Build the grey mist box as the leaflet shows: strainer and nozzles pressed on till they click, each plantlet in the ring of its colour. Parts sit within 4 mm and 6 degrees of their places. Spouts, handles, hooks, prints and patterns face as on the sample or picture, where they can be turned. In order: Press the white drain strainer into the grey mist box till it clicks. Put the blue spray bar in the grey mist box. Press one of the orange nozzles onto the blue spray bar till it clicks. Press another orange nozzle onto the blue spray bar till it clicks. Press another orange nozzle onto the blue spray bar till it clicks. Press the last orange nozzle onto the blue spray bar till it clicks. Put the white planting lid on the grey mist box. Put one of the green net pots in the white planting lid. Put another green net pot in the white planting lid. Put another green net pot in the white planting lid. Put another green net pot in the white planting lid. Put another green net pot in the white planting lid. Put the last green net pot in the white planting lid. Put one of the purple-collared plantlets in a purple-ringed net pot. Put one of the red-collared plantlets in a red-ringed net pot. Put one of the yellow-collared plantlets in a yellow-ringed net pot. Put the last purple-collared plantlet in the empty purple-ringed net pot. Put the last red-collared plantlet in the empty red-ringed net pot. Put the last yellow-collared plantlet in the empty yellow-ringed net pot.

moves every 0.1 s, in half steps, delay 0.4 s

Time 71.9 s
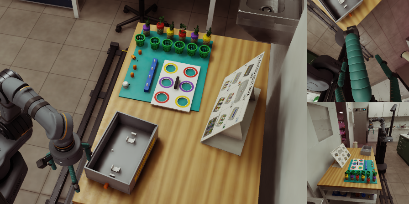C554 R433827412501600499598499479128e387753448

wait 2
R500500502
B500500499
R500500502 B500500498
R500500502500498500500 B500500497
R501500504 B500500496
R501500506500498500500 B500500496
R501500506500498500500 B500500496
R501500506500498500500 B500500495
R500500508500498500500 B500500494
R498500508500498500500 B500500493
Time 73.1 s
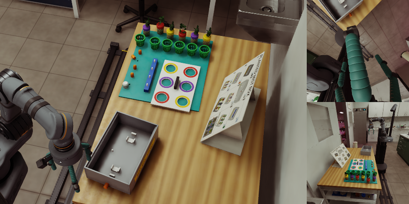C554 R433827412501600499598499479128e387753448

R498500508500496500500 B500500493
R500500508500496500500 B500500492
R500500510500496500500 B500500492
R500500512500496500500 B500500491
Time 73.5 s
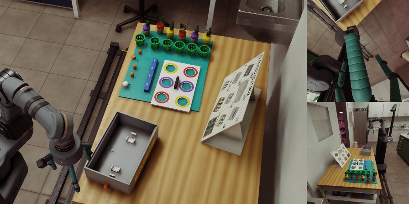C554 R433827412501600499598499479128e387753448

R500500512 B500500490
R500500512500496500500 B500500490
R500500512500496500500 B500500489
R500500514500494500500 B500500488
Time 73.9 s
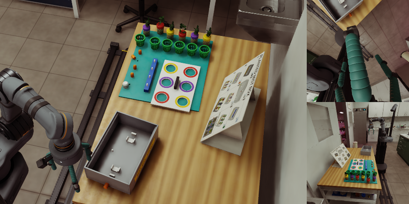C554 R433827412501600499598499479128e387753449

R500500514 B500500488
R500500516500496500500 B500500488
R500500516500494500500 B500500487
R500500516500494500500 B500500486
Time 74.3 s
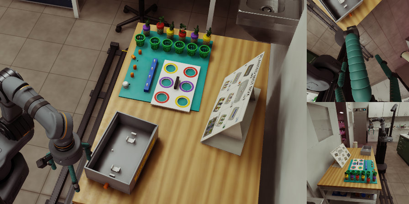C554 R433827412501600499598499479128e387753449

R500500518500494500500 B500500486
R500500518500494500500 B500500485
R500500518500494500500 B500500484
R501500518502494500500 B500500484
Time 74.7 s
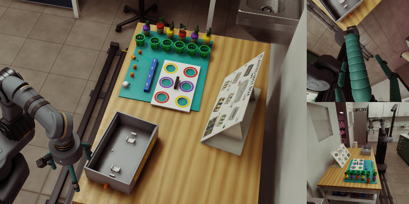C554 R433827412501600499598499479128e387752449

R501500520502492500500 B500500484
R501500520500492500500 B500500483
R499500522500494500500 B500500483
R499500522500494500500 B500500482
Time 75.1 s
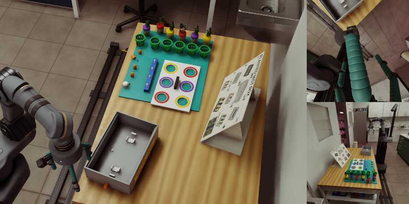C554 R433827412501600499598499479128e387752449

R500500522500492500500 B500500482
R500500522500492500500 B500500481
R500500524500492500500 B500500481
R499500526500492500500 B500500480
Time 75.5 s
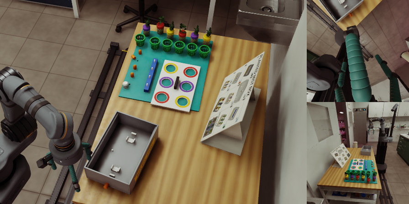C554 R433827412501600499598499479128e387752449

R499500524500492500500 B500500480
R499498524500492500500 B500500479
R500500524502492500500 B500500479
R500500526502492500500 B500500479
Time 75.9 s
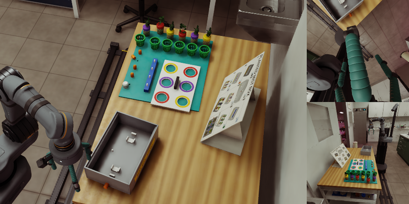C554 R433827412501600499598499479128e387751450

R501500526500490500500 B500500479
R499500526500490500500 B500500478
R498500527500492500500 B500500477
R498500527500492500500 B500500477
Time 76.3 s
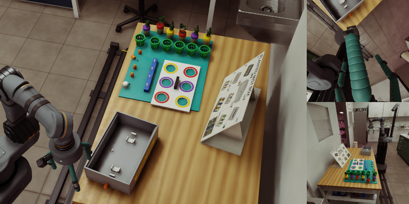C554 R433827412501600499598499479128e387751450

R501500528500490500500 B500500477
R501500528500490500500 B500500477
R500500529500490500500 B500500476
R498500529500490500500 B500500476
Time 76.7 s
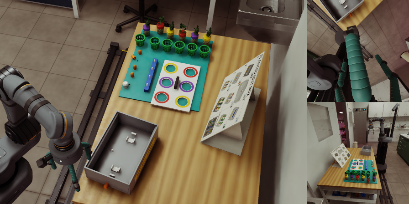C554 R433827412501600499598499479128e387751450

R499500529500490500500 B500500476
R499500529501490502500 B500500476
R500500529501490502500 B500500475
R500500529502490499500 B500500475
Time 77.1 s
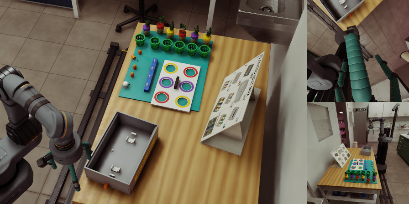C554 R433827413501600499598499480128e387751450

R499500530502490499500 B500500475
R498500530500490500500 B500500475
R498500530500490500500 B500500475
R499500530500490500500 B500500475
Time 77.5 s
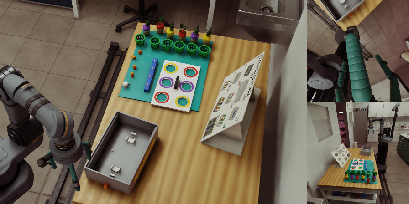C554 R433827413500600499598499480128e387751450

R499500530500490500500 B500500474
R500498530500490500500 B500500474
R499498531500490500500 B500500474
R499500531500490500500 B500500474
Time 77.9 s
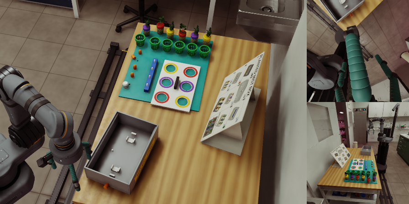C554 R433827413501600499598499480128e387751450

R500500531500488500500 B500500474
R499500532502488499500 B500500474
R499500530502490499500 B500500474
R499500531500490500500 B500500474
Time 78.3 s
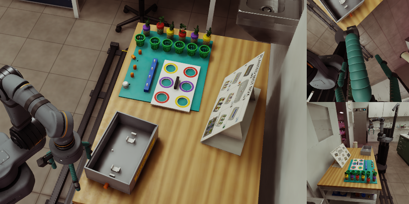C554 R433826413501600499598499480128e387751450

R500500531501490502500 B500500474
R499500532501490502500 B500500474
R499500532500490500500 B500500474
R497500531500490500500 B500500475
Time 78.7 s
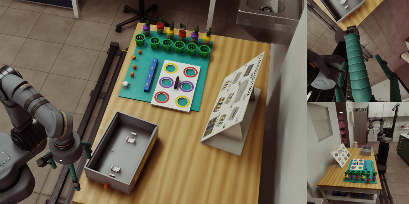C554 R433826413501600499598499480128e386751449

R498500531500490500500 B500500475
R500500530500490500500 B500500474
R500500530500488500500 B500500474
R499500531500488500500 B500500475
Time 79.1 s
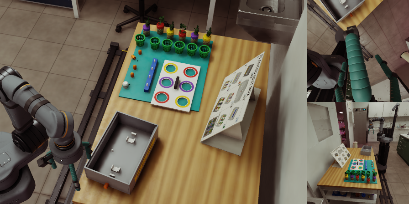C554 R433827413501600499598499480128e386751449

R499500533502490499500 B500500475
R499500530502490499500 B500500475
R500500530501490501500 B500500475
R499500528501490501500 B500500475
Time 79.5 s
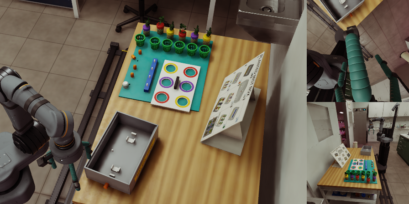C554 R433827413501600499598499480128e386751448

R498500530500490500500 B500500475
R499500530500490500500 B500500475
R499500530500490500500 B500500476
R500500530500490500500 B500500476
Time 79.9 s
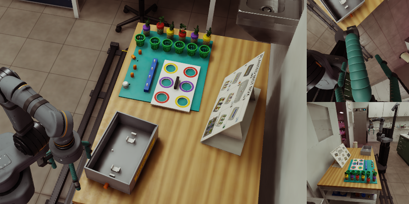C554 R433827413501600499598499480128e385751448

R499500528500490500500 B500500476
R499500528500492500500 B500500477
R498500527500492500500 B500500477
R499500527502490501500 B500500477
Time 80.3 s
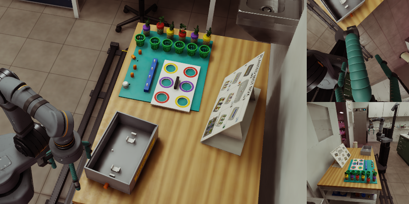C554 R433827413501600499598499481128e384751447

R499500527502490501500 B500500477
R500500527501492498500 B500500478
R499500526501492498500 B500500478
R499500526500490500500 B500500479
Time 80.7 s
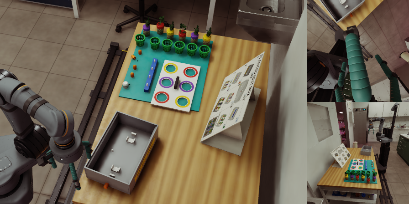C554 R433827413501600499598499480128e384751446

R501500524500490500500 B500500479
R499500523500492500500 B500500480
R499500525500492500500 B500500480
R499500525500492500500 B500500480
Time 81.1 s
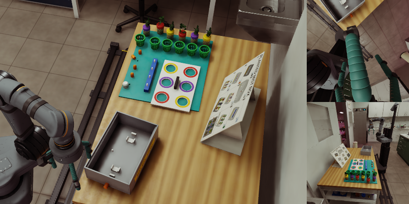C554 R433827413501600499598499480128e383752445

R499500522500492500500 B500500480
R499500522500492500500 B500500481
R499500522502494501500 B500500482
R500500522502494501500 B500500482
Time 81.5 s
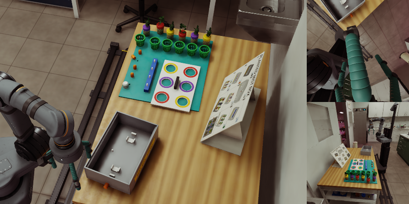C554 R433827414501600499598499481128e383752444

R499500520500492500500 B500500483
R499500520500492500500e492498512 B500500483
R500500520500494500500 B500500483
R500500520500494500500 B500500484
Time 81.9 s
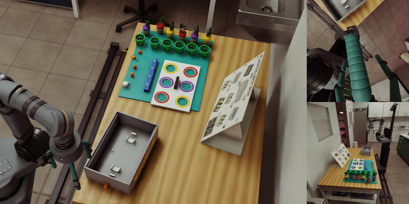C554 R433827414501600499598499480128e382752443

R501500518500494500500 B500500485
R499500517500494500500 B500500485
R499500517500494500500 B500500485
R500500517500494500500 B500500486
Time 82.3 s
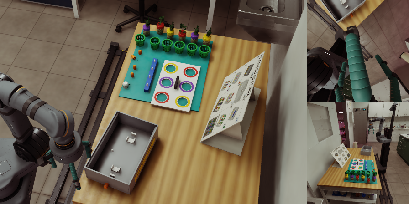C554 R433827414501600499598499481128e382752443

R501500515500494500500 B500500487
R499500515 B500500488
R499500515500496500500 B500500488
R499500515500494500500 B500500488
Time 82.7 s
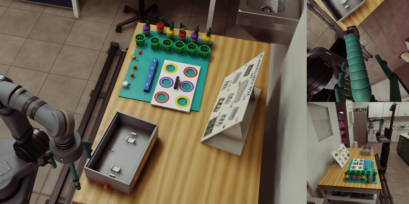C554 R433827414501600499598499481128e382752442

R500500513 B500500489
R500500513500496500500 B500500490
R500500513502496501500 B500500490
R498500512502496501500 B500500491
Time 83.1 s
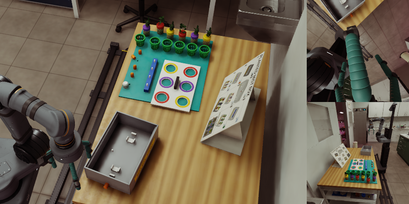C554 R433827414501600499598499481128e381752441

R500500508500496500500e497498510 B500500491
R500500508 B500500492
R499500510500498500500 B500500493
R502500509501496498500 B500500494
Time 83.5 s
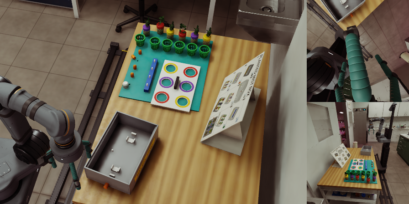C554 R433827414500600499598499481128e381752441

R500500506 B500500494
R500500506500498500500 B500500494
R500500506 B500500495
R501500504500498500500 B500500496
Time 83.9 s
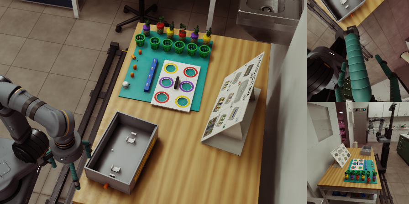C554 R433827414500600499598499481128e381752441

R499500504 B500500497
R499500504 B500500497
hold
B500500499
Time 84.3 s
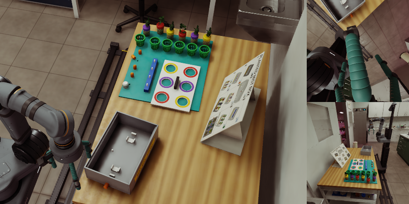C554 R433827414501600499598499481128e381752441

R499500502
hold
R500500500
hold
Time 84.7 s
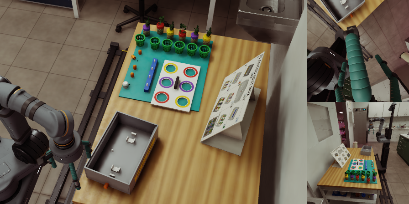C554 R433827414501600499598499481128e381752441

hold
R500500500
hold
hold
E505500
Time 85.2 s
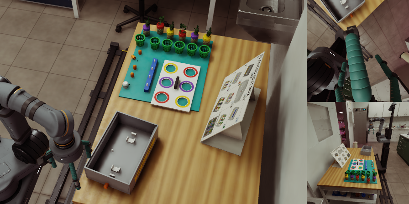C554 R433827414501600499598499480128e381752441

E521501
E547503
E578504
E608506
E633507
E652508
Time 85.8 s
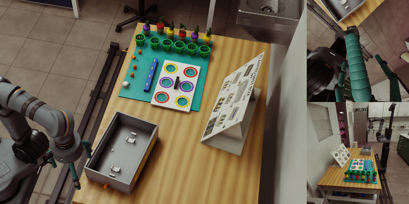C554 R433827414501600499598499480128e381752441

E663509
E665509
E659509
E645508
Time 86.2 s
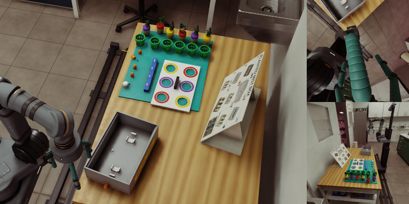C554 R433827414501600499598499480128e381752441

E624507
E596505
E564503
hold
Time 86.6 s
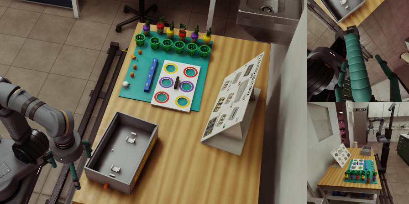C554 R433827414501600499598499480128e381752441

hold
hold
hold
hold
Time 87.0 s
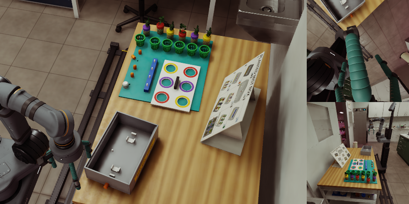C554 R433827414501600499598499480128e381752441

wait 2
B500502500
B500508500
B501516500
B501525500
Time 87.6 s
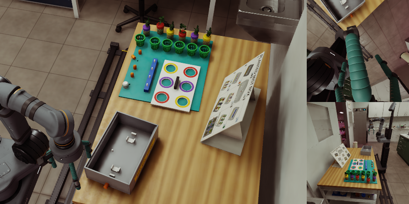C554 R433827414501600499598499480128e381752441

B501533500
B501541501
B501548501
B502554500
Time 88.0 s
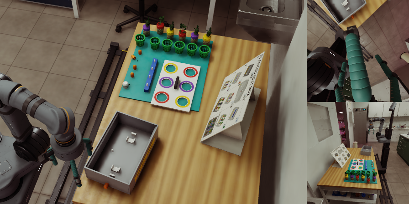C554 R434827419501600500598499480128e382752447

B503559500
B502563501
B502567501
B503569501
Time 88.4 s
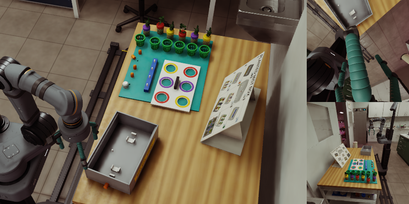C554 R438826439501600500598499481128e386752466

B502571500
B502571500
B503571501
B503569501
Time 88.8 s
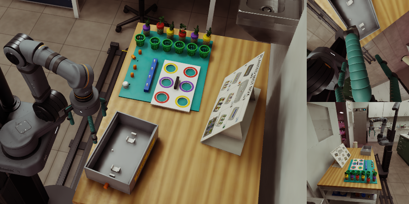C554 R445826467501600500598499481128e393752494

B503567501
B502563500
B502558500
B502552501
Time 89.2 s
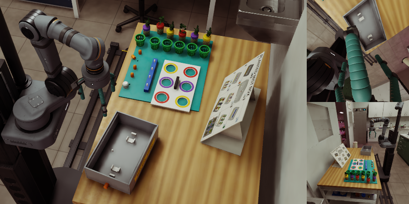C554 R452827497501600499598499481128e399752524

B502546501
B502539500
B501531500
B500523500
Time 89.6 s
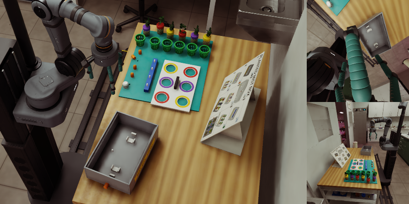C554 R457827522501600499598499481128e405752549

B501515500
hold
hold
hold
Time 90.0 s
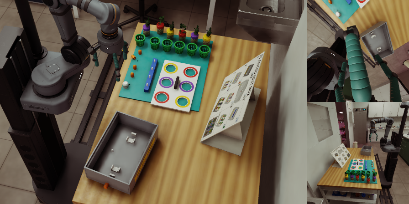C554 R460827535501600499598499481128e407752560

hold
hold
hold
hold
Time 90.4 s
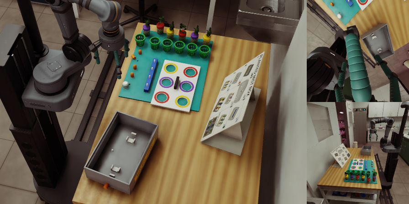C554 R461827537501600499598499481128e408752564

hold
hold
hold
R501514509500504500460
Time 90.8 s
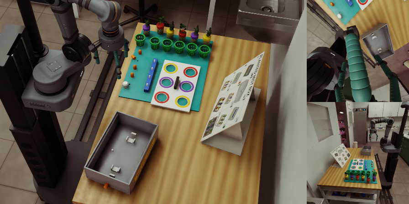C554 R461827537501600499598499481128e408752564

R502534518500510500460e499496508
R506560534500518500460e504494512
R507580549500526500460e508494509
R507592555500530500460e513496504
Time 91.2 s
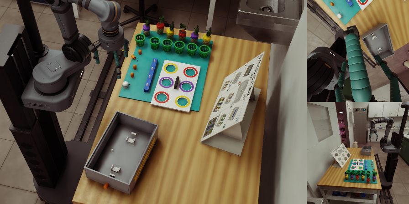C554 R461828538501600499598499480127e408752564

R509596554498532499460
R509596554498532499460
R508596558501530498460
R508596558501530498467
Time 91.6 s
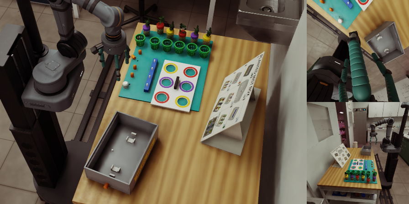C554 R462843546500600500593500464095e411751565

R509596556501530498500
R509596556501532498500
R509596556501532498500
R509594556501530498500
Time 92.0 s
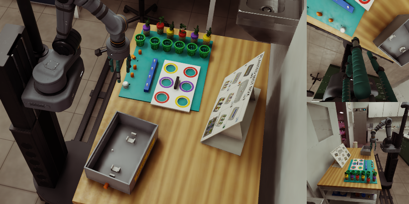C554 R464862557499600499584500446063e418751565

R508588551501528496500
R506566538501522496500
R505540523501514498500
R504518512
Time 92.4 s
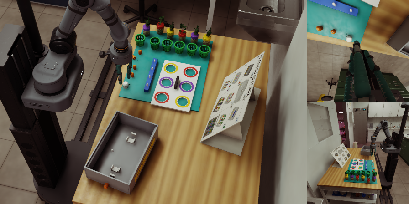C554 R466882568499600499569500428044e434758568

R501508504
hold
hold
hold
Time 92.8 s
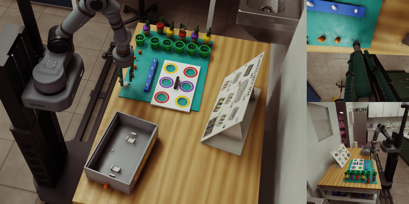C554 R467895575499600499558500419044e446767574

hold
hold
R503508503500502500500
R505518504
R503528503e513526504
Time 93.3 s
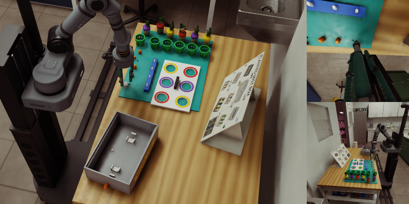C554 R467895576500600500559500419044e446767574

R501534503
R498530499
R500520500
R500510500
hold
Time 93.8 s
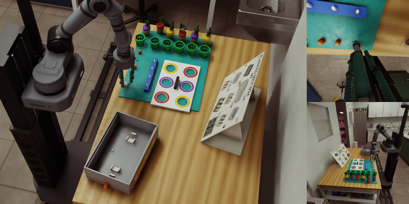C554 R468899576499600500558500418044e448770574

hold
hold
R502500501500500500476
hold
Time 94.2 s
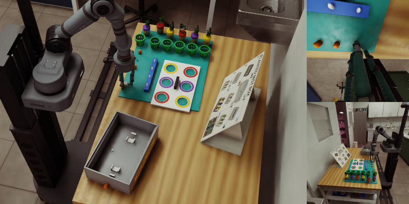C554 R468904576500600500558500418044e451774575

R500500500
hold
hold
hold
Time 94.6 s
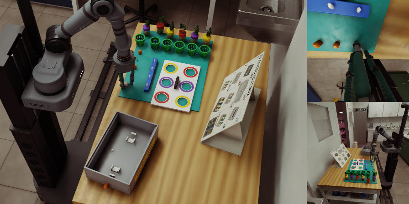C554 R468904576500600500558500418042e451774575

hold
hold
hold
hold
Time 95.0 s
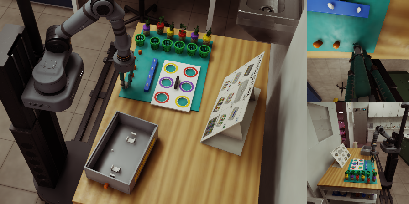C554 R468904576500600500558500418028e451774575

R500484500
R501468498
R499450485500504500500
R496438467500508500500
R493442439502512501500
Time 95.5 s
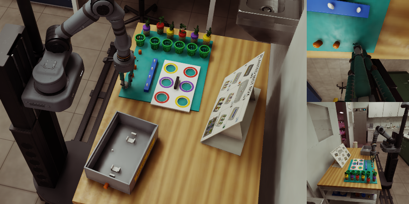C554 R468903576500600500558500418028e451774575

R491454415501514503500
R490460404499514502500e467476447
R489462401499514502500e464480450
R487460401497514501500
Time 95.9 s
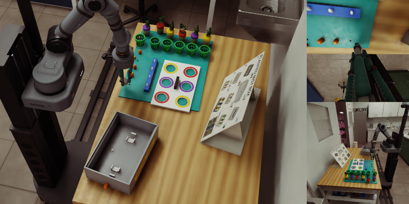C554 R467892572501600500555500416028e444766572

R490462399497514501500
R492466398499514502500
R490470398499514502500
R488478397499514502500
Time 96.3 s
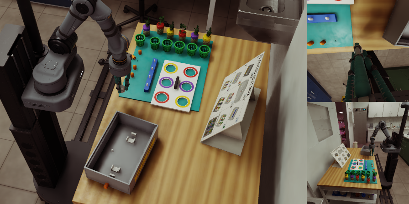C554 R465882549501600501545501410028e435759558

R487486394499514502500
R490492393499514502500
R489498395497514501500
R489500395498514499500
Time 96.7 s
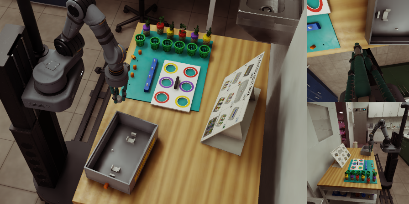C554 R462875527500600501535501406028e434756548

R487502394498514499500
R489504395498514499500
R490512399499512502500e513526430
R491534421499510502500
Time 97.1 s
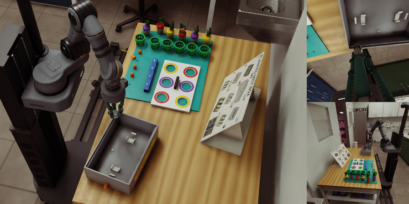C554 R460875507499600501526502404028e436757538

R493554447498506499500
R496552473
R501538492
R502522501
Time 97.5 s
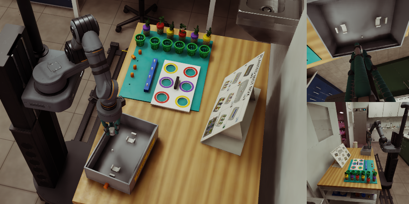C554 R458876485499600502517502401028e439761523

hold
R499502502
hold
hold
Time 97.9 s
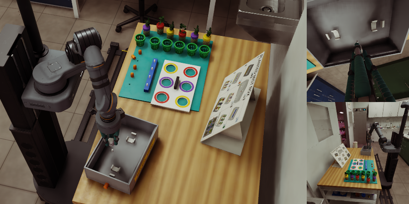C554 R457886480499600502515502401028e442767513

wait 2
R500514500
R501530498
R499542497
R499546497
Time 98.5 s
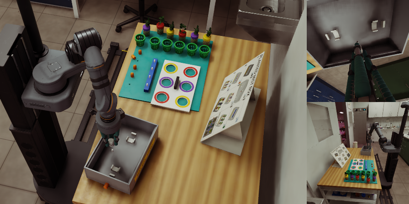C554 R457887480499600501515501401028e442768512

R498538499
R500528500
R500520500
R500518500
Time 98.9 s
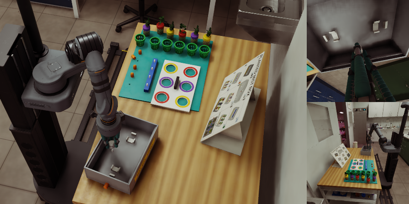C554 R457892480499600502515502401028e443771509

R500516500
R500514500
R500508500
hold
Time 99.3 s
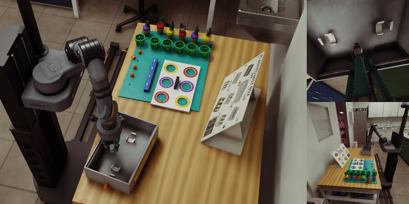C554 R457899480499600501515501401028e445775506

hold
R500504500
R500510500
R500514500
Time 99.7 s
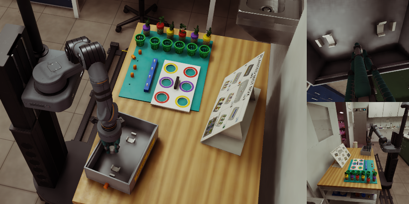C554 R457902480499600501515501401028e446777504

R500518500
R499524502
R499526502
R499526502
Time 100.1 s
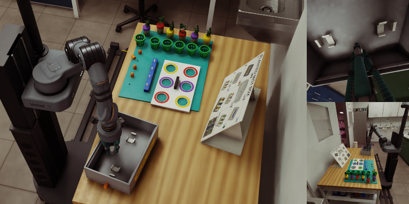C554 R457902480500600501515501401028e446778504

hold
R499520502501502503500
R499516502
R499510502
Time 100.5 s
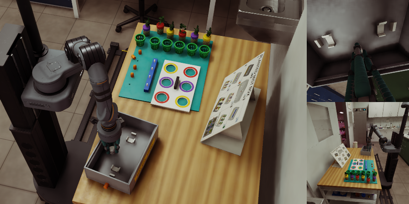C554 R457903480500600500516500401028e446778504

R499506502
hold
R499504502
hold
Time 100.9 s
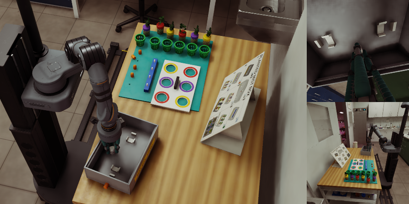C554 R457903480500600501515501401028e446778504

hold
R499502502
R499500502
R499498502
hold
hold
R499500502502500501510
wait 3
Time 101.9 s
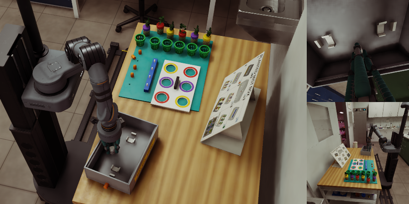C554 R457903480500600501515501401028e446778504

hold
hold
hold
R501486498
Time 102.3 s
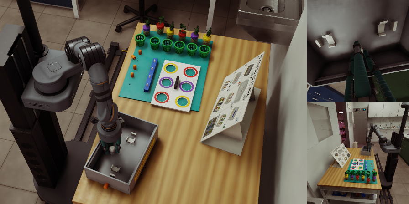C554 R457903480499600501515501401038e446778504

R501464498
R500434500
R501412503500498500514
R506408515500496500500
R513418532500496500500
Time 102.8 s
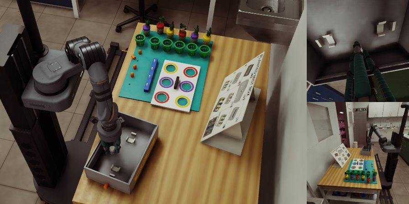C554 R457901479499600501515501401038e446777504

R522444560500496500500
R530472586
R536490601501496503500
R537498603e503494566
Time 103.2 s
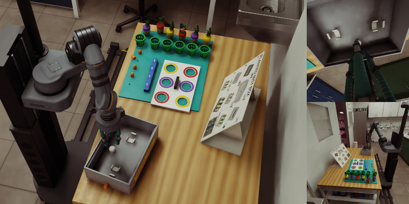C554 R458883482500600500516500401047e442766513

R538500601500496500500e499498567
R537502603501496498500
R537502603503496499500
R538504601502496501500
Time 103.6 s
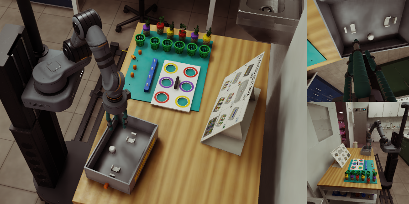C554 R464877500499600500519500402052e441760529

R538508601500496500500
R538512601501496498500
R536516601
R536520599503496499500
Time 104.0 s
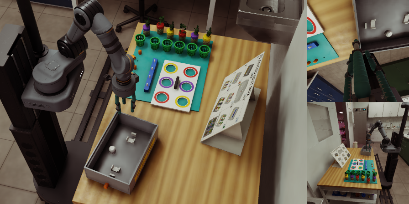C554 R472877522499600500521500402052e441760542

R536522599
R536524599501496498500
R536524599501496498500
R536524599501496498500e521530556
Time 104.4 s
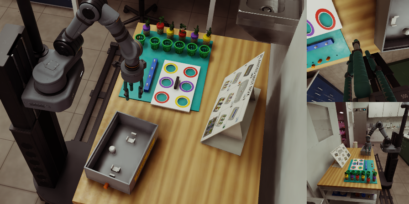C554 R481881546499600500524500403052e446762556

R539524598501496498500e523534556
R537524597e521536556
R538524595503496499500
R533522589
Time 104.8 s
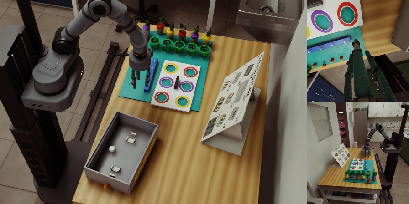C554 R488885565499600500527500404052e450766565

R526516566501498498500
R518508540
R509504518
R504502506
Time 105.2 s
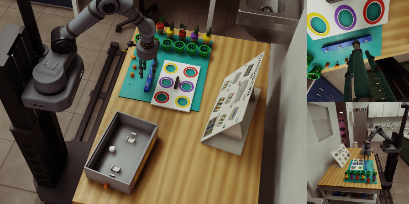C554 R496891588499600500529500404052e457776580

hold
hold
hold
hold
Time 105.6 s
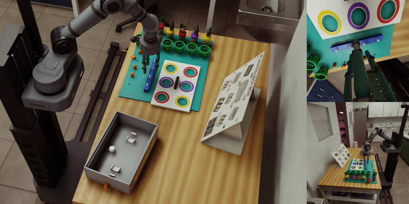C554 R498892594500600499530500404052e458778583

hold
R500514500
R500528500
R500542500
R500550500
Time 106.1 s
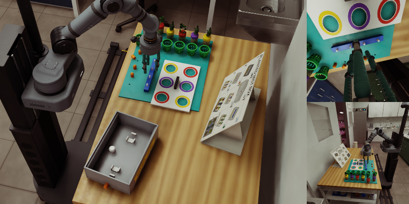C554 R498892594500600500530500404052e458778583

R498544499
R500530500
R500512500
R500504500
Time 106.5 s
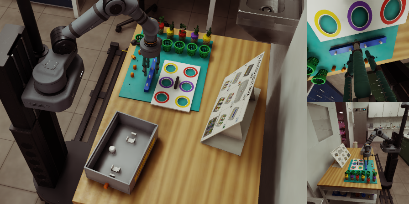C554 R498899594500600500530500404052e460781584

hold
hold
R500500500500500500477
hold
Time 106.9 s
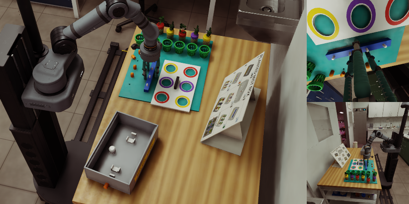C554 R499904594500600500530500405052e463786585

hold
hold
hold
hold
hold
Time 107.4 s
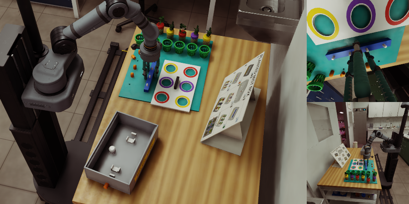C554 R499904594500600500530500405040e463786585

hold
R500498500500500500490
hold
hold
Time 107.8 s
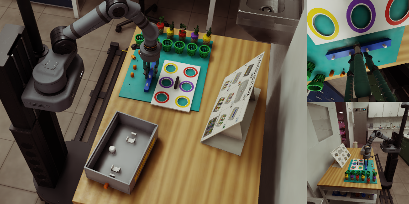C554 R499904594500600500530500405036e463786585

hold
R500500500
hold
hold
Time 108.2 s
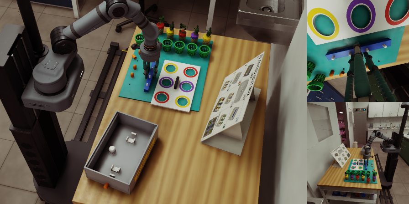C554 R498904594500600500530500405035e463785585

hold
R500484500
R499464496
R494440479500502500500
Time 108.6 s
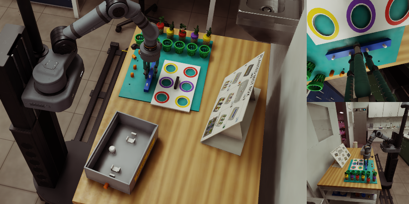C554 R499904594500600500530500405035e463785585

R489426456500504500500
R484434429502504501500
R478452410501504503500e472458444
R474464401499504502500e472466444
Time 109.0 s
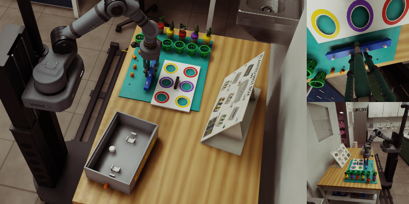C554 R498899594500600500530500404035e462783584

R473466398497504501500e476468446
R473466398497504501500e478470446
R475468399499504502500e478474446
R476472397
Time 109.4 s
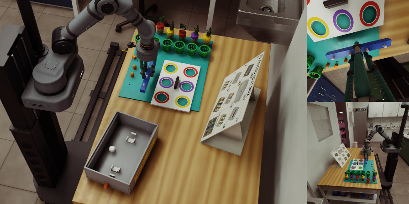C554 R494886575501600501526501403035e453770571

R474476396499504502500
R473482394
R473488394497504501500
R473496392499504502500
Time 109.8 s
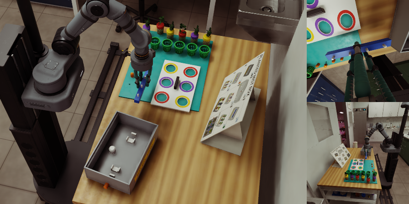C554 R488879553501600501524501403035e448764560

R475498392499504502500
R474500394499504502500
R473500394497504501500
R473500394498504499500
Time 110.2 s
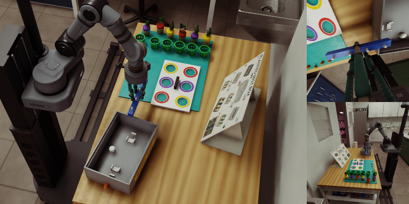C554 R483876533500600500521500402035e446761551

R474500394500504500500
R474500394499504502500e501512439
R474502394497504501500e502516437
R473508400498504499500e499518434
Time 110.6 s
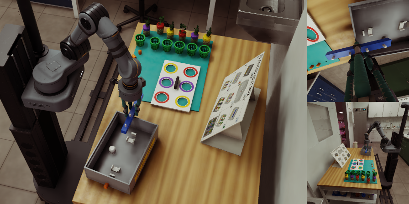C554 R477876507500600500518501402035e446761534

R476522408498504499500
R483550433
R492570461
R496564486
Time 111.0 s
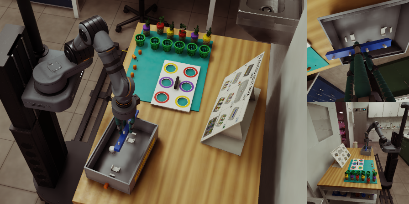C554 R471877485499600501515501401035e447764520

R498542499
R499522502
R501508503
R502502501
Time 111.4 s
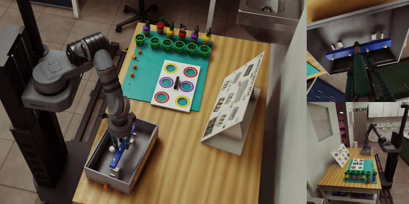C554 R469888475498600501515501401035e449770509

hold
hold
hold
hold
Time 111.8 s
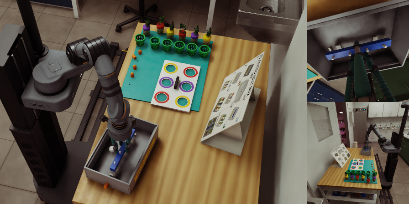C554 R469892475499600500515500401035e451773507

R499512502503502499500
R499522504505502497500
R499526502505500497500
R500522500
R500518500
R500512500
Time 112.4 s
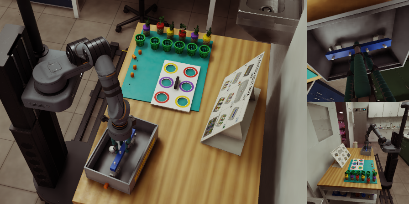C554 R469893475499600500514501401035e451774506

R499510497
R497508495
R499506497497500501500
R500508500496500501500
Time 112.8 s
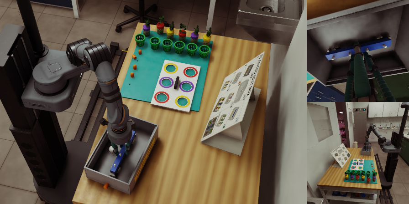C554 R468899475500600503514503401035e452778503

R499510502496500501500
R499508502
hold
R499504502502500501500
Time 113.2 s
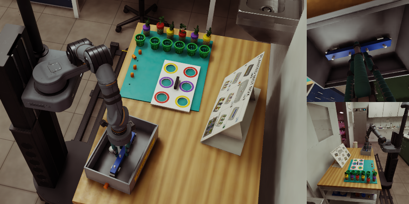C554 R468900475500600502514502401035e452779502

hold
hold
R501504503502500501510
hold
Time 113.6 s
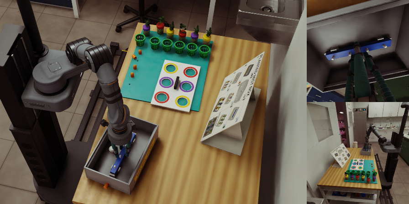C554 R468901475499600499514499401035e452779503

hold
hold
hold
hold
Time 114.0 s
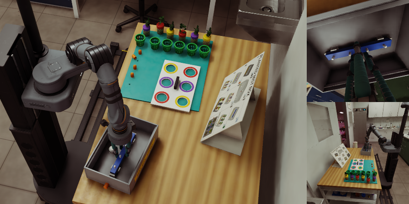C554 R468902475499600499514499401039e453779503

R501482498
R500462500
R499436504
R500418513500500500485
R503426541
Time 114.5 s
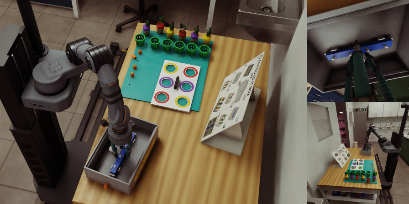C554 R468902475499600500514500401045e452779503

R505446573
R507462597
R509468606
R507476610e478478583
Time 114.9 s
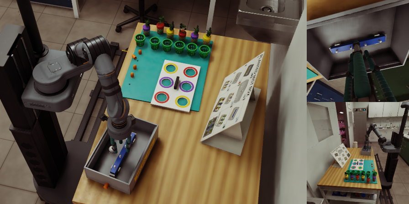C554 R468889476499600499514499401045e450771509

R507482610e477484581
R507488612
R507496612
R509504611
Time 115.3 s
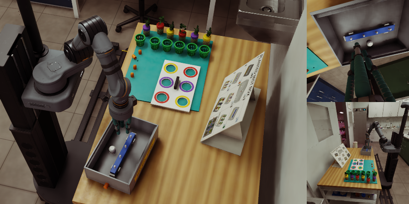C554 R470879498500600499514499401030e444762530

R507510610
R507516612
R507522612
R508524608
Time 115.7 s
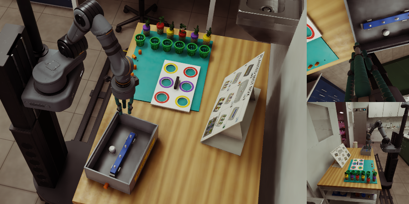C554 R471877519500600499514499401030e441759542

R508526608
R508526608
R506528608501498498500
R508528608e506526563
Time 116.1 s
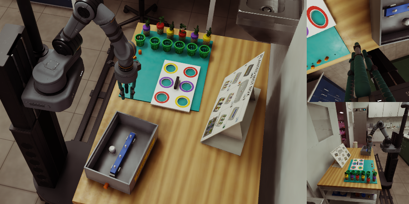C554 R473881543499600499514499401030e441760555

R508526608e502528564
R507526604
R509524594
R507522566
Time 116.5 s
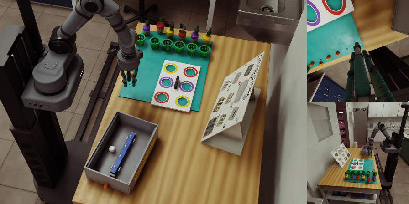C554 R474887569499600499515499401030e443765571

R505520535
R502512513
R503504503
hold
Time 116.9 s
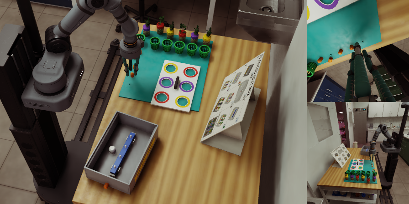C554 R476892590500600499515499401030e445771583

R500500500
hold
hold
hold
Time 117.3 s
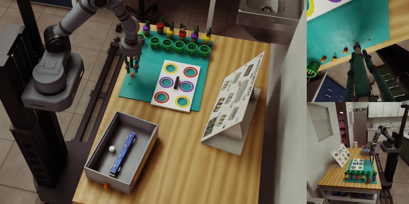C554 R476895593500600500515500401030e445772585

R498510499
R498522499
R497534501
R500540500
R500534500
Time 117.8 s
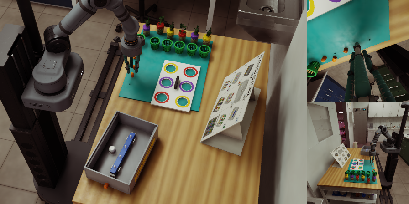C554 R476895594500600500515500401030e445772584

R500522500
R500512500
R500504500
hold
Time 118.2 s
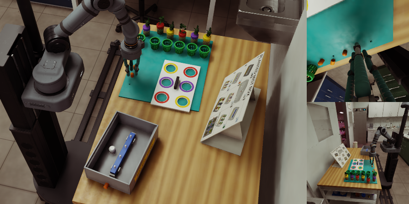C554 R475901594500600500515500401030e449776586

R498498499500500500478
hold
R500500500
hold
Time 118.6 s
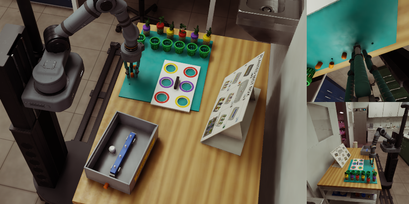C554 R476904594500600500515500401030e451779586

hold
hold
hold
hold
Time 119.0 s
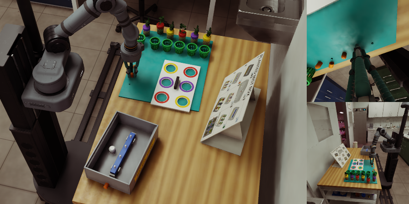C554 R476904594500600500515500401017e450778586

hold
hold
R500484500
R501464498
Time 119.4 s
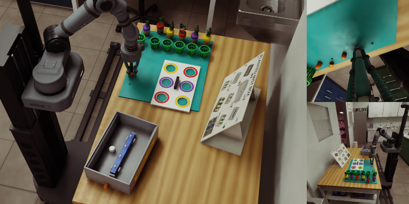C554 R475904594500600500515500401016e450778586

R498448480
R495442458
R495450429
R492464404
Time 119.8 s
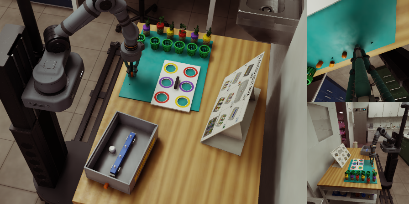C554 R476902594500600500515500401016e450778586

R490472393e484474435
R490472391
R488470392
R488472391
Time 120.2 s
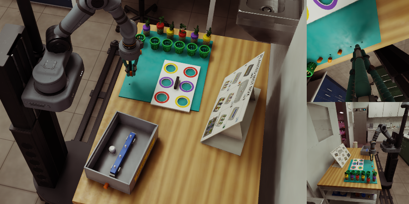C554 R474891582501600501515501401016e444768579

R491472389
R491472389
R490472391
R490472391500500500500
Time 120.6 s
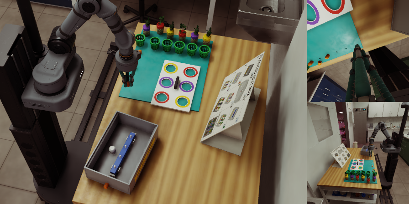C554 R472885559501600501515501401016e441763565

R491478389
R490486387
R490496387
R490504387e514516433
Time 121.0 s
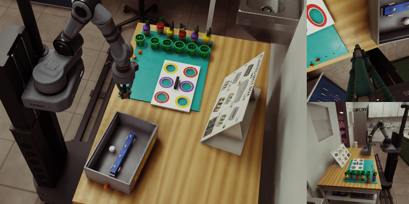C554 R470879536500600501515500401016e439759553

R489510389e515518431
R489514389e514524429
R491518389498500499500e515526423
R488518391
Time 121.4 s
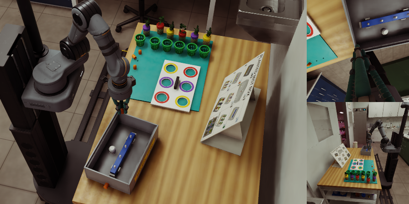C554 R468876512500600501515501401016e440758540

R489518389
R491516389
R490516393
R490516398
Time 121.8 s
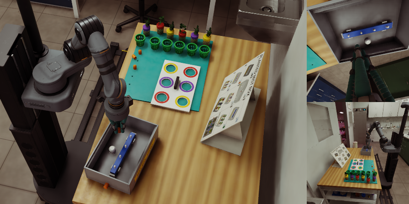C554 R465879488500600501515501401016e443763523

R492512423
R497508453
R499502478
R500500494
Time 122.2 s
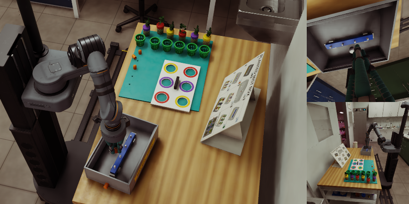C554 R463883464500600501515501401016e446769505

R501500498
hold
hold
hold
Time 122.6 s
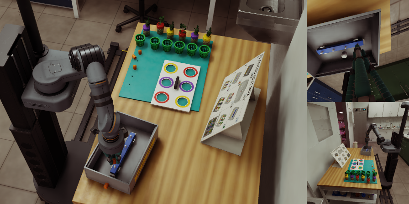C554 R462884455500600500515500401016e446773496

hold
R498510499
R496522499
R498530499
R497530501
R499524502
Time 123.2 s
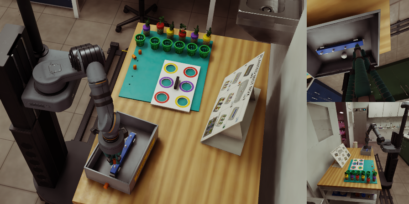C554 R462885455500600500515500401016e446773496

R500518500
R500516500
R500514500
R500514500
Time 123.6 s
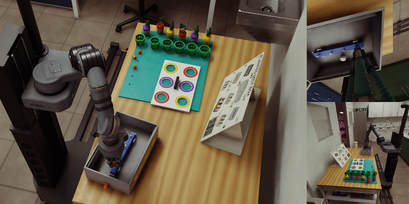C554 R462891455500600500515500401016e447776493

R499514502
R499514502
R500508500
hold
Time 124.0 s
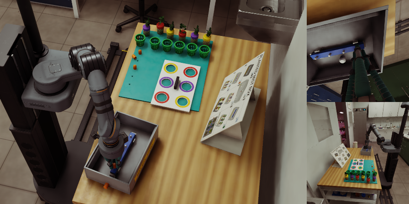C554 R462893455500600500515500401016e447778492

hold
R500512500
R500516500
R500522500
R500526500
R500530500
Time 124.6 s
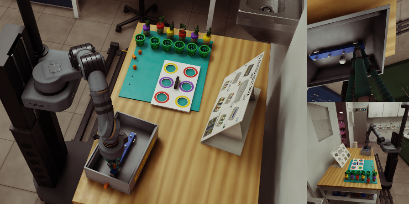C554 R462894455500600500515500401016e447778492

R499526502
hold
hold
R500520500
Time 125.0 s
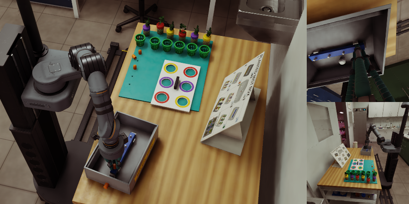C554 R462896455501600500515499401016e448779491

R499512502
R500506500
R499500502
R499498502
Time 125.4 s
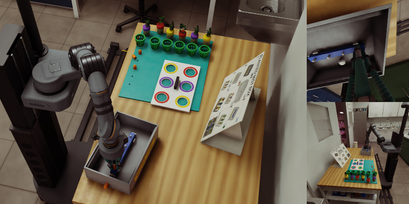C554 R462896455501600499515499401016e448779491

hold
R500498500
hold
hold
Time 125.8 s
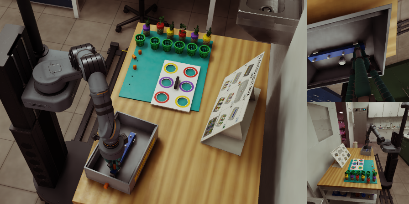C554 R462896455500600500515500401016e448779492

hold
R500502500501500498510
hold
R500502500
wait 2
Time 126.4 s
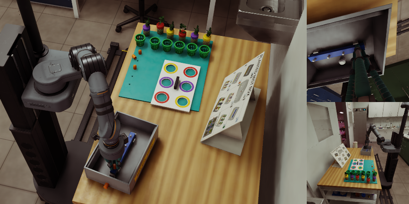C554 R462896455500600500515500401017e447779491

hold
hold
hold
R500484500
R499466502
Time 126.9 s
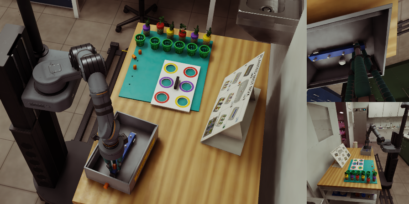C554 R462896455501600500515500401026e447779491

R500444506
R502434518500500500505e490462541
R505446548e491464558
R509468579e494470568
R511482599501500503500e495472577
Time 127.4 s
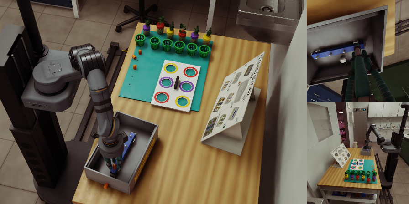C554 R462889455501600500515500401026e446775494

R513486606
R512488608
R512488608
R512488608
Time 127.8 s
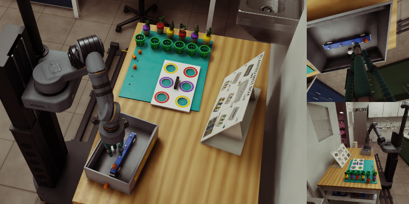C554 R463881470501600500515499401031e444767509

R512490608
R512494608
R512498608
R512500608
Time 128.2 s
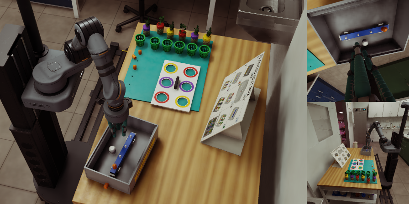C554 R466878490501600500515500401031e443763522

R512502608
R512506608500500500500
R512510608
R511516605
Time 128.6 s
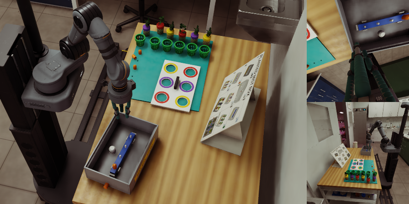C554 R468877513500600500515500401031e441759537

R511520605502500501500
R511522605e507520553
R513524606
R511524605
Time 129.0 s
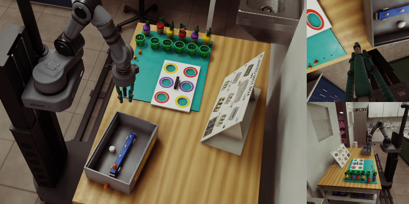C554 R471879539501600499515499401031e439759553

R514524604
R514524604
R513524606
R513524606
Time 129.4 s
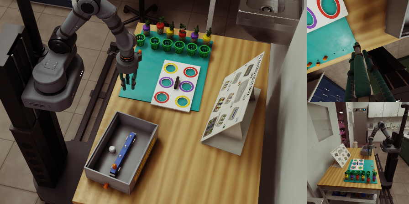C554 R474884562500600499515499401031e441762565

R514524604500500500500
R514524602
R514522596
R510516571
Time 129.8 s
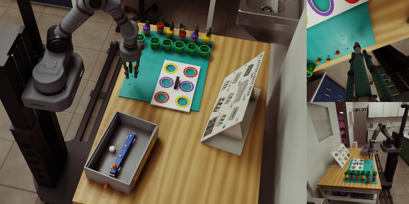C554 R476890585500600500515500401031e444768579

R507510542
R504504518
R504502508
hold
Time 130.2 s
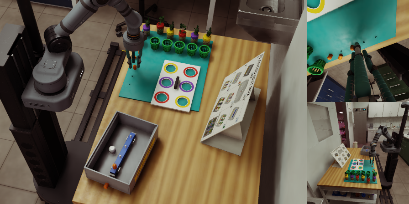C554 R478894603499600499515499401031e446773589

hold
hold
hold
hold
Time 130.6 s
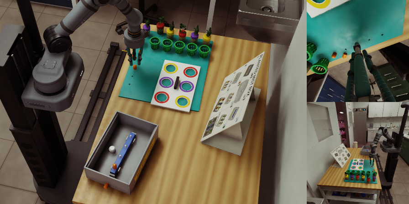C554 R479895607500600500515500401031e447775593

R498510499
R497520501e501518504
R497532501
R498538499
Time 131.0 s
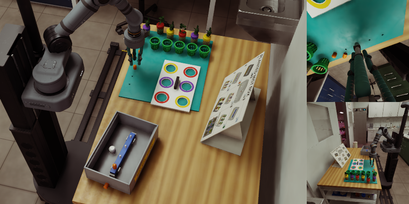C554 R479895607500600500515500401031e447775593

R501534498
R501524498
hold
R500502500
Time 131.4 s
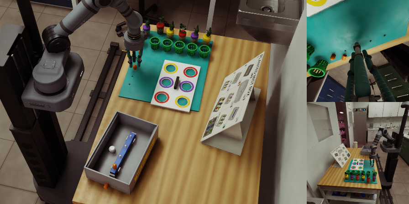C554 R478900607499600500515500401031e447778593

R500500500
R500500500500500500478
hold
hold
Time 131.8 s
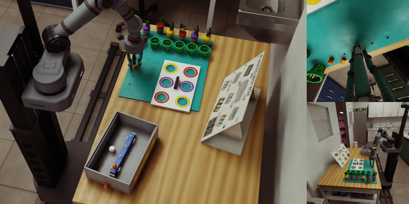C554 R479904607500600500515500401031e450782594

hold
hold
hold
hold
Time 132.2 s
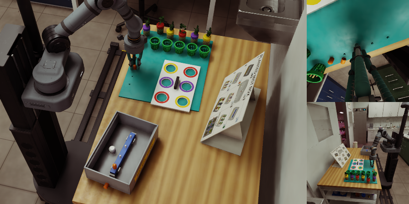C554 R479904607500600500515500401020e450782594

hold
hold
hold
R500484500
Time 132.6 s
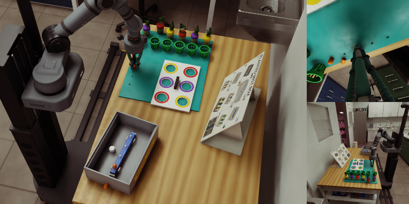C554 R479904607500600500515500401016e450782594

R501466498
R498450480
R497444459
R495454427
R493468403
R490474391
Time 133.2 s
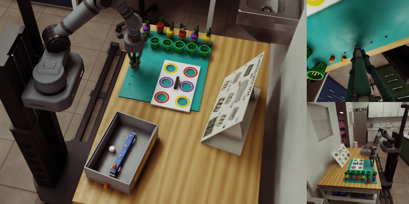C554 R479899607500600500515500401016e447777592

R491476389497500501500
R491476389
R491476389
R491476389e486482441
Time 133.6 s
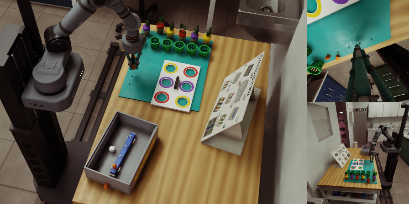C554 R477890590500600501515500401016e444768580

R491478389497500501500
R491476389
R491476389
R493478388497500501500
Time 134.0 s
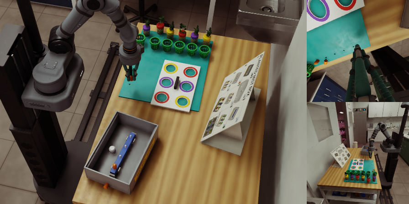C554 R475885566500600500515500401016e442763566

R491478389
R492480387
R492486387
R492494387
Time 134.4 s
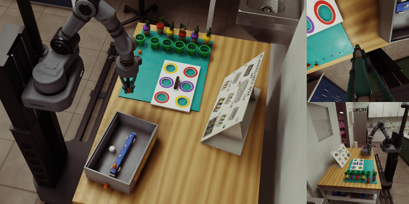C554 R473880543500600499515499401016e440759554

R492502387496500499500
R491512389
R491518389e517526425
R492520387
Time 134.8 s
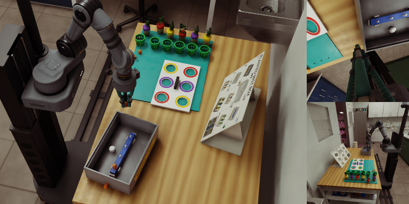C554 R471876519500600499515499401016e441759541

R490522391
R491522394
R492520398
R494516424496500499500
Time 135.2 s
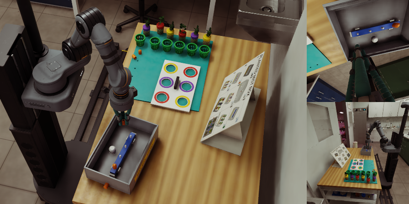C554 R470879495500600498515498401016e445763525

R497510453
R499504478
R501500492
hold
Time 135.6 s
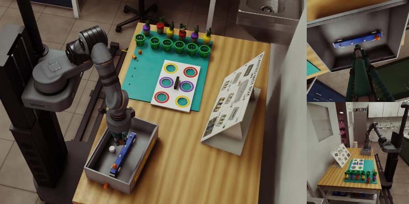C554 R468883472500600497515497401016e448768509

hold
hold
hold
hold
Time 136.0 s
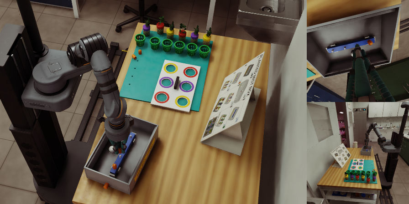C554 R467884468501600496515496401016e448769507

R497512501
R496522501
R496528501
R497530501
R499526502
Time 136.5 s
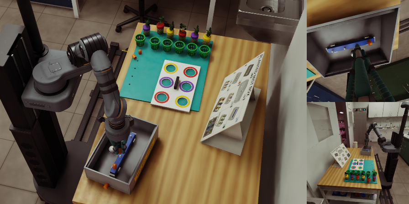C554 R467884468501600496515496401016e448769507

R501518503
R502514501
R500514500
R500514500
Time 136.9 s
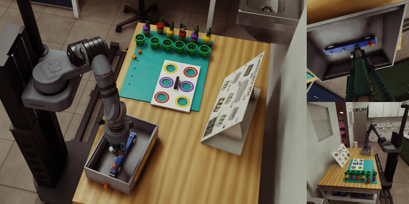C554 R467890468500600496515496401016e449773504

R500514500
R500514500
hold
hold
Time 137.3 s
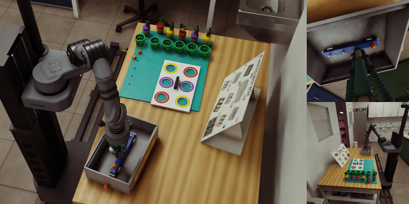C554 R467893468501600496515496401016e450774503

R497510501
R497516501
R497522501
R499526502
R499530502
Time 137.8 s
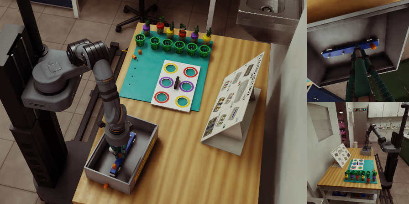C554 R467894468501600496515496401016e450775503

R499528502
R497526501
hold
R497520501
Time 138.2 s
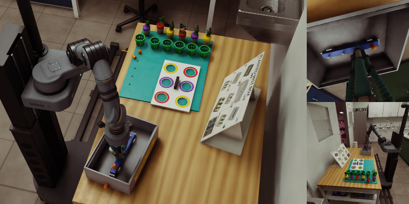C554 R467896468501600495515495401016e450776502

R497512501
R497504501
R497498501
hold
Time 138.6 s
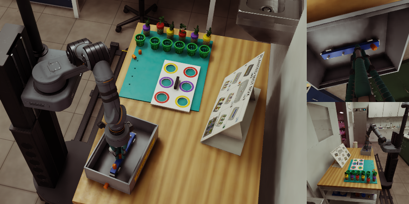C554 R467896468501600495515495401016e450776502

hold
hold
R497500501501500503510
R497502501
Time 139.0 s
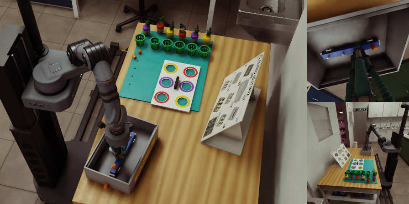C554 R467896468501600496515495401016e450775502

R500502500
hold
hold
hold
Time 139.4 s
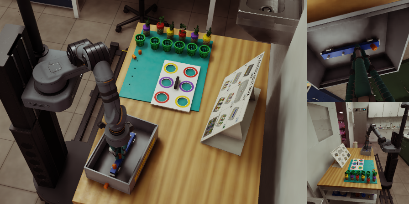C554 R467896468500600496515496401019e450776502

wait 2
R500482500
R502464501
R501442509
R501432522500498500504
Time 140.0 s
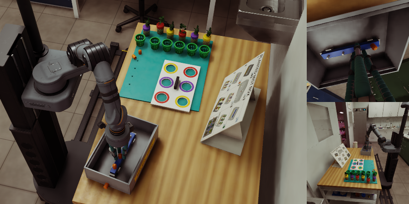C554 R467896468500600496515496401026e450776502

R506446553500494500500e480466565
R511466586502492501500
R512478608502494501500
R512482609502494501500
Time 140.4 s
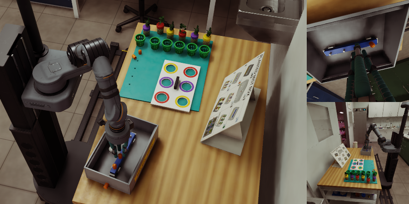C554 R467889469500600496515496401026e449771505

R511486611502494501500
R513488612502492501500
R512492614502492501500
R513498612502492501500
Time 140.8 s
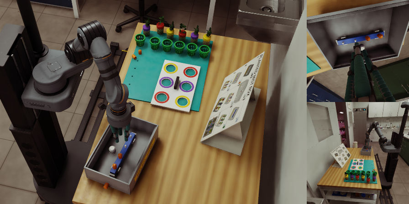C554 R469879488501600496520496402030e445763525

R513500612502494501500
R511502611502494501500
R511504611502494501500
R514508610504492501500
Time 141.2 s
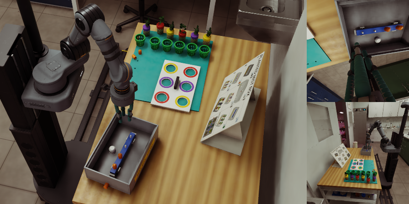C554 R472877512501600496525496403030e442759541

R514510610504492501500
R514510610502494501500
R513510612503494499500
R513510612503492499500e497516558
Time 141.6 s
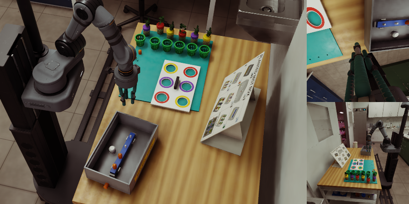C554 R474878533501600496529496404030e440758551

R514510610503492499500
R512510609503494499500
R513512612503494499500
R515512613502492501500
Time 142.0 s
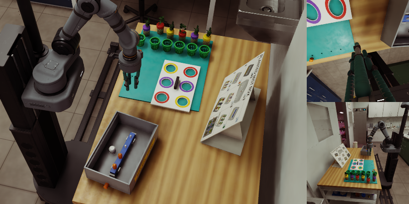C554 R477880560500600498535498406030e441761567

R513510612502492501500
R514510610503494499500
R514512610503494499500
R515512611504492499500
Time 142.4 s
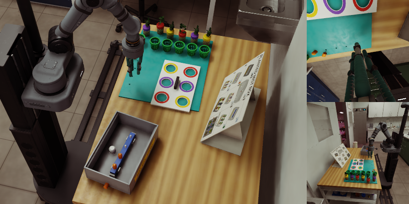C554 R479882581500600498539498408030e441764576

R515510611504492499500
R516512609503494499500e508542558
R514524597503494499500e509550554
R510536582503494499500
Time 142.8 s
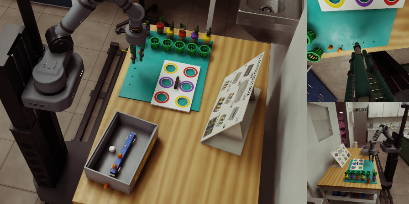C554 R482884608500600498544498410030e444771593

R509540549
R506536519
R504522501
R503510499
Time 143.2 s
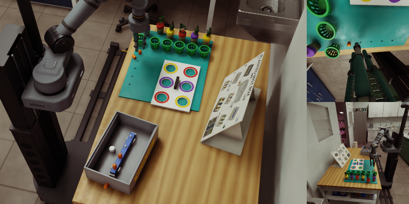C554 R484887628500600499548499412030e446779602

hold
hold
hold
hold
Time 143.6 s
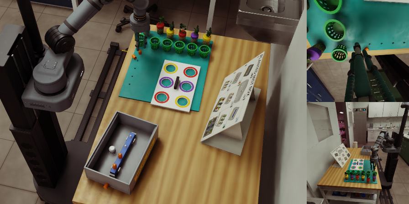C554 R485895635500600499549500413030e448785607

hold
R500510500
R497520501
R497532501
R498538499
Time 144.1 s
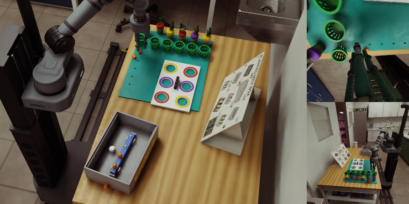C554 R485895635500600500549500413030e448785607

R500534500
R500524500
hold
hold
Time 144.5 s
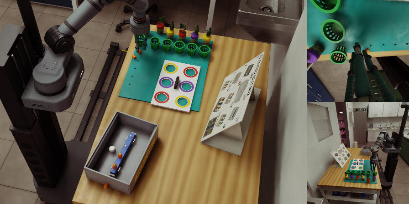C554 R485900635500600500549500413030e450789608

R500500500
hold
R500500500500500500478
hold
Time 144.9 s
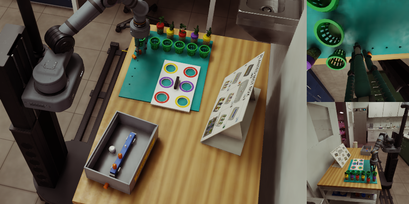C554 R485904635500600500549500413030e451791609

hold
hold
hold
hold
hold
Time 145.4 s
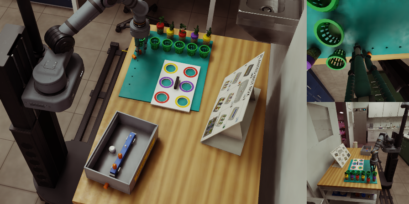C554 R485904635500600500549500413024e451791609

hold
hold
hold
R500484500
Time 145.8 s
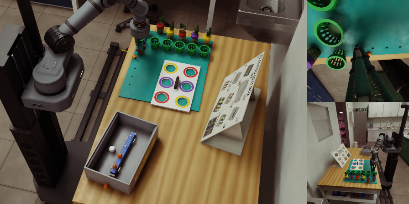C554 R485904635500600500549500413016e451791609

R501466498
R501438492
R499422478
R496428450
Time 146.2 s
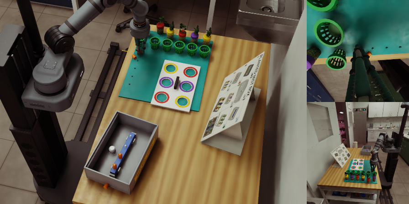C554 R485903635500600500549500413016e450790609

R493450422499500502500
R493472403
R491484394499500502500e490466442
R490490391
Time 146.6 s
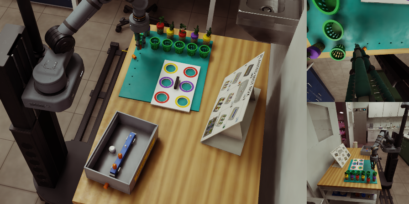C554 R485890632501600500549500413016e448782605

R490488391
R492488392
R493490390499500502500
R490490391
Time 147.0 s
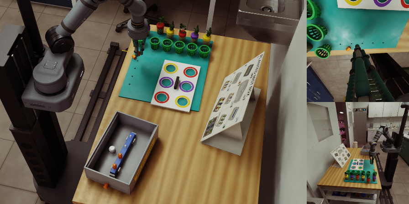C554 R483884608500600501549501413016e444770590

R490490391
R490490391
R492490392
R492488392
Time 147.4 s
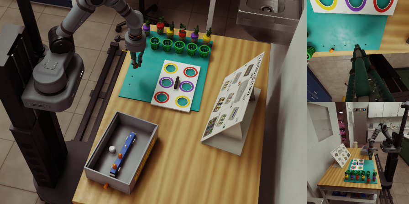C554 R481882587500600501549501413016e443766580

R492488392500500500500e493490445
R492490392
R490490393
R492490392
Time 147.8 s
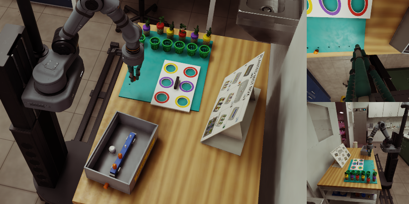C554 R479880561500600501549501413016e443760564

R492490392
R492492392
R490494391
R492500392
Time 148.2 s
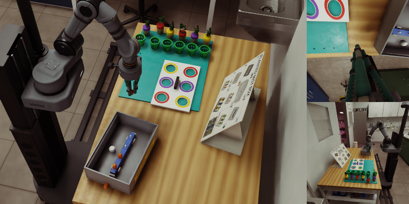C554 R477877538500600502550501413016e442759551

R492506392500500500500
R491516394
R491524396e519530426
R492528398
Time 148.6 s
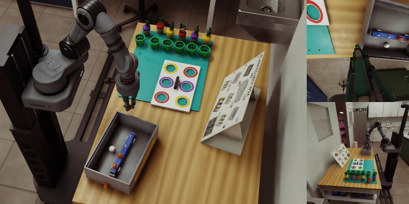C554 R475876515500600501550501413016e445759538

R493528407
R496522431
R498514457
R498506480
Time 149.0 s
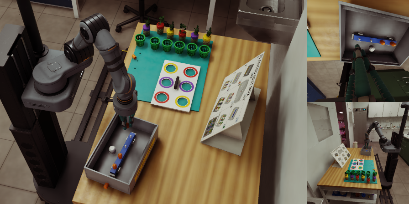C554 R473881492500600502550502413016e449764522

R498502493
hold
hold
R500500500
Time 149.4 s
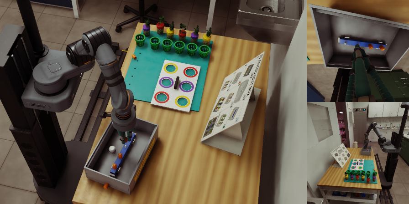C554 R473884481500600501550501413016e450768513

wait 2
R500510500
R497522501
R497530501
R500530500
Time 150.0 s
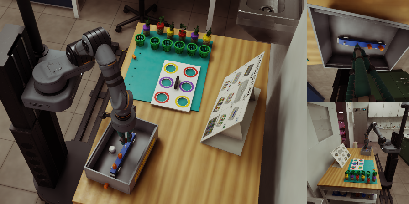C554 R472884481500600501550501413016e450768513

R500524500
R500518500
R499516502
R500516500
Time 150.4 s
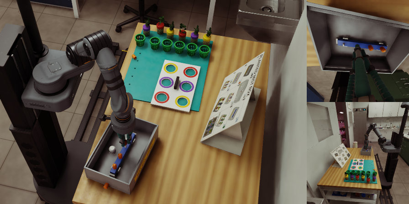C554 R472890481500600501550501413016e452771510

R500514500
R500512500
R500512500
hold
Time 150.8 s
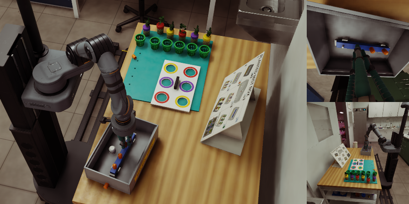C554 R472893481500600501550501413016e453772509

hold
R500510500
R500516500
R500520500
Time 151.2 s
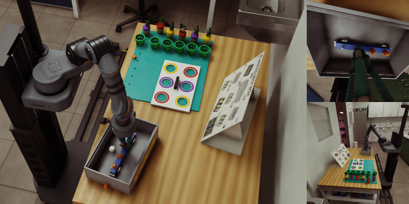C554 R472894481500600501550501413016e453773508

R500524500
R500528500
R500524500
R500526500
R500524500
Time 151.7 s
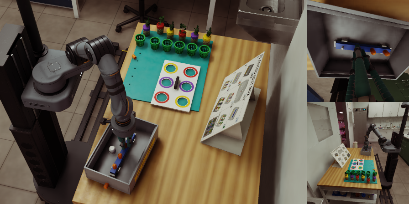C554 R472895481500600501550500413016e453774508

R500518500
R500512500
R500504500
R500498500
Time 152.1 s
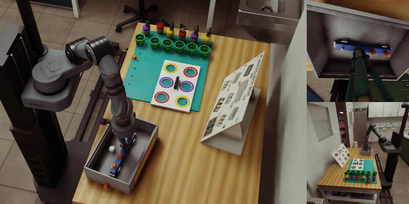C554 R472896481501600501550500413016e454775508

hold
R500496500
hold
hold
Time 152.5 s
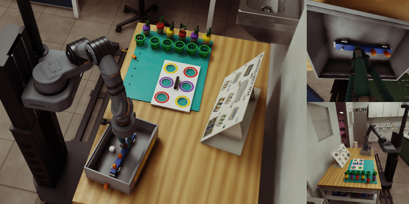C554 R472896481500600501550501413016e454774508

hold
R500502500500500500510
R500504500
hold
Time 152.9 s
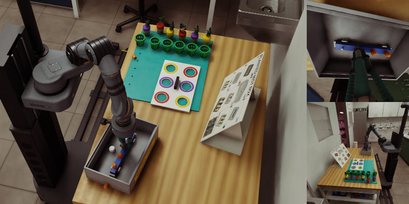C554 R472895481500600501550501413016e454774508

hold
hold
hold
hold
R500484500
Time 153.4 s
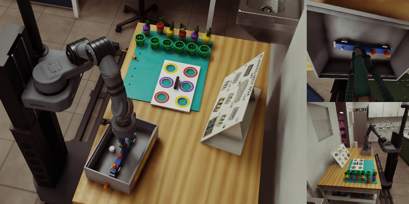C554 R472896481500600501550501413026e454774508

R499464502
R499440508
R501428523500500500507
R502440556
R502460587
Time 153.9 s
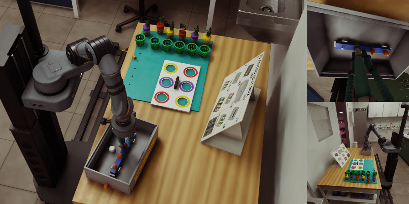C554 R472894481500600501550501413026e453774508

R503474604
R503482611
R502490613
R502496613501498503500
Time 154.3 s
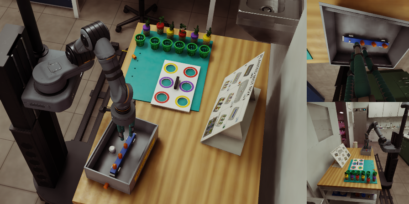C554 R472881489501600501550500413033e449765518

R502502613e482496572
R504506613
R502510613
R503514611
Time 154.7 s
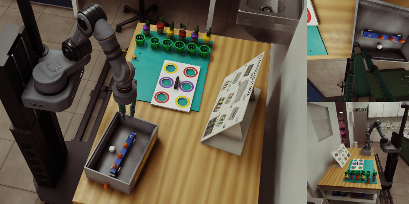C554 R473877516500600500550500413033e444759539

R503518609500498500500
R503522609
R503522611
R503522611
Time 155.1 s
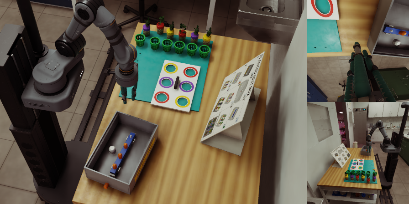C554 R474879540500600501550501414033e441759553

R503522609
R503522609
R503522609501500498500
R503522609
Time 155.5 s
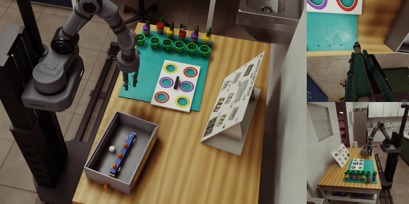C554 R474883561499600500551500414033e442761563

R505522609
R505522611503498499500e495536566
R505522611e493538565
R503520609e500538563
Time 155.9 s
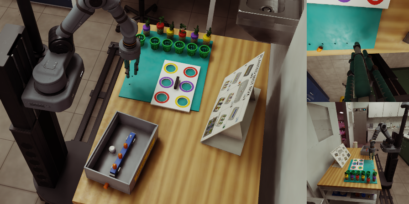C554 R474888584500600499551500414033e443765576

R504522607
R507522599500500500500
R506516576
R506508546
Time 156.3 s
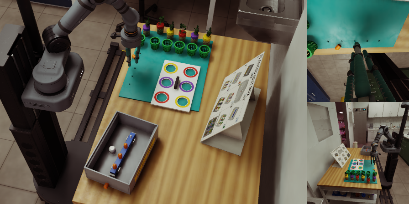C554 R475893608500600500552500414033e443772591

R504502520
R502500507
R501500503503498499500
hold
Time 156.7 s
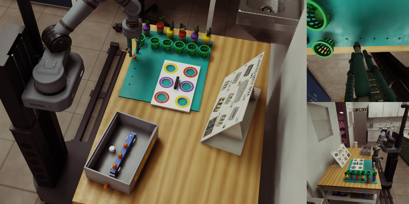C554 R476897628499600499552499415033e443781605

R500500500
hold
hold
R498512499
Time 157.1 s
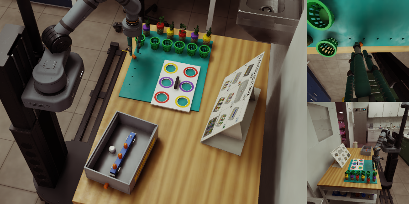C554 R476897629500600500553500415033e443781605

R496522501500498500500
R496530501
R498532499500498500500
R500526500
R502518501
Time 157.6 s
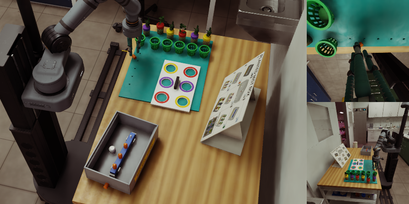C554 R475899629500600500553500415033e444782606

hold
R500502500
hold
R498500499500500500487
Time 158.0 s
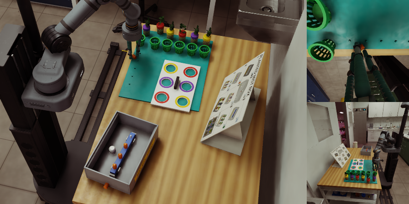C554 R475904629500600500554500416033e445785607

hold
hold
hold
hold
hold
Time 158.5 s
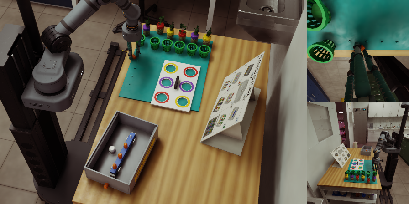C554 R475905629500600500554500416032e446786607

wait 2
R501486498
R503474492502500501500
R505474474511504506500
R507484454520506511500
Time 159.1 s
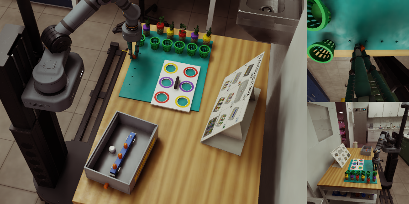C554 R475905629500600500554500416021e446786607

R509492436527508513500
R510494425530508517500
R509494423532508517500
R511494424532508517500
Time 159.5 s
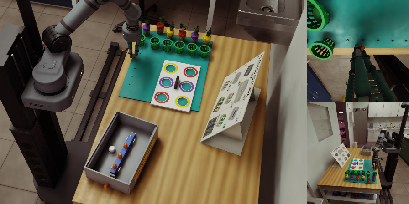C554 R476901626498600505552506415021e446783604

R510496425533510515500e545520397
R512494426535510516500
R510492425533508515500
R511494424533508515500
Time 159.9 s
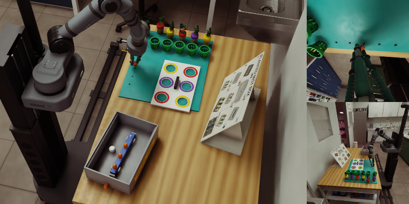C554 R478899608486594530544533416021e458780580

R512494422532508517500
R512494422532508517500
R511492424533508515500
R510494425531508515500
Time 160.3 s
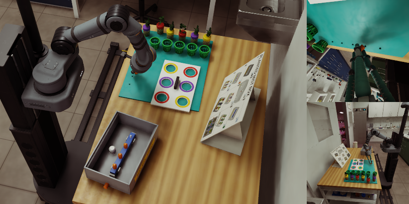C554 R480898592479582553533557425021e469786557

R508496431529508514500
R510500440525508513500
R506514462516504510500
R501528484507502504500
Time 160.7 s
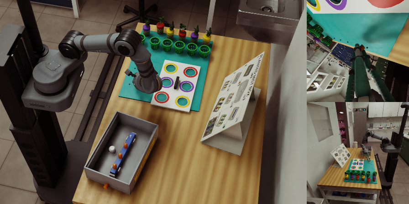C554 R483897577475567570523574437021e477794538

R499528497
R500522500
R502514494
R503508491
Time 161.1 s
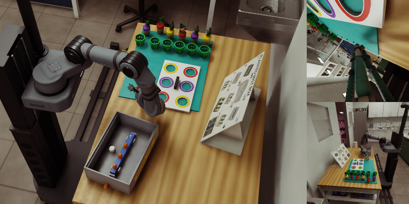C554 R484899566473552581513585449021e484808518

R504504489
R504504489
R503504492
hold
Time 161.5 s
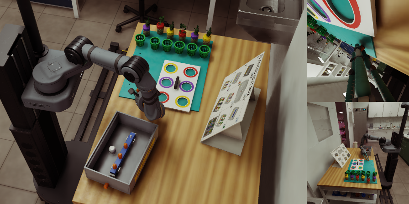C554 R484902565473552581513585449022e484810517

hold
hold
R500500500500500500513
hold
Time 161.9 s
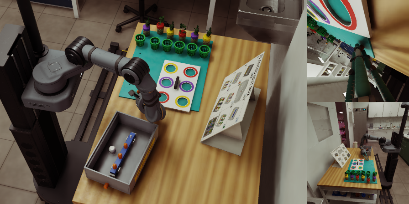C554 R485903563473553581513585449022e484811516

hold
hold
hold
hold
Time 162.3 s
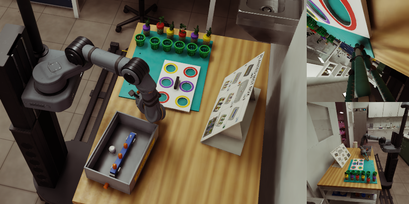C554 R485903563473553581513585449026e484811516

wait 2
R500486500
R500472500498500499500
R501468498491500497500
R501474498481500494496
R501482498473498491500
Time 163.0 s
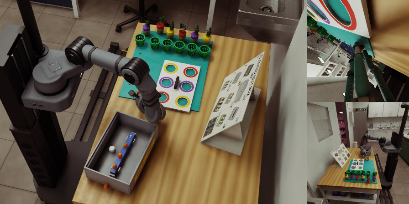C554 R485903563473553581513585449034e484811516

R501490498470498490500e462440557
R503494497468498489500e464444557
R501494498468498489500
R501494498467500491500
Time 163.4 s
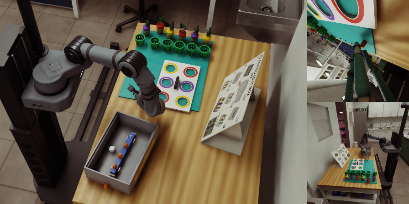C554 R485897563475559577516581443035e481801519

R501494496467500491500
R499496497468498489500
R501498498468498489500
R500500500467498491500
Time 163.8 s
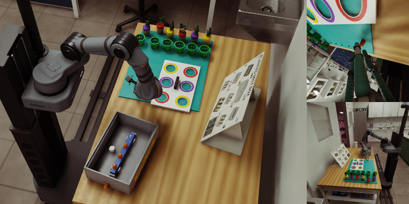C554 R485895562480577561522564426031e474789531

R500500500467498491500
R500500500468498489500
R499502502468500489500
R499502502468500489500
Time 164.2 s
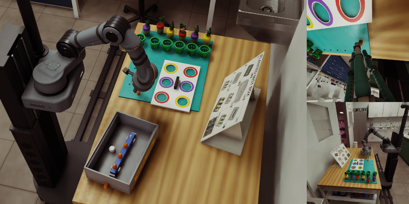C554 R485894562487591540526542413030e465779543

R499502502470498490500
R499502502479498493500
R499502502487500496500
hold
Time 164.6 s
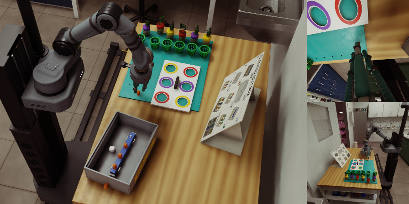C554 R485894562495599515529516406031e457773559

R500500500
R500500500497500501500
hold
R500500500500500500500
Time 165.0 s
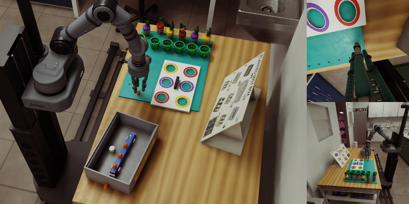C554 R485895562500600502530502405030e454772564

R500500500
hold
hold
R498510506
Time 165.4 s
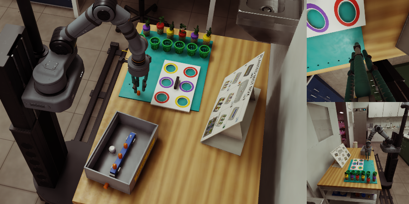C554 R485895562500600500530500405031e454772565

R495520509
R496532507
R497540503
R499536502
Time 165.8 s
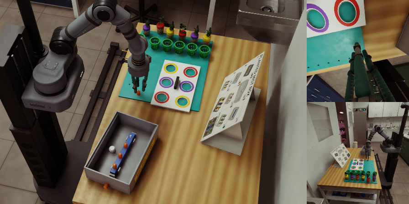C554 R485895562500600500530500405031e454772565

R500524500
R500510500
hold
R500500500
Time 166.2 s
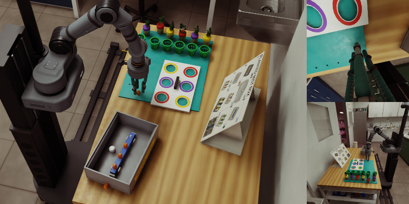C554 R485902564500600500530500405031e458778565

R500500500500500500478
hold
hold
hold
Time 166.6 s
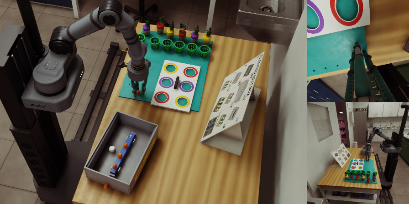C554 R485904564500600500530500405030e459778565

hold
hold
hold
hold
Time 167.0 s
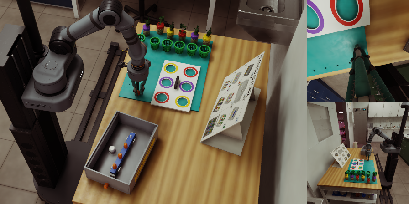C554 R485904564500600500530500405017e459778565

hold
hold
R500484500
R501464496
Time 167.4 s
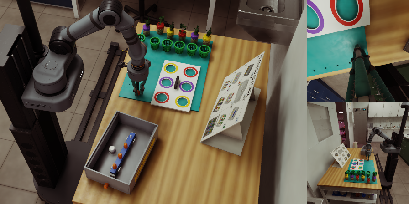C554 R485904564500600500530500405016e459778565

R498446480e463466492
R496436461e458456480
R493438434
R492448411
R491454400
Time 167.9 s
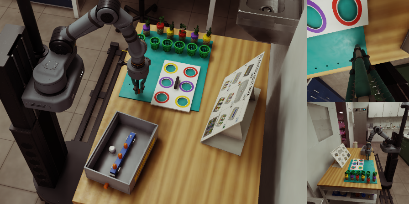C554 R485898562500600500530500405016e454774564

R490454398
R488458397497500501500
R488462397
R489472395
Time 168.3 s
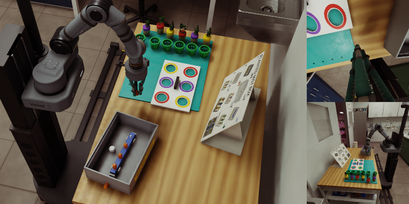C554 R483885545500600501530500405016e448766555

R490482393
R490490391
R490498391
R490516404498500499500
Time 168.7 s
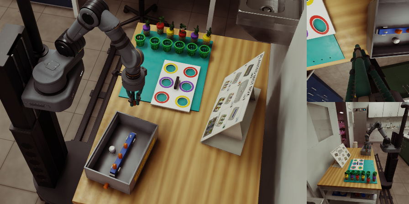C554 R480877523500600500530500405016e446762544

R493532422
R494536454
R498532480
R499520497
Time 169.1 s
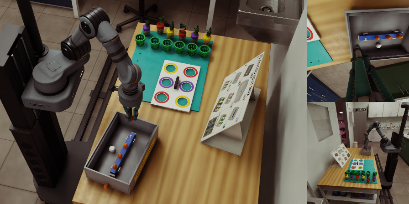C554 R479876502500600500530500405016e447762534

R499510502
hold
hold
hold
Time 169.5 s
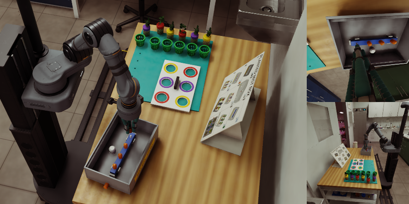C554 R478883494500600499530499405016e451767524

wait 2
R502510501
R502522501
R502530501
R500530500
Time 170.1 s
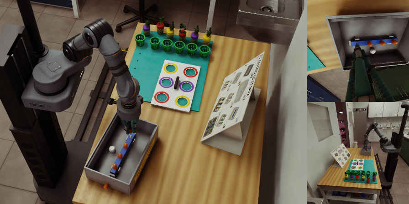C554 R478884494500600499530499405016e451767523

R497524501
R500518500
R500516500
R500514500
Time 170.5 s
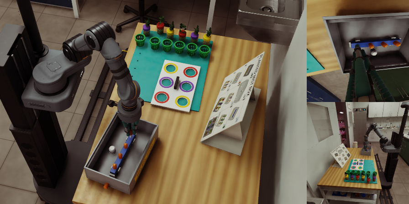C554 R478889494500600499530499405016e453769522

R500512500
R500512500
R500512500
hold
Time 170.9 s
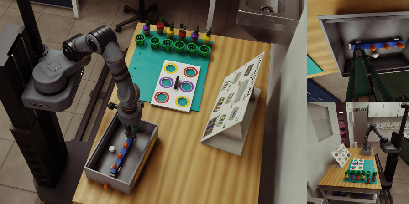C554 R478893494500600499530499405016e455772520

hold
R500510500
R500514500
R500520500
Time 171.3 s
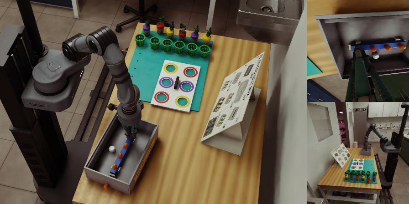C554 R478894494500600499530499405016e455773519

R499524502
R499528502
R499526502
R499524502
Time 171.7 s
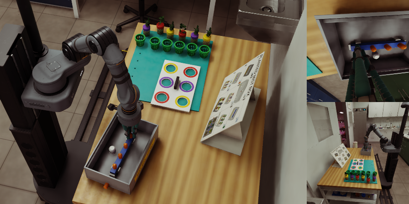C554 R478895494500600499530499405016e455773519

hold
R500518500
R500510500
R500504500
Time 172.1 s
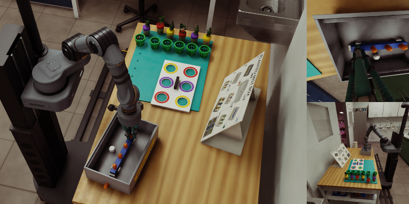C554 R478896494501600498530498405016e456774519

R499498502
R499496502
hold
hold
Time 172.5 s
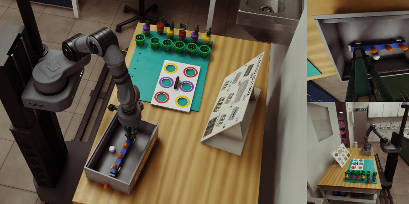C554 R478896494500600498530498405016e456774519

hold
R501502498500500500510
hold
R500502500
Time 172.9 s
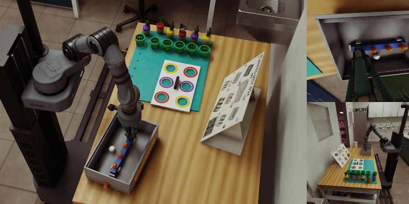C554 R478895494500600499530499405016e455774519

hold
hold
hold
hold
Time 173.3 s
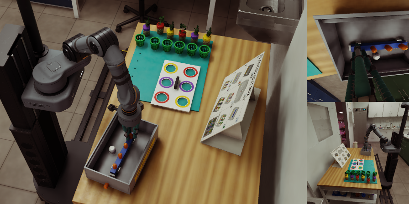C554 R478896494500600499530499405026e456774519

hold
R500486500
R500466500
R503438503
R507420511500502500513
R521428532e477472556
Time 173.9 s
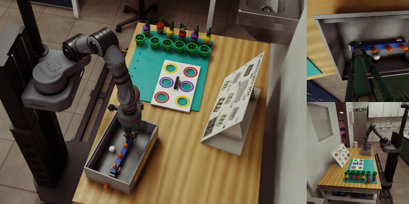C554 R478896494500600499530499405026e456774519

R534450556e489488558
R548474575
R556492584
R559504589
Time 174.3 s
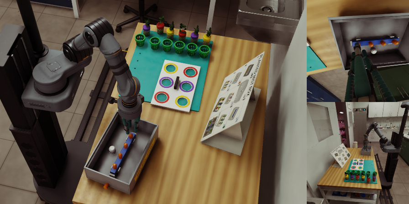C554 R479882496501600498530498404031e452767524

R556508591
R555510588
R555516588502502501500
R555520586
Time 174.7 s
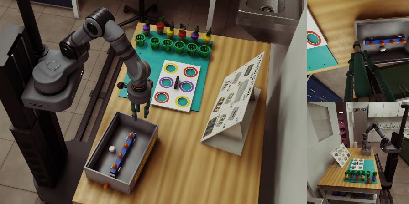C554 R491877514500600499529499404039e453766539

R555524586
R555524586
R555524586e531538546
R555524586
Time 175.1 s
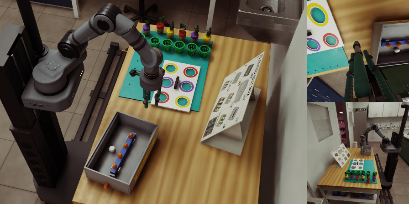C554 R503880533499600499528499404039e461770548

R555524588
R555524586
R556524584501502498500
R555524582
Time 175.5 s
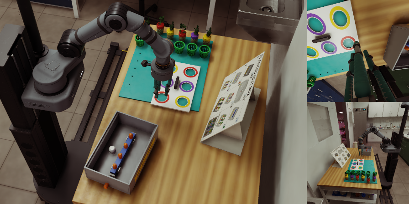C554 R513885550499600499528500404039e467775555

R550522576
R538516555
R525510534
R512504515503500497500
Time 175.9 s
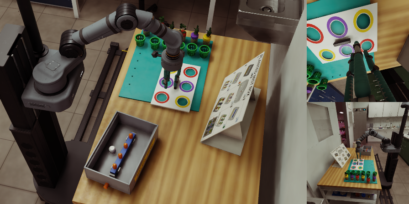C554 R526890571499600499528499404039e477787568

R504502506
hold
hold
R503500499
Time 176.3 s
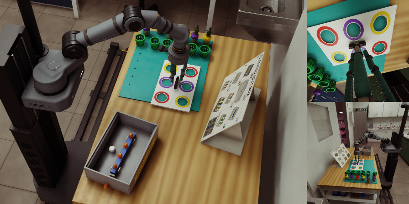C554 R532893580499600500527500404039e481793572

hold
hold
hold
R497510497
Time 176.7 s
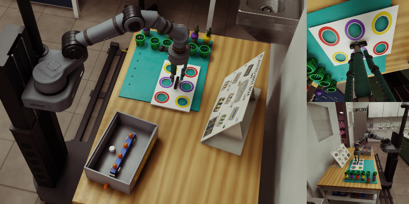C554 R532893580500600500527500404039e481793572

R496520494
R497534495
R501540498
R501534498
R500522500
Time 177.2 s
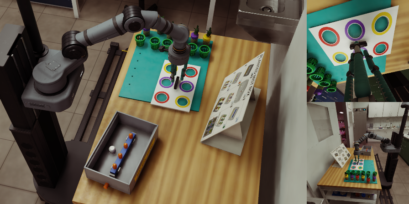C554 R532894580500600500528500404039e481793571

R500512500
hold
R500500500
R500500500500500500474
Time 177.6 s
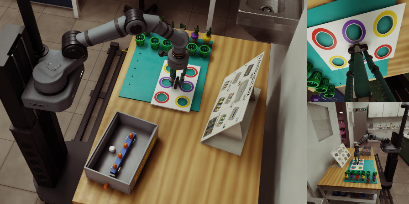C554 R532902579500600500527500404039e483798571

hold
hold
hold
hold
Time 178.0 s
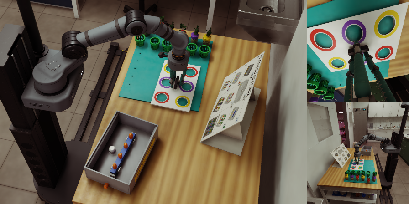C554 R532903579500600500528500404039e483798571

hold
hold
hold
hold
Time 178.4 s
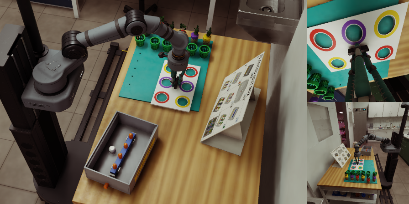C554 R532903579500600500527500404024e483798571

hold
R500482500
R497464495
R487442475500502500500
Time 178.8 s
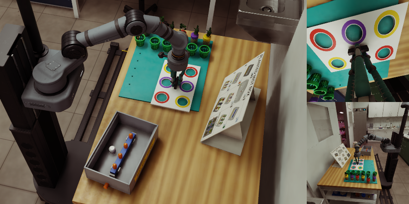C554 R532903579500600500527500404023e483798572

R474428453e466442476
R463424435500504500500e458438467
R456430424499504502500
R454438417499504502500
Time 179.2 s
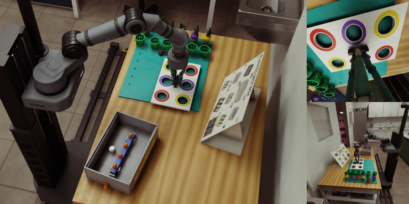C554 R531898578500600500528500404022e482795571

R452444416
R450456411499504502500
R447466408
R446480404499504502500
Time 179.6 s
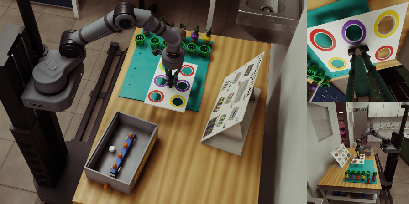C554 R523883564501600501525500403022e473782564

R447492402
R446498404499504502500
R446498404499504502500
R446498404499504502500e475494454
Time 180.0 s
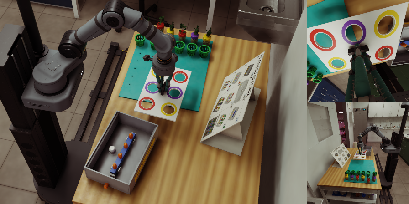C554 R511875542501600500523500403022e462770552

R444498403
R443498405499502502500
R446498404497504501500
R447498402
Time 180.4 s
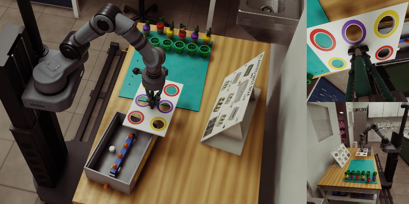C554 R500875521500600501520501402022e457767541

R446498404500504500500
R446496404500504500500
R446498404500504500500
R446498404
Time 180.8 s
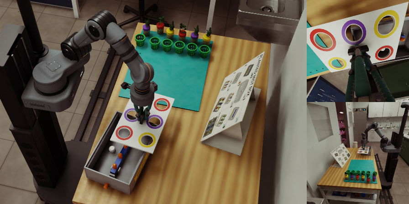C554 R490875503500600500519500402022e454766533

R448498404500504500500
R448498409
R453500419497504501500
R469502443
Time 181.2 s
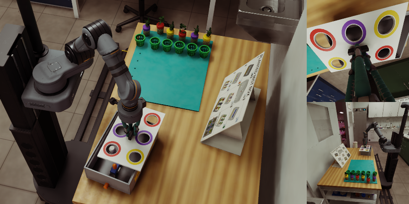C554 R477875480500600501517501401022e449766517

R484506471
R495506490
R499502497
hold
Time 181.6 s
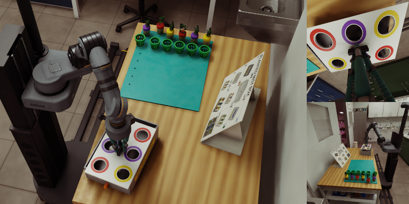C554 R467875463499600501514501401022e447767505

hold
hold
hold
hold
R502498513499500497500
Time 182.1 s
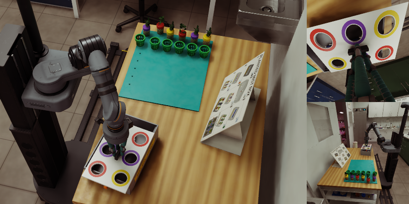C554 R466876461499600500514500401022e447768504

R505500529
R508502545497500497500
R508504551497500497500
R508506545497500497500e491498539
R506508534
R502510520
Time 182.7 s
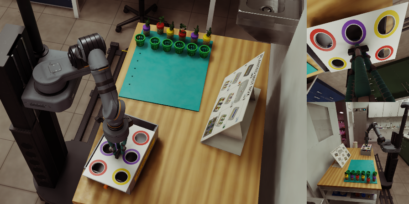C554 R467876464501600499514499401022e446767507

R499508510
R498504506
R496504507
R496506505502500501500
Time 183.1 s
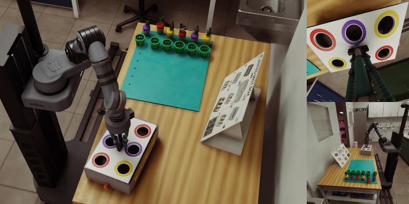C554 R469878473503600497514496401022e445767514

R499508502504500501500
R500510500505500504500
R501508498
R499508497
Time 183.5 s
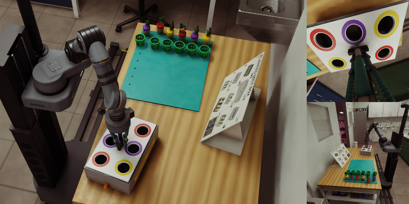C554 R468880475503600497514497401022e445767514

R501506498
hold
hold
R500502500502500501511
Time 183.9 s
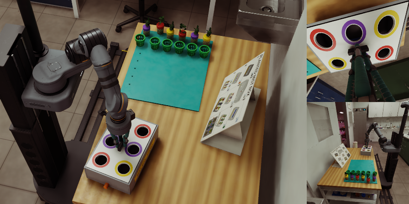C554 R468882475500600500514500401022e447769512

hold
hold
hold
hold
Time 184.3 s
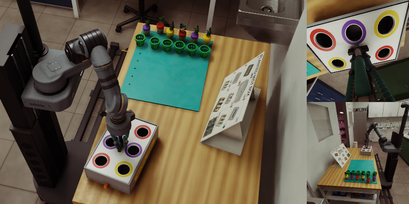C554 R468883475501600499514499401022e447769512

hold
R500484500
R500464500
R502444507
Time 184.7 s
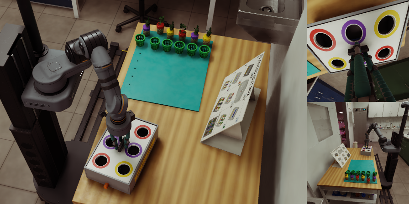C554 R468883475500600500514500401034e447769511

R502436520500500500534
R504452550
R509478581
R510494602500502500500
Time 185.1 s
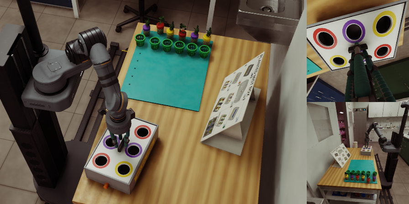C554 R468878475501600500514500401034e446767513

R510498609
R509498611502502501500
R509498611501502503500
R512500609
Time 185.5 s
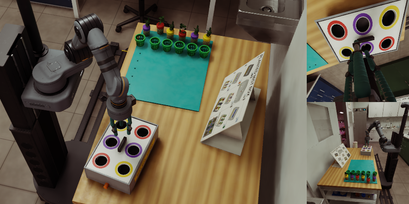C554 R470870488501600500514499401052e443761524

R511500611502502501500
R511498611e480498561
R509498611e478502560
R509500611502502501500
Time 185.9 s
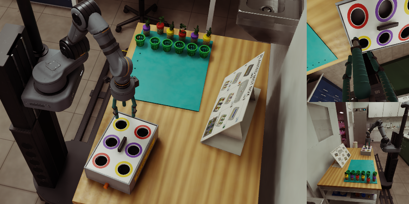C554 R472870511500600499512499401068e439757539

R511500611
R511500611
R512500609500502500500
R510498609
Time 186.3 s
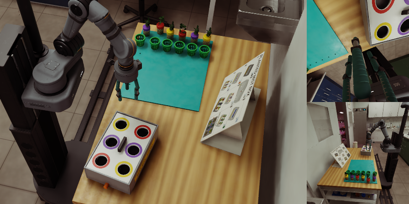C554 R474869535500600500511499401068e435757553

R511498611
R511500611
R512500609503502499500
R512500609
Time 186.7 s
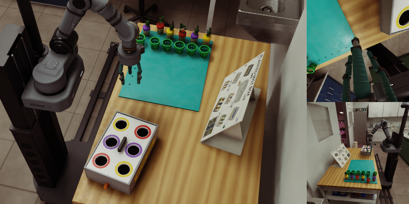C554 R476869562500600499509499400068e433757566

R512500609502502501500
R513500612
R514500610503502499500
R514500610e507532555
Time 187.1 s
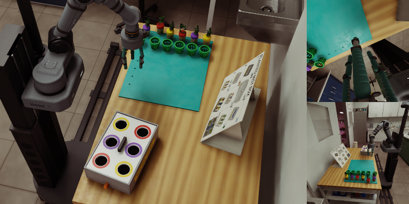C554 R478869586500600499508499400068e434760577

R512500609503502499500e511534556
R511500611
R514500610
R514500608503502499500
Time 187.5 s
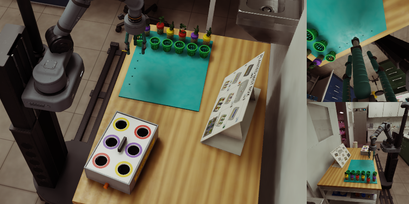C554 R481869607500600499507499400068e436763586

R512502608
R513518599
R513538587
R509566554503502499500
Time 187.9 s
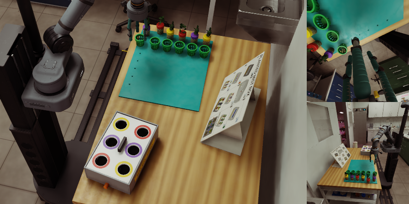C554 R483869631500600499506499400068e439771598

R506584525
R504572506503500499500
R504548499
R503524497
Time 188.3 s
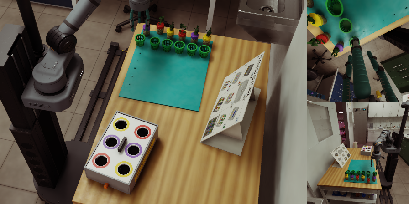C554 R484874651500600499505499400068e444782611

R501510496
R501502498
hold
hold
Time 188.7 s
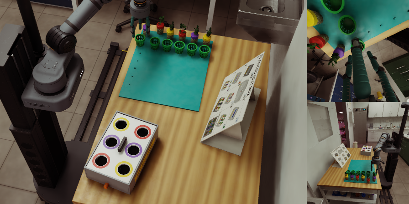C554 R485888653500600500504500400068e447790615

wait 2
R498514499e497514503
R497528501
R497534501
R499528502
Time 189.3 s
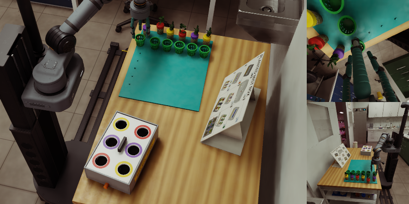C554 R485888653500600500505500400068e447791615

R500516500
hold
hold
hold
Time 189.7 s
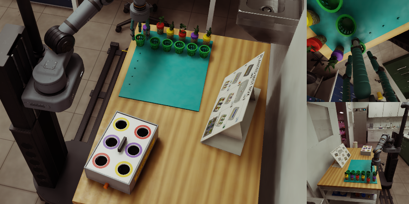C554 R484894653500600500505500400068e447795616

R501500498500500500488
hold
R500500500
hold
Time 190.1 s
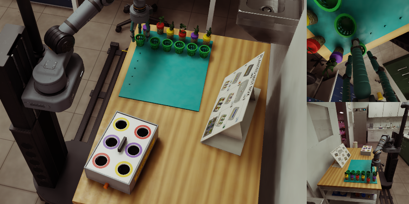C554 R484895653500600500505500400068e447795616

hold
hold
hold
hold
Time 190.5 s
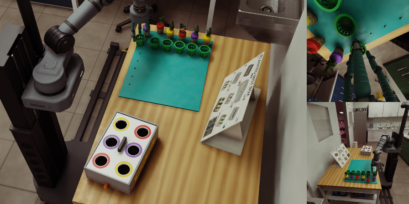C554 R484895653500600500505500400056e447795616

R502484501
R502462501500502500500
R500430500500504500500
R499408497500504500500
R499402485500506500500
R498412463499508502500
R496440431499508502500
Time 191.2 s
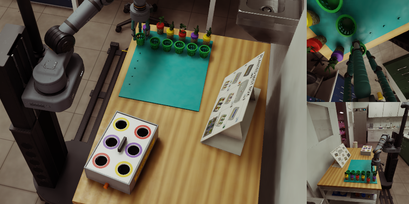C554 R485891653500600500504500400056e447793615

R495468403497508501500
R493486390497506501500
R493494388499506502500e477462442
R492496386499506502500e479466442
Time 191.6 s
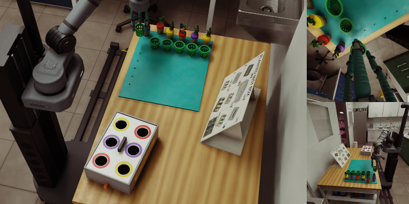C554 R484872649500600501500501400056e443781610

R492496385497508501500
R494494386497508501500
R494496386497506501500
R494496386497506501500
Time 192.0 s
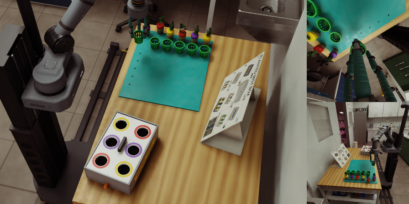C554 R483867627500600501495501400056e439770597

R492496387497508501500
R494494386497508501500
R494494386497506501500
R494496386499506502500
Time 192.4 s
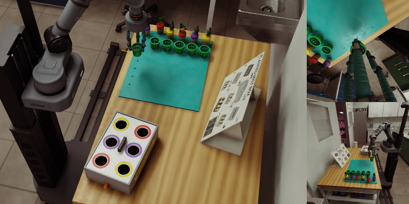C554 R481866600500600501489501401056e434762582

R493496388499506502500
R494496386497508501500
R494496386497508501500
R493496388497506501500e506502458
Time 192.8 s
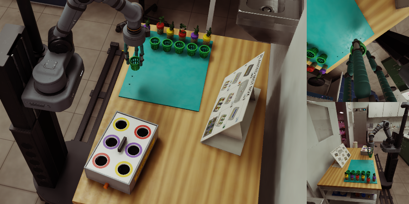C554 R480865579500600500485500401056e433758573

R493494388498506499500
R493494388498506499500
R494494386499508502500
R496496387499508502500
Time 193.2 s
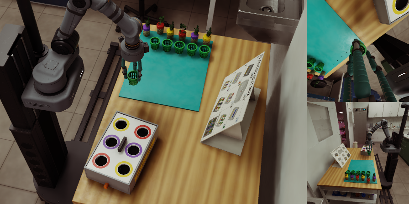C554 R479864552500600501479500402056e433756560

R495496389498506499500
R493496390498506499500
R493496388498506499500
R493498388499508502500
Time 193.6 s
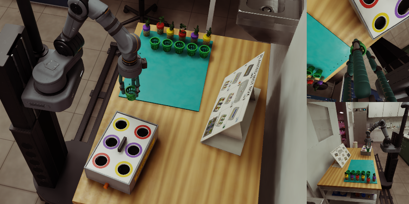C554 R477863528499600501474500403056e437756549

R494498386499508502500
R493498388498506499500
R493498388498506499500
R493498388498506499500e518528428
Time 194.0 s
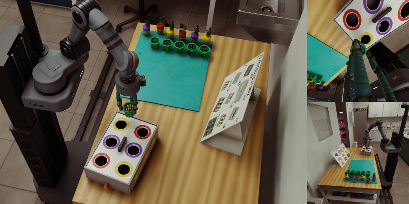C554 R476862504500600500470500405056e442758536

R493500388498506499500e515530423
R493502390498508499500
R495504391498508499500
R496512399498506499500
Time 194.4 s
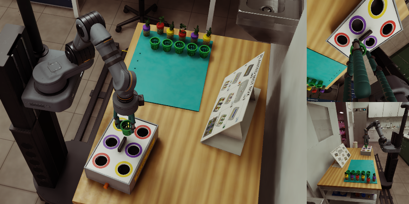C554 R475861482499600500466500406056e445760524

R496522417498504499500
R496528450
R499530478
R501520496
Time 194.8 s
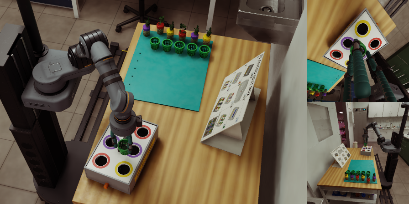C554 R473862456499600500460500408056e449768502

R502510501
hold
hold
hold
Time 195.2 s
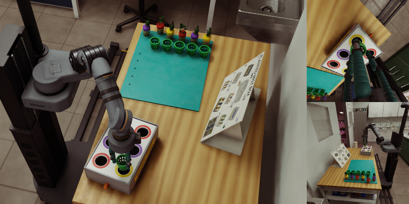C554 R473867446499600500459500409056e451772495

hold
hold
R497512501
R497524503
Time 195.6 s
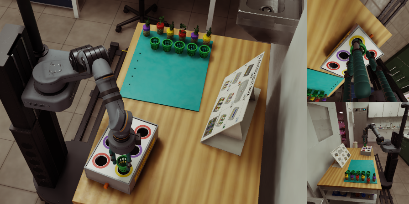C554 R473868446499600500459499409056e451773495

R497538503
R499544502
R500546500
R500542500
R500532500
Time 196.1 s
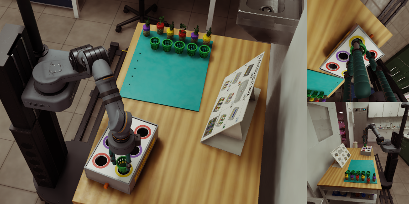C554 R473871446499600500459499409056e451773495

R500522500
R500510500
hold
hold
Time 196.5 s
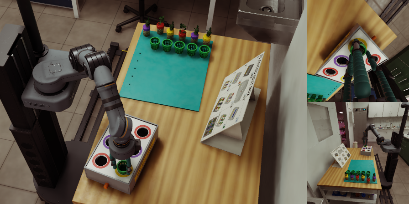C554 R472880446499600500459499409056e452778492

R500500500500500500507
hold
hold
hold
hold
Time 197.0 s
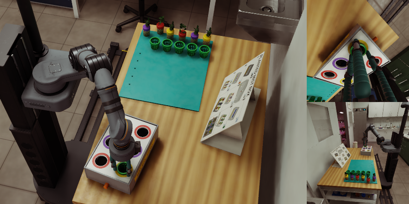C554 R472883446499600500459499409056e452779491

hold
R500490500
R500478500
R500460500
R500450500
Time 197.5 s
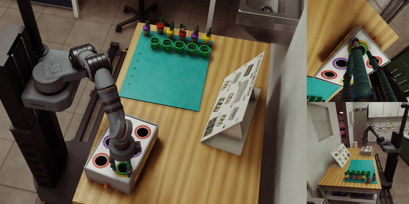C554 R472883446499600500459499409063e452779491

R500456500
R500470500
hold
hold
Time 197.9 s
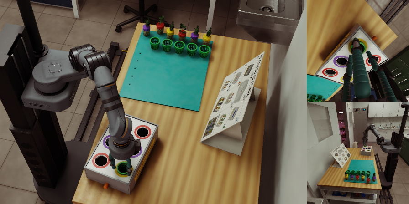C554 R473877446499600499459499409063e451775494

R500500500
hold
hold
B500506500
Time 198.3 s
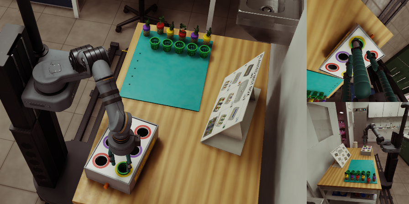C554 R472872447499600500459499409063e451773494

B500517500
B501531500
R502498507 B502542500
B502552500
B502559500
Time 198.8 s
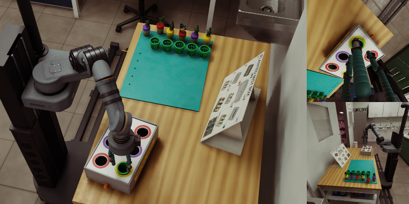C554 R473872447499600500459500409063e451773497

B503563500
B503565501
B502565501
B502562500
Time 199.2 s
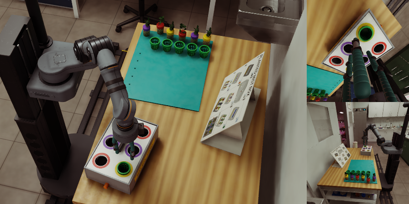C554 R477872466499600500459499409063e456773517

B503556500
B503548500
B501538500
B500526500
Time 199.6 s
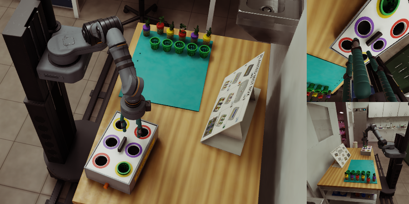C554 R483872494499600500459499409063e462773545

B501514500
hold
hold
hold
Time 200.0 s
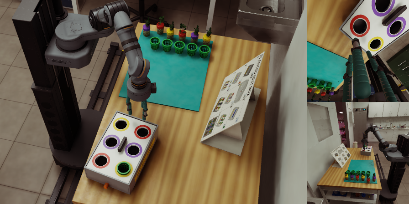C554 R488872513499600499459499409063e466773562

hold
hold
hold
hold
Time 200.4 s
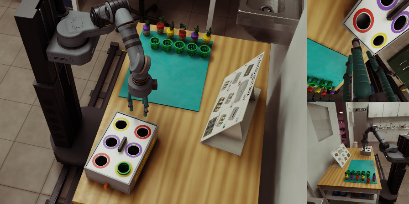C554 R488872515499600500459499409063e466773563

hold
hold
hold
R503502516500500500505
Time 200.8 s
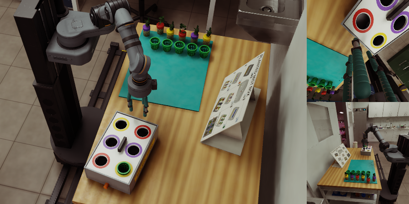C554 R488872515499600500459499409063e466773562

R505504535
R509506566
R512508590
R513512606
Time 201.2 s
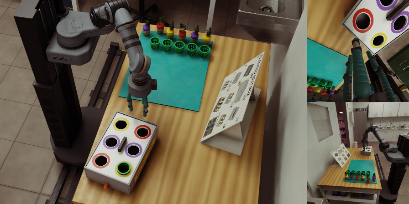C554 R488872515499600500459499409063e466773562

R514512608
R514512608
R515512606
R514512608
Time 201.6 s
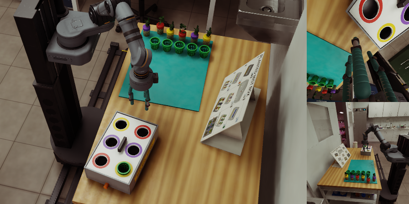C554 R490873527499600500459499409068e466770572

R514510608
R514512608
R515512606
R514512608e495500566
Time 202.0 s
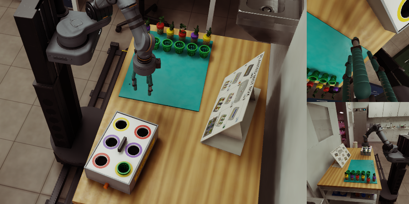C554 R493876553499600499459499409068e465766591

R514512608
R514512608
R515512606
R515512606
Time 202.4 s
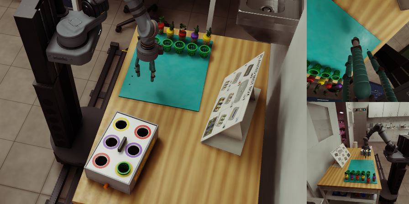C554 R496879574499600499459499409068e465764601

R515512606
R514512608
R514512608
R515512606
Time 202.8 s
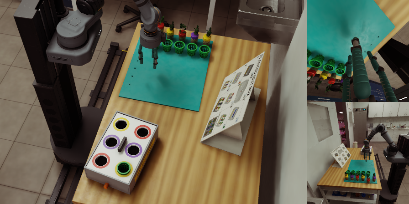C554 R499882600499600499459499409068e464765618

R515514606
R514512602501500498500e499518559
R513512593e498520554
R508512564e500516536
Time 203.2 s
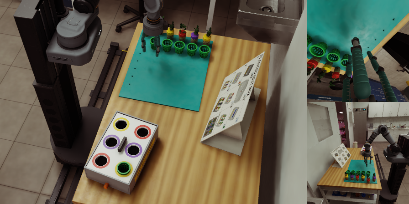C554 R502884620499600500459499409068e465766627

R506512534
R504508512
R501504504
hold
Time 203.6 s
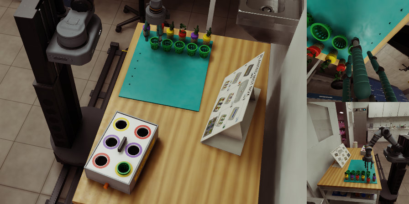C554 R505887644499600499459499409068e466771642

hold
hold
hold
hold
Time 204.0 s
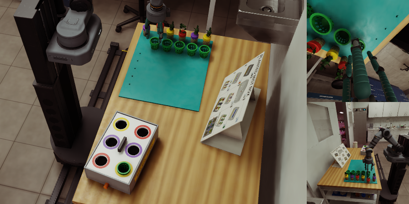C554 R505888647500600500459500409068e466772643

R499514497
R499528496
R499532496
R501526498
R500516500
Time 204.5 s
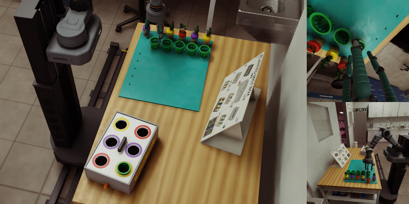C554 R505888647500600500459500409068e466772643

hold
hold
hold
R500500500500500500487
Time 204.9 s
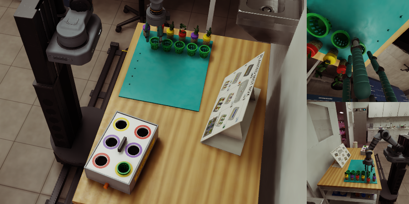C554 R505894646500600500459500409068e469775643

hold
hold
hold
hold
hold
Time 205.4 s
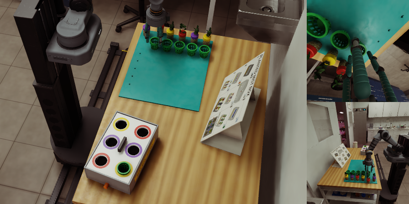C554 R505895646500600500459500409064e470776643

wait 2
R500484500
R500464500
R497436495500498500500
R497418484500496500500
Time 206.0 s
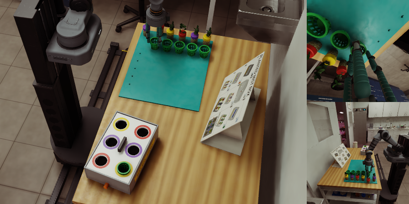C554 R505895646500600500459500409055e470776643

R489424458500494500500
R479446430499494502500
R472468408499494502500
R469484399501494503500
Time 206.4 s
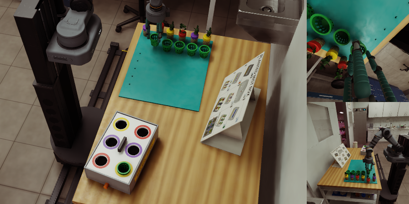C554 R505885646500600500460500408055e466771642

R468490394
R468492394499496502500
R469492397497494501500e485496457
R469492397497494501500e486496453
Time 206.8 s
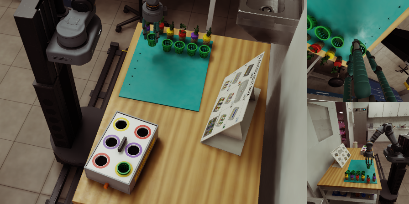C554 R500875630500600500464500407055e458762635

R468492396499496502500
R468492394499496502500
R470492395499494502500
R470492397
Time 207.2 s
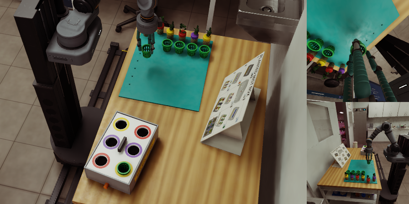C554 R494873608500600500468500405055e455759624

R469492397498496499500
R468492394498494499500
R468492394
R470492395499496502500
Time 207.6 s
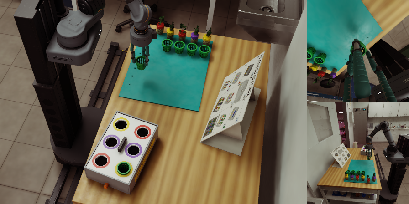C554 R487871585499600501471501404055e454758613

R469492399499494502500
R469492397498494499500e500514439
R469492397498496499500e498518438
R468492396498496499500e497522434
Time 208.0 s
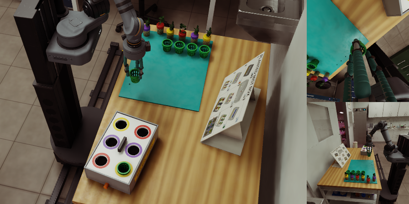C554 R480869563500600500474500403055e454758601

R469494397498494499500e499522428
R470496397500494500500
R469498397498496499500
R468500394497496501500
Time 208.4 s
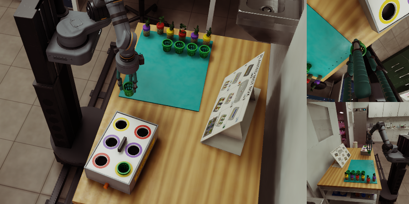C554 R473867538499600500479500402055e455763583

R468500394497494501500
R470500395498494499500
R470502397
R470502397498496499500
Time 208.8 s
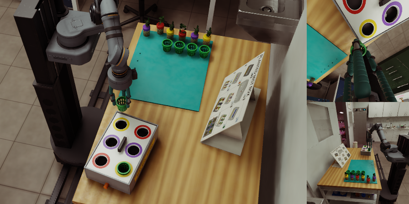C554 R466867515499600500482500402055e454767566

R468500396498494499500
R468500394498494499500
R468502394498496499500
R469502397498496499500
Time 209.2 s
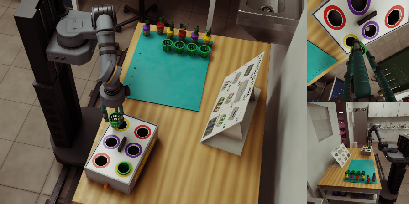C554 R459867493499600500486500401055e453774547

R470500401498494499500
R473500413e474542426
R483506439496498499500
R492510468
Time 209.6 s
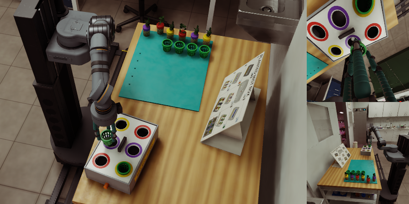C554 R453867473498600501489500401055e450780532

R500506487
R499502496
hold
hold
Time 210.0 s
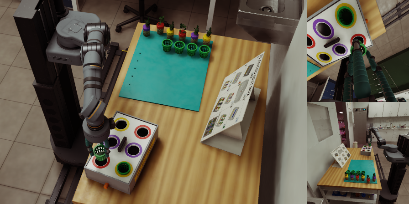C554 R448868457499600500492500400055e444789515

hold
hold
hold
R500512500
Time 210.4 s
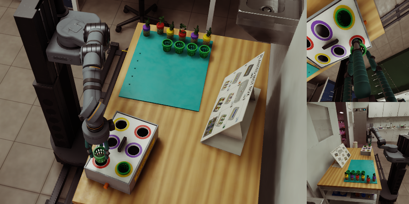C554 R448868456499600499492499400055e444789515

R500524500
R500538500
R500544500
R497546501500498500500
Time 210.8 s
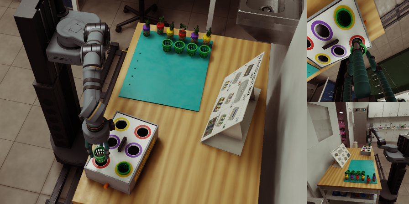C554 R448868456499600499492499400055e444789515

R497542501
R500532500
R502522501
R500510500
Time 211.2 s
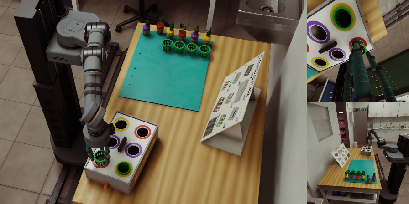C554 R448878456499600499492499400055e445793514

hold
hold
hold
R500500500500500500507
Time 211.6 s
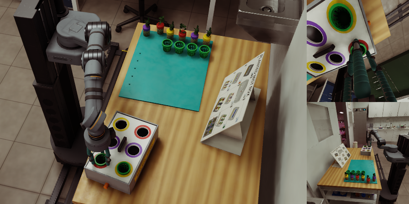C554 R448883456499600499493499400056e445796514

hold
hold
hold
hold
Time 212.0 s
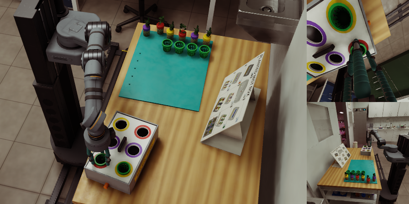C554 R448883456499600499493499400057e445796514

hold
R501484498
R502466501
R504450512500502500500
R511448531500504500505
R524462561
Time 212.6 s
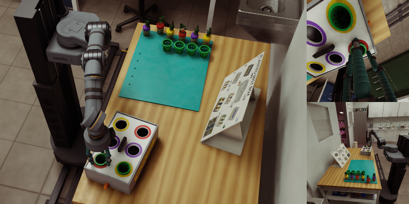C554 R448883456499600499493499400062e445796514

R536482586502502501500e529464575
R541494598502504501500e531468584
R541498603502504501500e528466586
R539500604502504501500e525468589
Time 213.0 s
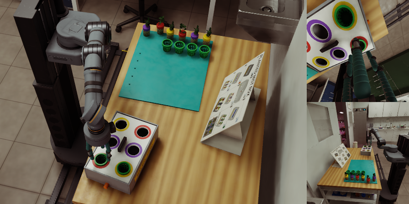C554 R449874459499600499491499400063e445789517

R539498602502504501500e522466585
R541498603502504501500e520470583
R541498603502504501500e519474580
R541498603502504501500e516472577
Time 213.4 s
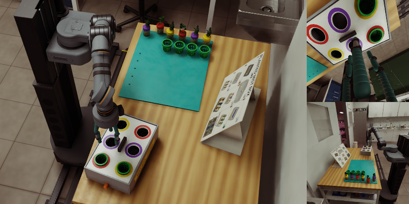C554 R458871482499600499489499401067e452780540

R539498602
R540498600502504501500
R540498600
R540498600502504501500
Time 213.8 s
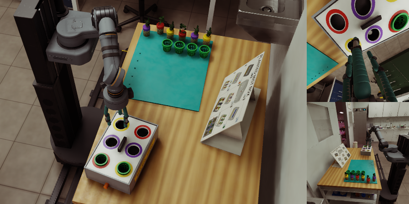C554 R466871501500600499486499401067e455775554

R541498603
R541498603502504501500
R542498601502504501500
R540498600502504501500
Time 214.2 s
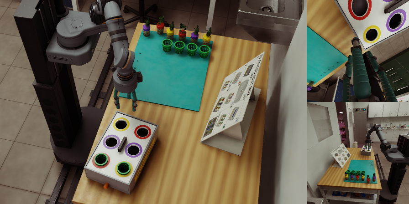C554 R475871525500600499483499401067e458767575

R540498600
R540498600502502501500
R541498603502504501500
R541498603
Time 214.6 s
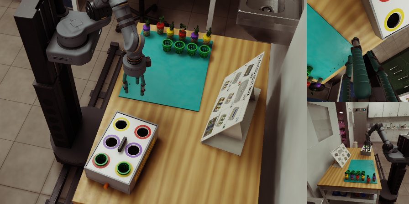C554 R484870547500600499480499402067e459763590

R540498600500504500500
R540498600
R540498600503504499500e503508554
R539500602503504499500
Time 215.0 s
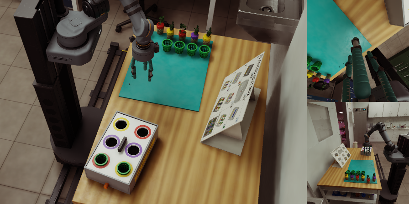C554 R492870566499600499478499402067e460762600

R540498600500504500500
R542498601500504500500
R543500599
R540500600503502499500
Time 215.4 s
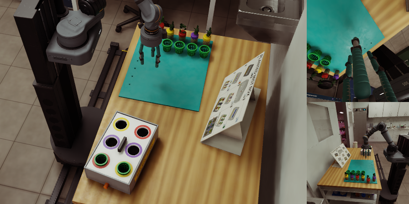C554 R501870588499600499475499403067e461762612

R539498602501504498500
R542498601501504498500
R541502598501504498500
R537518591
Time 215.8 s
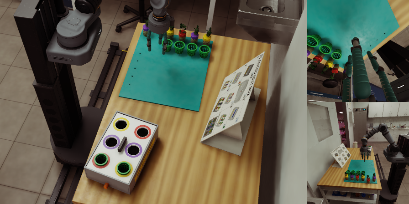C554 R509869610499600499473499404067e463763623

R529538575503502499500
R520566547e530546525
R510584520
R501572504
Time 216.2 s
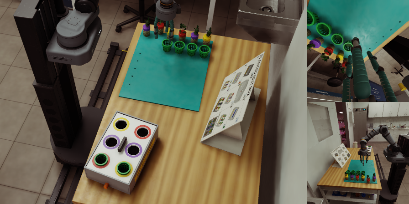C554 R518869631499600499470499405067e468766634

R499548497501500498500
R499524496
R501510498
hold
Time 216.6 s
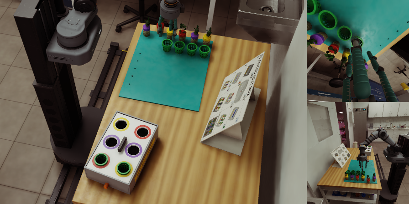C554 R522882643499600500469499405067e475775640

hold
hold
hold
hold
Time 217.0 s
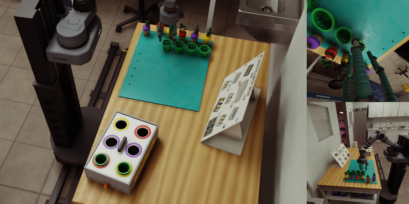C554 R522888643500600500469500405067e477779640

R496514499
R494528498
R494532498
R498526499
R500516500
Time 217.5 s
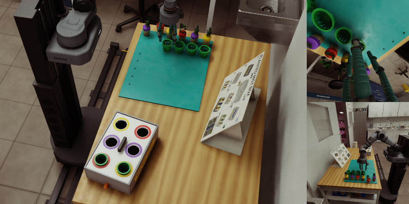C554 R522889643500600500469500405067e477779640

hold
hold
R501498498500500500488
hold
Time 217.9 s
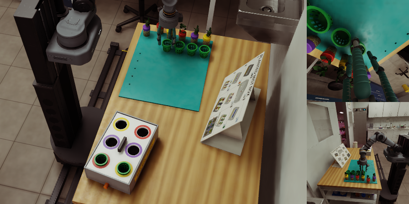C554 R521895643500600500469500405067e479782640

R500500500
hold
hold
hold
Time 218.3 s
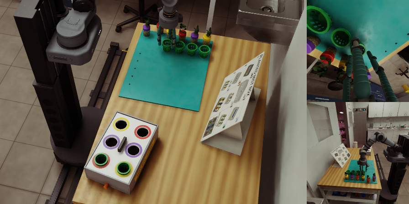C554 R522895642500600500469500405060e479782640

R500486500
R500466500
R499436496
R496418486
R486424459
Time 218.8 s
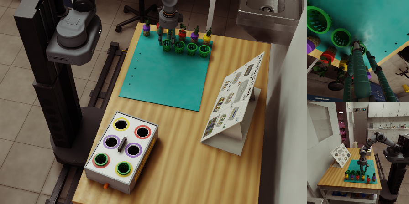C554 R522895642500600500469500405056e478781640

R474446432
R466468413
R463484403499502502500
R460490400e476482452
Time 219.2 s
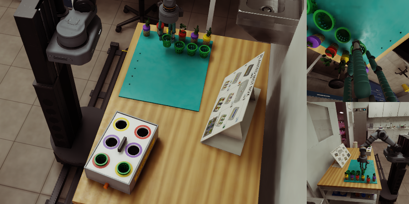C554 R521881640500600500469500405056e472772637

R460492400e476488454
R460492400
R460492400
R461492398499502502500
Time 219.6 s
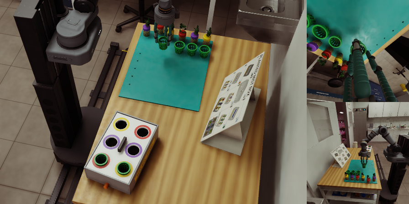C554 R514874622500600500468500405056e466766627

R461492398
R462492401
R462492401
R460490400
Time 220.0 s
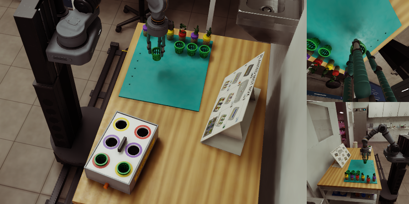C554 R506873603500600500468500405056e463764619

R460490400
R462492401
R462492401500502500500e493508445
R462492401e494510443
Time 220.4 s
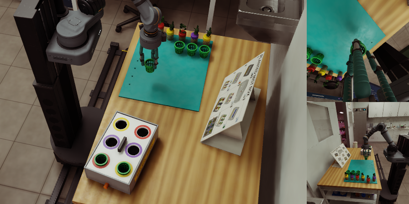C554 R497871578499600500467500405056e460762605

R460492400e495512441
R461492398
R462494401
R462494401
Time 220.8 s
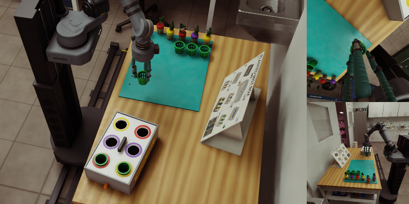C554 R488869557499600500467500406056e459763593

R462494401
R460496400
R460498400
R460502400498502499500
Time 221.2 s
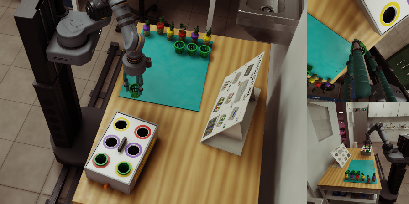C554 R480867536499600500466500406056e458766579

R461502398
R463504399
R462504401
R461506402e484540423
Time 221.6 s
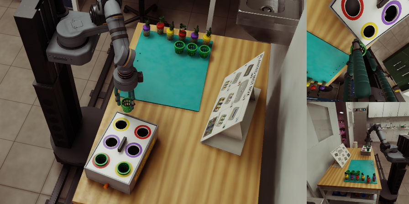C554 R471866514499600500466500406056e457770563

R465506410e483536425
R474504434e486526447
R482502458
R494500481
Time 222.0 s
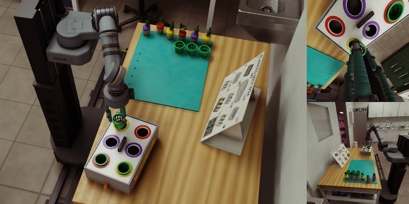C554 R464867495499600500466500406056e455774549

R498500493
hold
hold
hold
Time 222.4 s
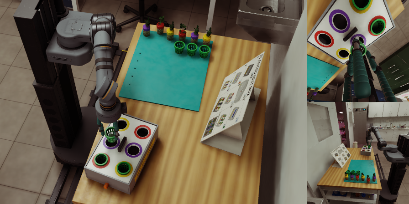C554 R458868479499600500466500406056e452781536

hold
hold
R499512502
R497524501
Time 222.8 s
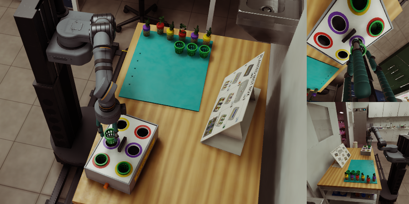C554 R458868479499600500466499406056e452781536

R497538501
R497544501
R499546502
R500542500
R500532500
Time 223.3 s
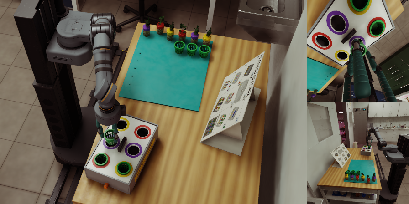C554 R457872479499600500466499406056e452783535

R500522500
hold
hold
R500500500
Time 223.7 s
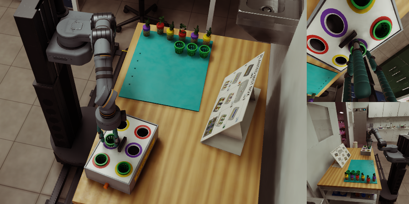C554 R457881479499600500466499406056e452787534

hold
R500500500500500500507
hold
hold
hold
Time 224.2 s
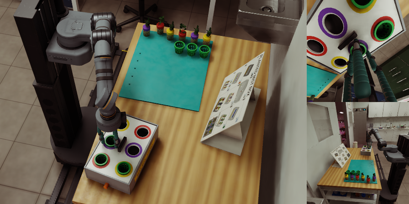C554 R457883479499600500466499406056e452788534

hold
hold
R500484500
R501466503
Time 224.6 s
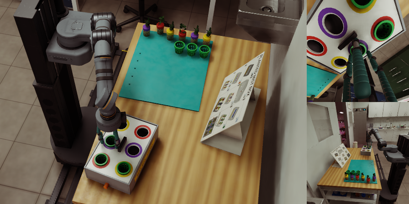C554 R457883479499600499466499406063e452788534

R506450513
R515446530502500501505
R529462556
R542484582500502500500
R550496595
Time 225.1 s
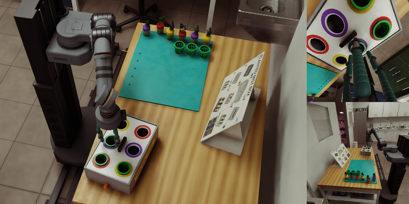C554 R458878480499600499466499406063e452786535

R549498599
R549498599
R550498597
R551498598e515484573
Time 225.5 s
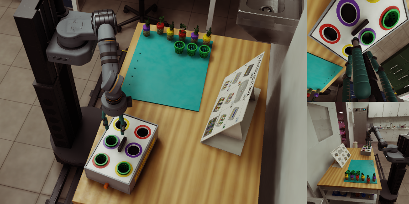C554 R466871496499600499465499406068e456776550

R551498600e516486571
R551498600e515484568
R550498597502500501500e514484566
R550498597e512488565
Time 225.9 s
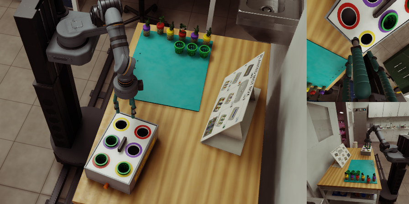C554 R475871514499600499465499406068e459772563

R549498599e509490566
R550498597
R551498598
R551498598
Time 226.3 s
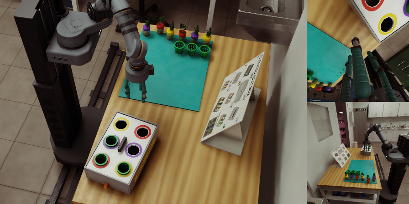C554 R487871538499600499465499406068e462768582

R551498598
R550498597
R550498597
R550498597
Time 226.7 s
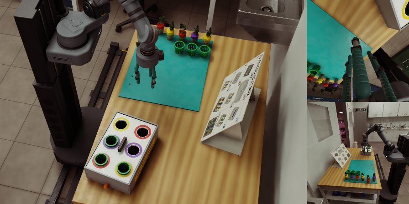C554 R497870557499600499465499406068e464766592

R551498598500502500500
R551498598
R551500598
R550500595e519520549
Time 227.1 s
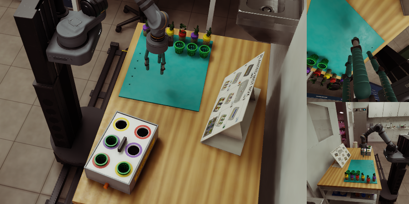C554 R509870580499600500465499406068e468766607

R550498597
R549498599
R551500598
R552500596
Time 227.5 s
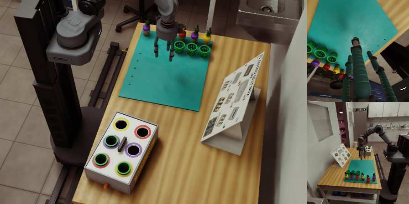C554 R519870599499600499464499407068e471767615

R550502595
R544516587
R537538572
R524566546
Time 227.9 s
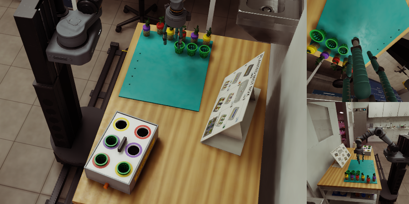C554 R531869623499600499464499407068e478772628

R512584521
R503572505
R501546498
R499524497
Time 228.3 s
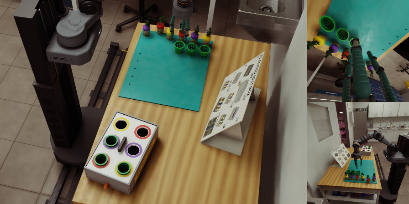C554 R538877638498600499464499407068e486780636

R499510497
R501504498
hold
hold
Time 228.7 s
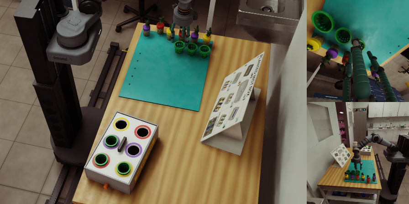C554 R539888639499600500464500407068e489786636

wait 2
R496514499
R494528500e497518503
R496532501
R500526500
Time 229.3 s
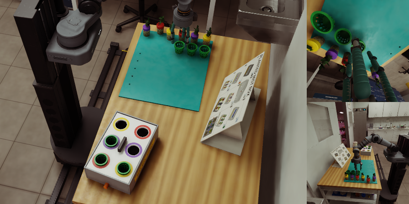C554 R539888639499600500464500407068e489786636

R501514498
hold
R500500500
hold
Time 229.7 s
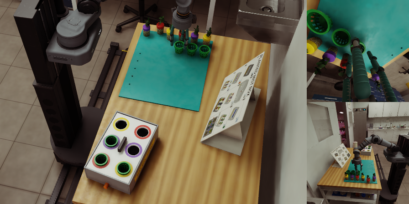C554 R538894639499600500464500407068e489790637

R500500500500500500487
R500500500
hold
hold
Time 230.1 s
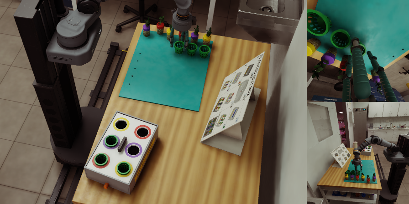C554 R538895639499600500464500407068e489790636

hold
hold
hold
hold
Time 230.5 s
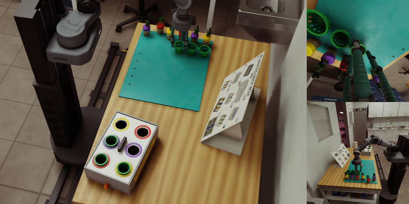C554 R538895639499600500464500407056e489790637

R500484500
R501464498
R500436494
R494418485
R484424459
R476446428
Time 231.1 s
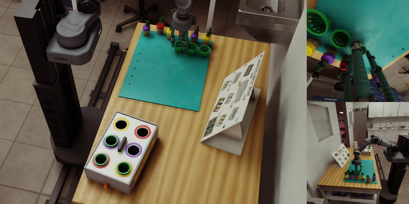C554 R538893639499600500464500407056e488788636

R470470408
R469486399
R466492395499502502500
R465492397e481488449
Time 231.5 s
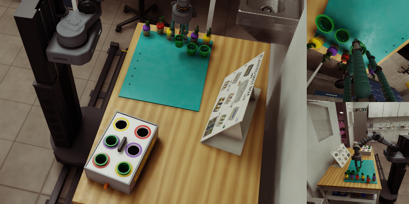C554 R536877633500600500464500407056e483778632

R465492397
R465492397
R466492395
R468492396
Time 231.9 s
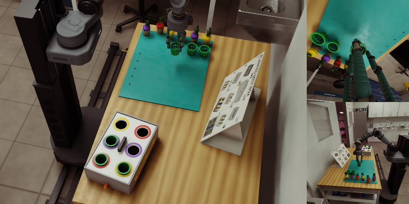C554 R530874614500600500464500407056e480773623

R465490397
R465492397
R465492397
R468492396
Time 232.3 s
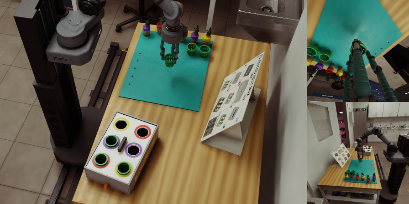C554 R522872589500600500463500407056e475770608

R468492396e492506442
R465492397e492514442
R465490397500502500500e495508435
R465492397e495506433
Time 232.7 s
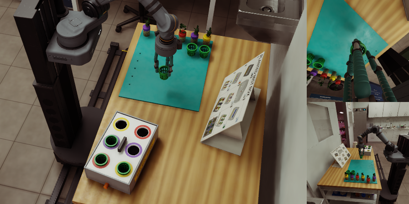C554 R514870567499600500463500407056e474769596

R468494396e495510433
R468492396e496516431
R465492397
R466494395
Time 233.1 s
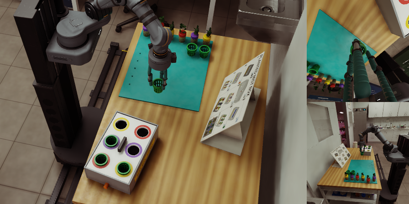C554 R507868545499600500463500407056e472771582

R466498395
R468498396
R465500397
R465502397
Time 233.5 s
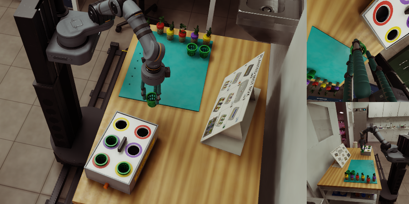C554 R501867525499600500463500407056e471774570

R466504395
R466504395
R467506398
R469506405498502499500
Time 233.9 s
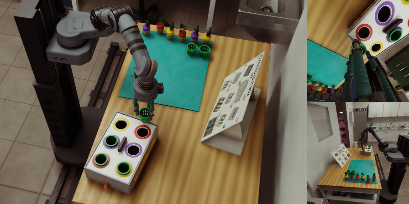C554 R493866503498600500463500407056e470778553

R477504431
R487502458498500499500e490524467
R494500481
R496500492
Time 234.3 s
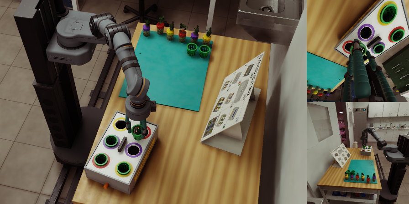C554 R485867478498600500462500407056e465787530

hold
R501500498
hold
hold
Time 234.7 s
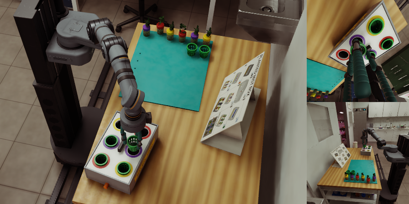C554 R482868470498600500462499407056e464790525

hold
R498512499
R498524499
R499538502
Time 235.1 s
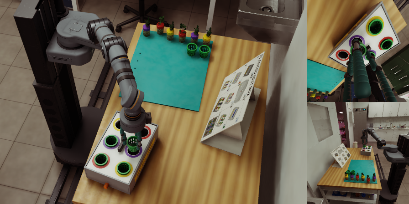C554 R482868469498600500462499407056e464790525

R499544502
R500546500
R500542500
R500532500
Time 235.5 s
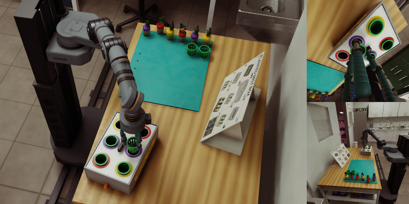C554 R482870469498600499462499407056e464791524

R500522500
R500510500
hold
hold
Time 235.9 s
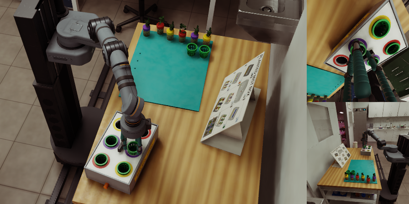C554 R482881470498600500462499407056e465796524

R500500500500500500507
hold
hold
hold
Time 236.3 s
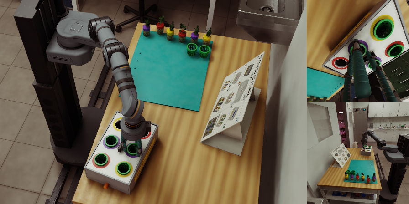C554 R482883469498600499462499407056e465797524

hold
hold
R500484500
R501466503
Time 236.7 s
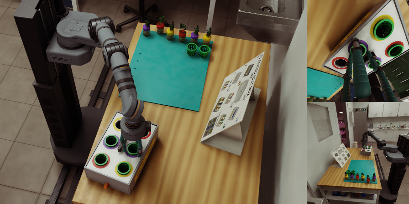C554 R482883469498600500462499407063e465797524

R506448513
R515444530500500500505
R528462562
R538484587
R546496600e527474581
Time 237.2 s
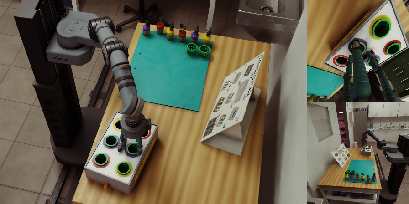C554 R482878470498600499462499407063e465795524

R546498602502502501500e525480582
R544498601
R544498601
R546498602
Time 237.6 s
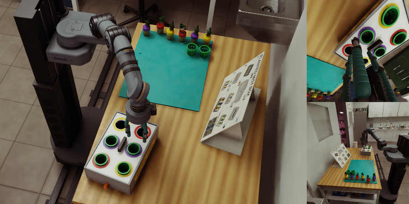C554 R489871484499600499462499407068e467786535

R544498601
R544498601
R546498602
R546498602500502500500
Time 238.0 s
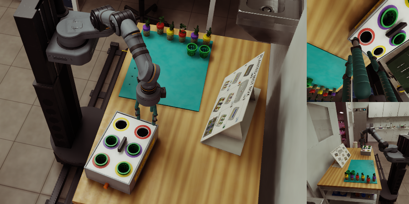C554 R498871506499600499461499408068e472781553

R546498602e511494573
R544498601
R544498601
R546498600
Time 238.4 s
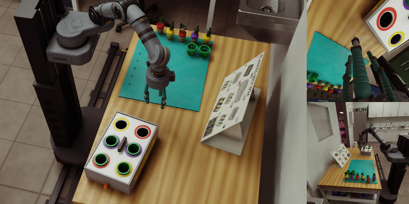C554 R509871531499600499461499408068e476776573

R546498600
R546498602
R546498602
R546498602
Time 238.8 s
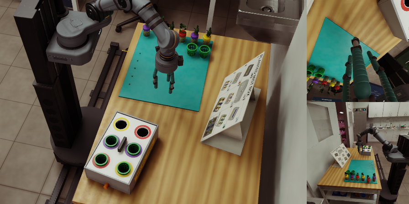C554 R518870550499600499460499408068e478775585

R544500600
R544500600500502500500
R546498602e521516556
R546498602e519518555
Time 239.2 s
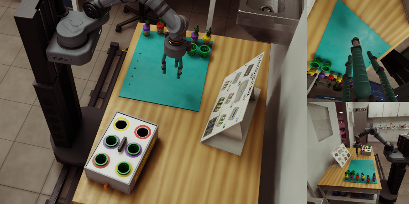C554 R527870572499600499460499408068e481774597

R546498602e520518553
R546500600
R546500600
R544500600
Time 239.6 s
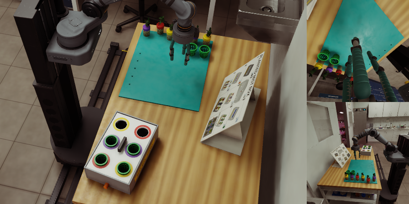C554 R537869594499600499459499409068e485776609

R545500598
R541516592
R535536577501502498500
R523566550
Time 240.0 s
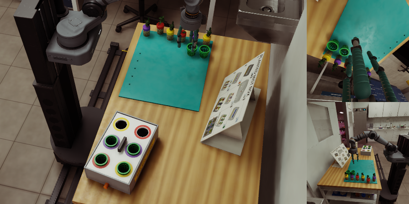C554 R547869615499600499459499409068e491780621

R512584521
R503574503e504544508
R501548498e501528503
R498524499e497512501
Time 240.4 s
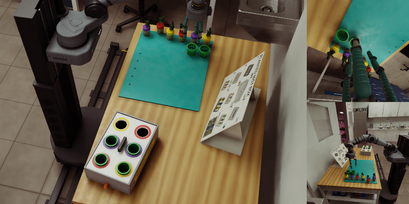C554 R555874634499600499459499409068e498788630

R499510497
hold
hold
R500500500
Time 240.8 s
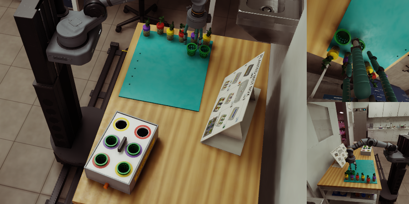C554 R555888635499600500459499409068e500797632

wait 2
R497514501
R496526501
R496532501
R498528499
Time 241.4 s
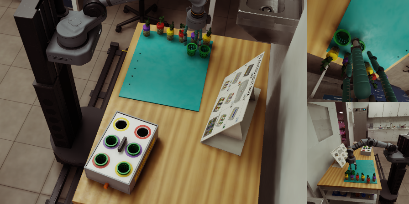C554 R555888635500600500459500409068e500797632

R500516500
hold
hold
R500500500500500500488
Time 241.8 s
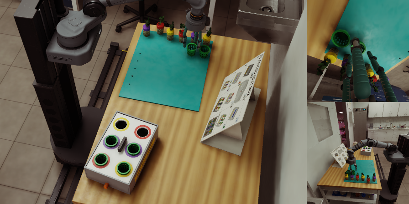C554 R555893635499600500459499409068e500800632

hold
hold
hold
hold
hold
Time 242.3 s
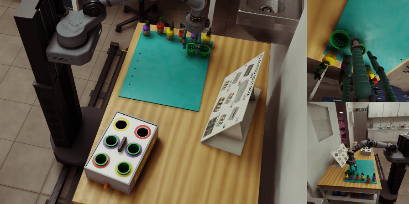C554 R555895635499600500459499409068e501801633

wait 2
R500484500
R500462500
R498434493
R493416483
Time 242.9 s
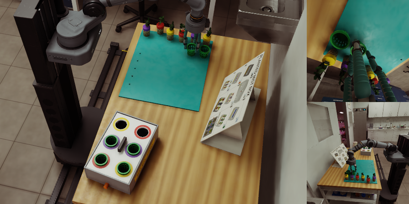C554 R555895635499600500459499409056e501801633

R480426453
R468450426
R459472408
R455486402
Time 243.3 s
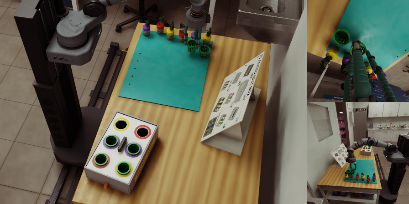C554 R554882634500600500459500409056e498793631

R454492400e472474451
R454492398e472480451
R456490399e475480449
R456490399e477480448
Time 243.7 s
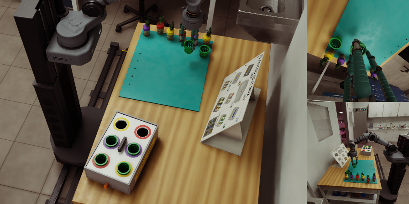C554 R548875618500600500459500409056e493784625

R456492399499500502500e480484447
R454492398e480488447
R454492400
R454490398
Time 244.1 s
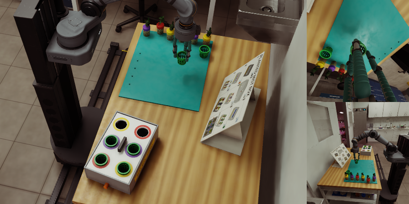C554 R538873597500600500459500409056e487779614

R456492399
R456492399
R456492399
R454492398
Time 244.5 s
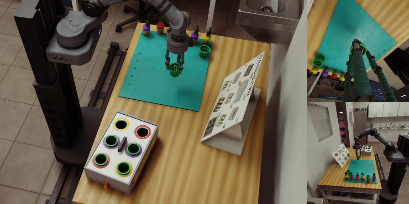C554 R527871572500600500459500409056e481775599

R456492399
R456490399e487510439
R456492400
R454492400
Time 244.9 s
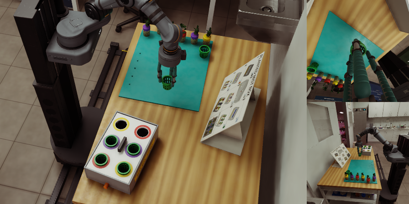C554 R519870553499600499459499409056e479774590

R454494398
R456494399
R456496399
R456498400
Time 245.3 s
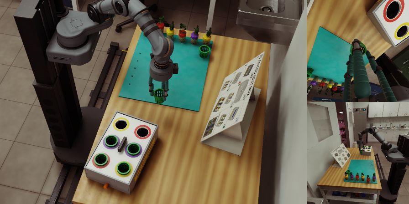C554 R509868531499600499459499409056e476775576

R457500403
R462502413
R474506440
R487508470
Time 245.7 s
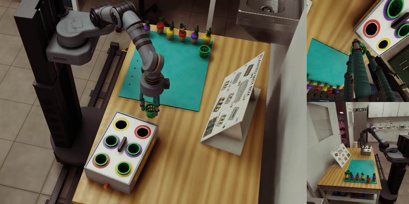C554 R498867507498600499459499409056e472778557

R496506488
hold
hold
hold
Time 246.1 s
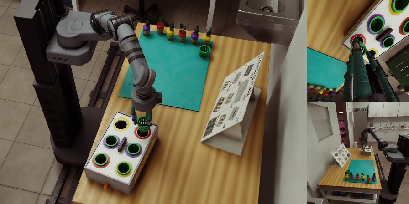C554 R492868493499600500459499409056e470782545

R500500500
hold
hold
R498512499e500510500
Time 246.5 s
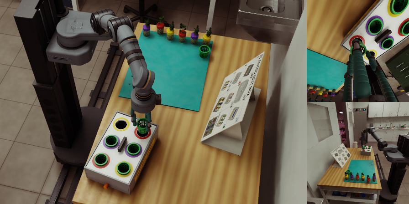C554 R492868493499600499459499409056e470782545

R497524501e502520501
R497538503e503524499
R497544501e502518494
R498548499e503520492
R500542500e504522495
R500532500
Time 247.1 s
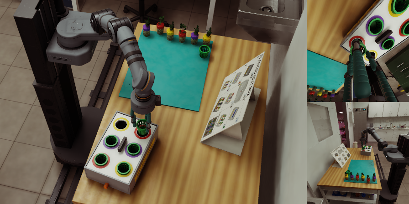C554 R492871493499600499459499409056e470784545

R499522502
R500510500
hold
hold
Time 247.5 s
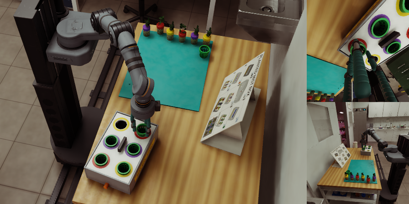C554 R491881493498600499459499409056e470790544

R500500500500500500507
hold
hold
hold
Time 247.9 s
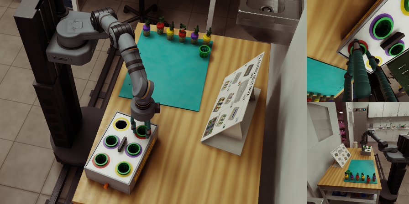C554 R491883493499600499459499409056e470790544

hold
hold
R500484500
R500470500
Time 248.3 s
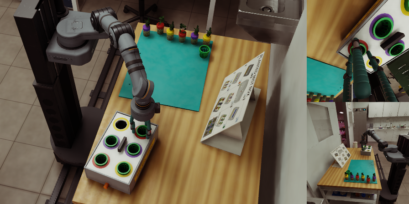C554 R491883493499600499459499409063e470790544

R500462500
R500466500
R500478500
hold
R500500500
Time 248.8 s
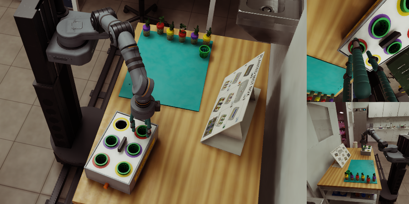C554 R491878493499600499459498409063e470787545

hold
B500501500
B500509500
B501524500
B502539500
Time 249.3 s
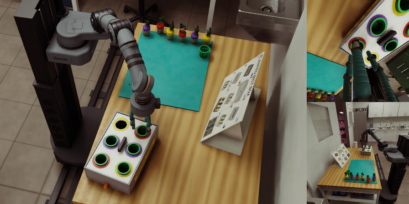C554 R491875493499600499459498409063e470786545

B502549500
B502552500
B502547500
B502535500
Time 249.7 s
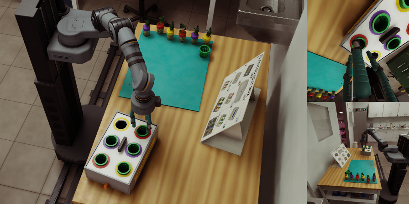C554 R493875501499600500459499409063e472786553

B501519500
hold
hold
hold
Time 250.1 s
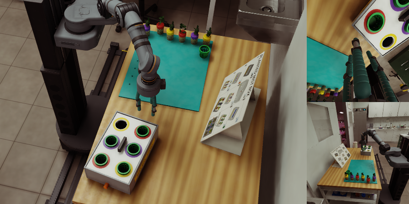C554 R498875520499600499459498409063e475786569

hold
hold
hold
hold
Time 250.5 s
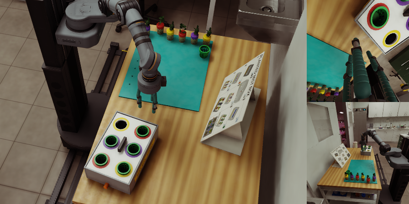C554 R498875521499600499458499409063e476786574

hold
hold
R501500503500500500505
R508500513
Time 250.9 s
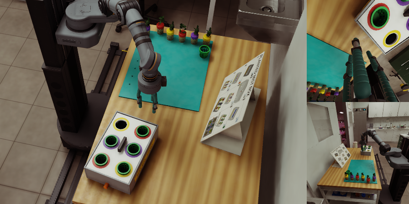C554 R498875522499600499459499409063e476786574

R519498530
R538496555
R552494577
R560494590
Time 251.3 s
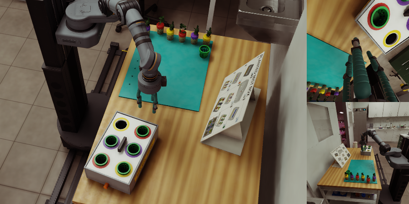C554 R498875522499600499459499409067e477786574

R562494593
R562494591
R562494591
R562496591
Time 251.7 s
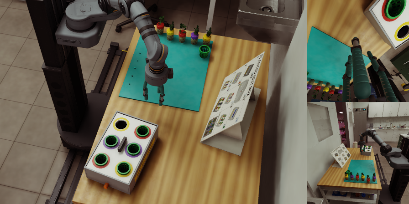C554 R507874535499600499459499409068e480783582

R562496591e526504560
R562494593
R562494593
R562496591
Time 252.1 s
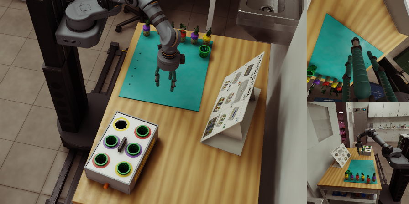C554 R522873557499600499458498409068e487780600

R563496589
R562496591
R562494593
R560494590
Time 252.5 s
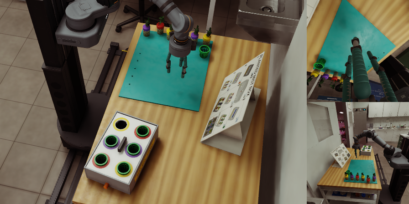C554 R535872577499600499459499409068e493780612

R561494588
R563496589
R564496591e533526545
R562496591e534530543
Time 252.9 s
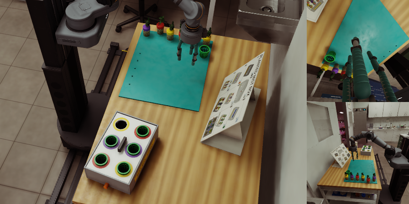C554 R547871595499600499458499409068e497781620

R560498590e535530539
R555514580501500498500e535538535
R549534567
R530564544
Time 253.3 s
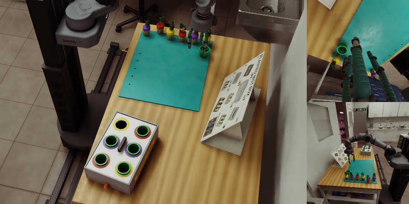C554 R562870617499600499459499409068e507787632

R514584520
R504572506
R501548498
R501524498
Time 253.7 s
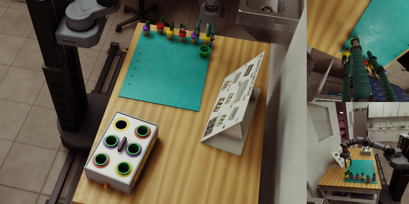C554 R571874630499600499459499409068e513794638

R500510500
hold
hold
hold
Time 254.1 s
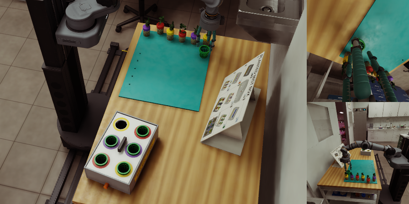C554 R572888632499600500458499409068e516802639

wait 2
R497514497
R496528494
R497532497
R500526500
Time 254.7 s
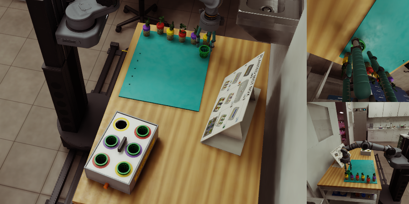C554 R572888632500600500459500409068e516802639

R500514500
hold
hold
R500500500
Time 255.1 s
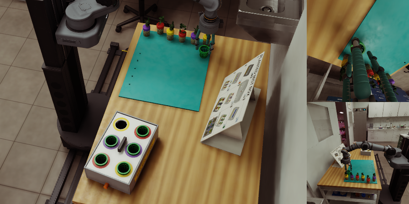C554 R572893631499600500459500409068e516805639

R500502500500500500487
hold
R500500500
hold
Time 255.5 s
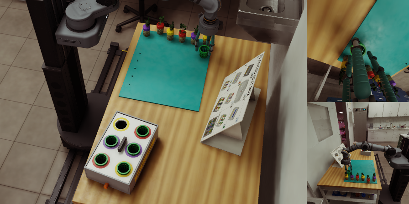C554 R571895631500600500459500409068e516806639

hold
hold
R500484500
R500464500
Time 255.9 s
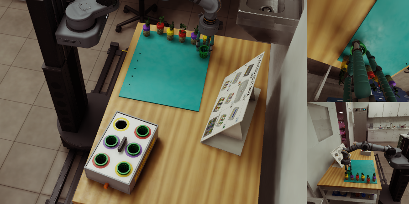C554 R571895631500600500459500409056e516806639

R496436494500498500500
R489418484500496500500e481452494
R469428460
R448452440500496500500
R437472424
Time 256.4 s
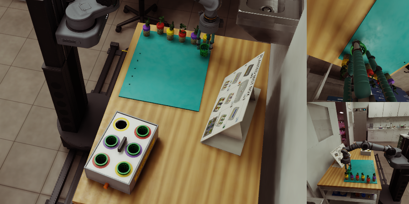C554 R571890631500600500459500409055e515803639

R433484418501498503500
R431492416501498503500
R430494415499496502500
R429492417499496502500
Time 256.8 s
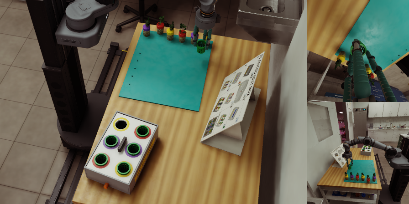C554 R564876621501600500461500408055e509792636

R430490415e464480458
R432492414499498502500e463488460
R431492416499496502500
R431492417
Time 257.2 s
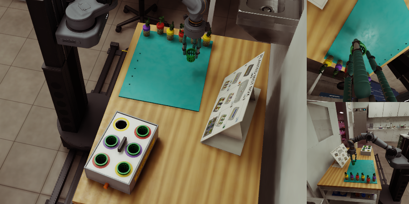C554 R547874601501600500464500407055e497782626

R431490416499498502500
R431492416
R432492414500498500500
R431492416500496500500
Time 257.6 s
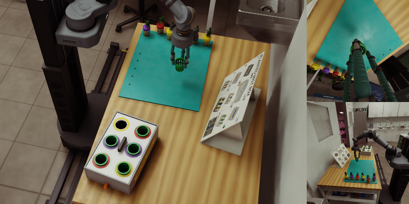C554 R532872583500600500466500406055e489778617

R431492416
R431492416499498502500
R430492415499498502500
R431492416500496500500
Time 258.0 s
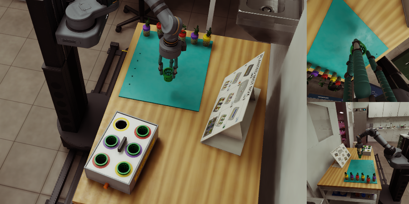C554 R517870564500600500468500405055e482776606

R431492416e471508444
R431492416500498500500e471512444
R431492416499496502500e474512440
R431494416e473512436
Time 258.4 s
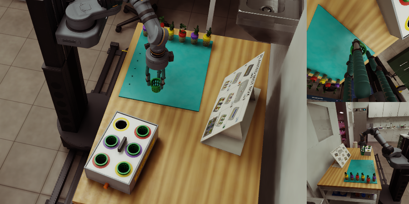C554 R504869548500600500470499405055e478775597

R431496416500498500500e469514435
R430498415500498500500
R431496416500496500500
R436500419
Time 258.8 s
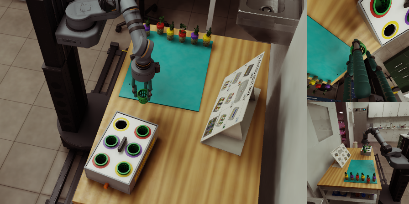C554 R490867530499600500472500404055e471777585

R442502428498498499500
R460506450
R479508474
R492506491
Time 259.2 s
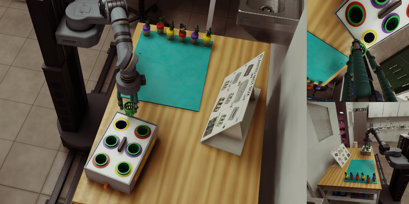C554 R473866510499600501474500403055e463782566

hold
R500502500
hold
hold
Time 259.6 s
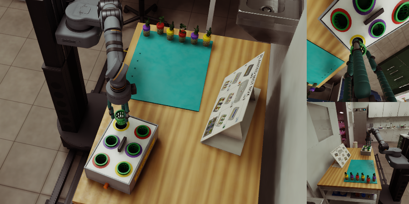C554 R467868503499600500475500403055e460784560

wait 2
R498510499
R497524497
R496538499
R498546499
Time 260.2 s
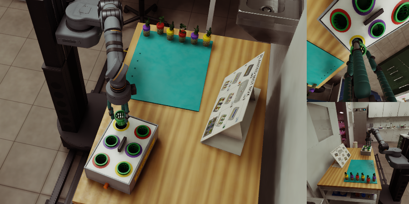C554 R467868503499600500475500403055e459784560

R502548501
R502544501
R500532500
R498520499
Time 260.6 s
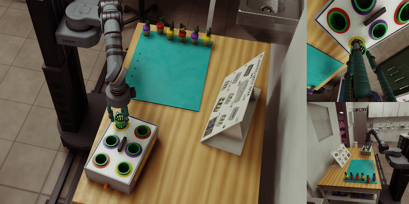C554 R467875502499600500475500403055e459787558

R499510502
hold
hold
hold
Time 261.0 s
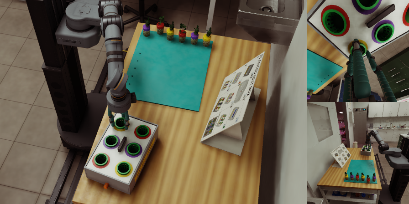C554 R467882502499600500475500403055e460791557

hold
R501500498500500500507
hold
R500500500
hold
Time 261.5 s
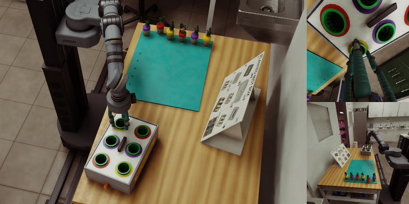C554 R467883502499600500475500403055e460791558

hold
hold
R500484500
R502466501e500486506
R507452511e503478516
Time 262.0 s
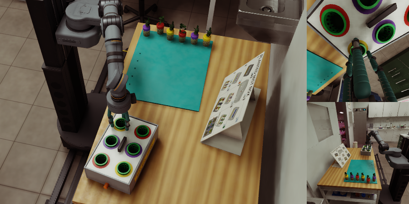C554 R467883502499600500475499403062e460791557

R518450529500498500488e509470529
R534464556e519468551
R548486577
R556496591
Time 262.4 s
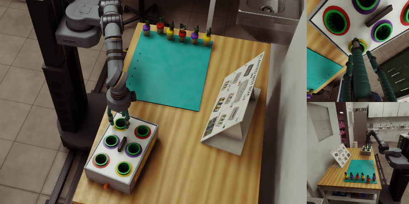C554 R467878503499600500475499403062e460789558

R557496593
R555496593
R555498593
R555498593
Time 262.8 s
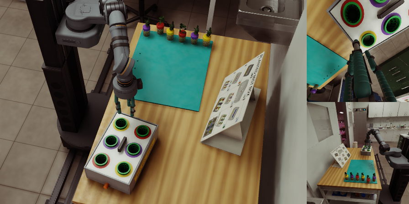C554 R476872518500600499476499403050e465781573

R557496593502498501500
R557496593
R555498593
R557498593
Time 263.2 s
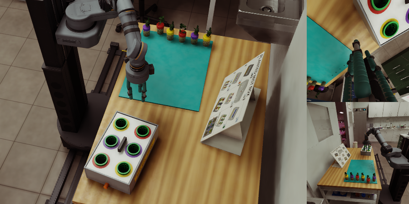C554 R487872535500600499476499403050e468777585

R557496593e517496567
R557496593
R555498593
R558498591
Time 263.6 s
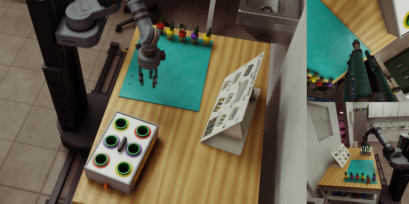C554 R499871556499600499476499403050e473773600

R558498591500498500500
R557496593
R557496593
R558498591
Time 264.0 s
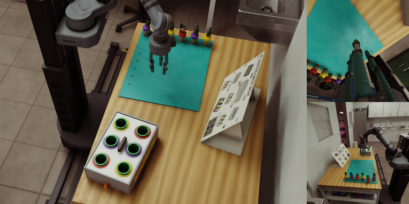C554 R511870576500600499476499403050e476772614

R556498591
R555498593
R557498593e524514548
R558498591e526520547
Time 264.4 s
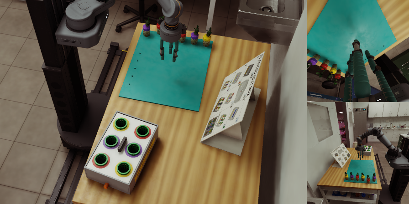C554 R525870598499600499477499403050e482771628

R557498593500498500500
R557498593
R558498591
R556498591
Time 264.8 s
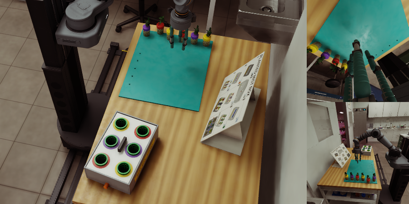C554 R536869616499600499477499403050e486773636

R556498591
R555500588
R551508581
R535528558
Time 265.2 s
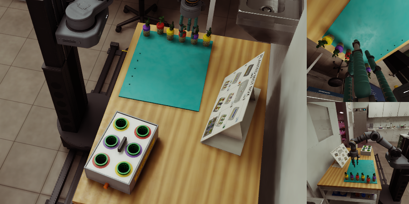C554 R548869636499600499478499402050e493777646

R519548530501498498500
R508548509e508532509
R503536503
R500522500
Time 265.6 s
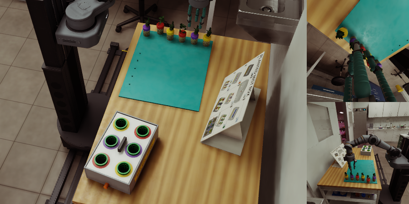C554 R559870654499600499478499402050e502784654

R500510500
hold
hold
hold
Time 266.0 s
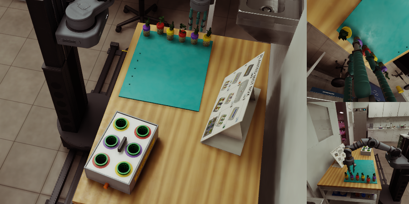C554 R561879656499600499479499402050e504791657

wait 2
R499514497
R497532497
R495550496
R496556499
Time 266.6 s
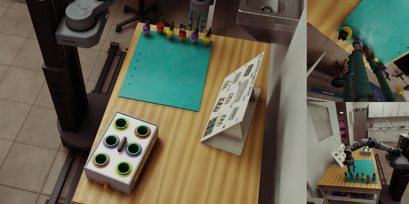C554 R560879656500600499479499402051e504791657

R496548499
R498532499501500498500
R500514500
hold
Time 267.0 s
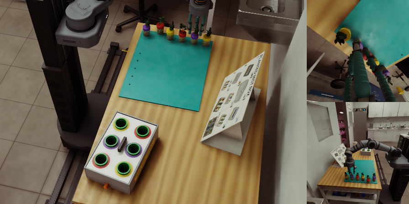C554 R560887656499600499479499402050e505793657

hold
R501500498500500500490
hold
R500500500
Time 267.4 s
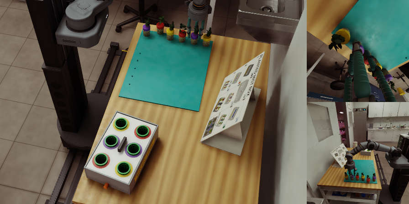C554 R560893656500600500479500402050e506797657

hold
hold
hold
R500488500
R500472500
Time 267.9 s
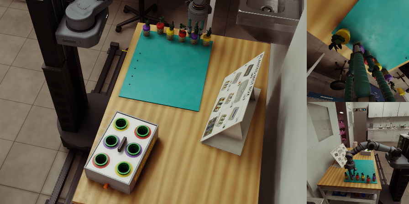C554 R560893656500600500479500402042e506797657

R500446500
R500424500
R502414501
R502418501
R503440499
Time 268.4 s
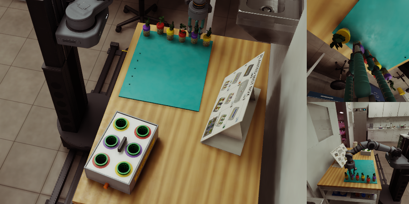C554 R559889656500600500479500402042e504793657

R500462500
R500484500
hold
hold
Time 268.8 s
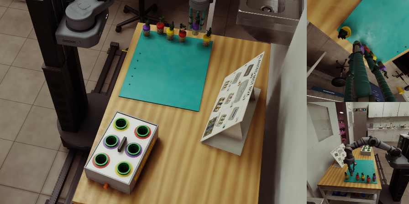C554 R560872656501600500479500402042e502785656

R500500500
B500499500
B500492500
B499479500
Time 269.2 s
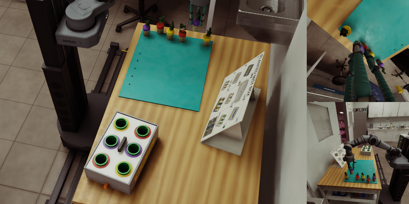C554 R560868656500600500479500402042e502784656

B498463500
B498451500
B498444500
B497441500
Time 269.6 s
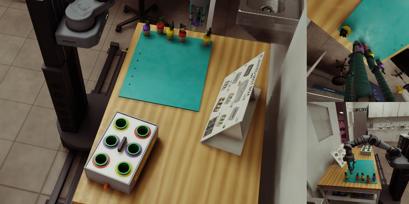C554 R559869654500600499479499402042e502784655

B497443500
B498449499
B499459499
B499473500
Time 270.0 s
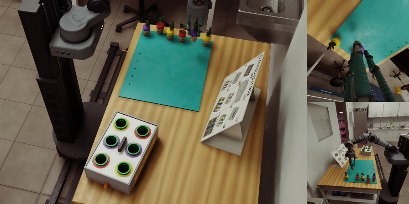C554 R554868630500600500479500402042e496784630

B499488500
hold
hold
hold
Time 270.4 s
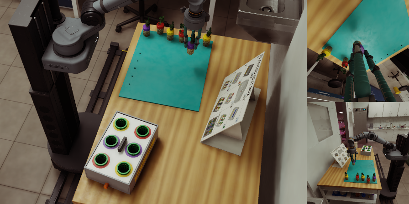C554 R550868612500600500478500402042e493784614

hold
hold
hold
hold
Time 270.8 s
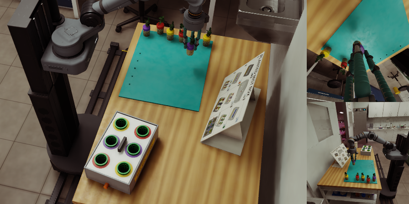C554 R550869612500600500479500402042e492784612

R490498486
R477496467
R460494442
R446494423
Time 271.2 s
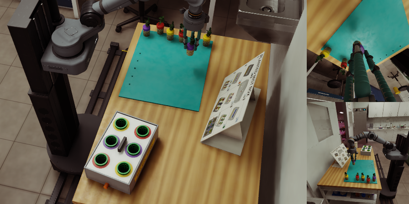C554 R550868611500600500478500402042e492784612

R437492411
R434490408
R434492408
R436492409
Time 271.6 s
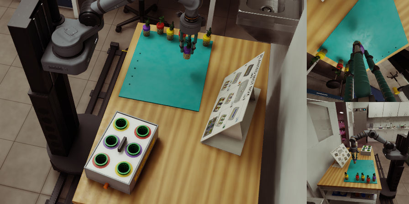C554 R544868602500600500479500402042e488780609

R434492406
R434492406e465484459
R434492406e467490459
R436492409
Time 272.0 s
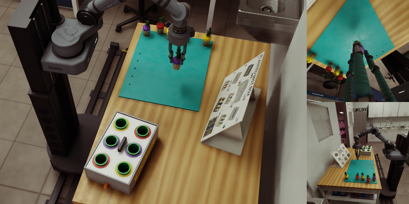C554 R530866583501600500479500402042e478772600

R436492407
R436494407
R434492406
R434492408
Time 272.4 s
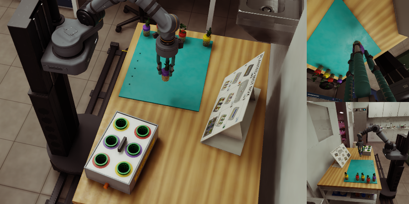C554 R516865563501600500479500402042e470768591

R436492409
R436494409
R436494407
R434494406
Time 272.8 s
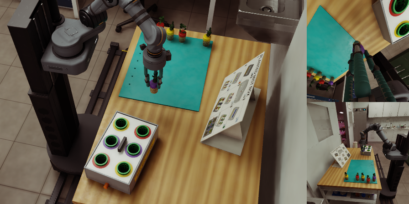C554 R500863540500600499479499402042e463765578

R434494406
R436492407
R436492409e482514439
R436492409e479518438
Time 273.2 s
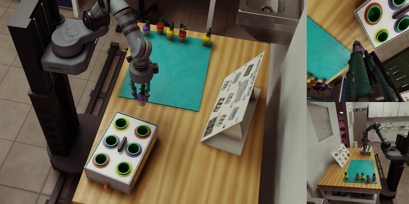C554 R486861520500600499479499402042e459765567

R436494409
R436494407
R443500413
R450510428
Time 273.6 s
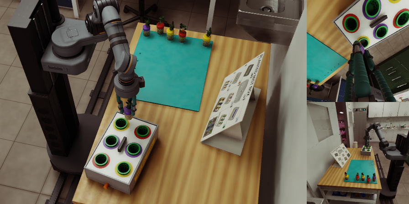C554 R472860500500600499479499402042e455767553

R468520456
R486526480
R497520495
hold
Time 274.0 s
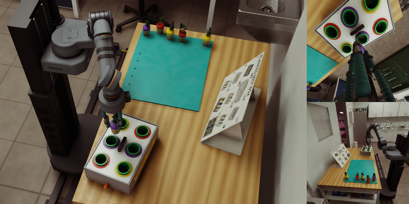C554 R461859484499600499478499402042e451770541

hold
R500500500
hold
hold
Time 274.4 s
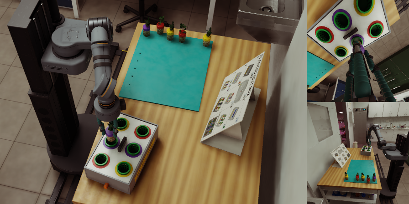C554 R458864479499600499479499402042e450773535

hold
R499512502
R497528501
R497542501
R497548501
R499550502
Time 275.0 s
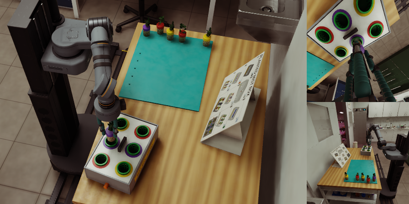C554 R458864479499600499478499402042e450773535

R500546500
R500536500
R500524500
R500512500
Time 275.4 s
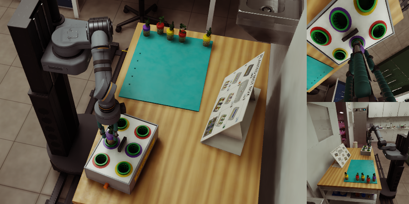C554 R457873480499600499478499402042e450778533

hold
hold
R500502500500500500510
hold
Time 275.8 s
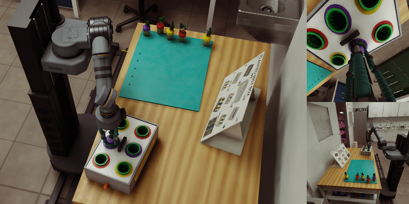C554 R457880480499600499478499402042e450780532

hold
hold
hold
hold
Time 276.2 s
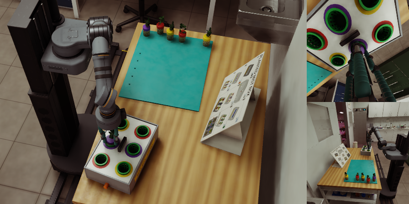C554 R457880479499600499478498402045e450780532

R500484500
R500462500e499488515
R501430498
R501408503
R506406513
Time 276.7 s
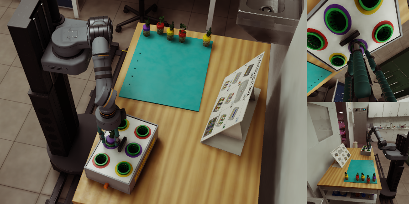C554 R457880480499600499478499402052e450780532

R515424530500498500505
R530454563
R541482590
R548498601502500501500
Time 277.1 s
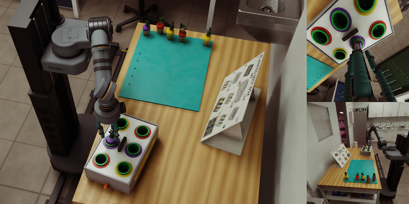C554 R458867480499600498479498402052e450775536

R550502601
R548504601
R548506601
R548508601502498501500
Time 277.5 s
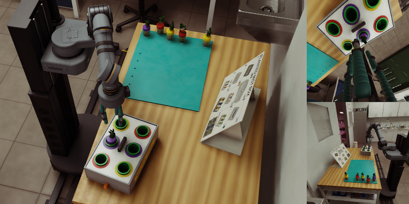C554 R465856495500600498480498402057e452765553

R548508601
R548508601
R548508603
R550506603
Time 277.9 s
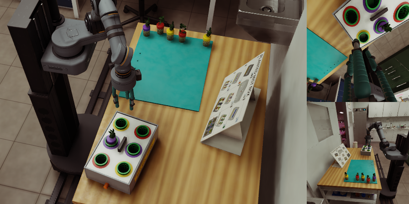C554 R475857517500600498479498402057e454761569

R550506601502498501500e506502559
R548508601
R548508601
R548508601
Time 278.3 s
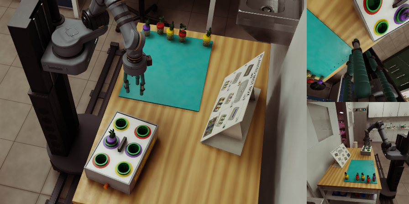C554 R484859536500600498480498402057e454760579

R548508601
R548508601501498498500
R548508601
R548508601
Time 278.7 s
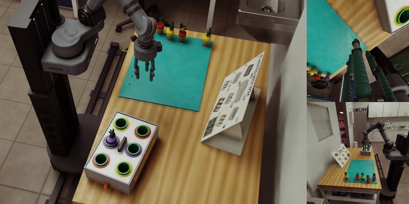C554 R495861557499600499481499402057e456760591

R548508601
R550508601
R550508601e526524547
R548508601500498500500e528528549
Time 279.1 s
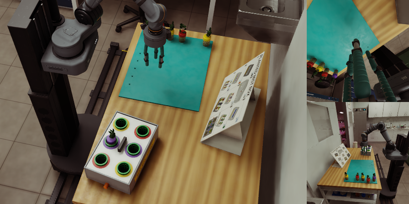C554 R506863582500600499482499402057e460761604

R547508600
R549510599
R551510599
R550508601
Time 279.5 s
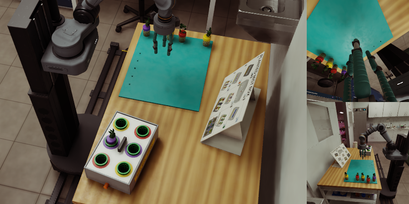C554 R517864604499600499482499402057e466766614

R548508601503498497500
R551508599
R551508599
R550510597501498498500
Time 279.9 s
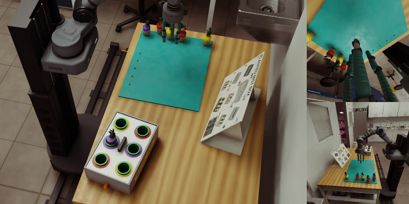C554 R526866623499600498482498402057e472771621

R548514590
R535532565
R521550537
R510550514e508540513
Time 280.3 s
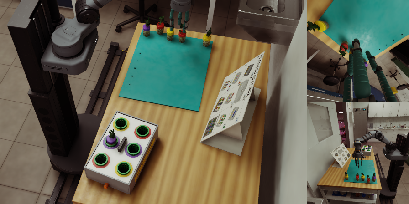C554 R536867645499600499483499401057e482780631

R506538502e501522504
R503522499e500508500
R501510498
hold
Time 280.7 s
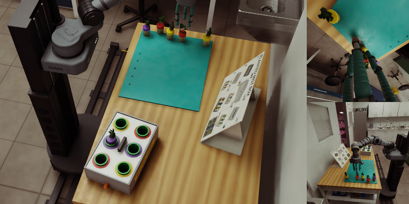C554 R543874660499600498484498401057e490792639

hold
hold
hold
hold
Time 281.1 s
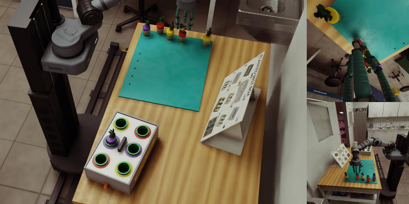C554 R544880660500600499484499401057e490796639

R498514499
R496530501
R493548502
R493556502
R496548501
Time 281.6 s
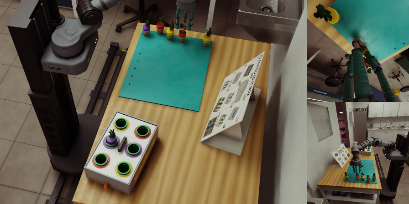C554 R544879660500600499484500401057e490796639

R500532500
R500514500
hold
R500500500
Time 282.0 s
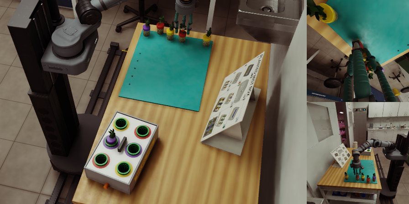C554 R542890660500600499484499401057e490800641

hold
R500500500500500500484
hold
R500500500
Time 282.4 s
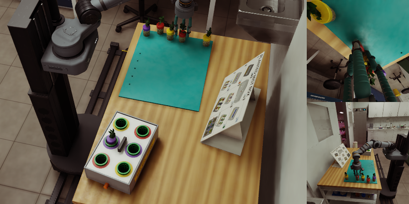C554 R542893660500600499484499401057e490801641

hold
hold
hold
hold
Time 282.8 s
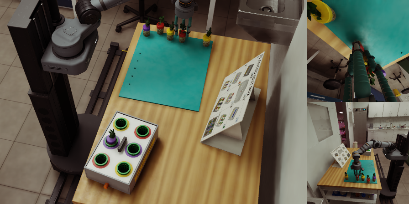C554 R542893660500600499484500401044e490801641

hold
R500484500
R500464500
R500432500
R499410497
R492404480
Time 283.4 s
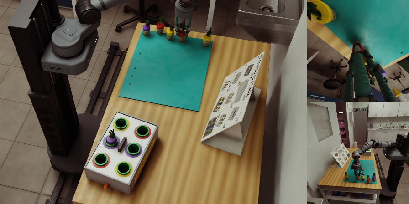C554 R542893660500600499484500401042e490801641

R482416458
R470440433e467442468
R460464413
R453480402499500502500
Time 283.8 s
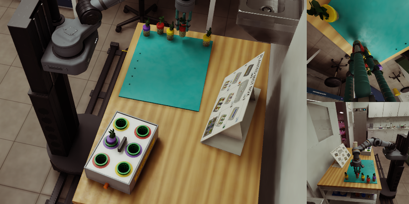C554 R542880660501600500484500401042e489794640

R453484402
R453486400
R453486400499500504500
R453486400
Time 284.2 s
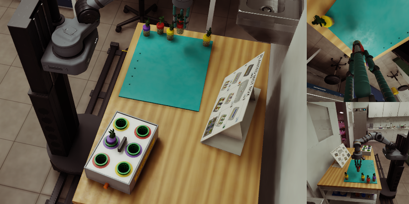C554 R536866647501600500484500401042e481780632

R455486401499500502500
R453486400
R453486400
R453486400e472482459
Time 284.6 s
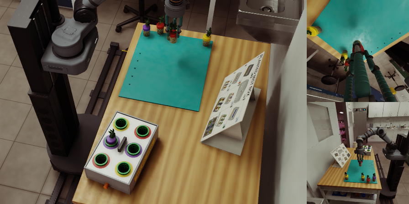C554 R526863626500600500484500401042e472770622

R455486401e473488461
R455484402499500502500
R453484400
R455486401
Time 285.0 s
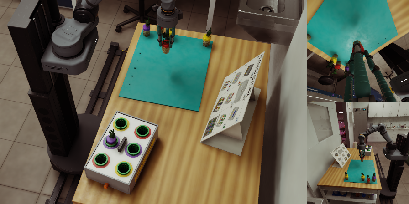C554 R517860605500600500484500401042e464763612

R455486401
R455486402
R455486401
R453486400499500502500
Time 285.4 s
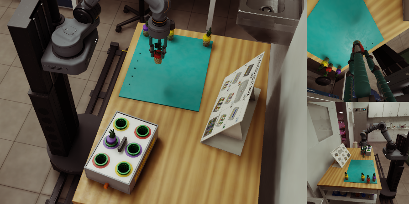C554 R506856581500600500484500401042e457759601

R453486400
R455484402
R455484402
R455486402
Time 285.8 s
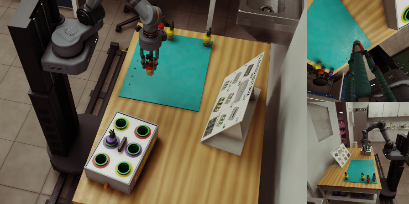C554 R496854560500600500484500401042e454757592

R455486401
R455486401e502514437
R455486401501502503500e501520433
R455486402e498514432
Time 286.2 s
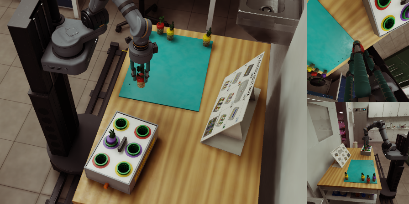C554 R487851541499600500484500401042e454757584

R455486402e497510427
R453488400e494512424
R453490400e492518423
R453490402
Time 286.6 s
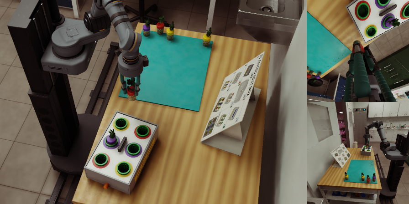C554 R478847520498600501484500401042e454760570

R455492402
R455498401
R455500401
R453500400
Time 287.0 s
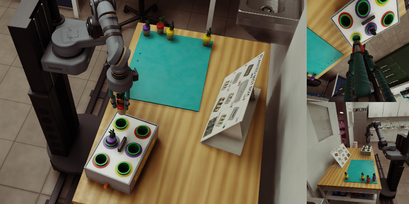C554 R468845498497600501484500401042e453763553

R455504402
R459524415
R469546430
R482572460e493546466
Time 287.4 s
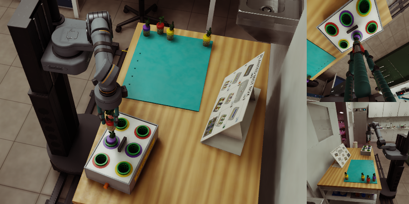C554 R458844477497600501484500401042e450768534

R494586485
R500574500
R502546501
R502524501
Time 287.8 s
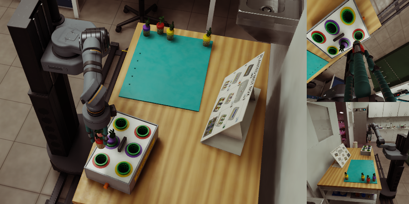C554 R449848459497600501483501401042e445775516

hold
R501502503
hold
hold
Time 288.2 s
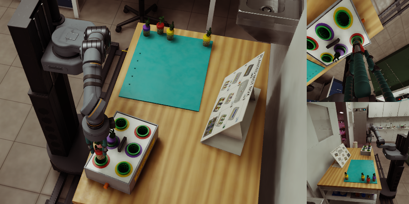C554 R448864456497600501484500401042e445783514

hold
hold
R498512499
R496526499
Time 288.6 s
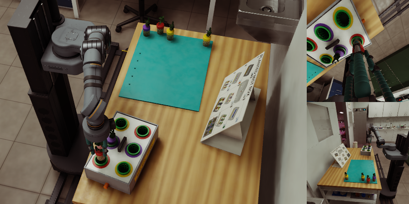C554 R448864457497600500483500401042e445783514

R496540499
R498548499
R499550502
R502546501
R500534500
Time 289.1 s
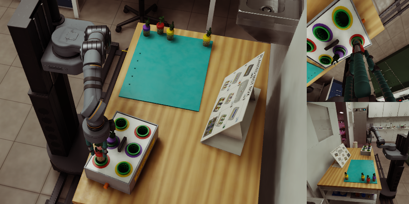C554 R448867457497600500483500401042e445784514

R498522499
R500510500
hold
hold
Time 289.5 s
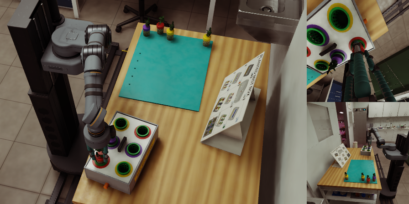C554 R448878456497600501484500401042e445790512

R500502500500500500510
hold
R500502500
hold
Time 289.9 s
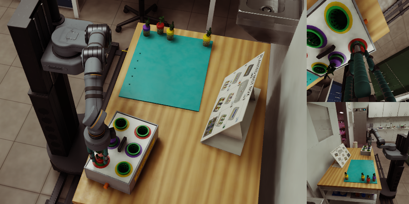C554 R448880456497600500483500401042e445790512

hold
hold
R502484501
R502464501
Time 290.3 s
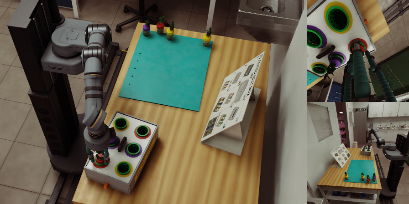C554 R448880456497600500483499401052e445790512

R500432500e499472510
R499408502
R504406514
R512424534502498501505
R525454563
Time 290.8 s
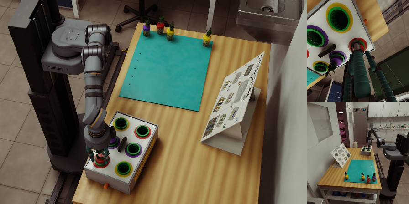C554 R448877456497600500483499401052e445788513

R535480590
R541494604
R540498606
R539500604
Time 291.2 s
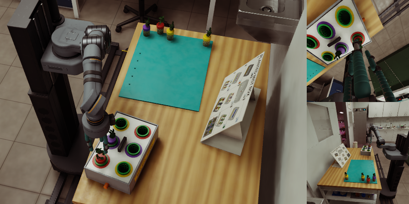C554 R449859460498600500484499401052e446779518

R539500604
R539500604
R541502604
R541506604e503488585
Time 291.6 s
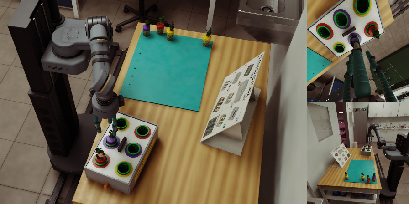C554 R457856481498600499484499401057e450771537

R539506604501500498500e497488583
R538506606
R538506606
R541508603
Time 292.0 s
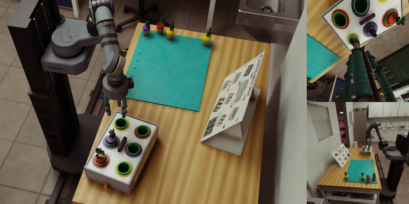C554 R467857506498600500484499401057e452764561

R541508604
R538508606502500501500
R539506604
R541508604
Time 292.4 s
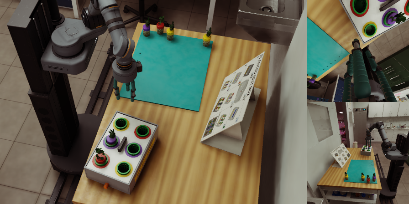C554 R475858528499600499484499401057e451760577

R541508603
R539508604
R539508604500500500500
R539508604
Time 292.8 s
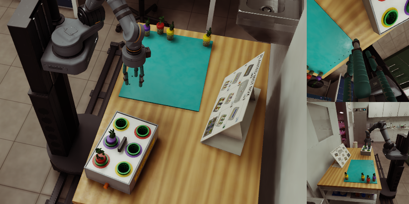C554 R482860548499600499484499401057e451758588

R539508604e502512549
R539508604e504510546
R539508604e511510544
R541508603
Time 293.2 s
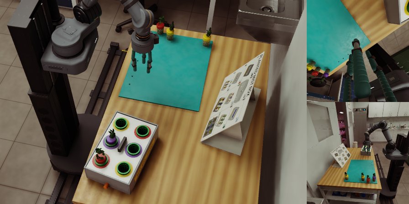C554 R491861570499600499484499401057e451758599

R541508603501500498500
R539508604
R539508604
R541508604
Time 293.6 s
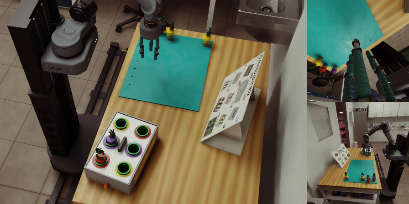C554 R499863593499600499484499401057e453760609

R541508603
R541508603
R541508603
R541508603e530540550
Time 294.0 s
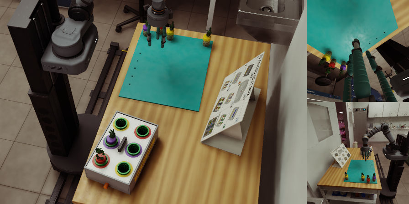C554 R509865618499600499484499401057e459764621

R541510603
R540510602501500496500
R538514593
R528532566
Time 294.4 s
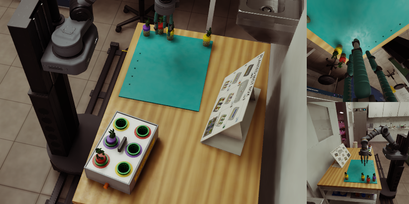C554 R517867640499600499484499401057e467772632

R518548535
R508548513
R504538501
R501524498
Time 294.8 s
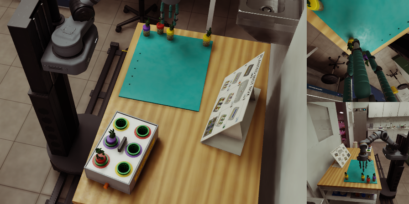C554 R524869659500600499484499401057e472779641

R501512498
hold
hold
hold
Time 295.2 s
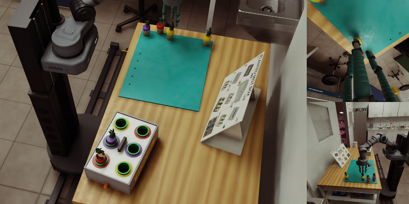C554 R526879664500600499483499401057e476785644

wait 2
R501514498
R501528496
R499546496
R499556496
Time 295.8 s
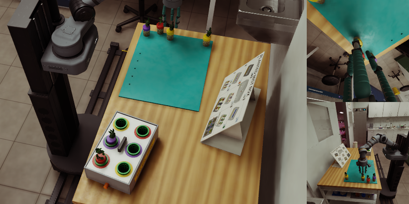C554 R526880664500600500484500401057e476785644

R499548497
R501532498
R500514500
R500504500
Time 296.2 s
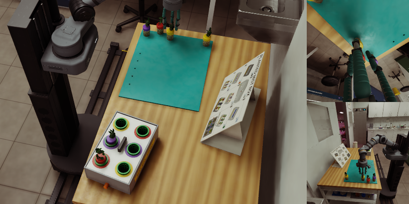C554 R526885664500600500484500401057e477788644

hold
hold
R500500500500500500484
hold
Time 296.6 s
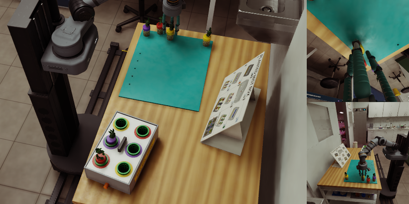C554 R526893664500600500484500401057e478792645

hold
hold
hold
R500500500500500500497
hold
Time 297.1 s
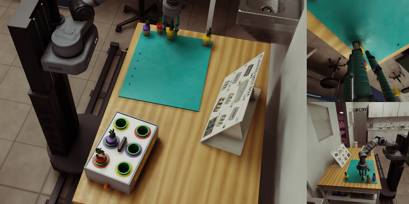C554 R526893663500600500484500401048e478792645

hold
R500482500500500500496
R500462500500500500509
R500430500500500500490
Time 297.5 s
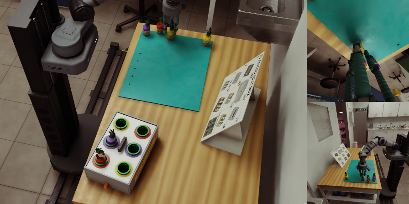C554 R526893664500600500484500401041e478792645

R499410496499500502509e482462490
R495406477
R489420452
R482450422
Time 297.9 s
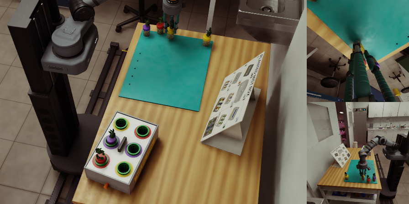C554 R526889664501600500484500401041e477789644

R476476401
R473490392
R473494392
R473494392
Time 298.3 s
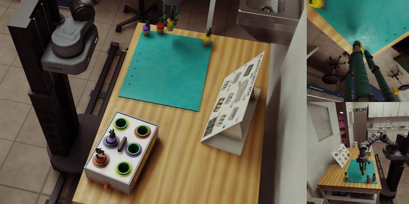C554 R525869657501600500484500401041e471777637

R474494390
R472494389
R473494392e482486452
R473494392
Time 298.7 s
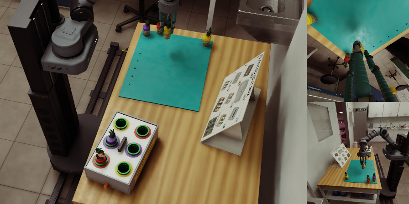C554 R520867637500600500484500401041e467770629

R472494394
R473494392
R473494392
R473494392
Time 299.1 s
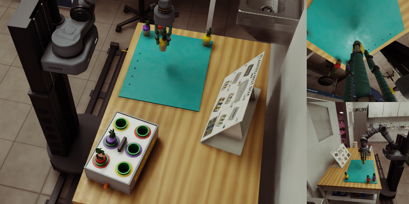C554 R513866610500600500484500401041e462765615

R473494392
R473494392
R473496392500500500500
R473494392e496506448
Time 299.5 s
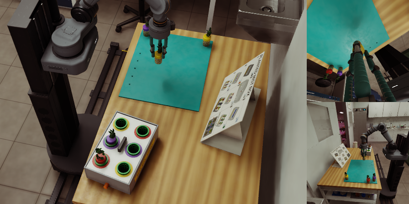C554 R508864587500600499484499401041e460762604

R473494392
R473494392
R475494392
R475496392
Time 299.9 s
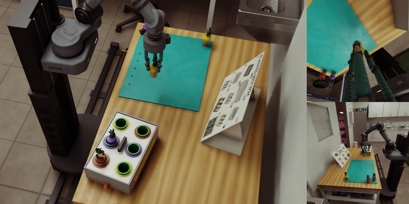C554 R503864567500600499484499401041e460762595

R473496392
R473494392498500499500
R473494392
R475496392
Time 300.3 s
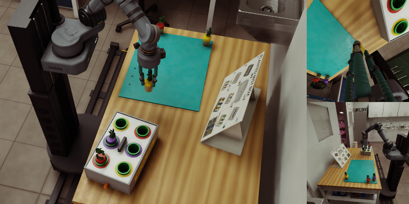C554 R497862544500600499484499401041e460763582

R475496392
R473494392
R471494391e497528421
R473496392e496530418
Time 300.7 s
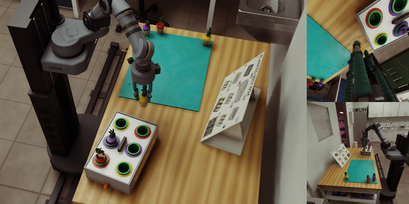C554 R490861517500600499484499401041e462767562

R475498392e495530414
R474498390e492530411
R474500390e490534410
R473502392e487536407
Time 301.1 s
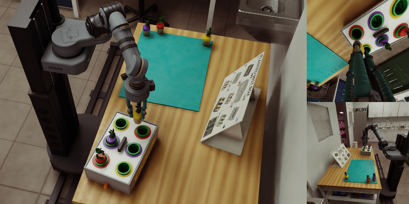C554 R485860494499600499484499401041e462772544

R472508394e484542410
R474514396
R477518406
R484520434
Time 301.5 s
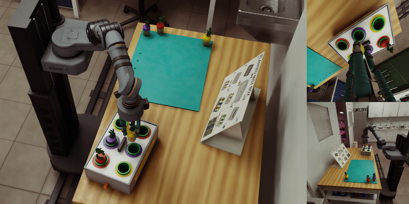C554 R479859471499600499484499401041e460780523

R493516466
R500508487
R503504497
hold
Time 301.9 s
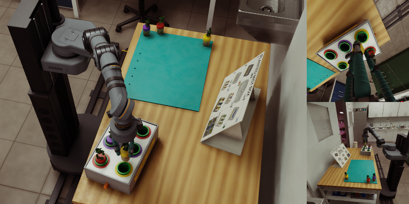C554 R474862452499600499484499401041e457787508

hold
hold
R499498502
hold
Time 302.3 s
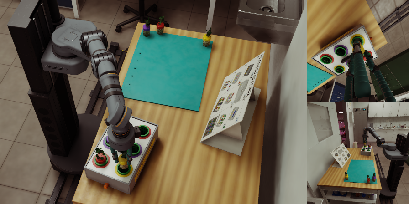C554 R473864447500600498484498401041e456791504

hold
hold
R498512499
R494526498
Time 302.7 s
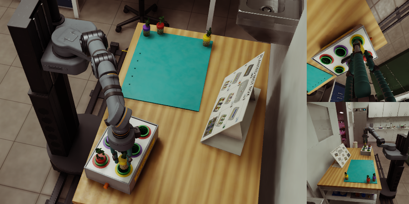C554 R473864447500600498484498401041e456791504

R496538499
R500546500
R500548500
R500544500
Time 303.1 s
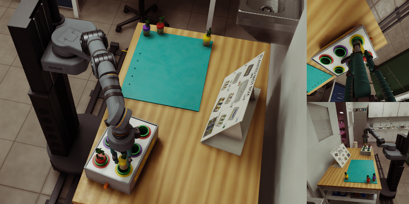C554 R473866447500600498484498401041e456791504

R498534499
R500522500
R501510503
hold
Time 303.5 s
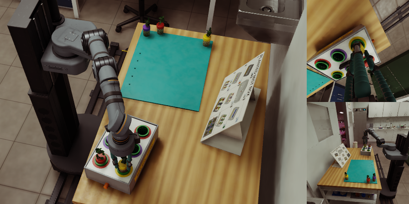C554 R473876447500600499484499401041e456795503

R500500500
hold
R501500498500500500510
hold
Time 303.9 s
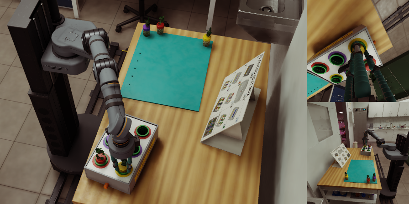C554 R472880447500600498484498401041e457797504

R500500500
hold
hold
hold
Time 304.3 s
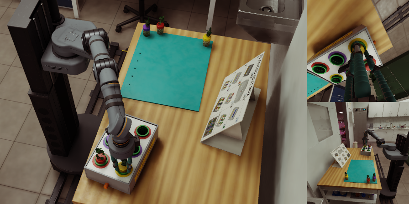C554 R473880447500600498484498401044e457798503

R500484500
R500462500
R500430500e495468503
R499408502e494464506
R501408517e494452517
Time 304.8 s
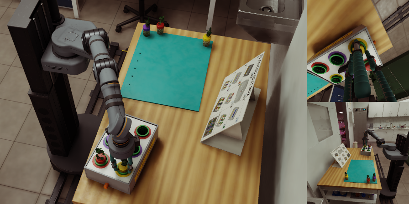C554 R472879447500600498484498401051e457797504

R504424539500500500505e501448536
R507454572
R510480601
R512496614
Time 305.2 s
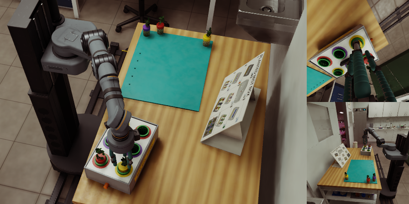C554 R472866447500600498484498401051e456791504

R512500616
R510502613
R510502613504500501500
R510502615
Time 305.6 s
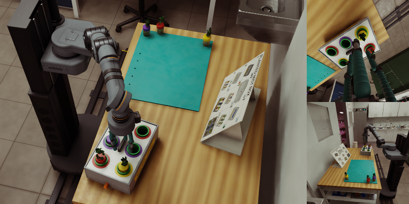C554 R474855461500600497484497401057e457780518

R512504614
R510506613
R510506613
R510506613
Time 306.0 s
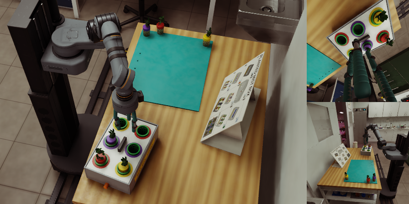C554 R476856485501600497484498401057e457770541

R512508614
R511508611
R510508613e481488580
R510506613
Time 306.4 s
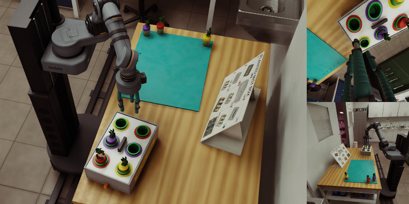C554 R478857509500600498484498401057e456763561

R510506613
R511508611
R512508609
R511508611
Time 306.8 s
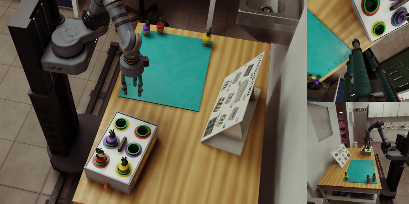C554 R481859533500600498484498401057e452759579

R510508613
R510508613
R510508613
R511508611
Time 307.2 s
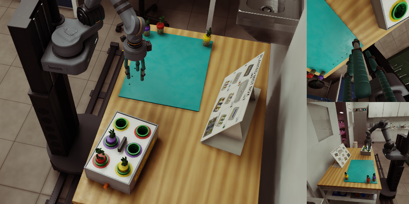C554 R483860558500600498484498401057e448756594

R510508613502500501500
R511506611
R511508611
R511508611
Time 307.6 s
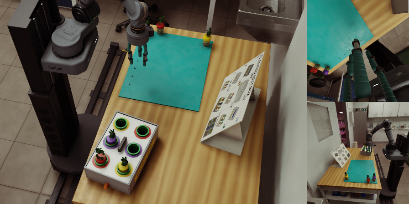C554 R485862582500600498484498401057e444755607

R511508611e500514544
R510508613e501518547
R510508613
R513508612
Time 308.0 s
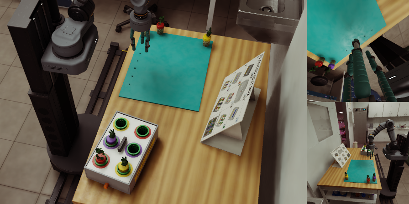C554 R488864609500600499484499401057e442756619

R514508610
R513510612
R510510613
R512508609
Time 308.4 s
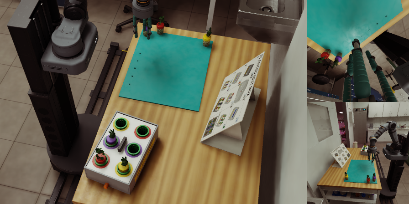C554 R490866633500600499484499401056e443759629

R512512601
R509532575
R506550544
R505550516
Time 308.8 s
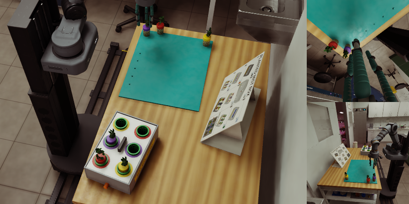C554 R492867654500600499484499401056e446763638

R503538503
R501522496
R501510498500500500500
hold
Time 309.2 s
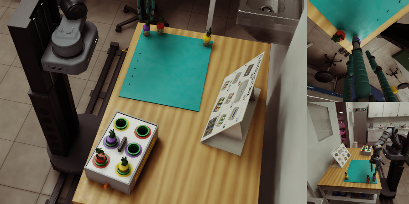C554 R493875672500600499484499401056e451771648

hold
hold
hold
hold
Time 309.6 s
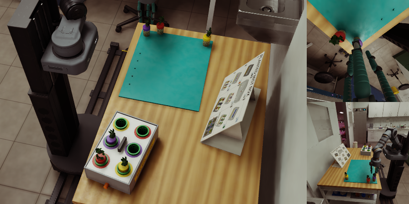C554 R494879672500600499484499401057e452772649

R498516499e497512503
R497532497
R497548497
R499556497
R499548497
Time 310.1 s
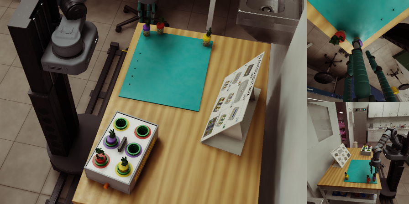C554 R494880672500600500484500401057e452773649

R498532499e515508505
R498514499
hold
hold
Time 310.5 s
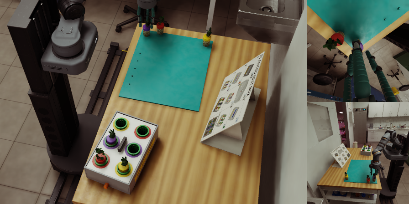C554 R493889671500600499484499401056e455777650

hold
R500500500500500500484
hold
hold
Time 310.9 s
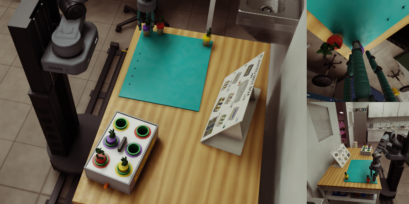C554 R493893671500600499484499401057e457778651

hold
hold
hold
hold
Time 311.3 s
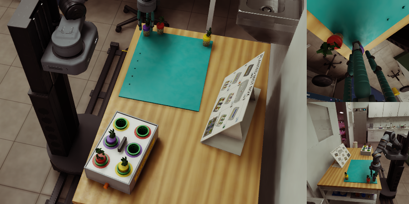C554 R493893671500600499484499401047e457778651

hold
R500484500
R500464500
R501438490
R498422474
R496432442
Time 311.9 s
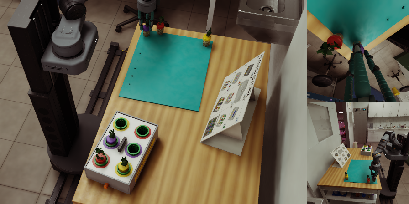C554 R493893671500600499484499401042e456778651

R495454414
R496474398
R496482393
R495486391
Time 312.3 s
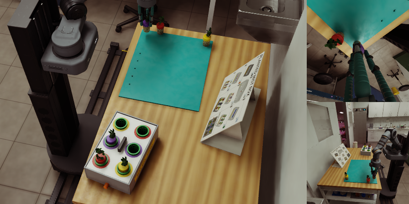C554 R493881668500600500484500401042e453771647

R493486390497500501500
R493488390
R495488391
R495488391
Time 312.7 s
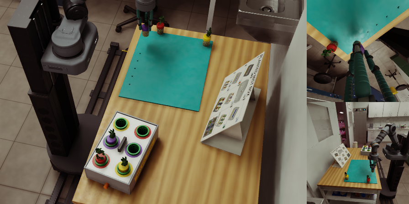C554 R492874648500600500484500401042e449763635

R495486391e496496454
R495486391
R493486390
R495486389
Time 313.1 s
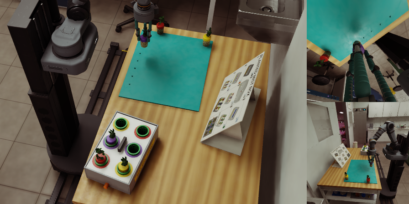C554 R491871625500600499484499401042e447758624

R495488391
R495488391
R494486392
R495486391
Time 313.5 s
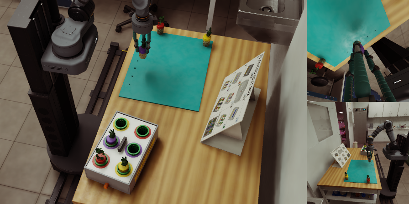C554 R489868599500600499484499401042e447756611

R495488391
R495488391
R495486391
R494486392
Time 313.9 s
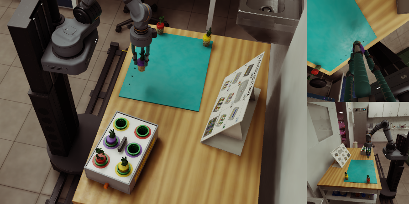C554 R488865578500600499484499401042e449756603

R494488392
R494488392
R494488392e516522434
R495486391
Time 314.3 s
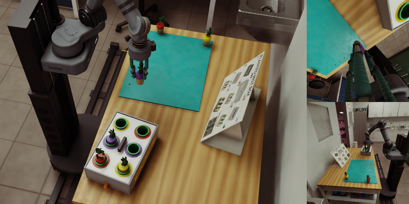C554 R487862555500600498484498401042e453757590

R494488392
R495488391
R495488391498500499500
R495486391
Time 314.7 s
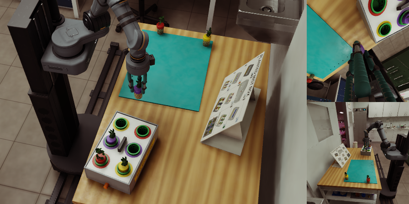C554 R486859528499600499484498401042e458761571

R495488391496500499500
R495498391
R494510392
R494526399
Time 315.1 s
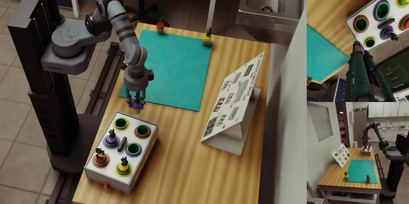C554 R484856505499600498484498401042e460766554

R494538411
R497536440
R500526468
R501514490
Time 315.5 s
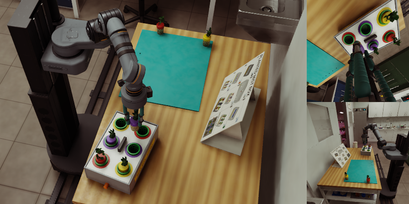C554 R483857482499600497484497401042e462773534

R501506496
hold
hold
hold
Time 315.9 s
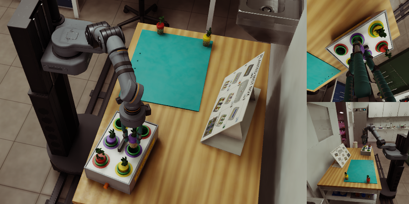C554 R482863471499600498484498401042e462778526

hold
hold
hold
R496512499
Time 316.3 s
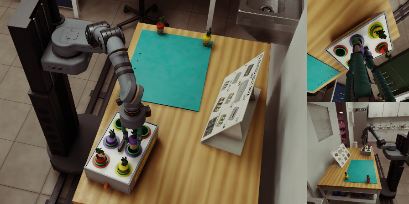C554 R482864470499600497484497401042e462779526

R494526498
R496540499
R500546500
R499548502e504530499
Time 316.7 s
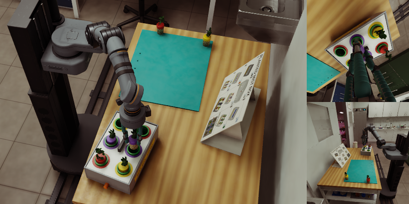C554 R482865470499600497484497401042e462779526

R499546502e504530499
R500534500e503520497
R500522500e501506496
R498512499e499504502
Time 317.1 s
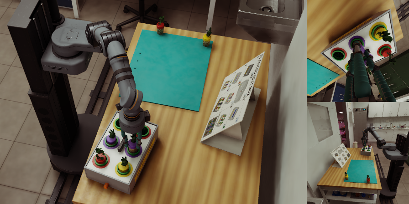C554 R482874470499600497484497401042e463784525

Re500504500
hold
hold
R500500500500500500510
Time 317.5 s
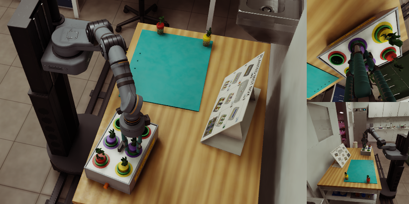C554 R482880470499600497484497401042e463787524

R500500500
hold
hold
hold
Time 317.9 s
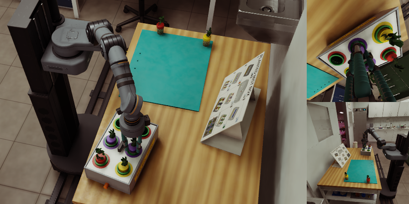C554 R482880470499600497484497401042e463787524

hold
R500484500
R500462500
R500432500
R501410503
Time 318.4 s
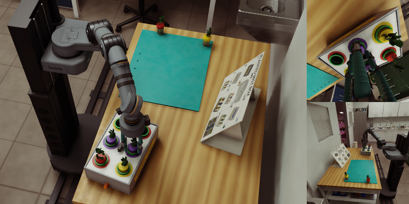C554 R482880470499600497484497401052e463787524

R502408513
R506424534500500500505
R512454565502500501500
R517480594
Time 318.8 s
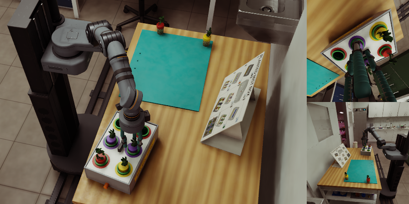C554 R482866470499600496484496401052e462780526

R518496609
R516502611
R515506611
R516508609
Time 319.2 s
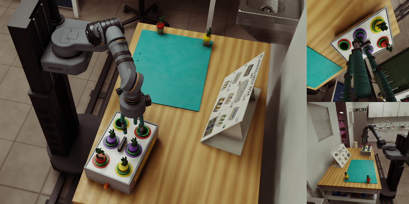C554 R484856483500600497484497401057e461771538

R518508609
R518506609
R516506609
R516508609e492492575
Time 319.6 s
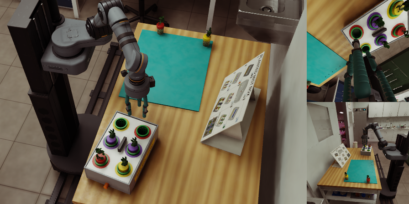C554 R487856504500600496484496401057e461766553

R516508609
R517508611
R518508609502500501500
R516508609
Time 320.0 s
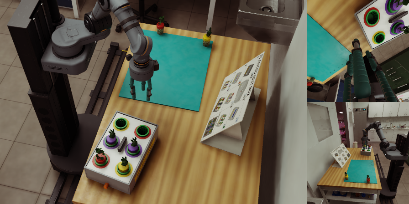C554 R491858530500600497484497401057e459761575

R516508609
R517508611
R518508609502500501500
R518508609
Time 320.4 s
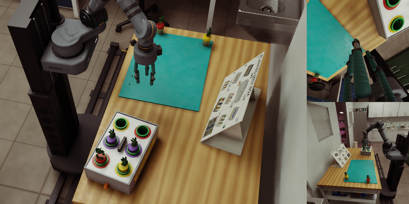C554 R494860551500600497484497401057e457759586

R517508607
R516508609
R516508611
R518508609
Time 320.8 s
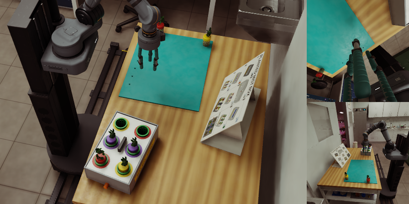C554 R498862574500600497484497401057e455758599

R518508609
R516508609e504516550
R516508609e504518550
R516508609e509518549
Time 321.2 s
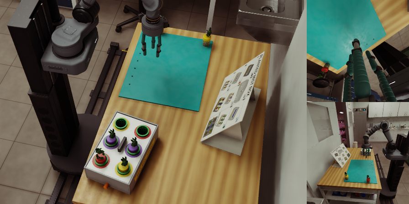C554 R501864598499600498484498401057e454758610

R518510609e511518550
R519510608e513520551
R516510609
R518508609
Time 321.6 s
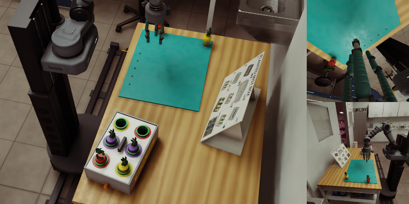C554 R505865624499600498484498401057e456762623

R518508609
R519508608
R518510603
R516512596
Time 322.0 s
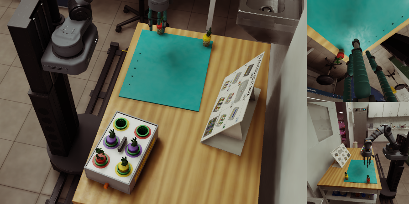C554 R508867645499600498484498401057e459766632

R512528570
R508544539
R506546515
R503536503
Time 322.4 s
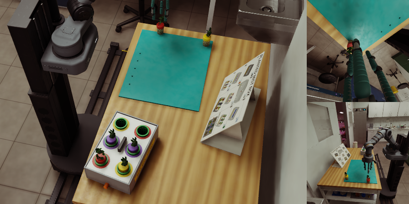C554 R512869670499600498484498401057e465775647

R501522498503500499500
R501510498503500499500
hold
hold
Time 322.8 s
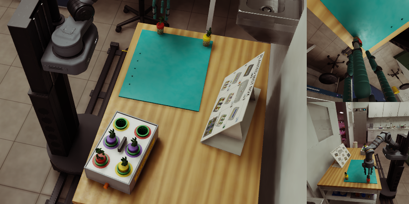C554 R513878676499600498484498401057e467781651

hold
hold
hold
R498516499
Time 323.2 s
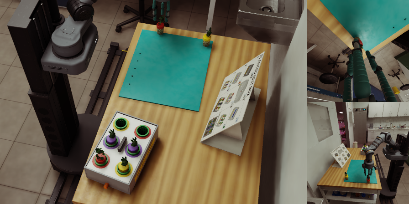C554 R513879676500600500484500401057e467781650

R497532497
R497548497e502528507
R499556497e504532508
R496548499
R498532499
R500516500
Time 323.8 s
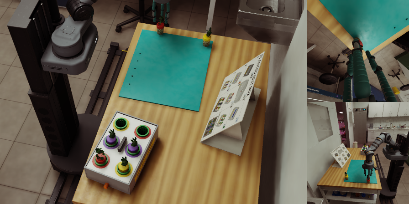C554 R513883676500600499484499401057e468782651

R500504500
hold
R500500500500500500484
R500500500
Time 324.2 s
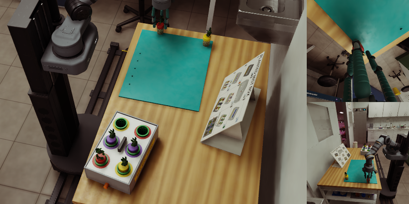C554 R512892675500600499484499401057e469788652

hold
hold
hold
hold
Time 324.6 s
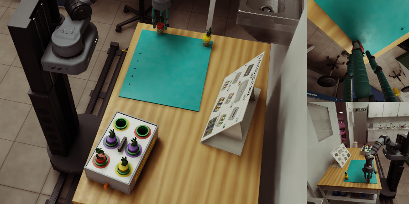C554 R512893675500600500484500401056e469788652

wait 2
R501484498
R500468494
R498456474
R494456449
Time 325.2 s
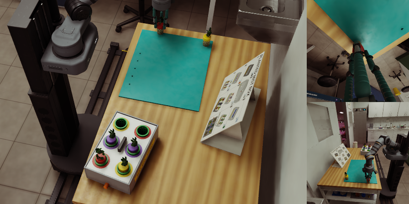C554 R512893675500600500484499401042e469788652

R491466421
R489480401
R488486392
R486484392
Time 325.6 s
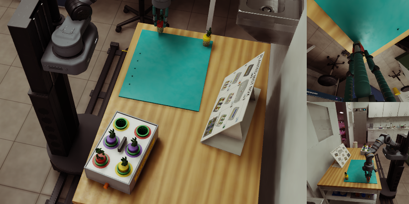C554 R512887673500600499484500401042e468784650

R486484392
R488484392
R488486392e489482446
R488486392
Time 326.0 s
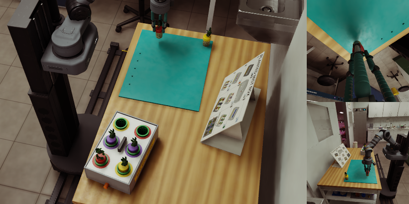C554 R510882651500600500484500401042e464772636

R486484392
R488484392
R490486391
R488486391
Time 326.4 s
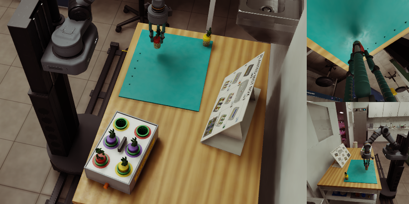C554 R507879630500600500484500401042e462768626

R488484392
R488484392
R488486392
R488486392
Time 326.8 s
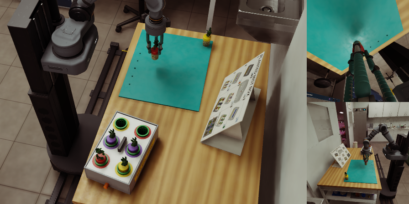C554 R504875604500600499484500401042e460764611

R488486392
R488486392e503506446
R488486392
R487486394
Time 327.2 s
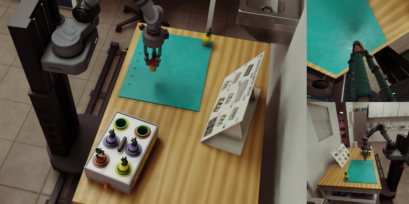C554 R502872584500600499484499401042e460762602

R488484391
R488486391
R488486392
R487486394
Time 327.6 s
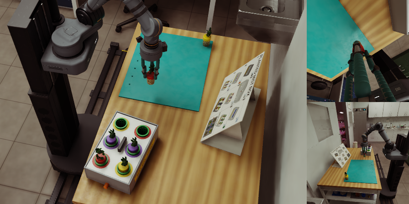C554 R499869558500600499484499401042e461763587

R488486392
R488486391
R488488391498500499500
R488490392
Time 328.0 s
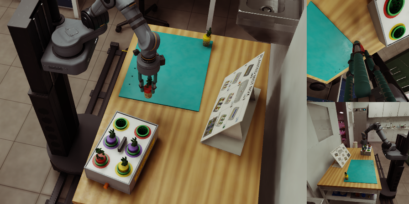C554 R497866537499600499484499401042e463764576

R488494399e506530426
R489500408
R494506437
R497508465
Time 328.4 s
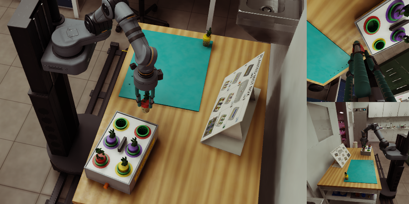C554 R493863511499600499484498401042e465768556

R500506487
hold
R500502500
hold
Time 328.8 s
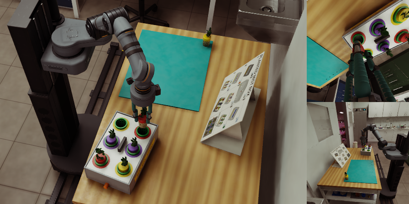C554 R492863495499600499484499401042e466773545

R500500500
hold
hold
hold
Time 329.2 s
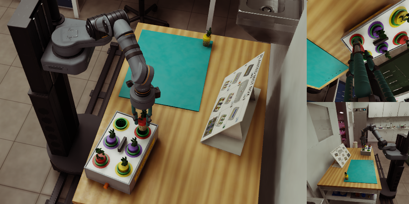C554 R492864493499600498484498401042e466773544

hold
R498512499
R498526499
R498542499
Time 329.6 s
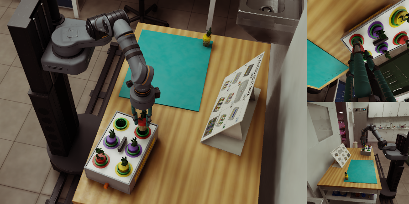C554 R492864493499600498484498401042e466773544

R501548498
R498550499
R500546500
R499534502
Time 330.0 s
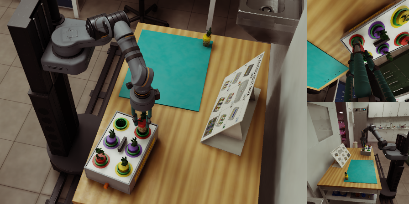C554 R491869493499600498484498401042e466775543

R500522500
R500510500
hold
hold
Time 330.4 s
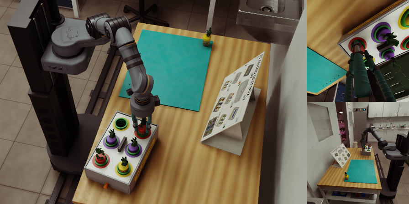C554 R491879493499600498484498401042e468780541

hold
R500500500
R500500500500500500510
hold
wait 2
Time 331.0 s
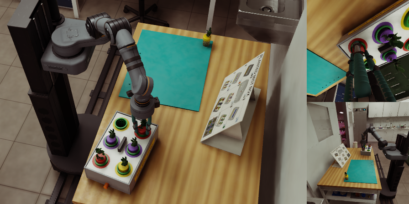C554 R491880493499600498484498401042e468780541

hold
hold
R500488500
R500472500
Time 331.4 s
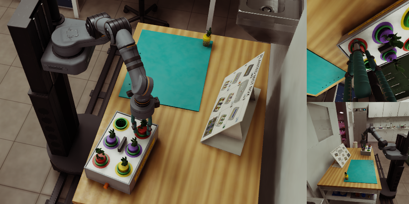C554 R491880493499600498484498401052e468780541

R501446498
R499426497
R501418498
R500422500
R500440500
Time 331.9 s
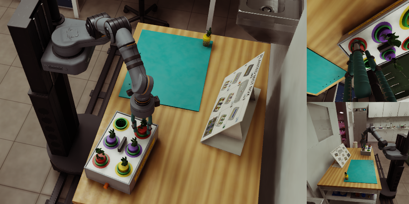C554 R491877493499600498484498401052e467779542

R500462500
R500482500
hold
hold
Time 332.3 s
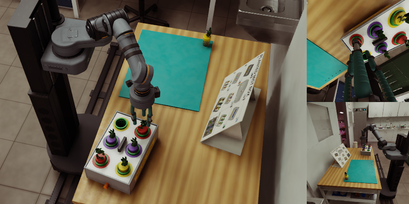C554 R491859493500600497484497401052e465770545

hold
B500503500
B501512500
B501525500
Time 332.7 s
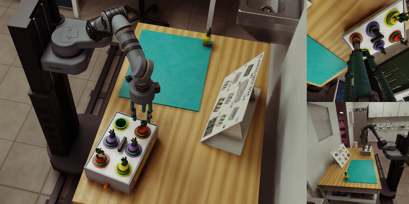C554 R491855493499600498484498401052e465769545

B501538500
B502548500
B503556500
B503562500
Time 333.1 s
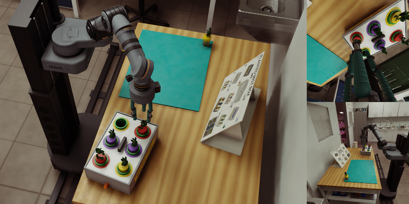C554 R492856497499600498484498401052e466770549

B502564500
B502563500
B503560501
B502554501
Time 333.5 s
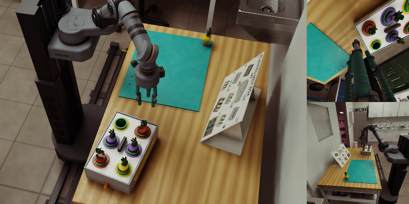C554 R497856517499600498484498401052e470770565

B501545500
B502535500
B501523500
B500510500
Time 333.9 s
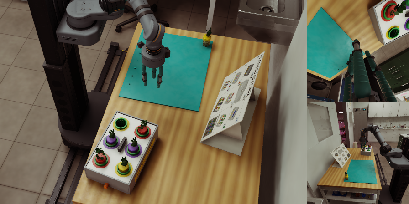C554 R503855544499600498484498401052e476770592

hold
hold
hold
hold
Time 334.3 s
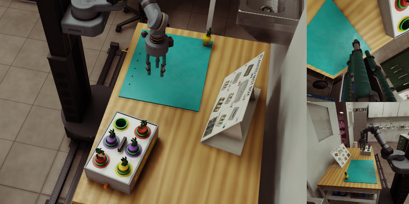C554 R506855557499600497484497401052e479770608

hold
hold
hold
hold
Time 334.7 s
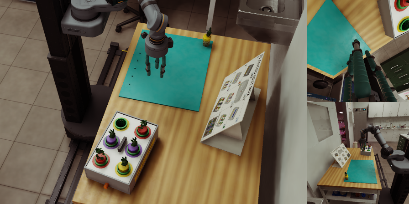C554 R506856556499600498484498401052e479770608

R500500500
R501500503500500500505
R509502511
R519504525
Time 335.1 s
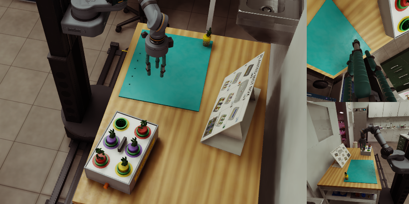C554 R506855556499600498484498401052e479770608

R536506548
R550508570
R560510584
R564512587
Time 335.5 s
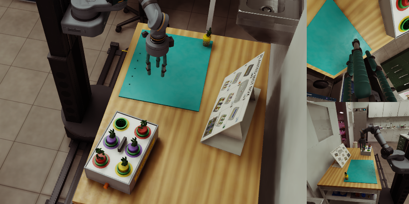C554 R507856558499600498484498401057e479769609

R564514587
R564514585
R564512585
R564512587
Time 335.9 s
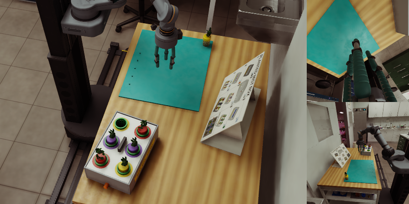C554 R518858573500600498484498401057e483769618

R564512587503500499500
R564512585
R564512585e534522543
R564512587
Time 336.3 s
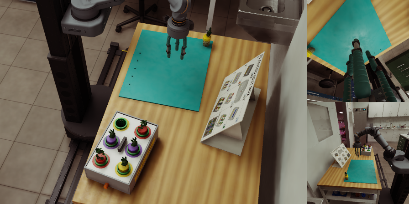C554 R531861591499600498484498401057e489769628

R564512587
R564514585
R563514582
R564512585
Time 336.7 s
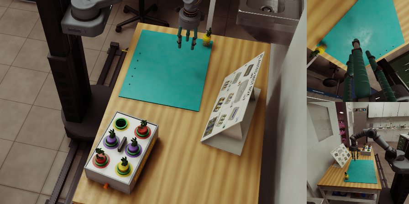C554 R547863612499600499484499401057e498774640

R564512587
R564514587
R563514582
R558514577
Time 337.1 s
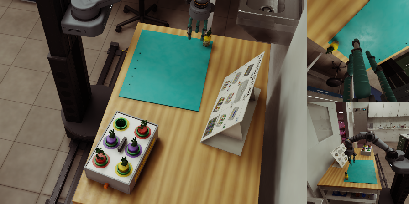C554 R559866628499600499484499401057e505778647

R541528554
R524546529
R511548510e508532509
R503538503
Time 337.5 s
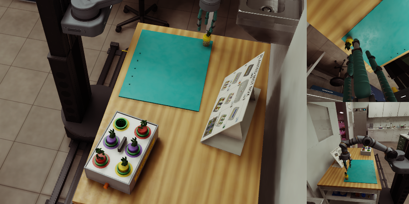C554 R572869647499600499484499401057e514786655

R500522500
R500510500
hold
hold
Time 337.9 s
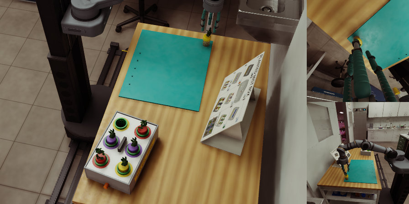C554 R577877653500600499484499401057e519795658

hold
hold
hold
R499514497
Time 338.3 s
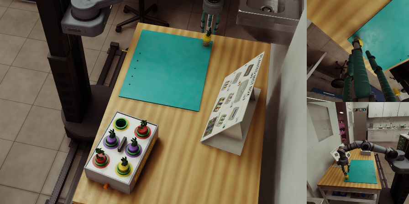C554 R577879653500600500484500401057e519796658

R497530497
R497548497
R497556497
R497548497
R501530498
R500514500
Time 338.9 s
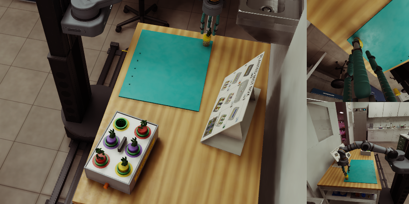C554 R577882652500600499484500401057e519797658

hold
hold
hold
R500500500500500500484
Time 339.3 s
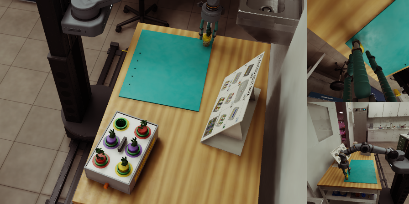C554 R576892652500600500484499401057e521802658

hold
hold
hold
hold
hold
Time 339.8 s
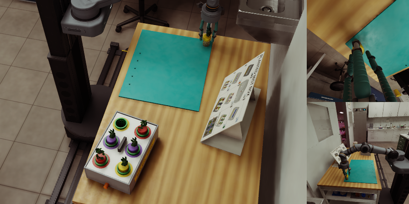C554 R576893652500600499484500401057e520802658

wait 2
R500484500
R497468495
R484458478
R468458457
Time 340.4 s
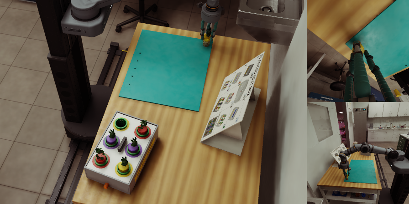C554 R576893652500600499484500401042e520802658

R452466435
R440478421e458460467
R435484411
R435484412
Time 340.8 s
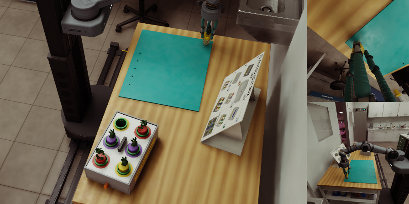C554 R575887650500600499484499401041e519798658

R435486412
R435486412
R435484412
R435484412
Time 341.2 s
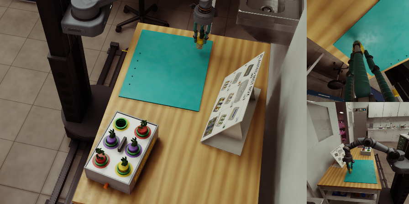C554 R563882634501600500484500401042e510788651

R435486412
R437486411
R437486411
R435486412e467492453
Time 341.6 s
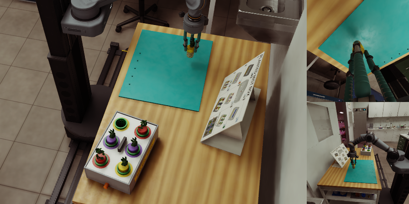C554 R547878613501600499484499401041e500780638

R435484412e467496453
R435484412
R436486413
R435486411
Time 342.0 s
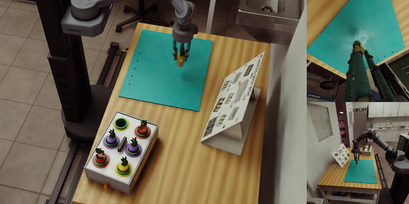C554 R535875596500600499484499401041e495777630

R435486411
R435484412
R436486413
R436486413
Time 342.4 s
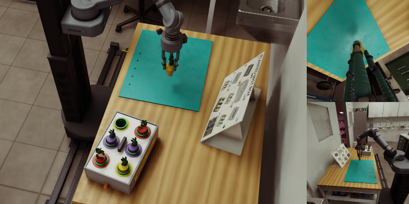C554 R521872578500600499484499401041e488775620

R437486411
R435486411
R435486412
R435486412e467516436
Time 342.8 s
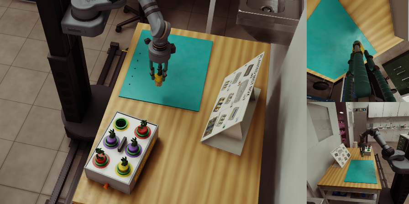C554 R507869558500600499484499401041e481775607

R435486411498500499500e465520433
R437486411e464520431
R435488412e461520428
R435490412e459524427
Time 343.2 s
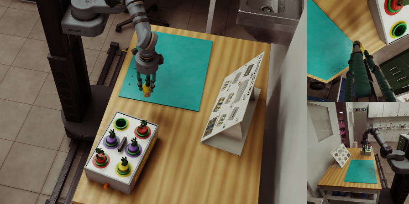C554 R492866537499600499484499401041e473778589

R438494416
R445498425
R463506447
R480510472
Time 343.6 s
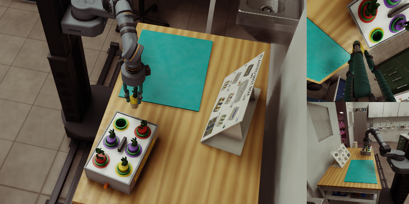C554 R480863521499600499484499401041e467781578

R495506490
R499500496
hold
R498502499
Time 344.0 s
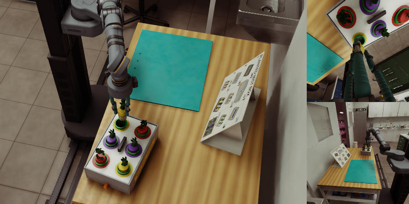C554 R468863504499600499484499401041e459787563

hold
hold
hold
hold
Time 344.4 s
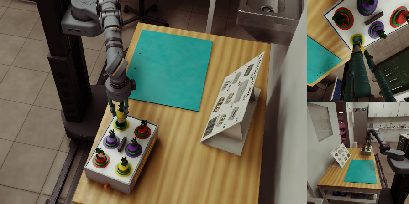C554 R467864503500600498484498401041e458788562

R499512497
R497526495
R497540497
R498546499
R500548500
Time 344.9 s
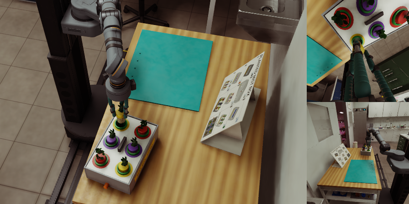C554 R467864503500600498484498401041e458788562

R500544500
R500536500
R500524500
hold
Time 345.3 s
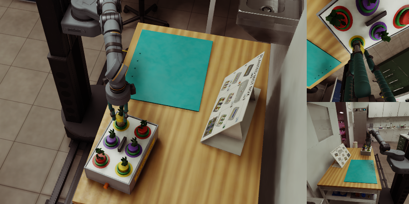C554 R467871503500600498484498401041e459791561

R500502500
hold
R500500500
R500500500500500500510
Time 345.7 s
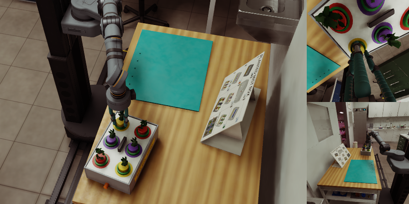C554 R467879503499600498484498401041e459795561

hold
hold
hold
hold
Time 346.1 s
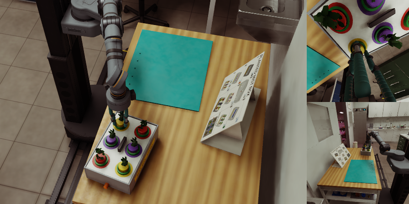C554 R467880503499600498484498401042e459795561

hold
R500484500
R500466500
R500442500
R500426500e496472505
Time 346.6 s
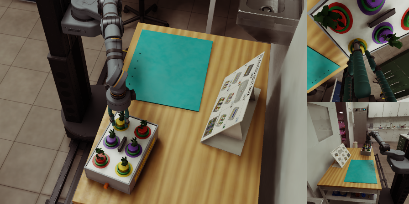C554 R467880503499600498484498401052e459795561

R501412498
R500408500500500500540
R498404499500500500540
R499408497502500501540
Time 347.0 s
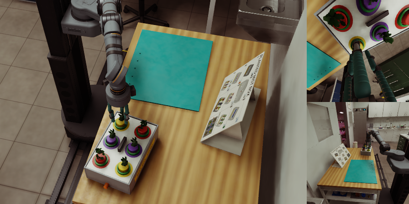C554 R467868503500600498484498401052e458790562

R501430498502500501540
R500456500500500500540
R500480500501500498540
R502494501500500500540
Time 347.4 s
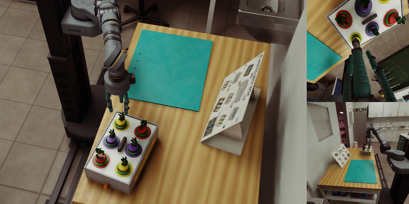C554 R467850503499600497484497401063e457784562

R500502500502500501534
R500502500
hold
hold
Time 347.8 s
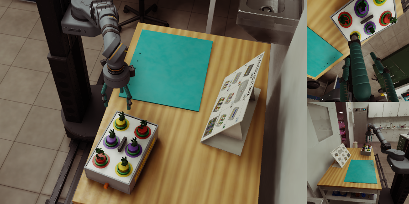C554 R467842503500600498484498401098e455781560

hold
hold
hold
hold
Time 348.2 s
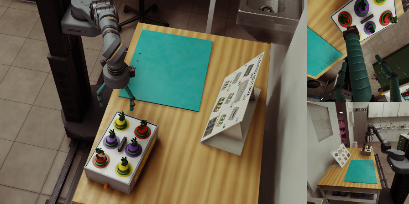C554 R467842503499600498484498401128e455781560

hold
hold
hold
hold
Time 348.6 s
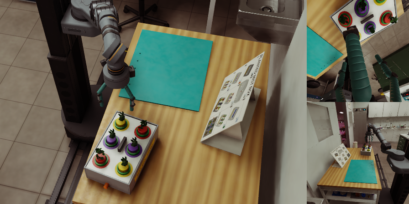C554 R467842503499600498484498401128e455781560

hold
hold
hold
hold
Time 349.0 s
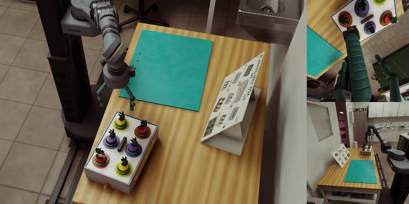C554 R467842503499600498484498401128e455781560

done
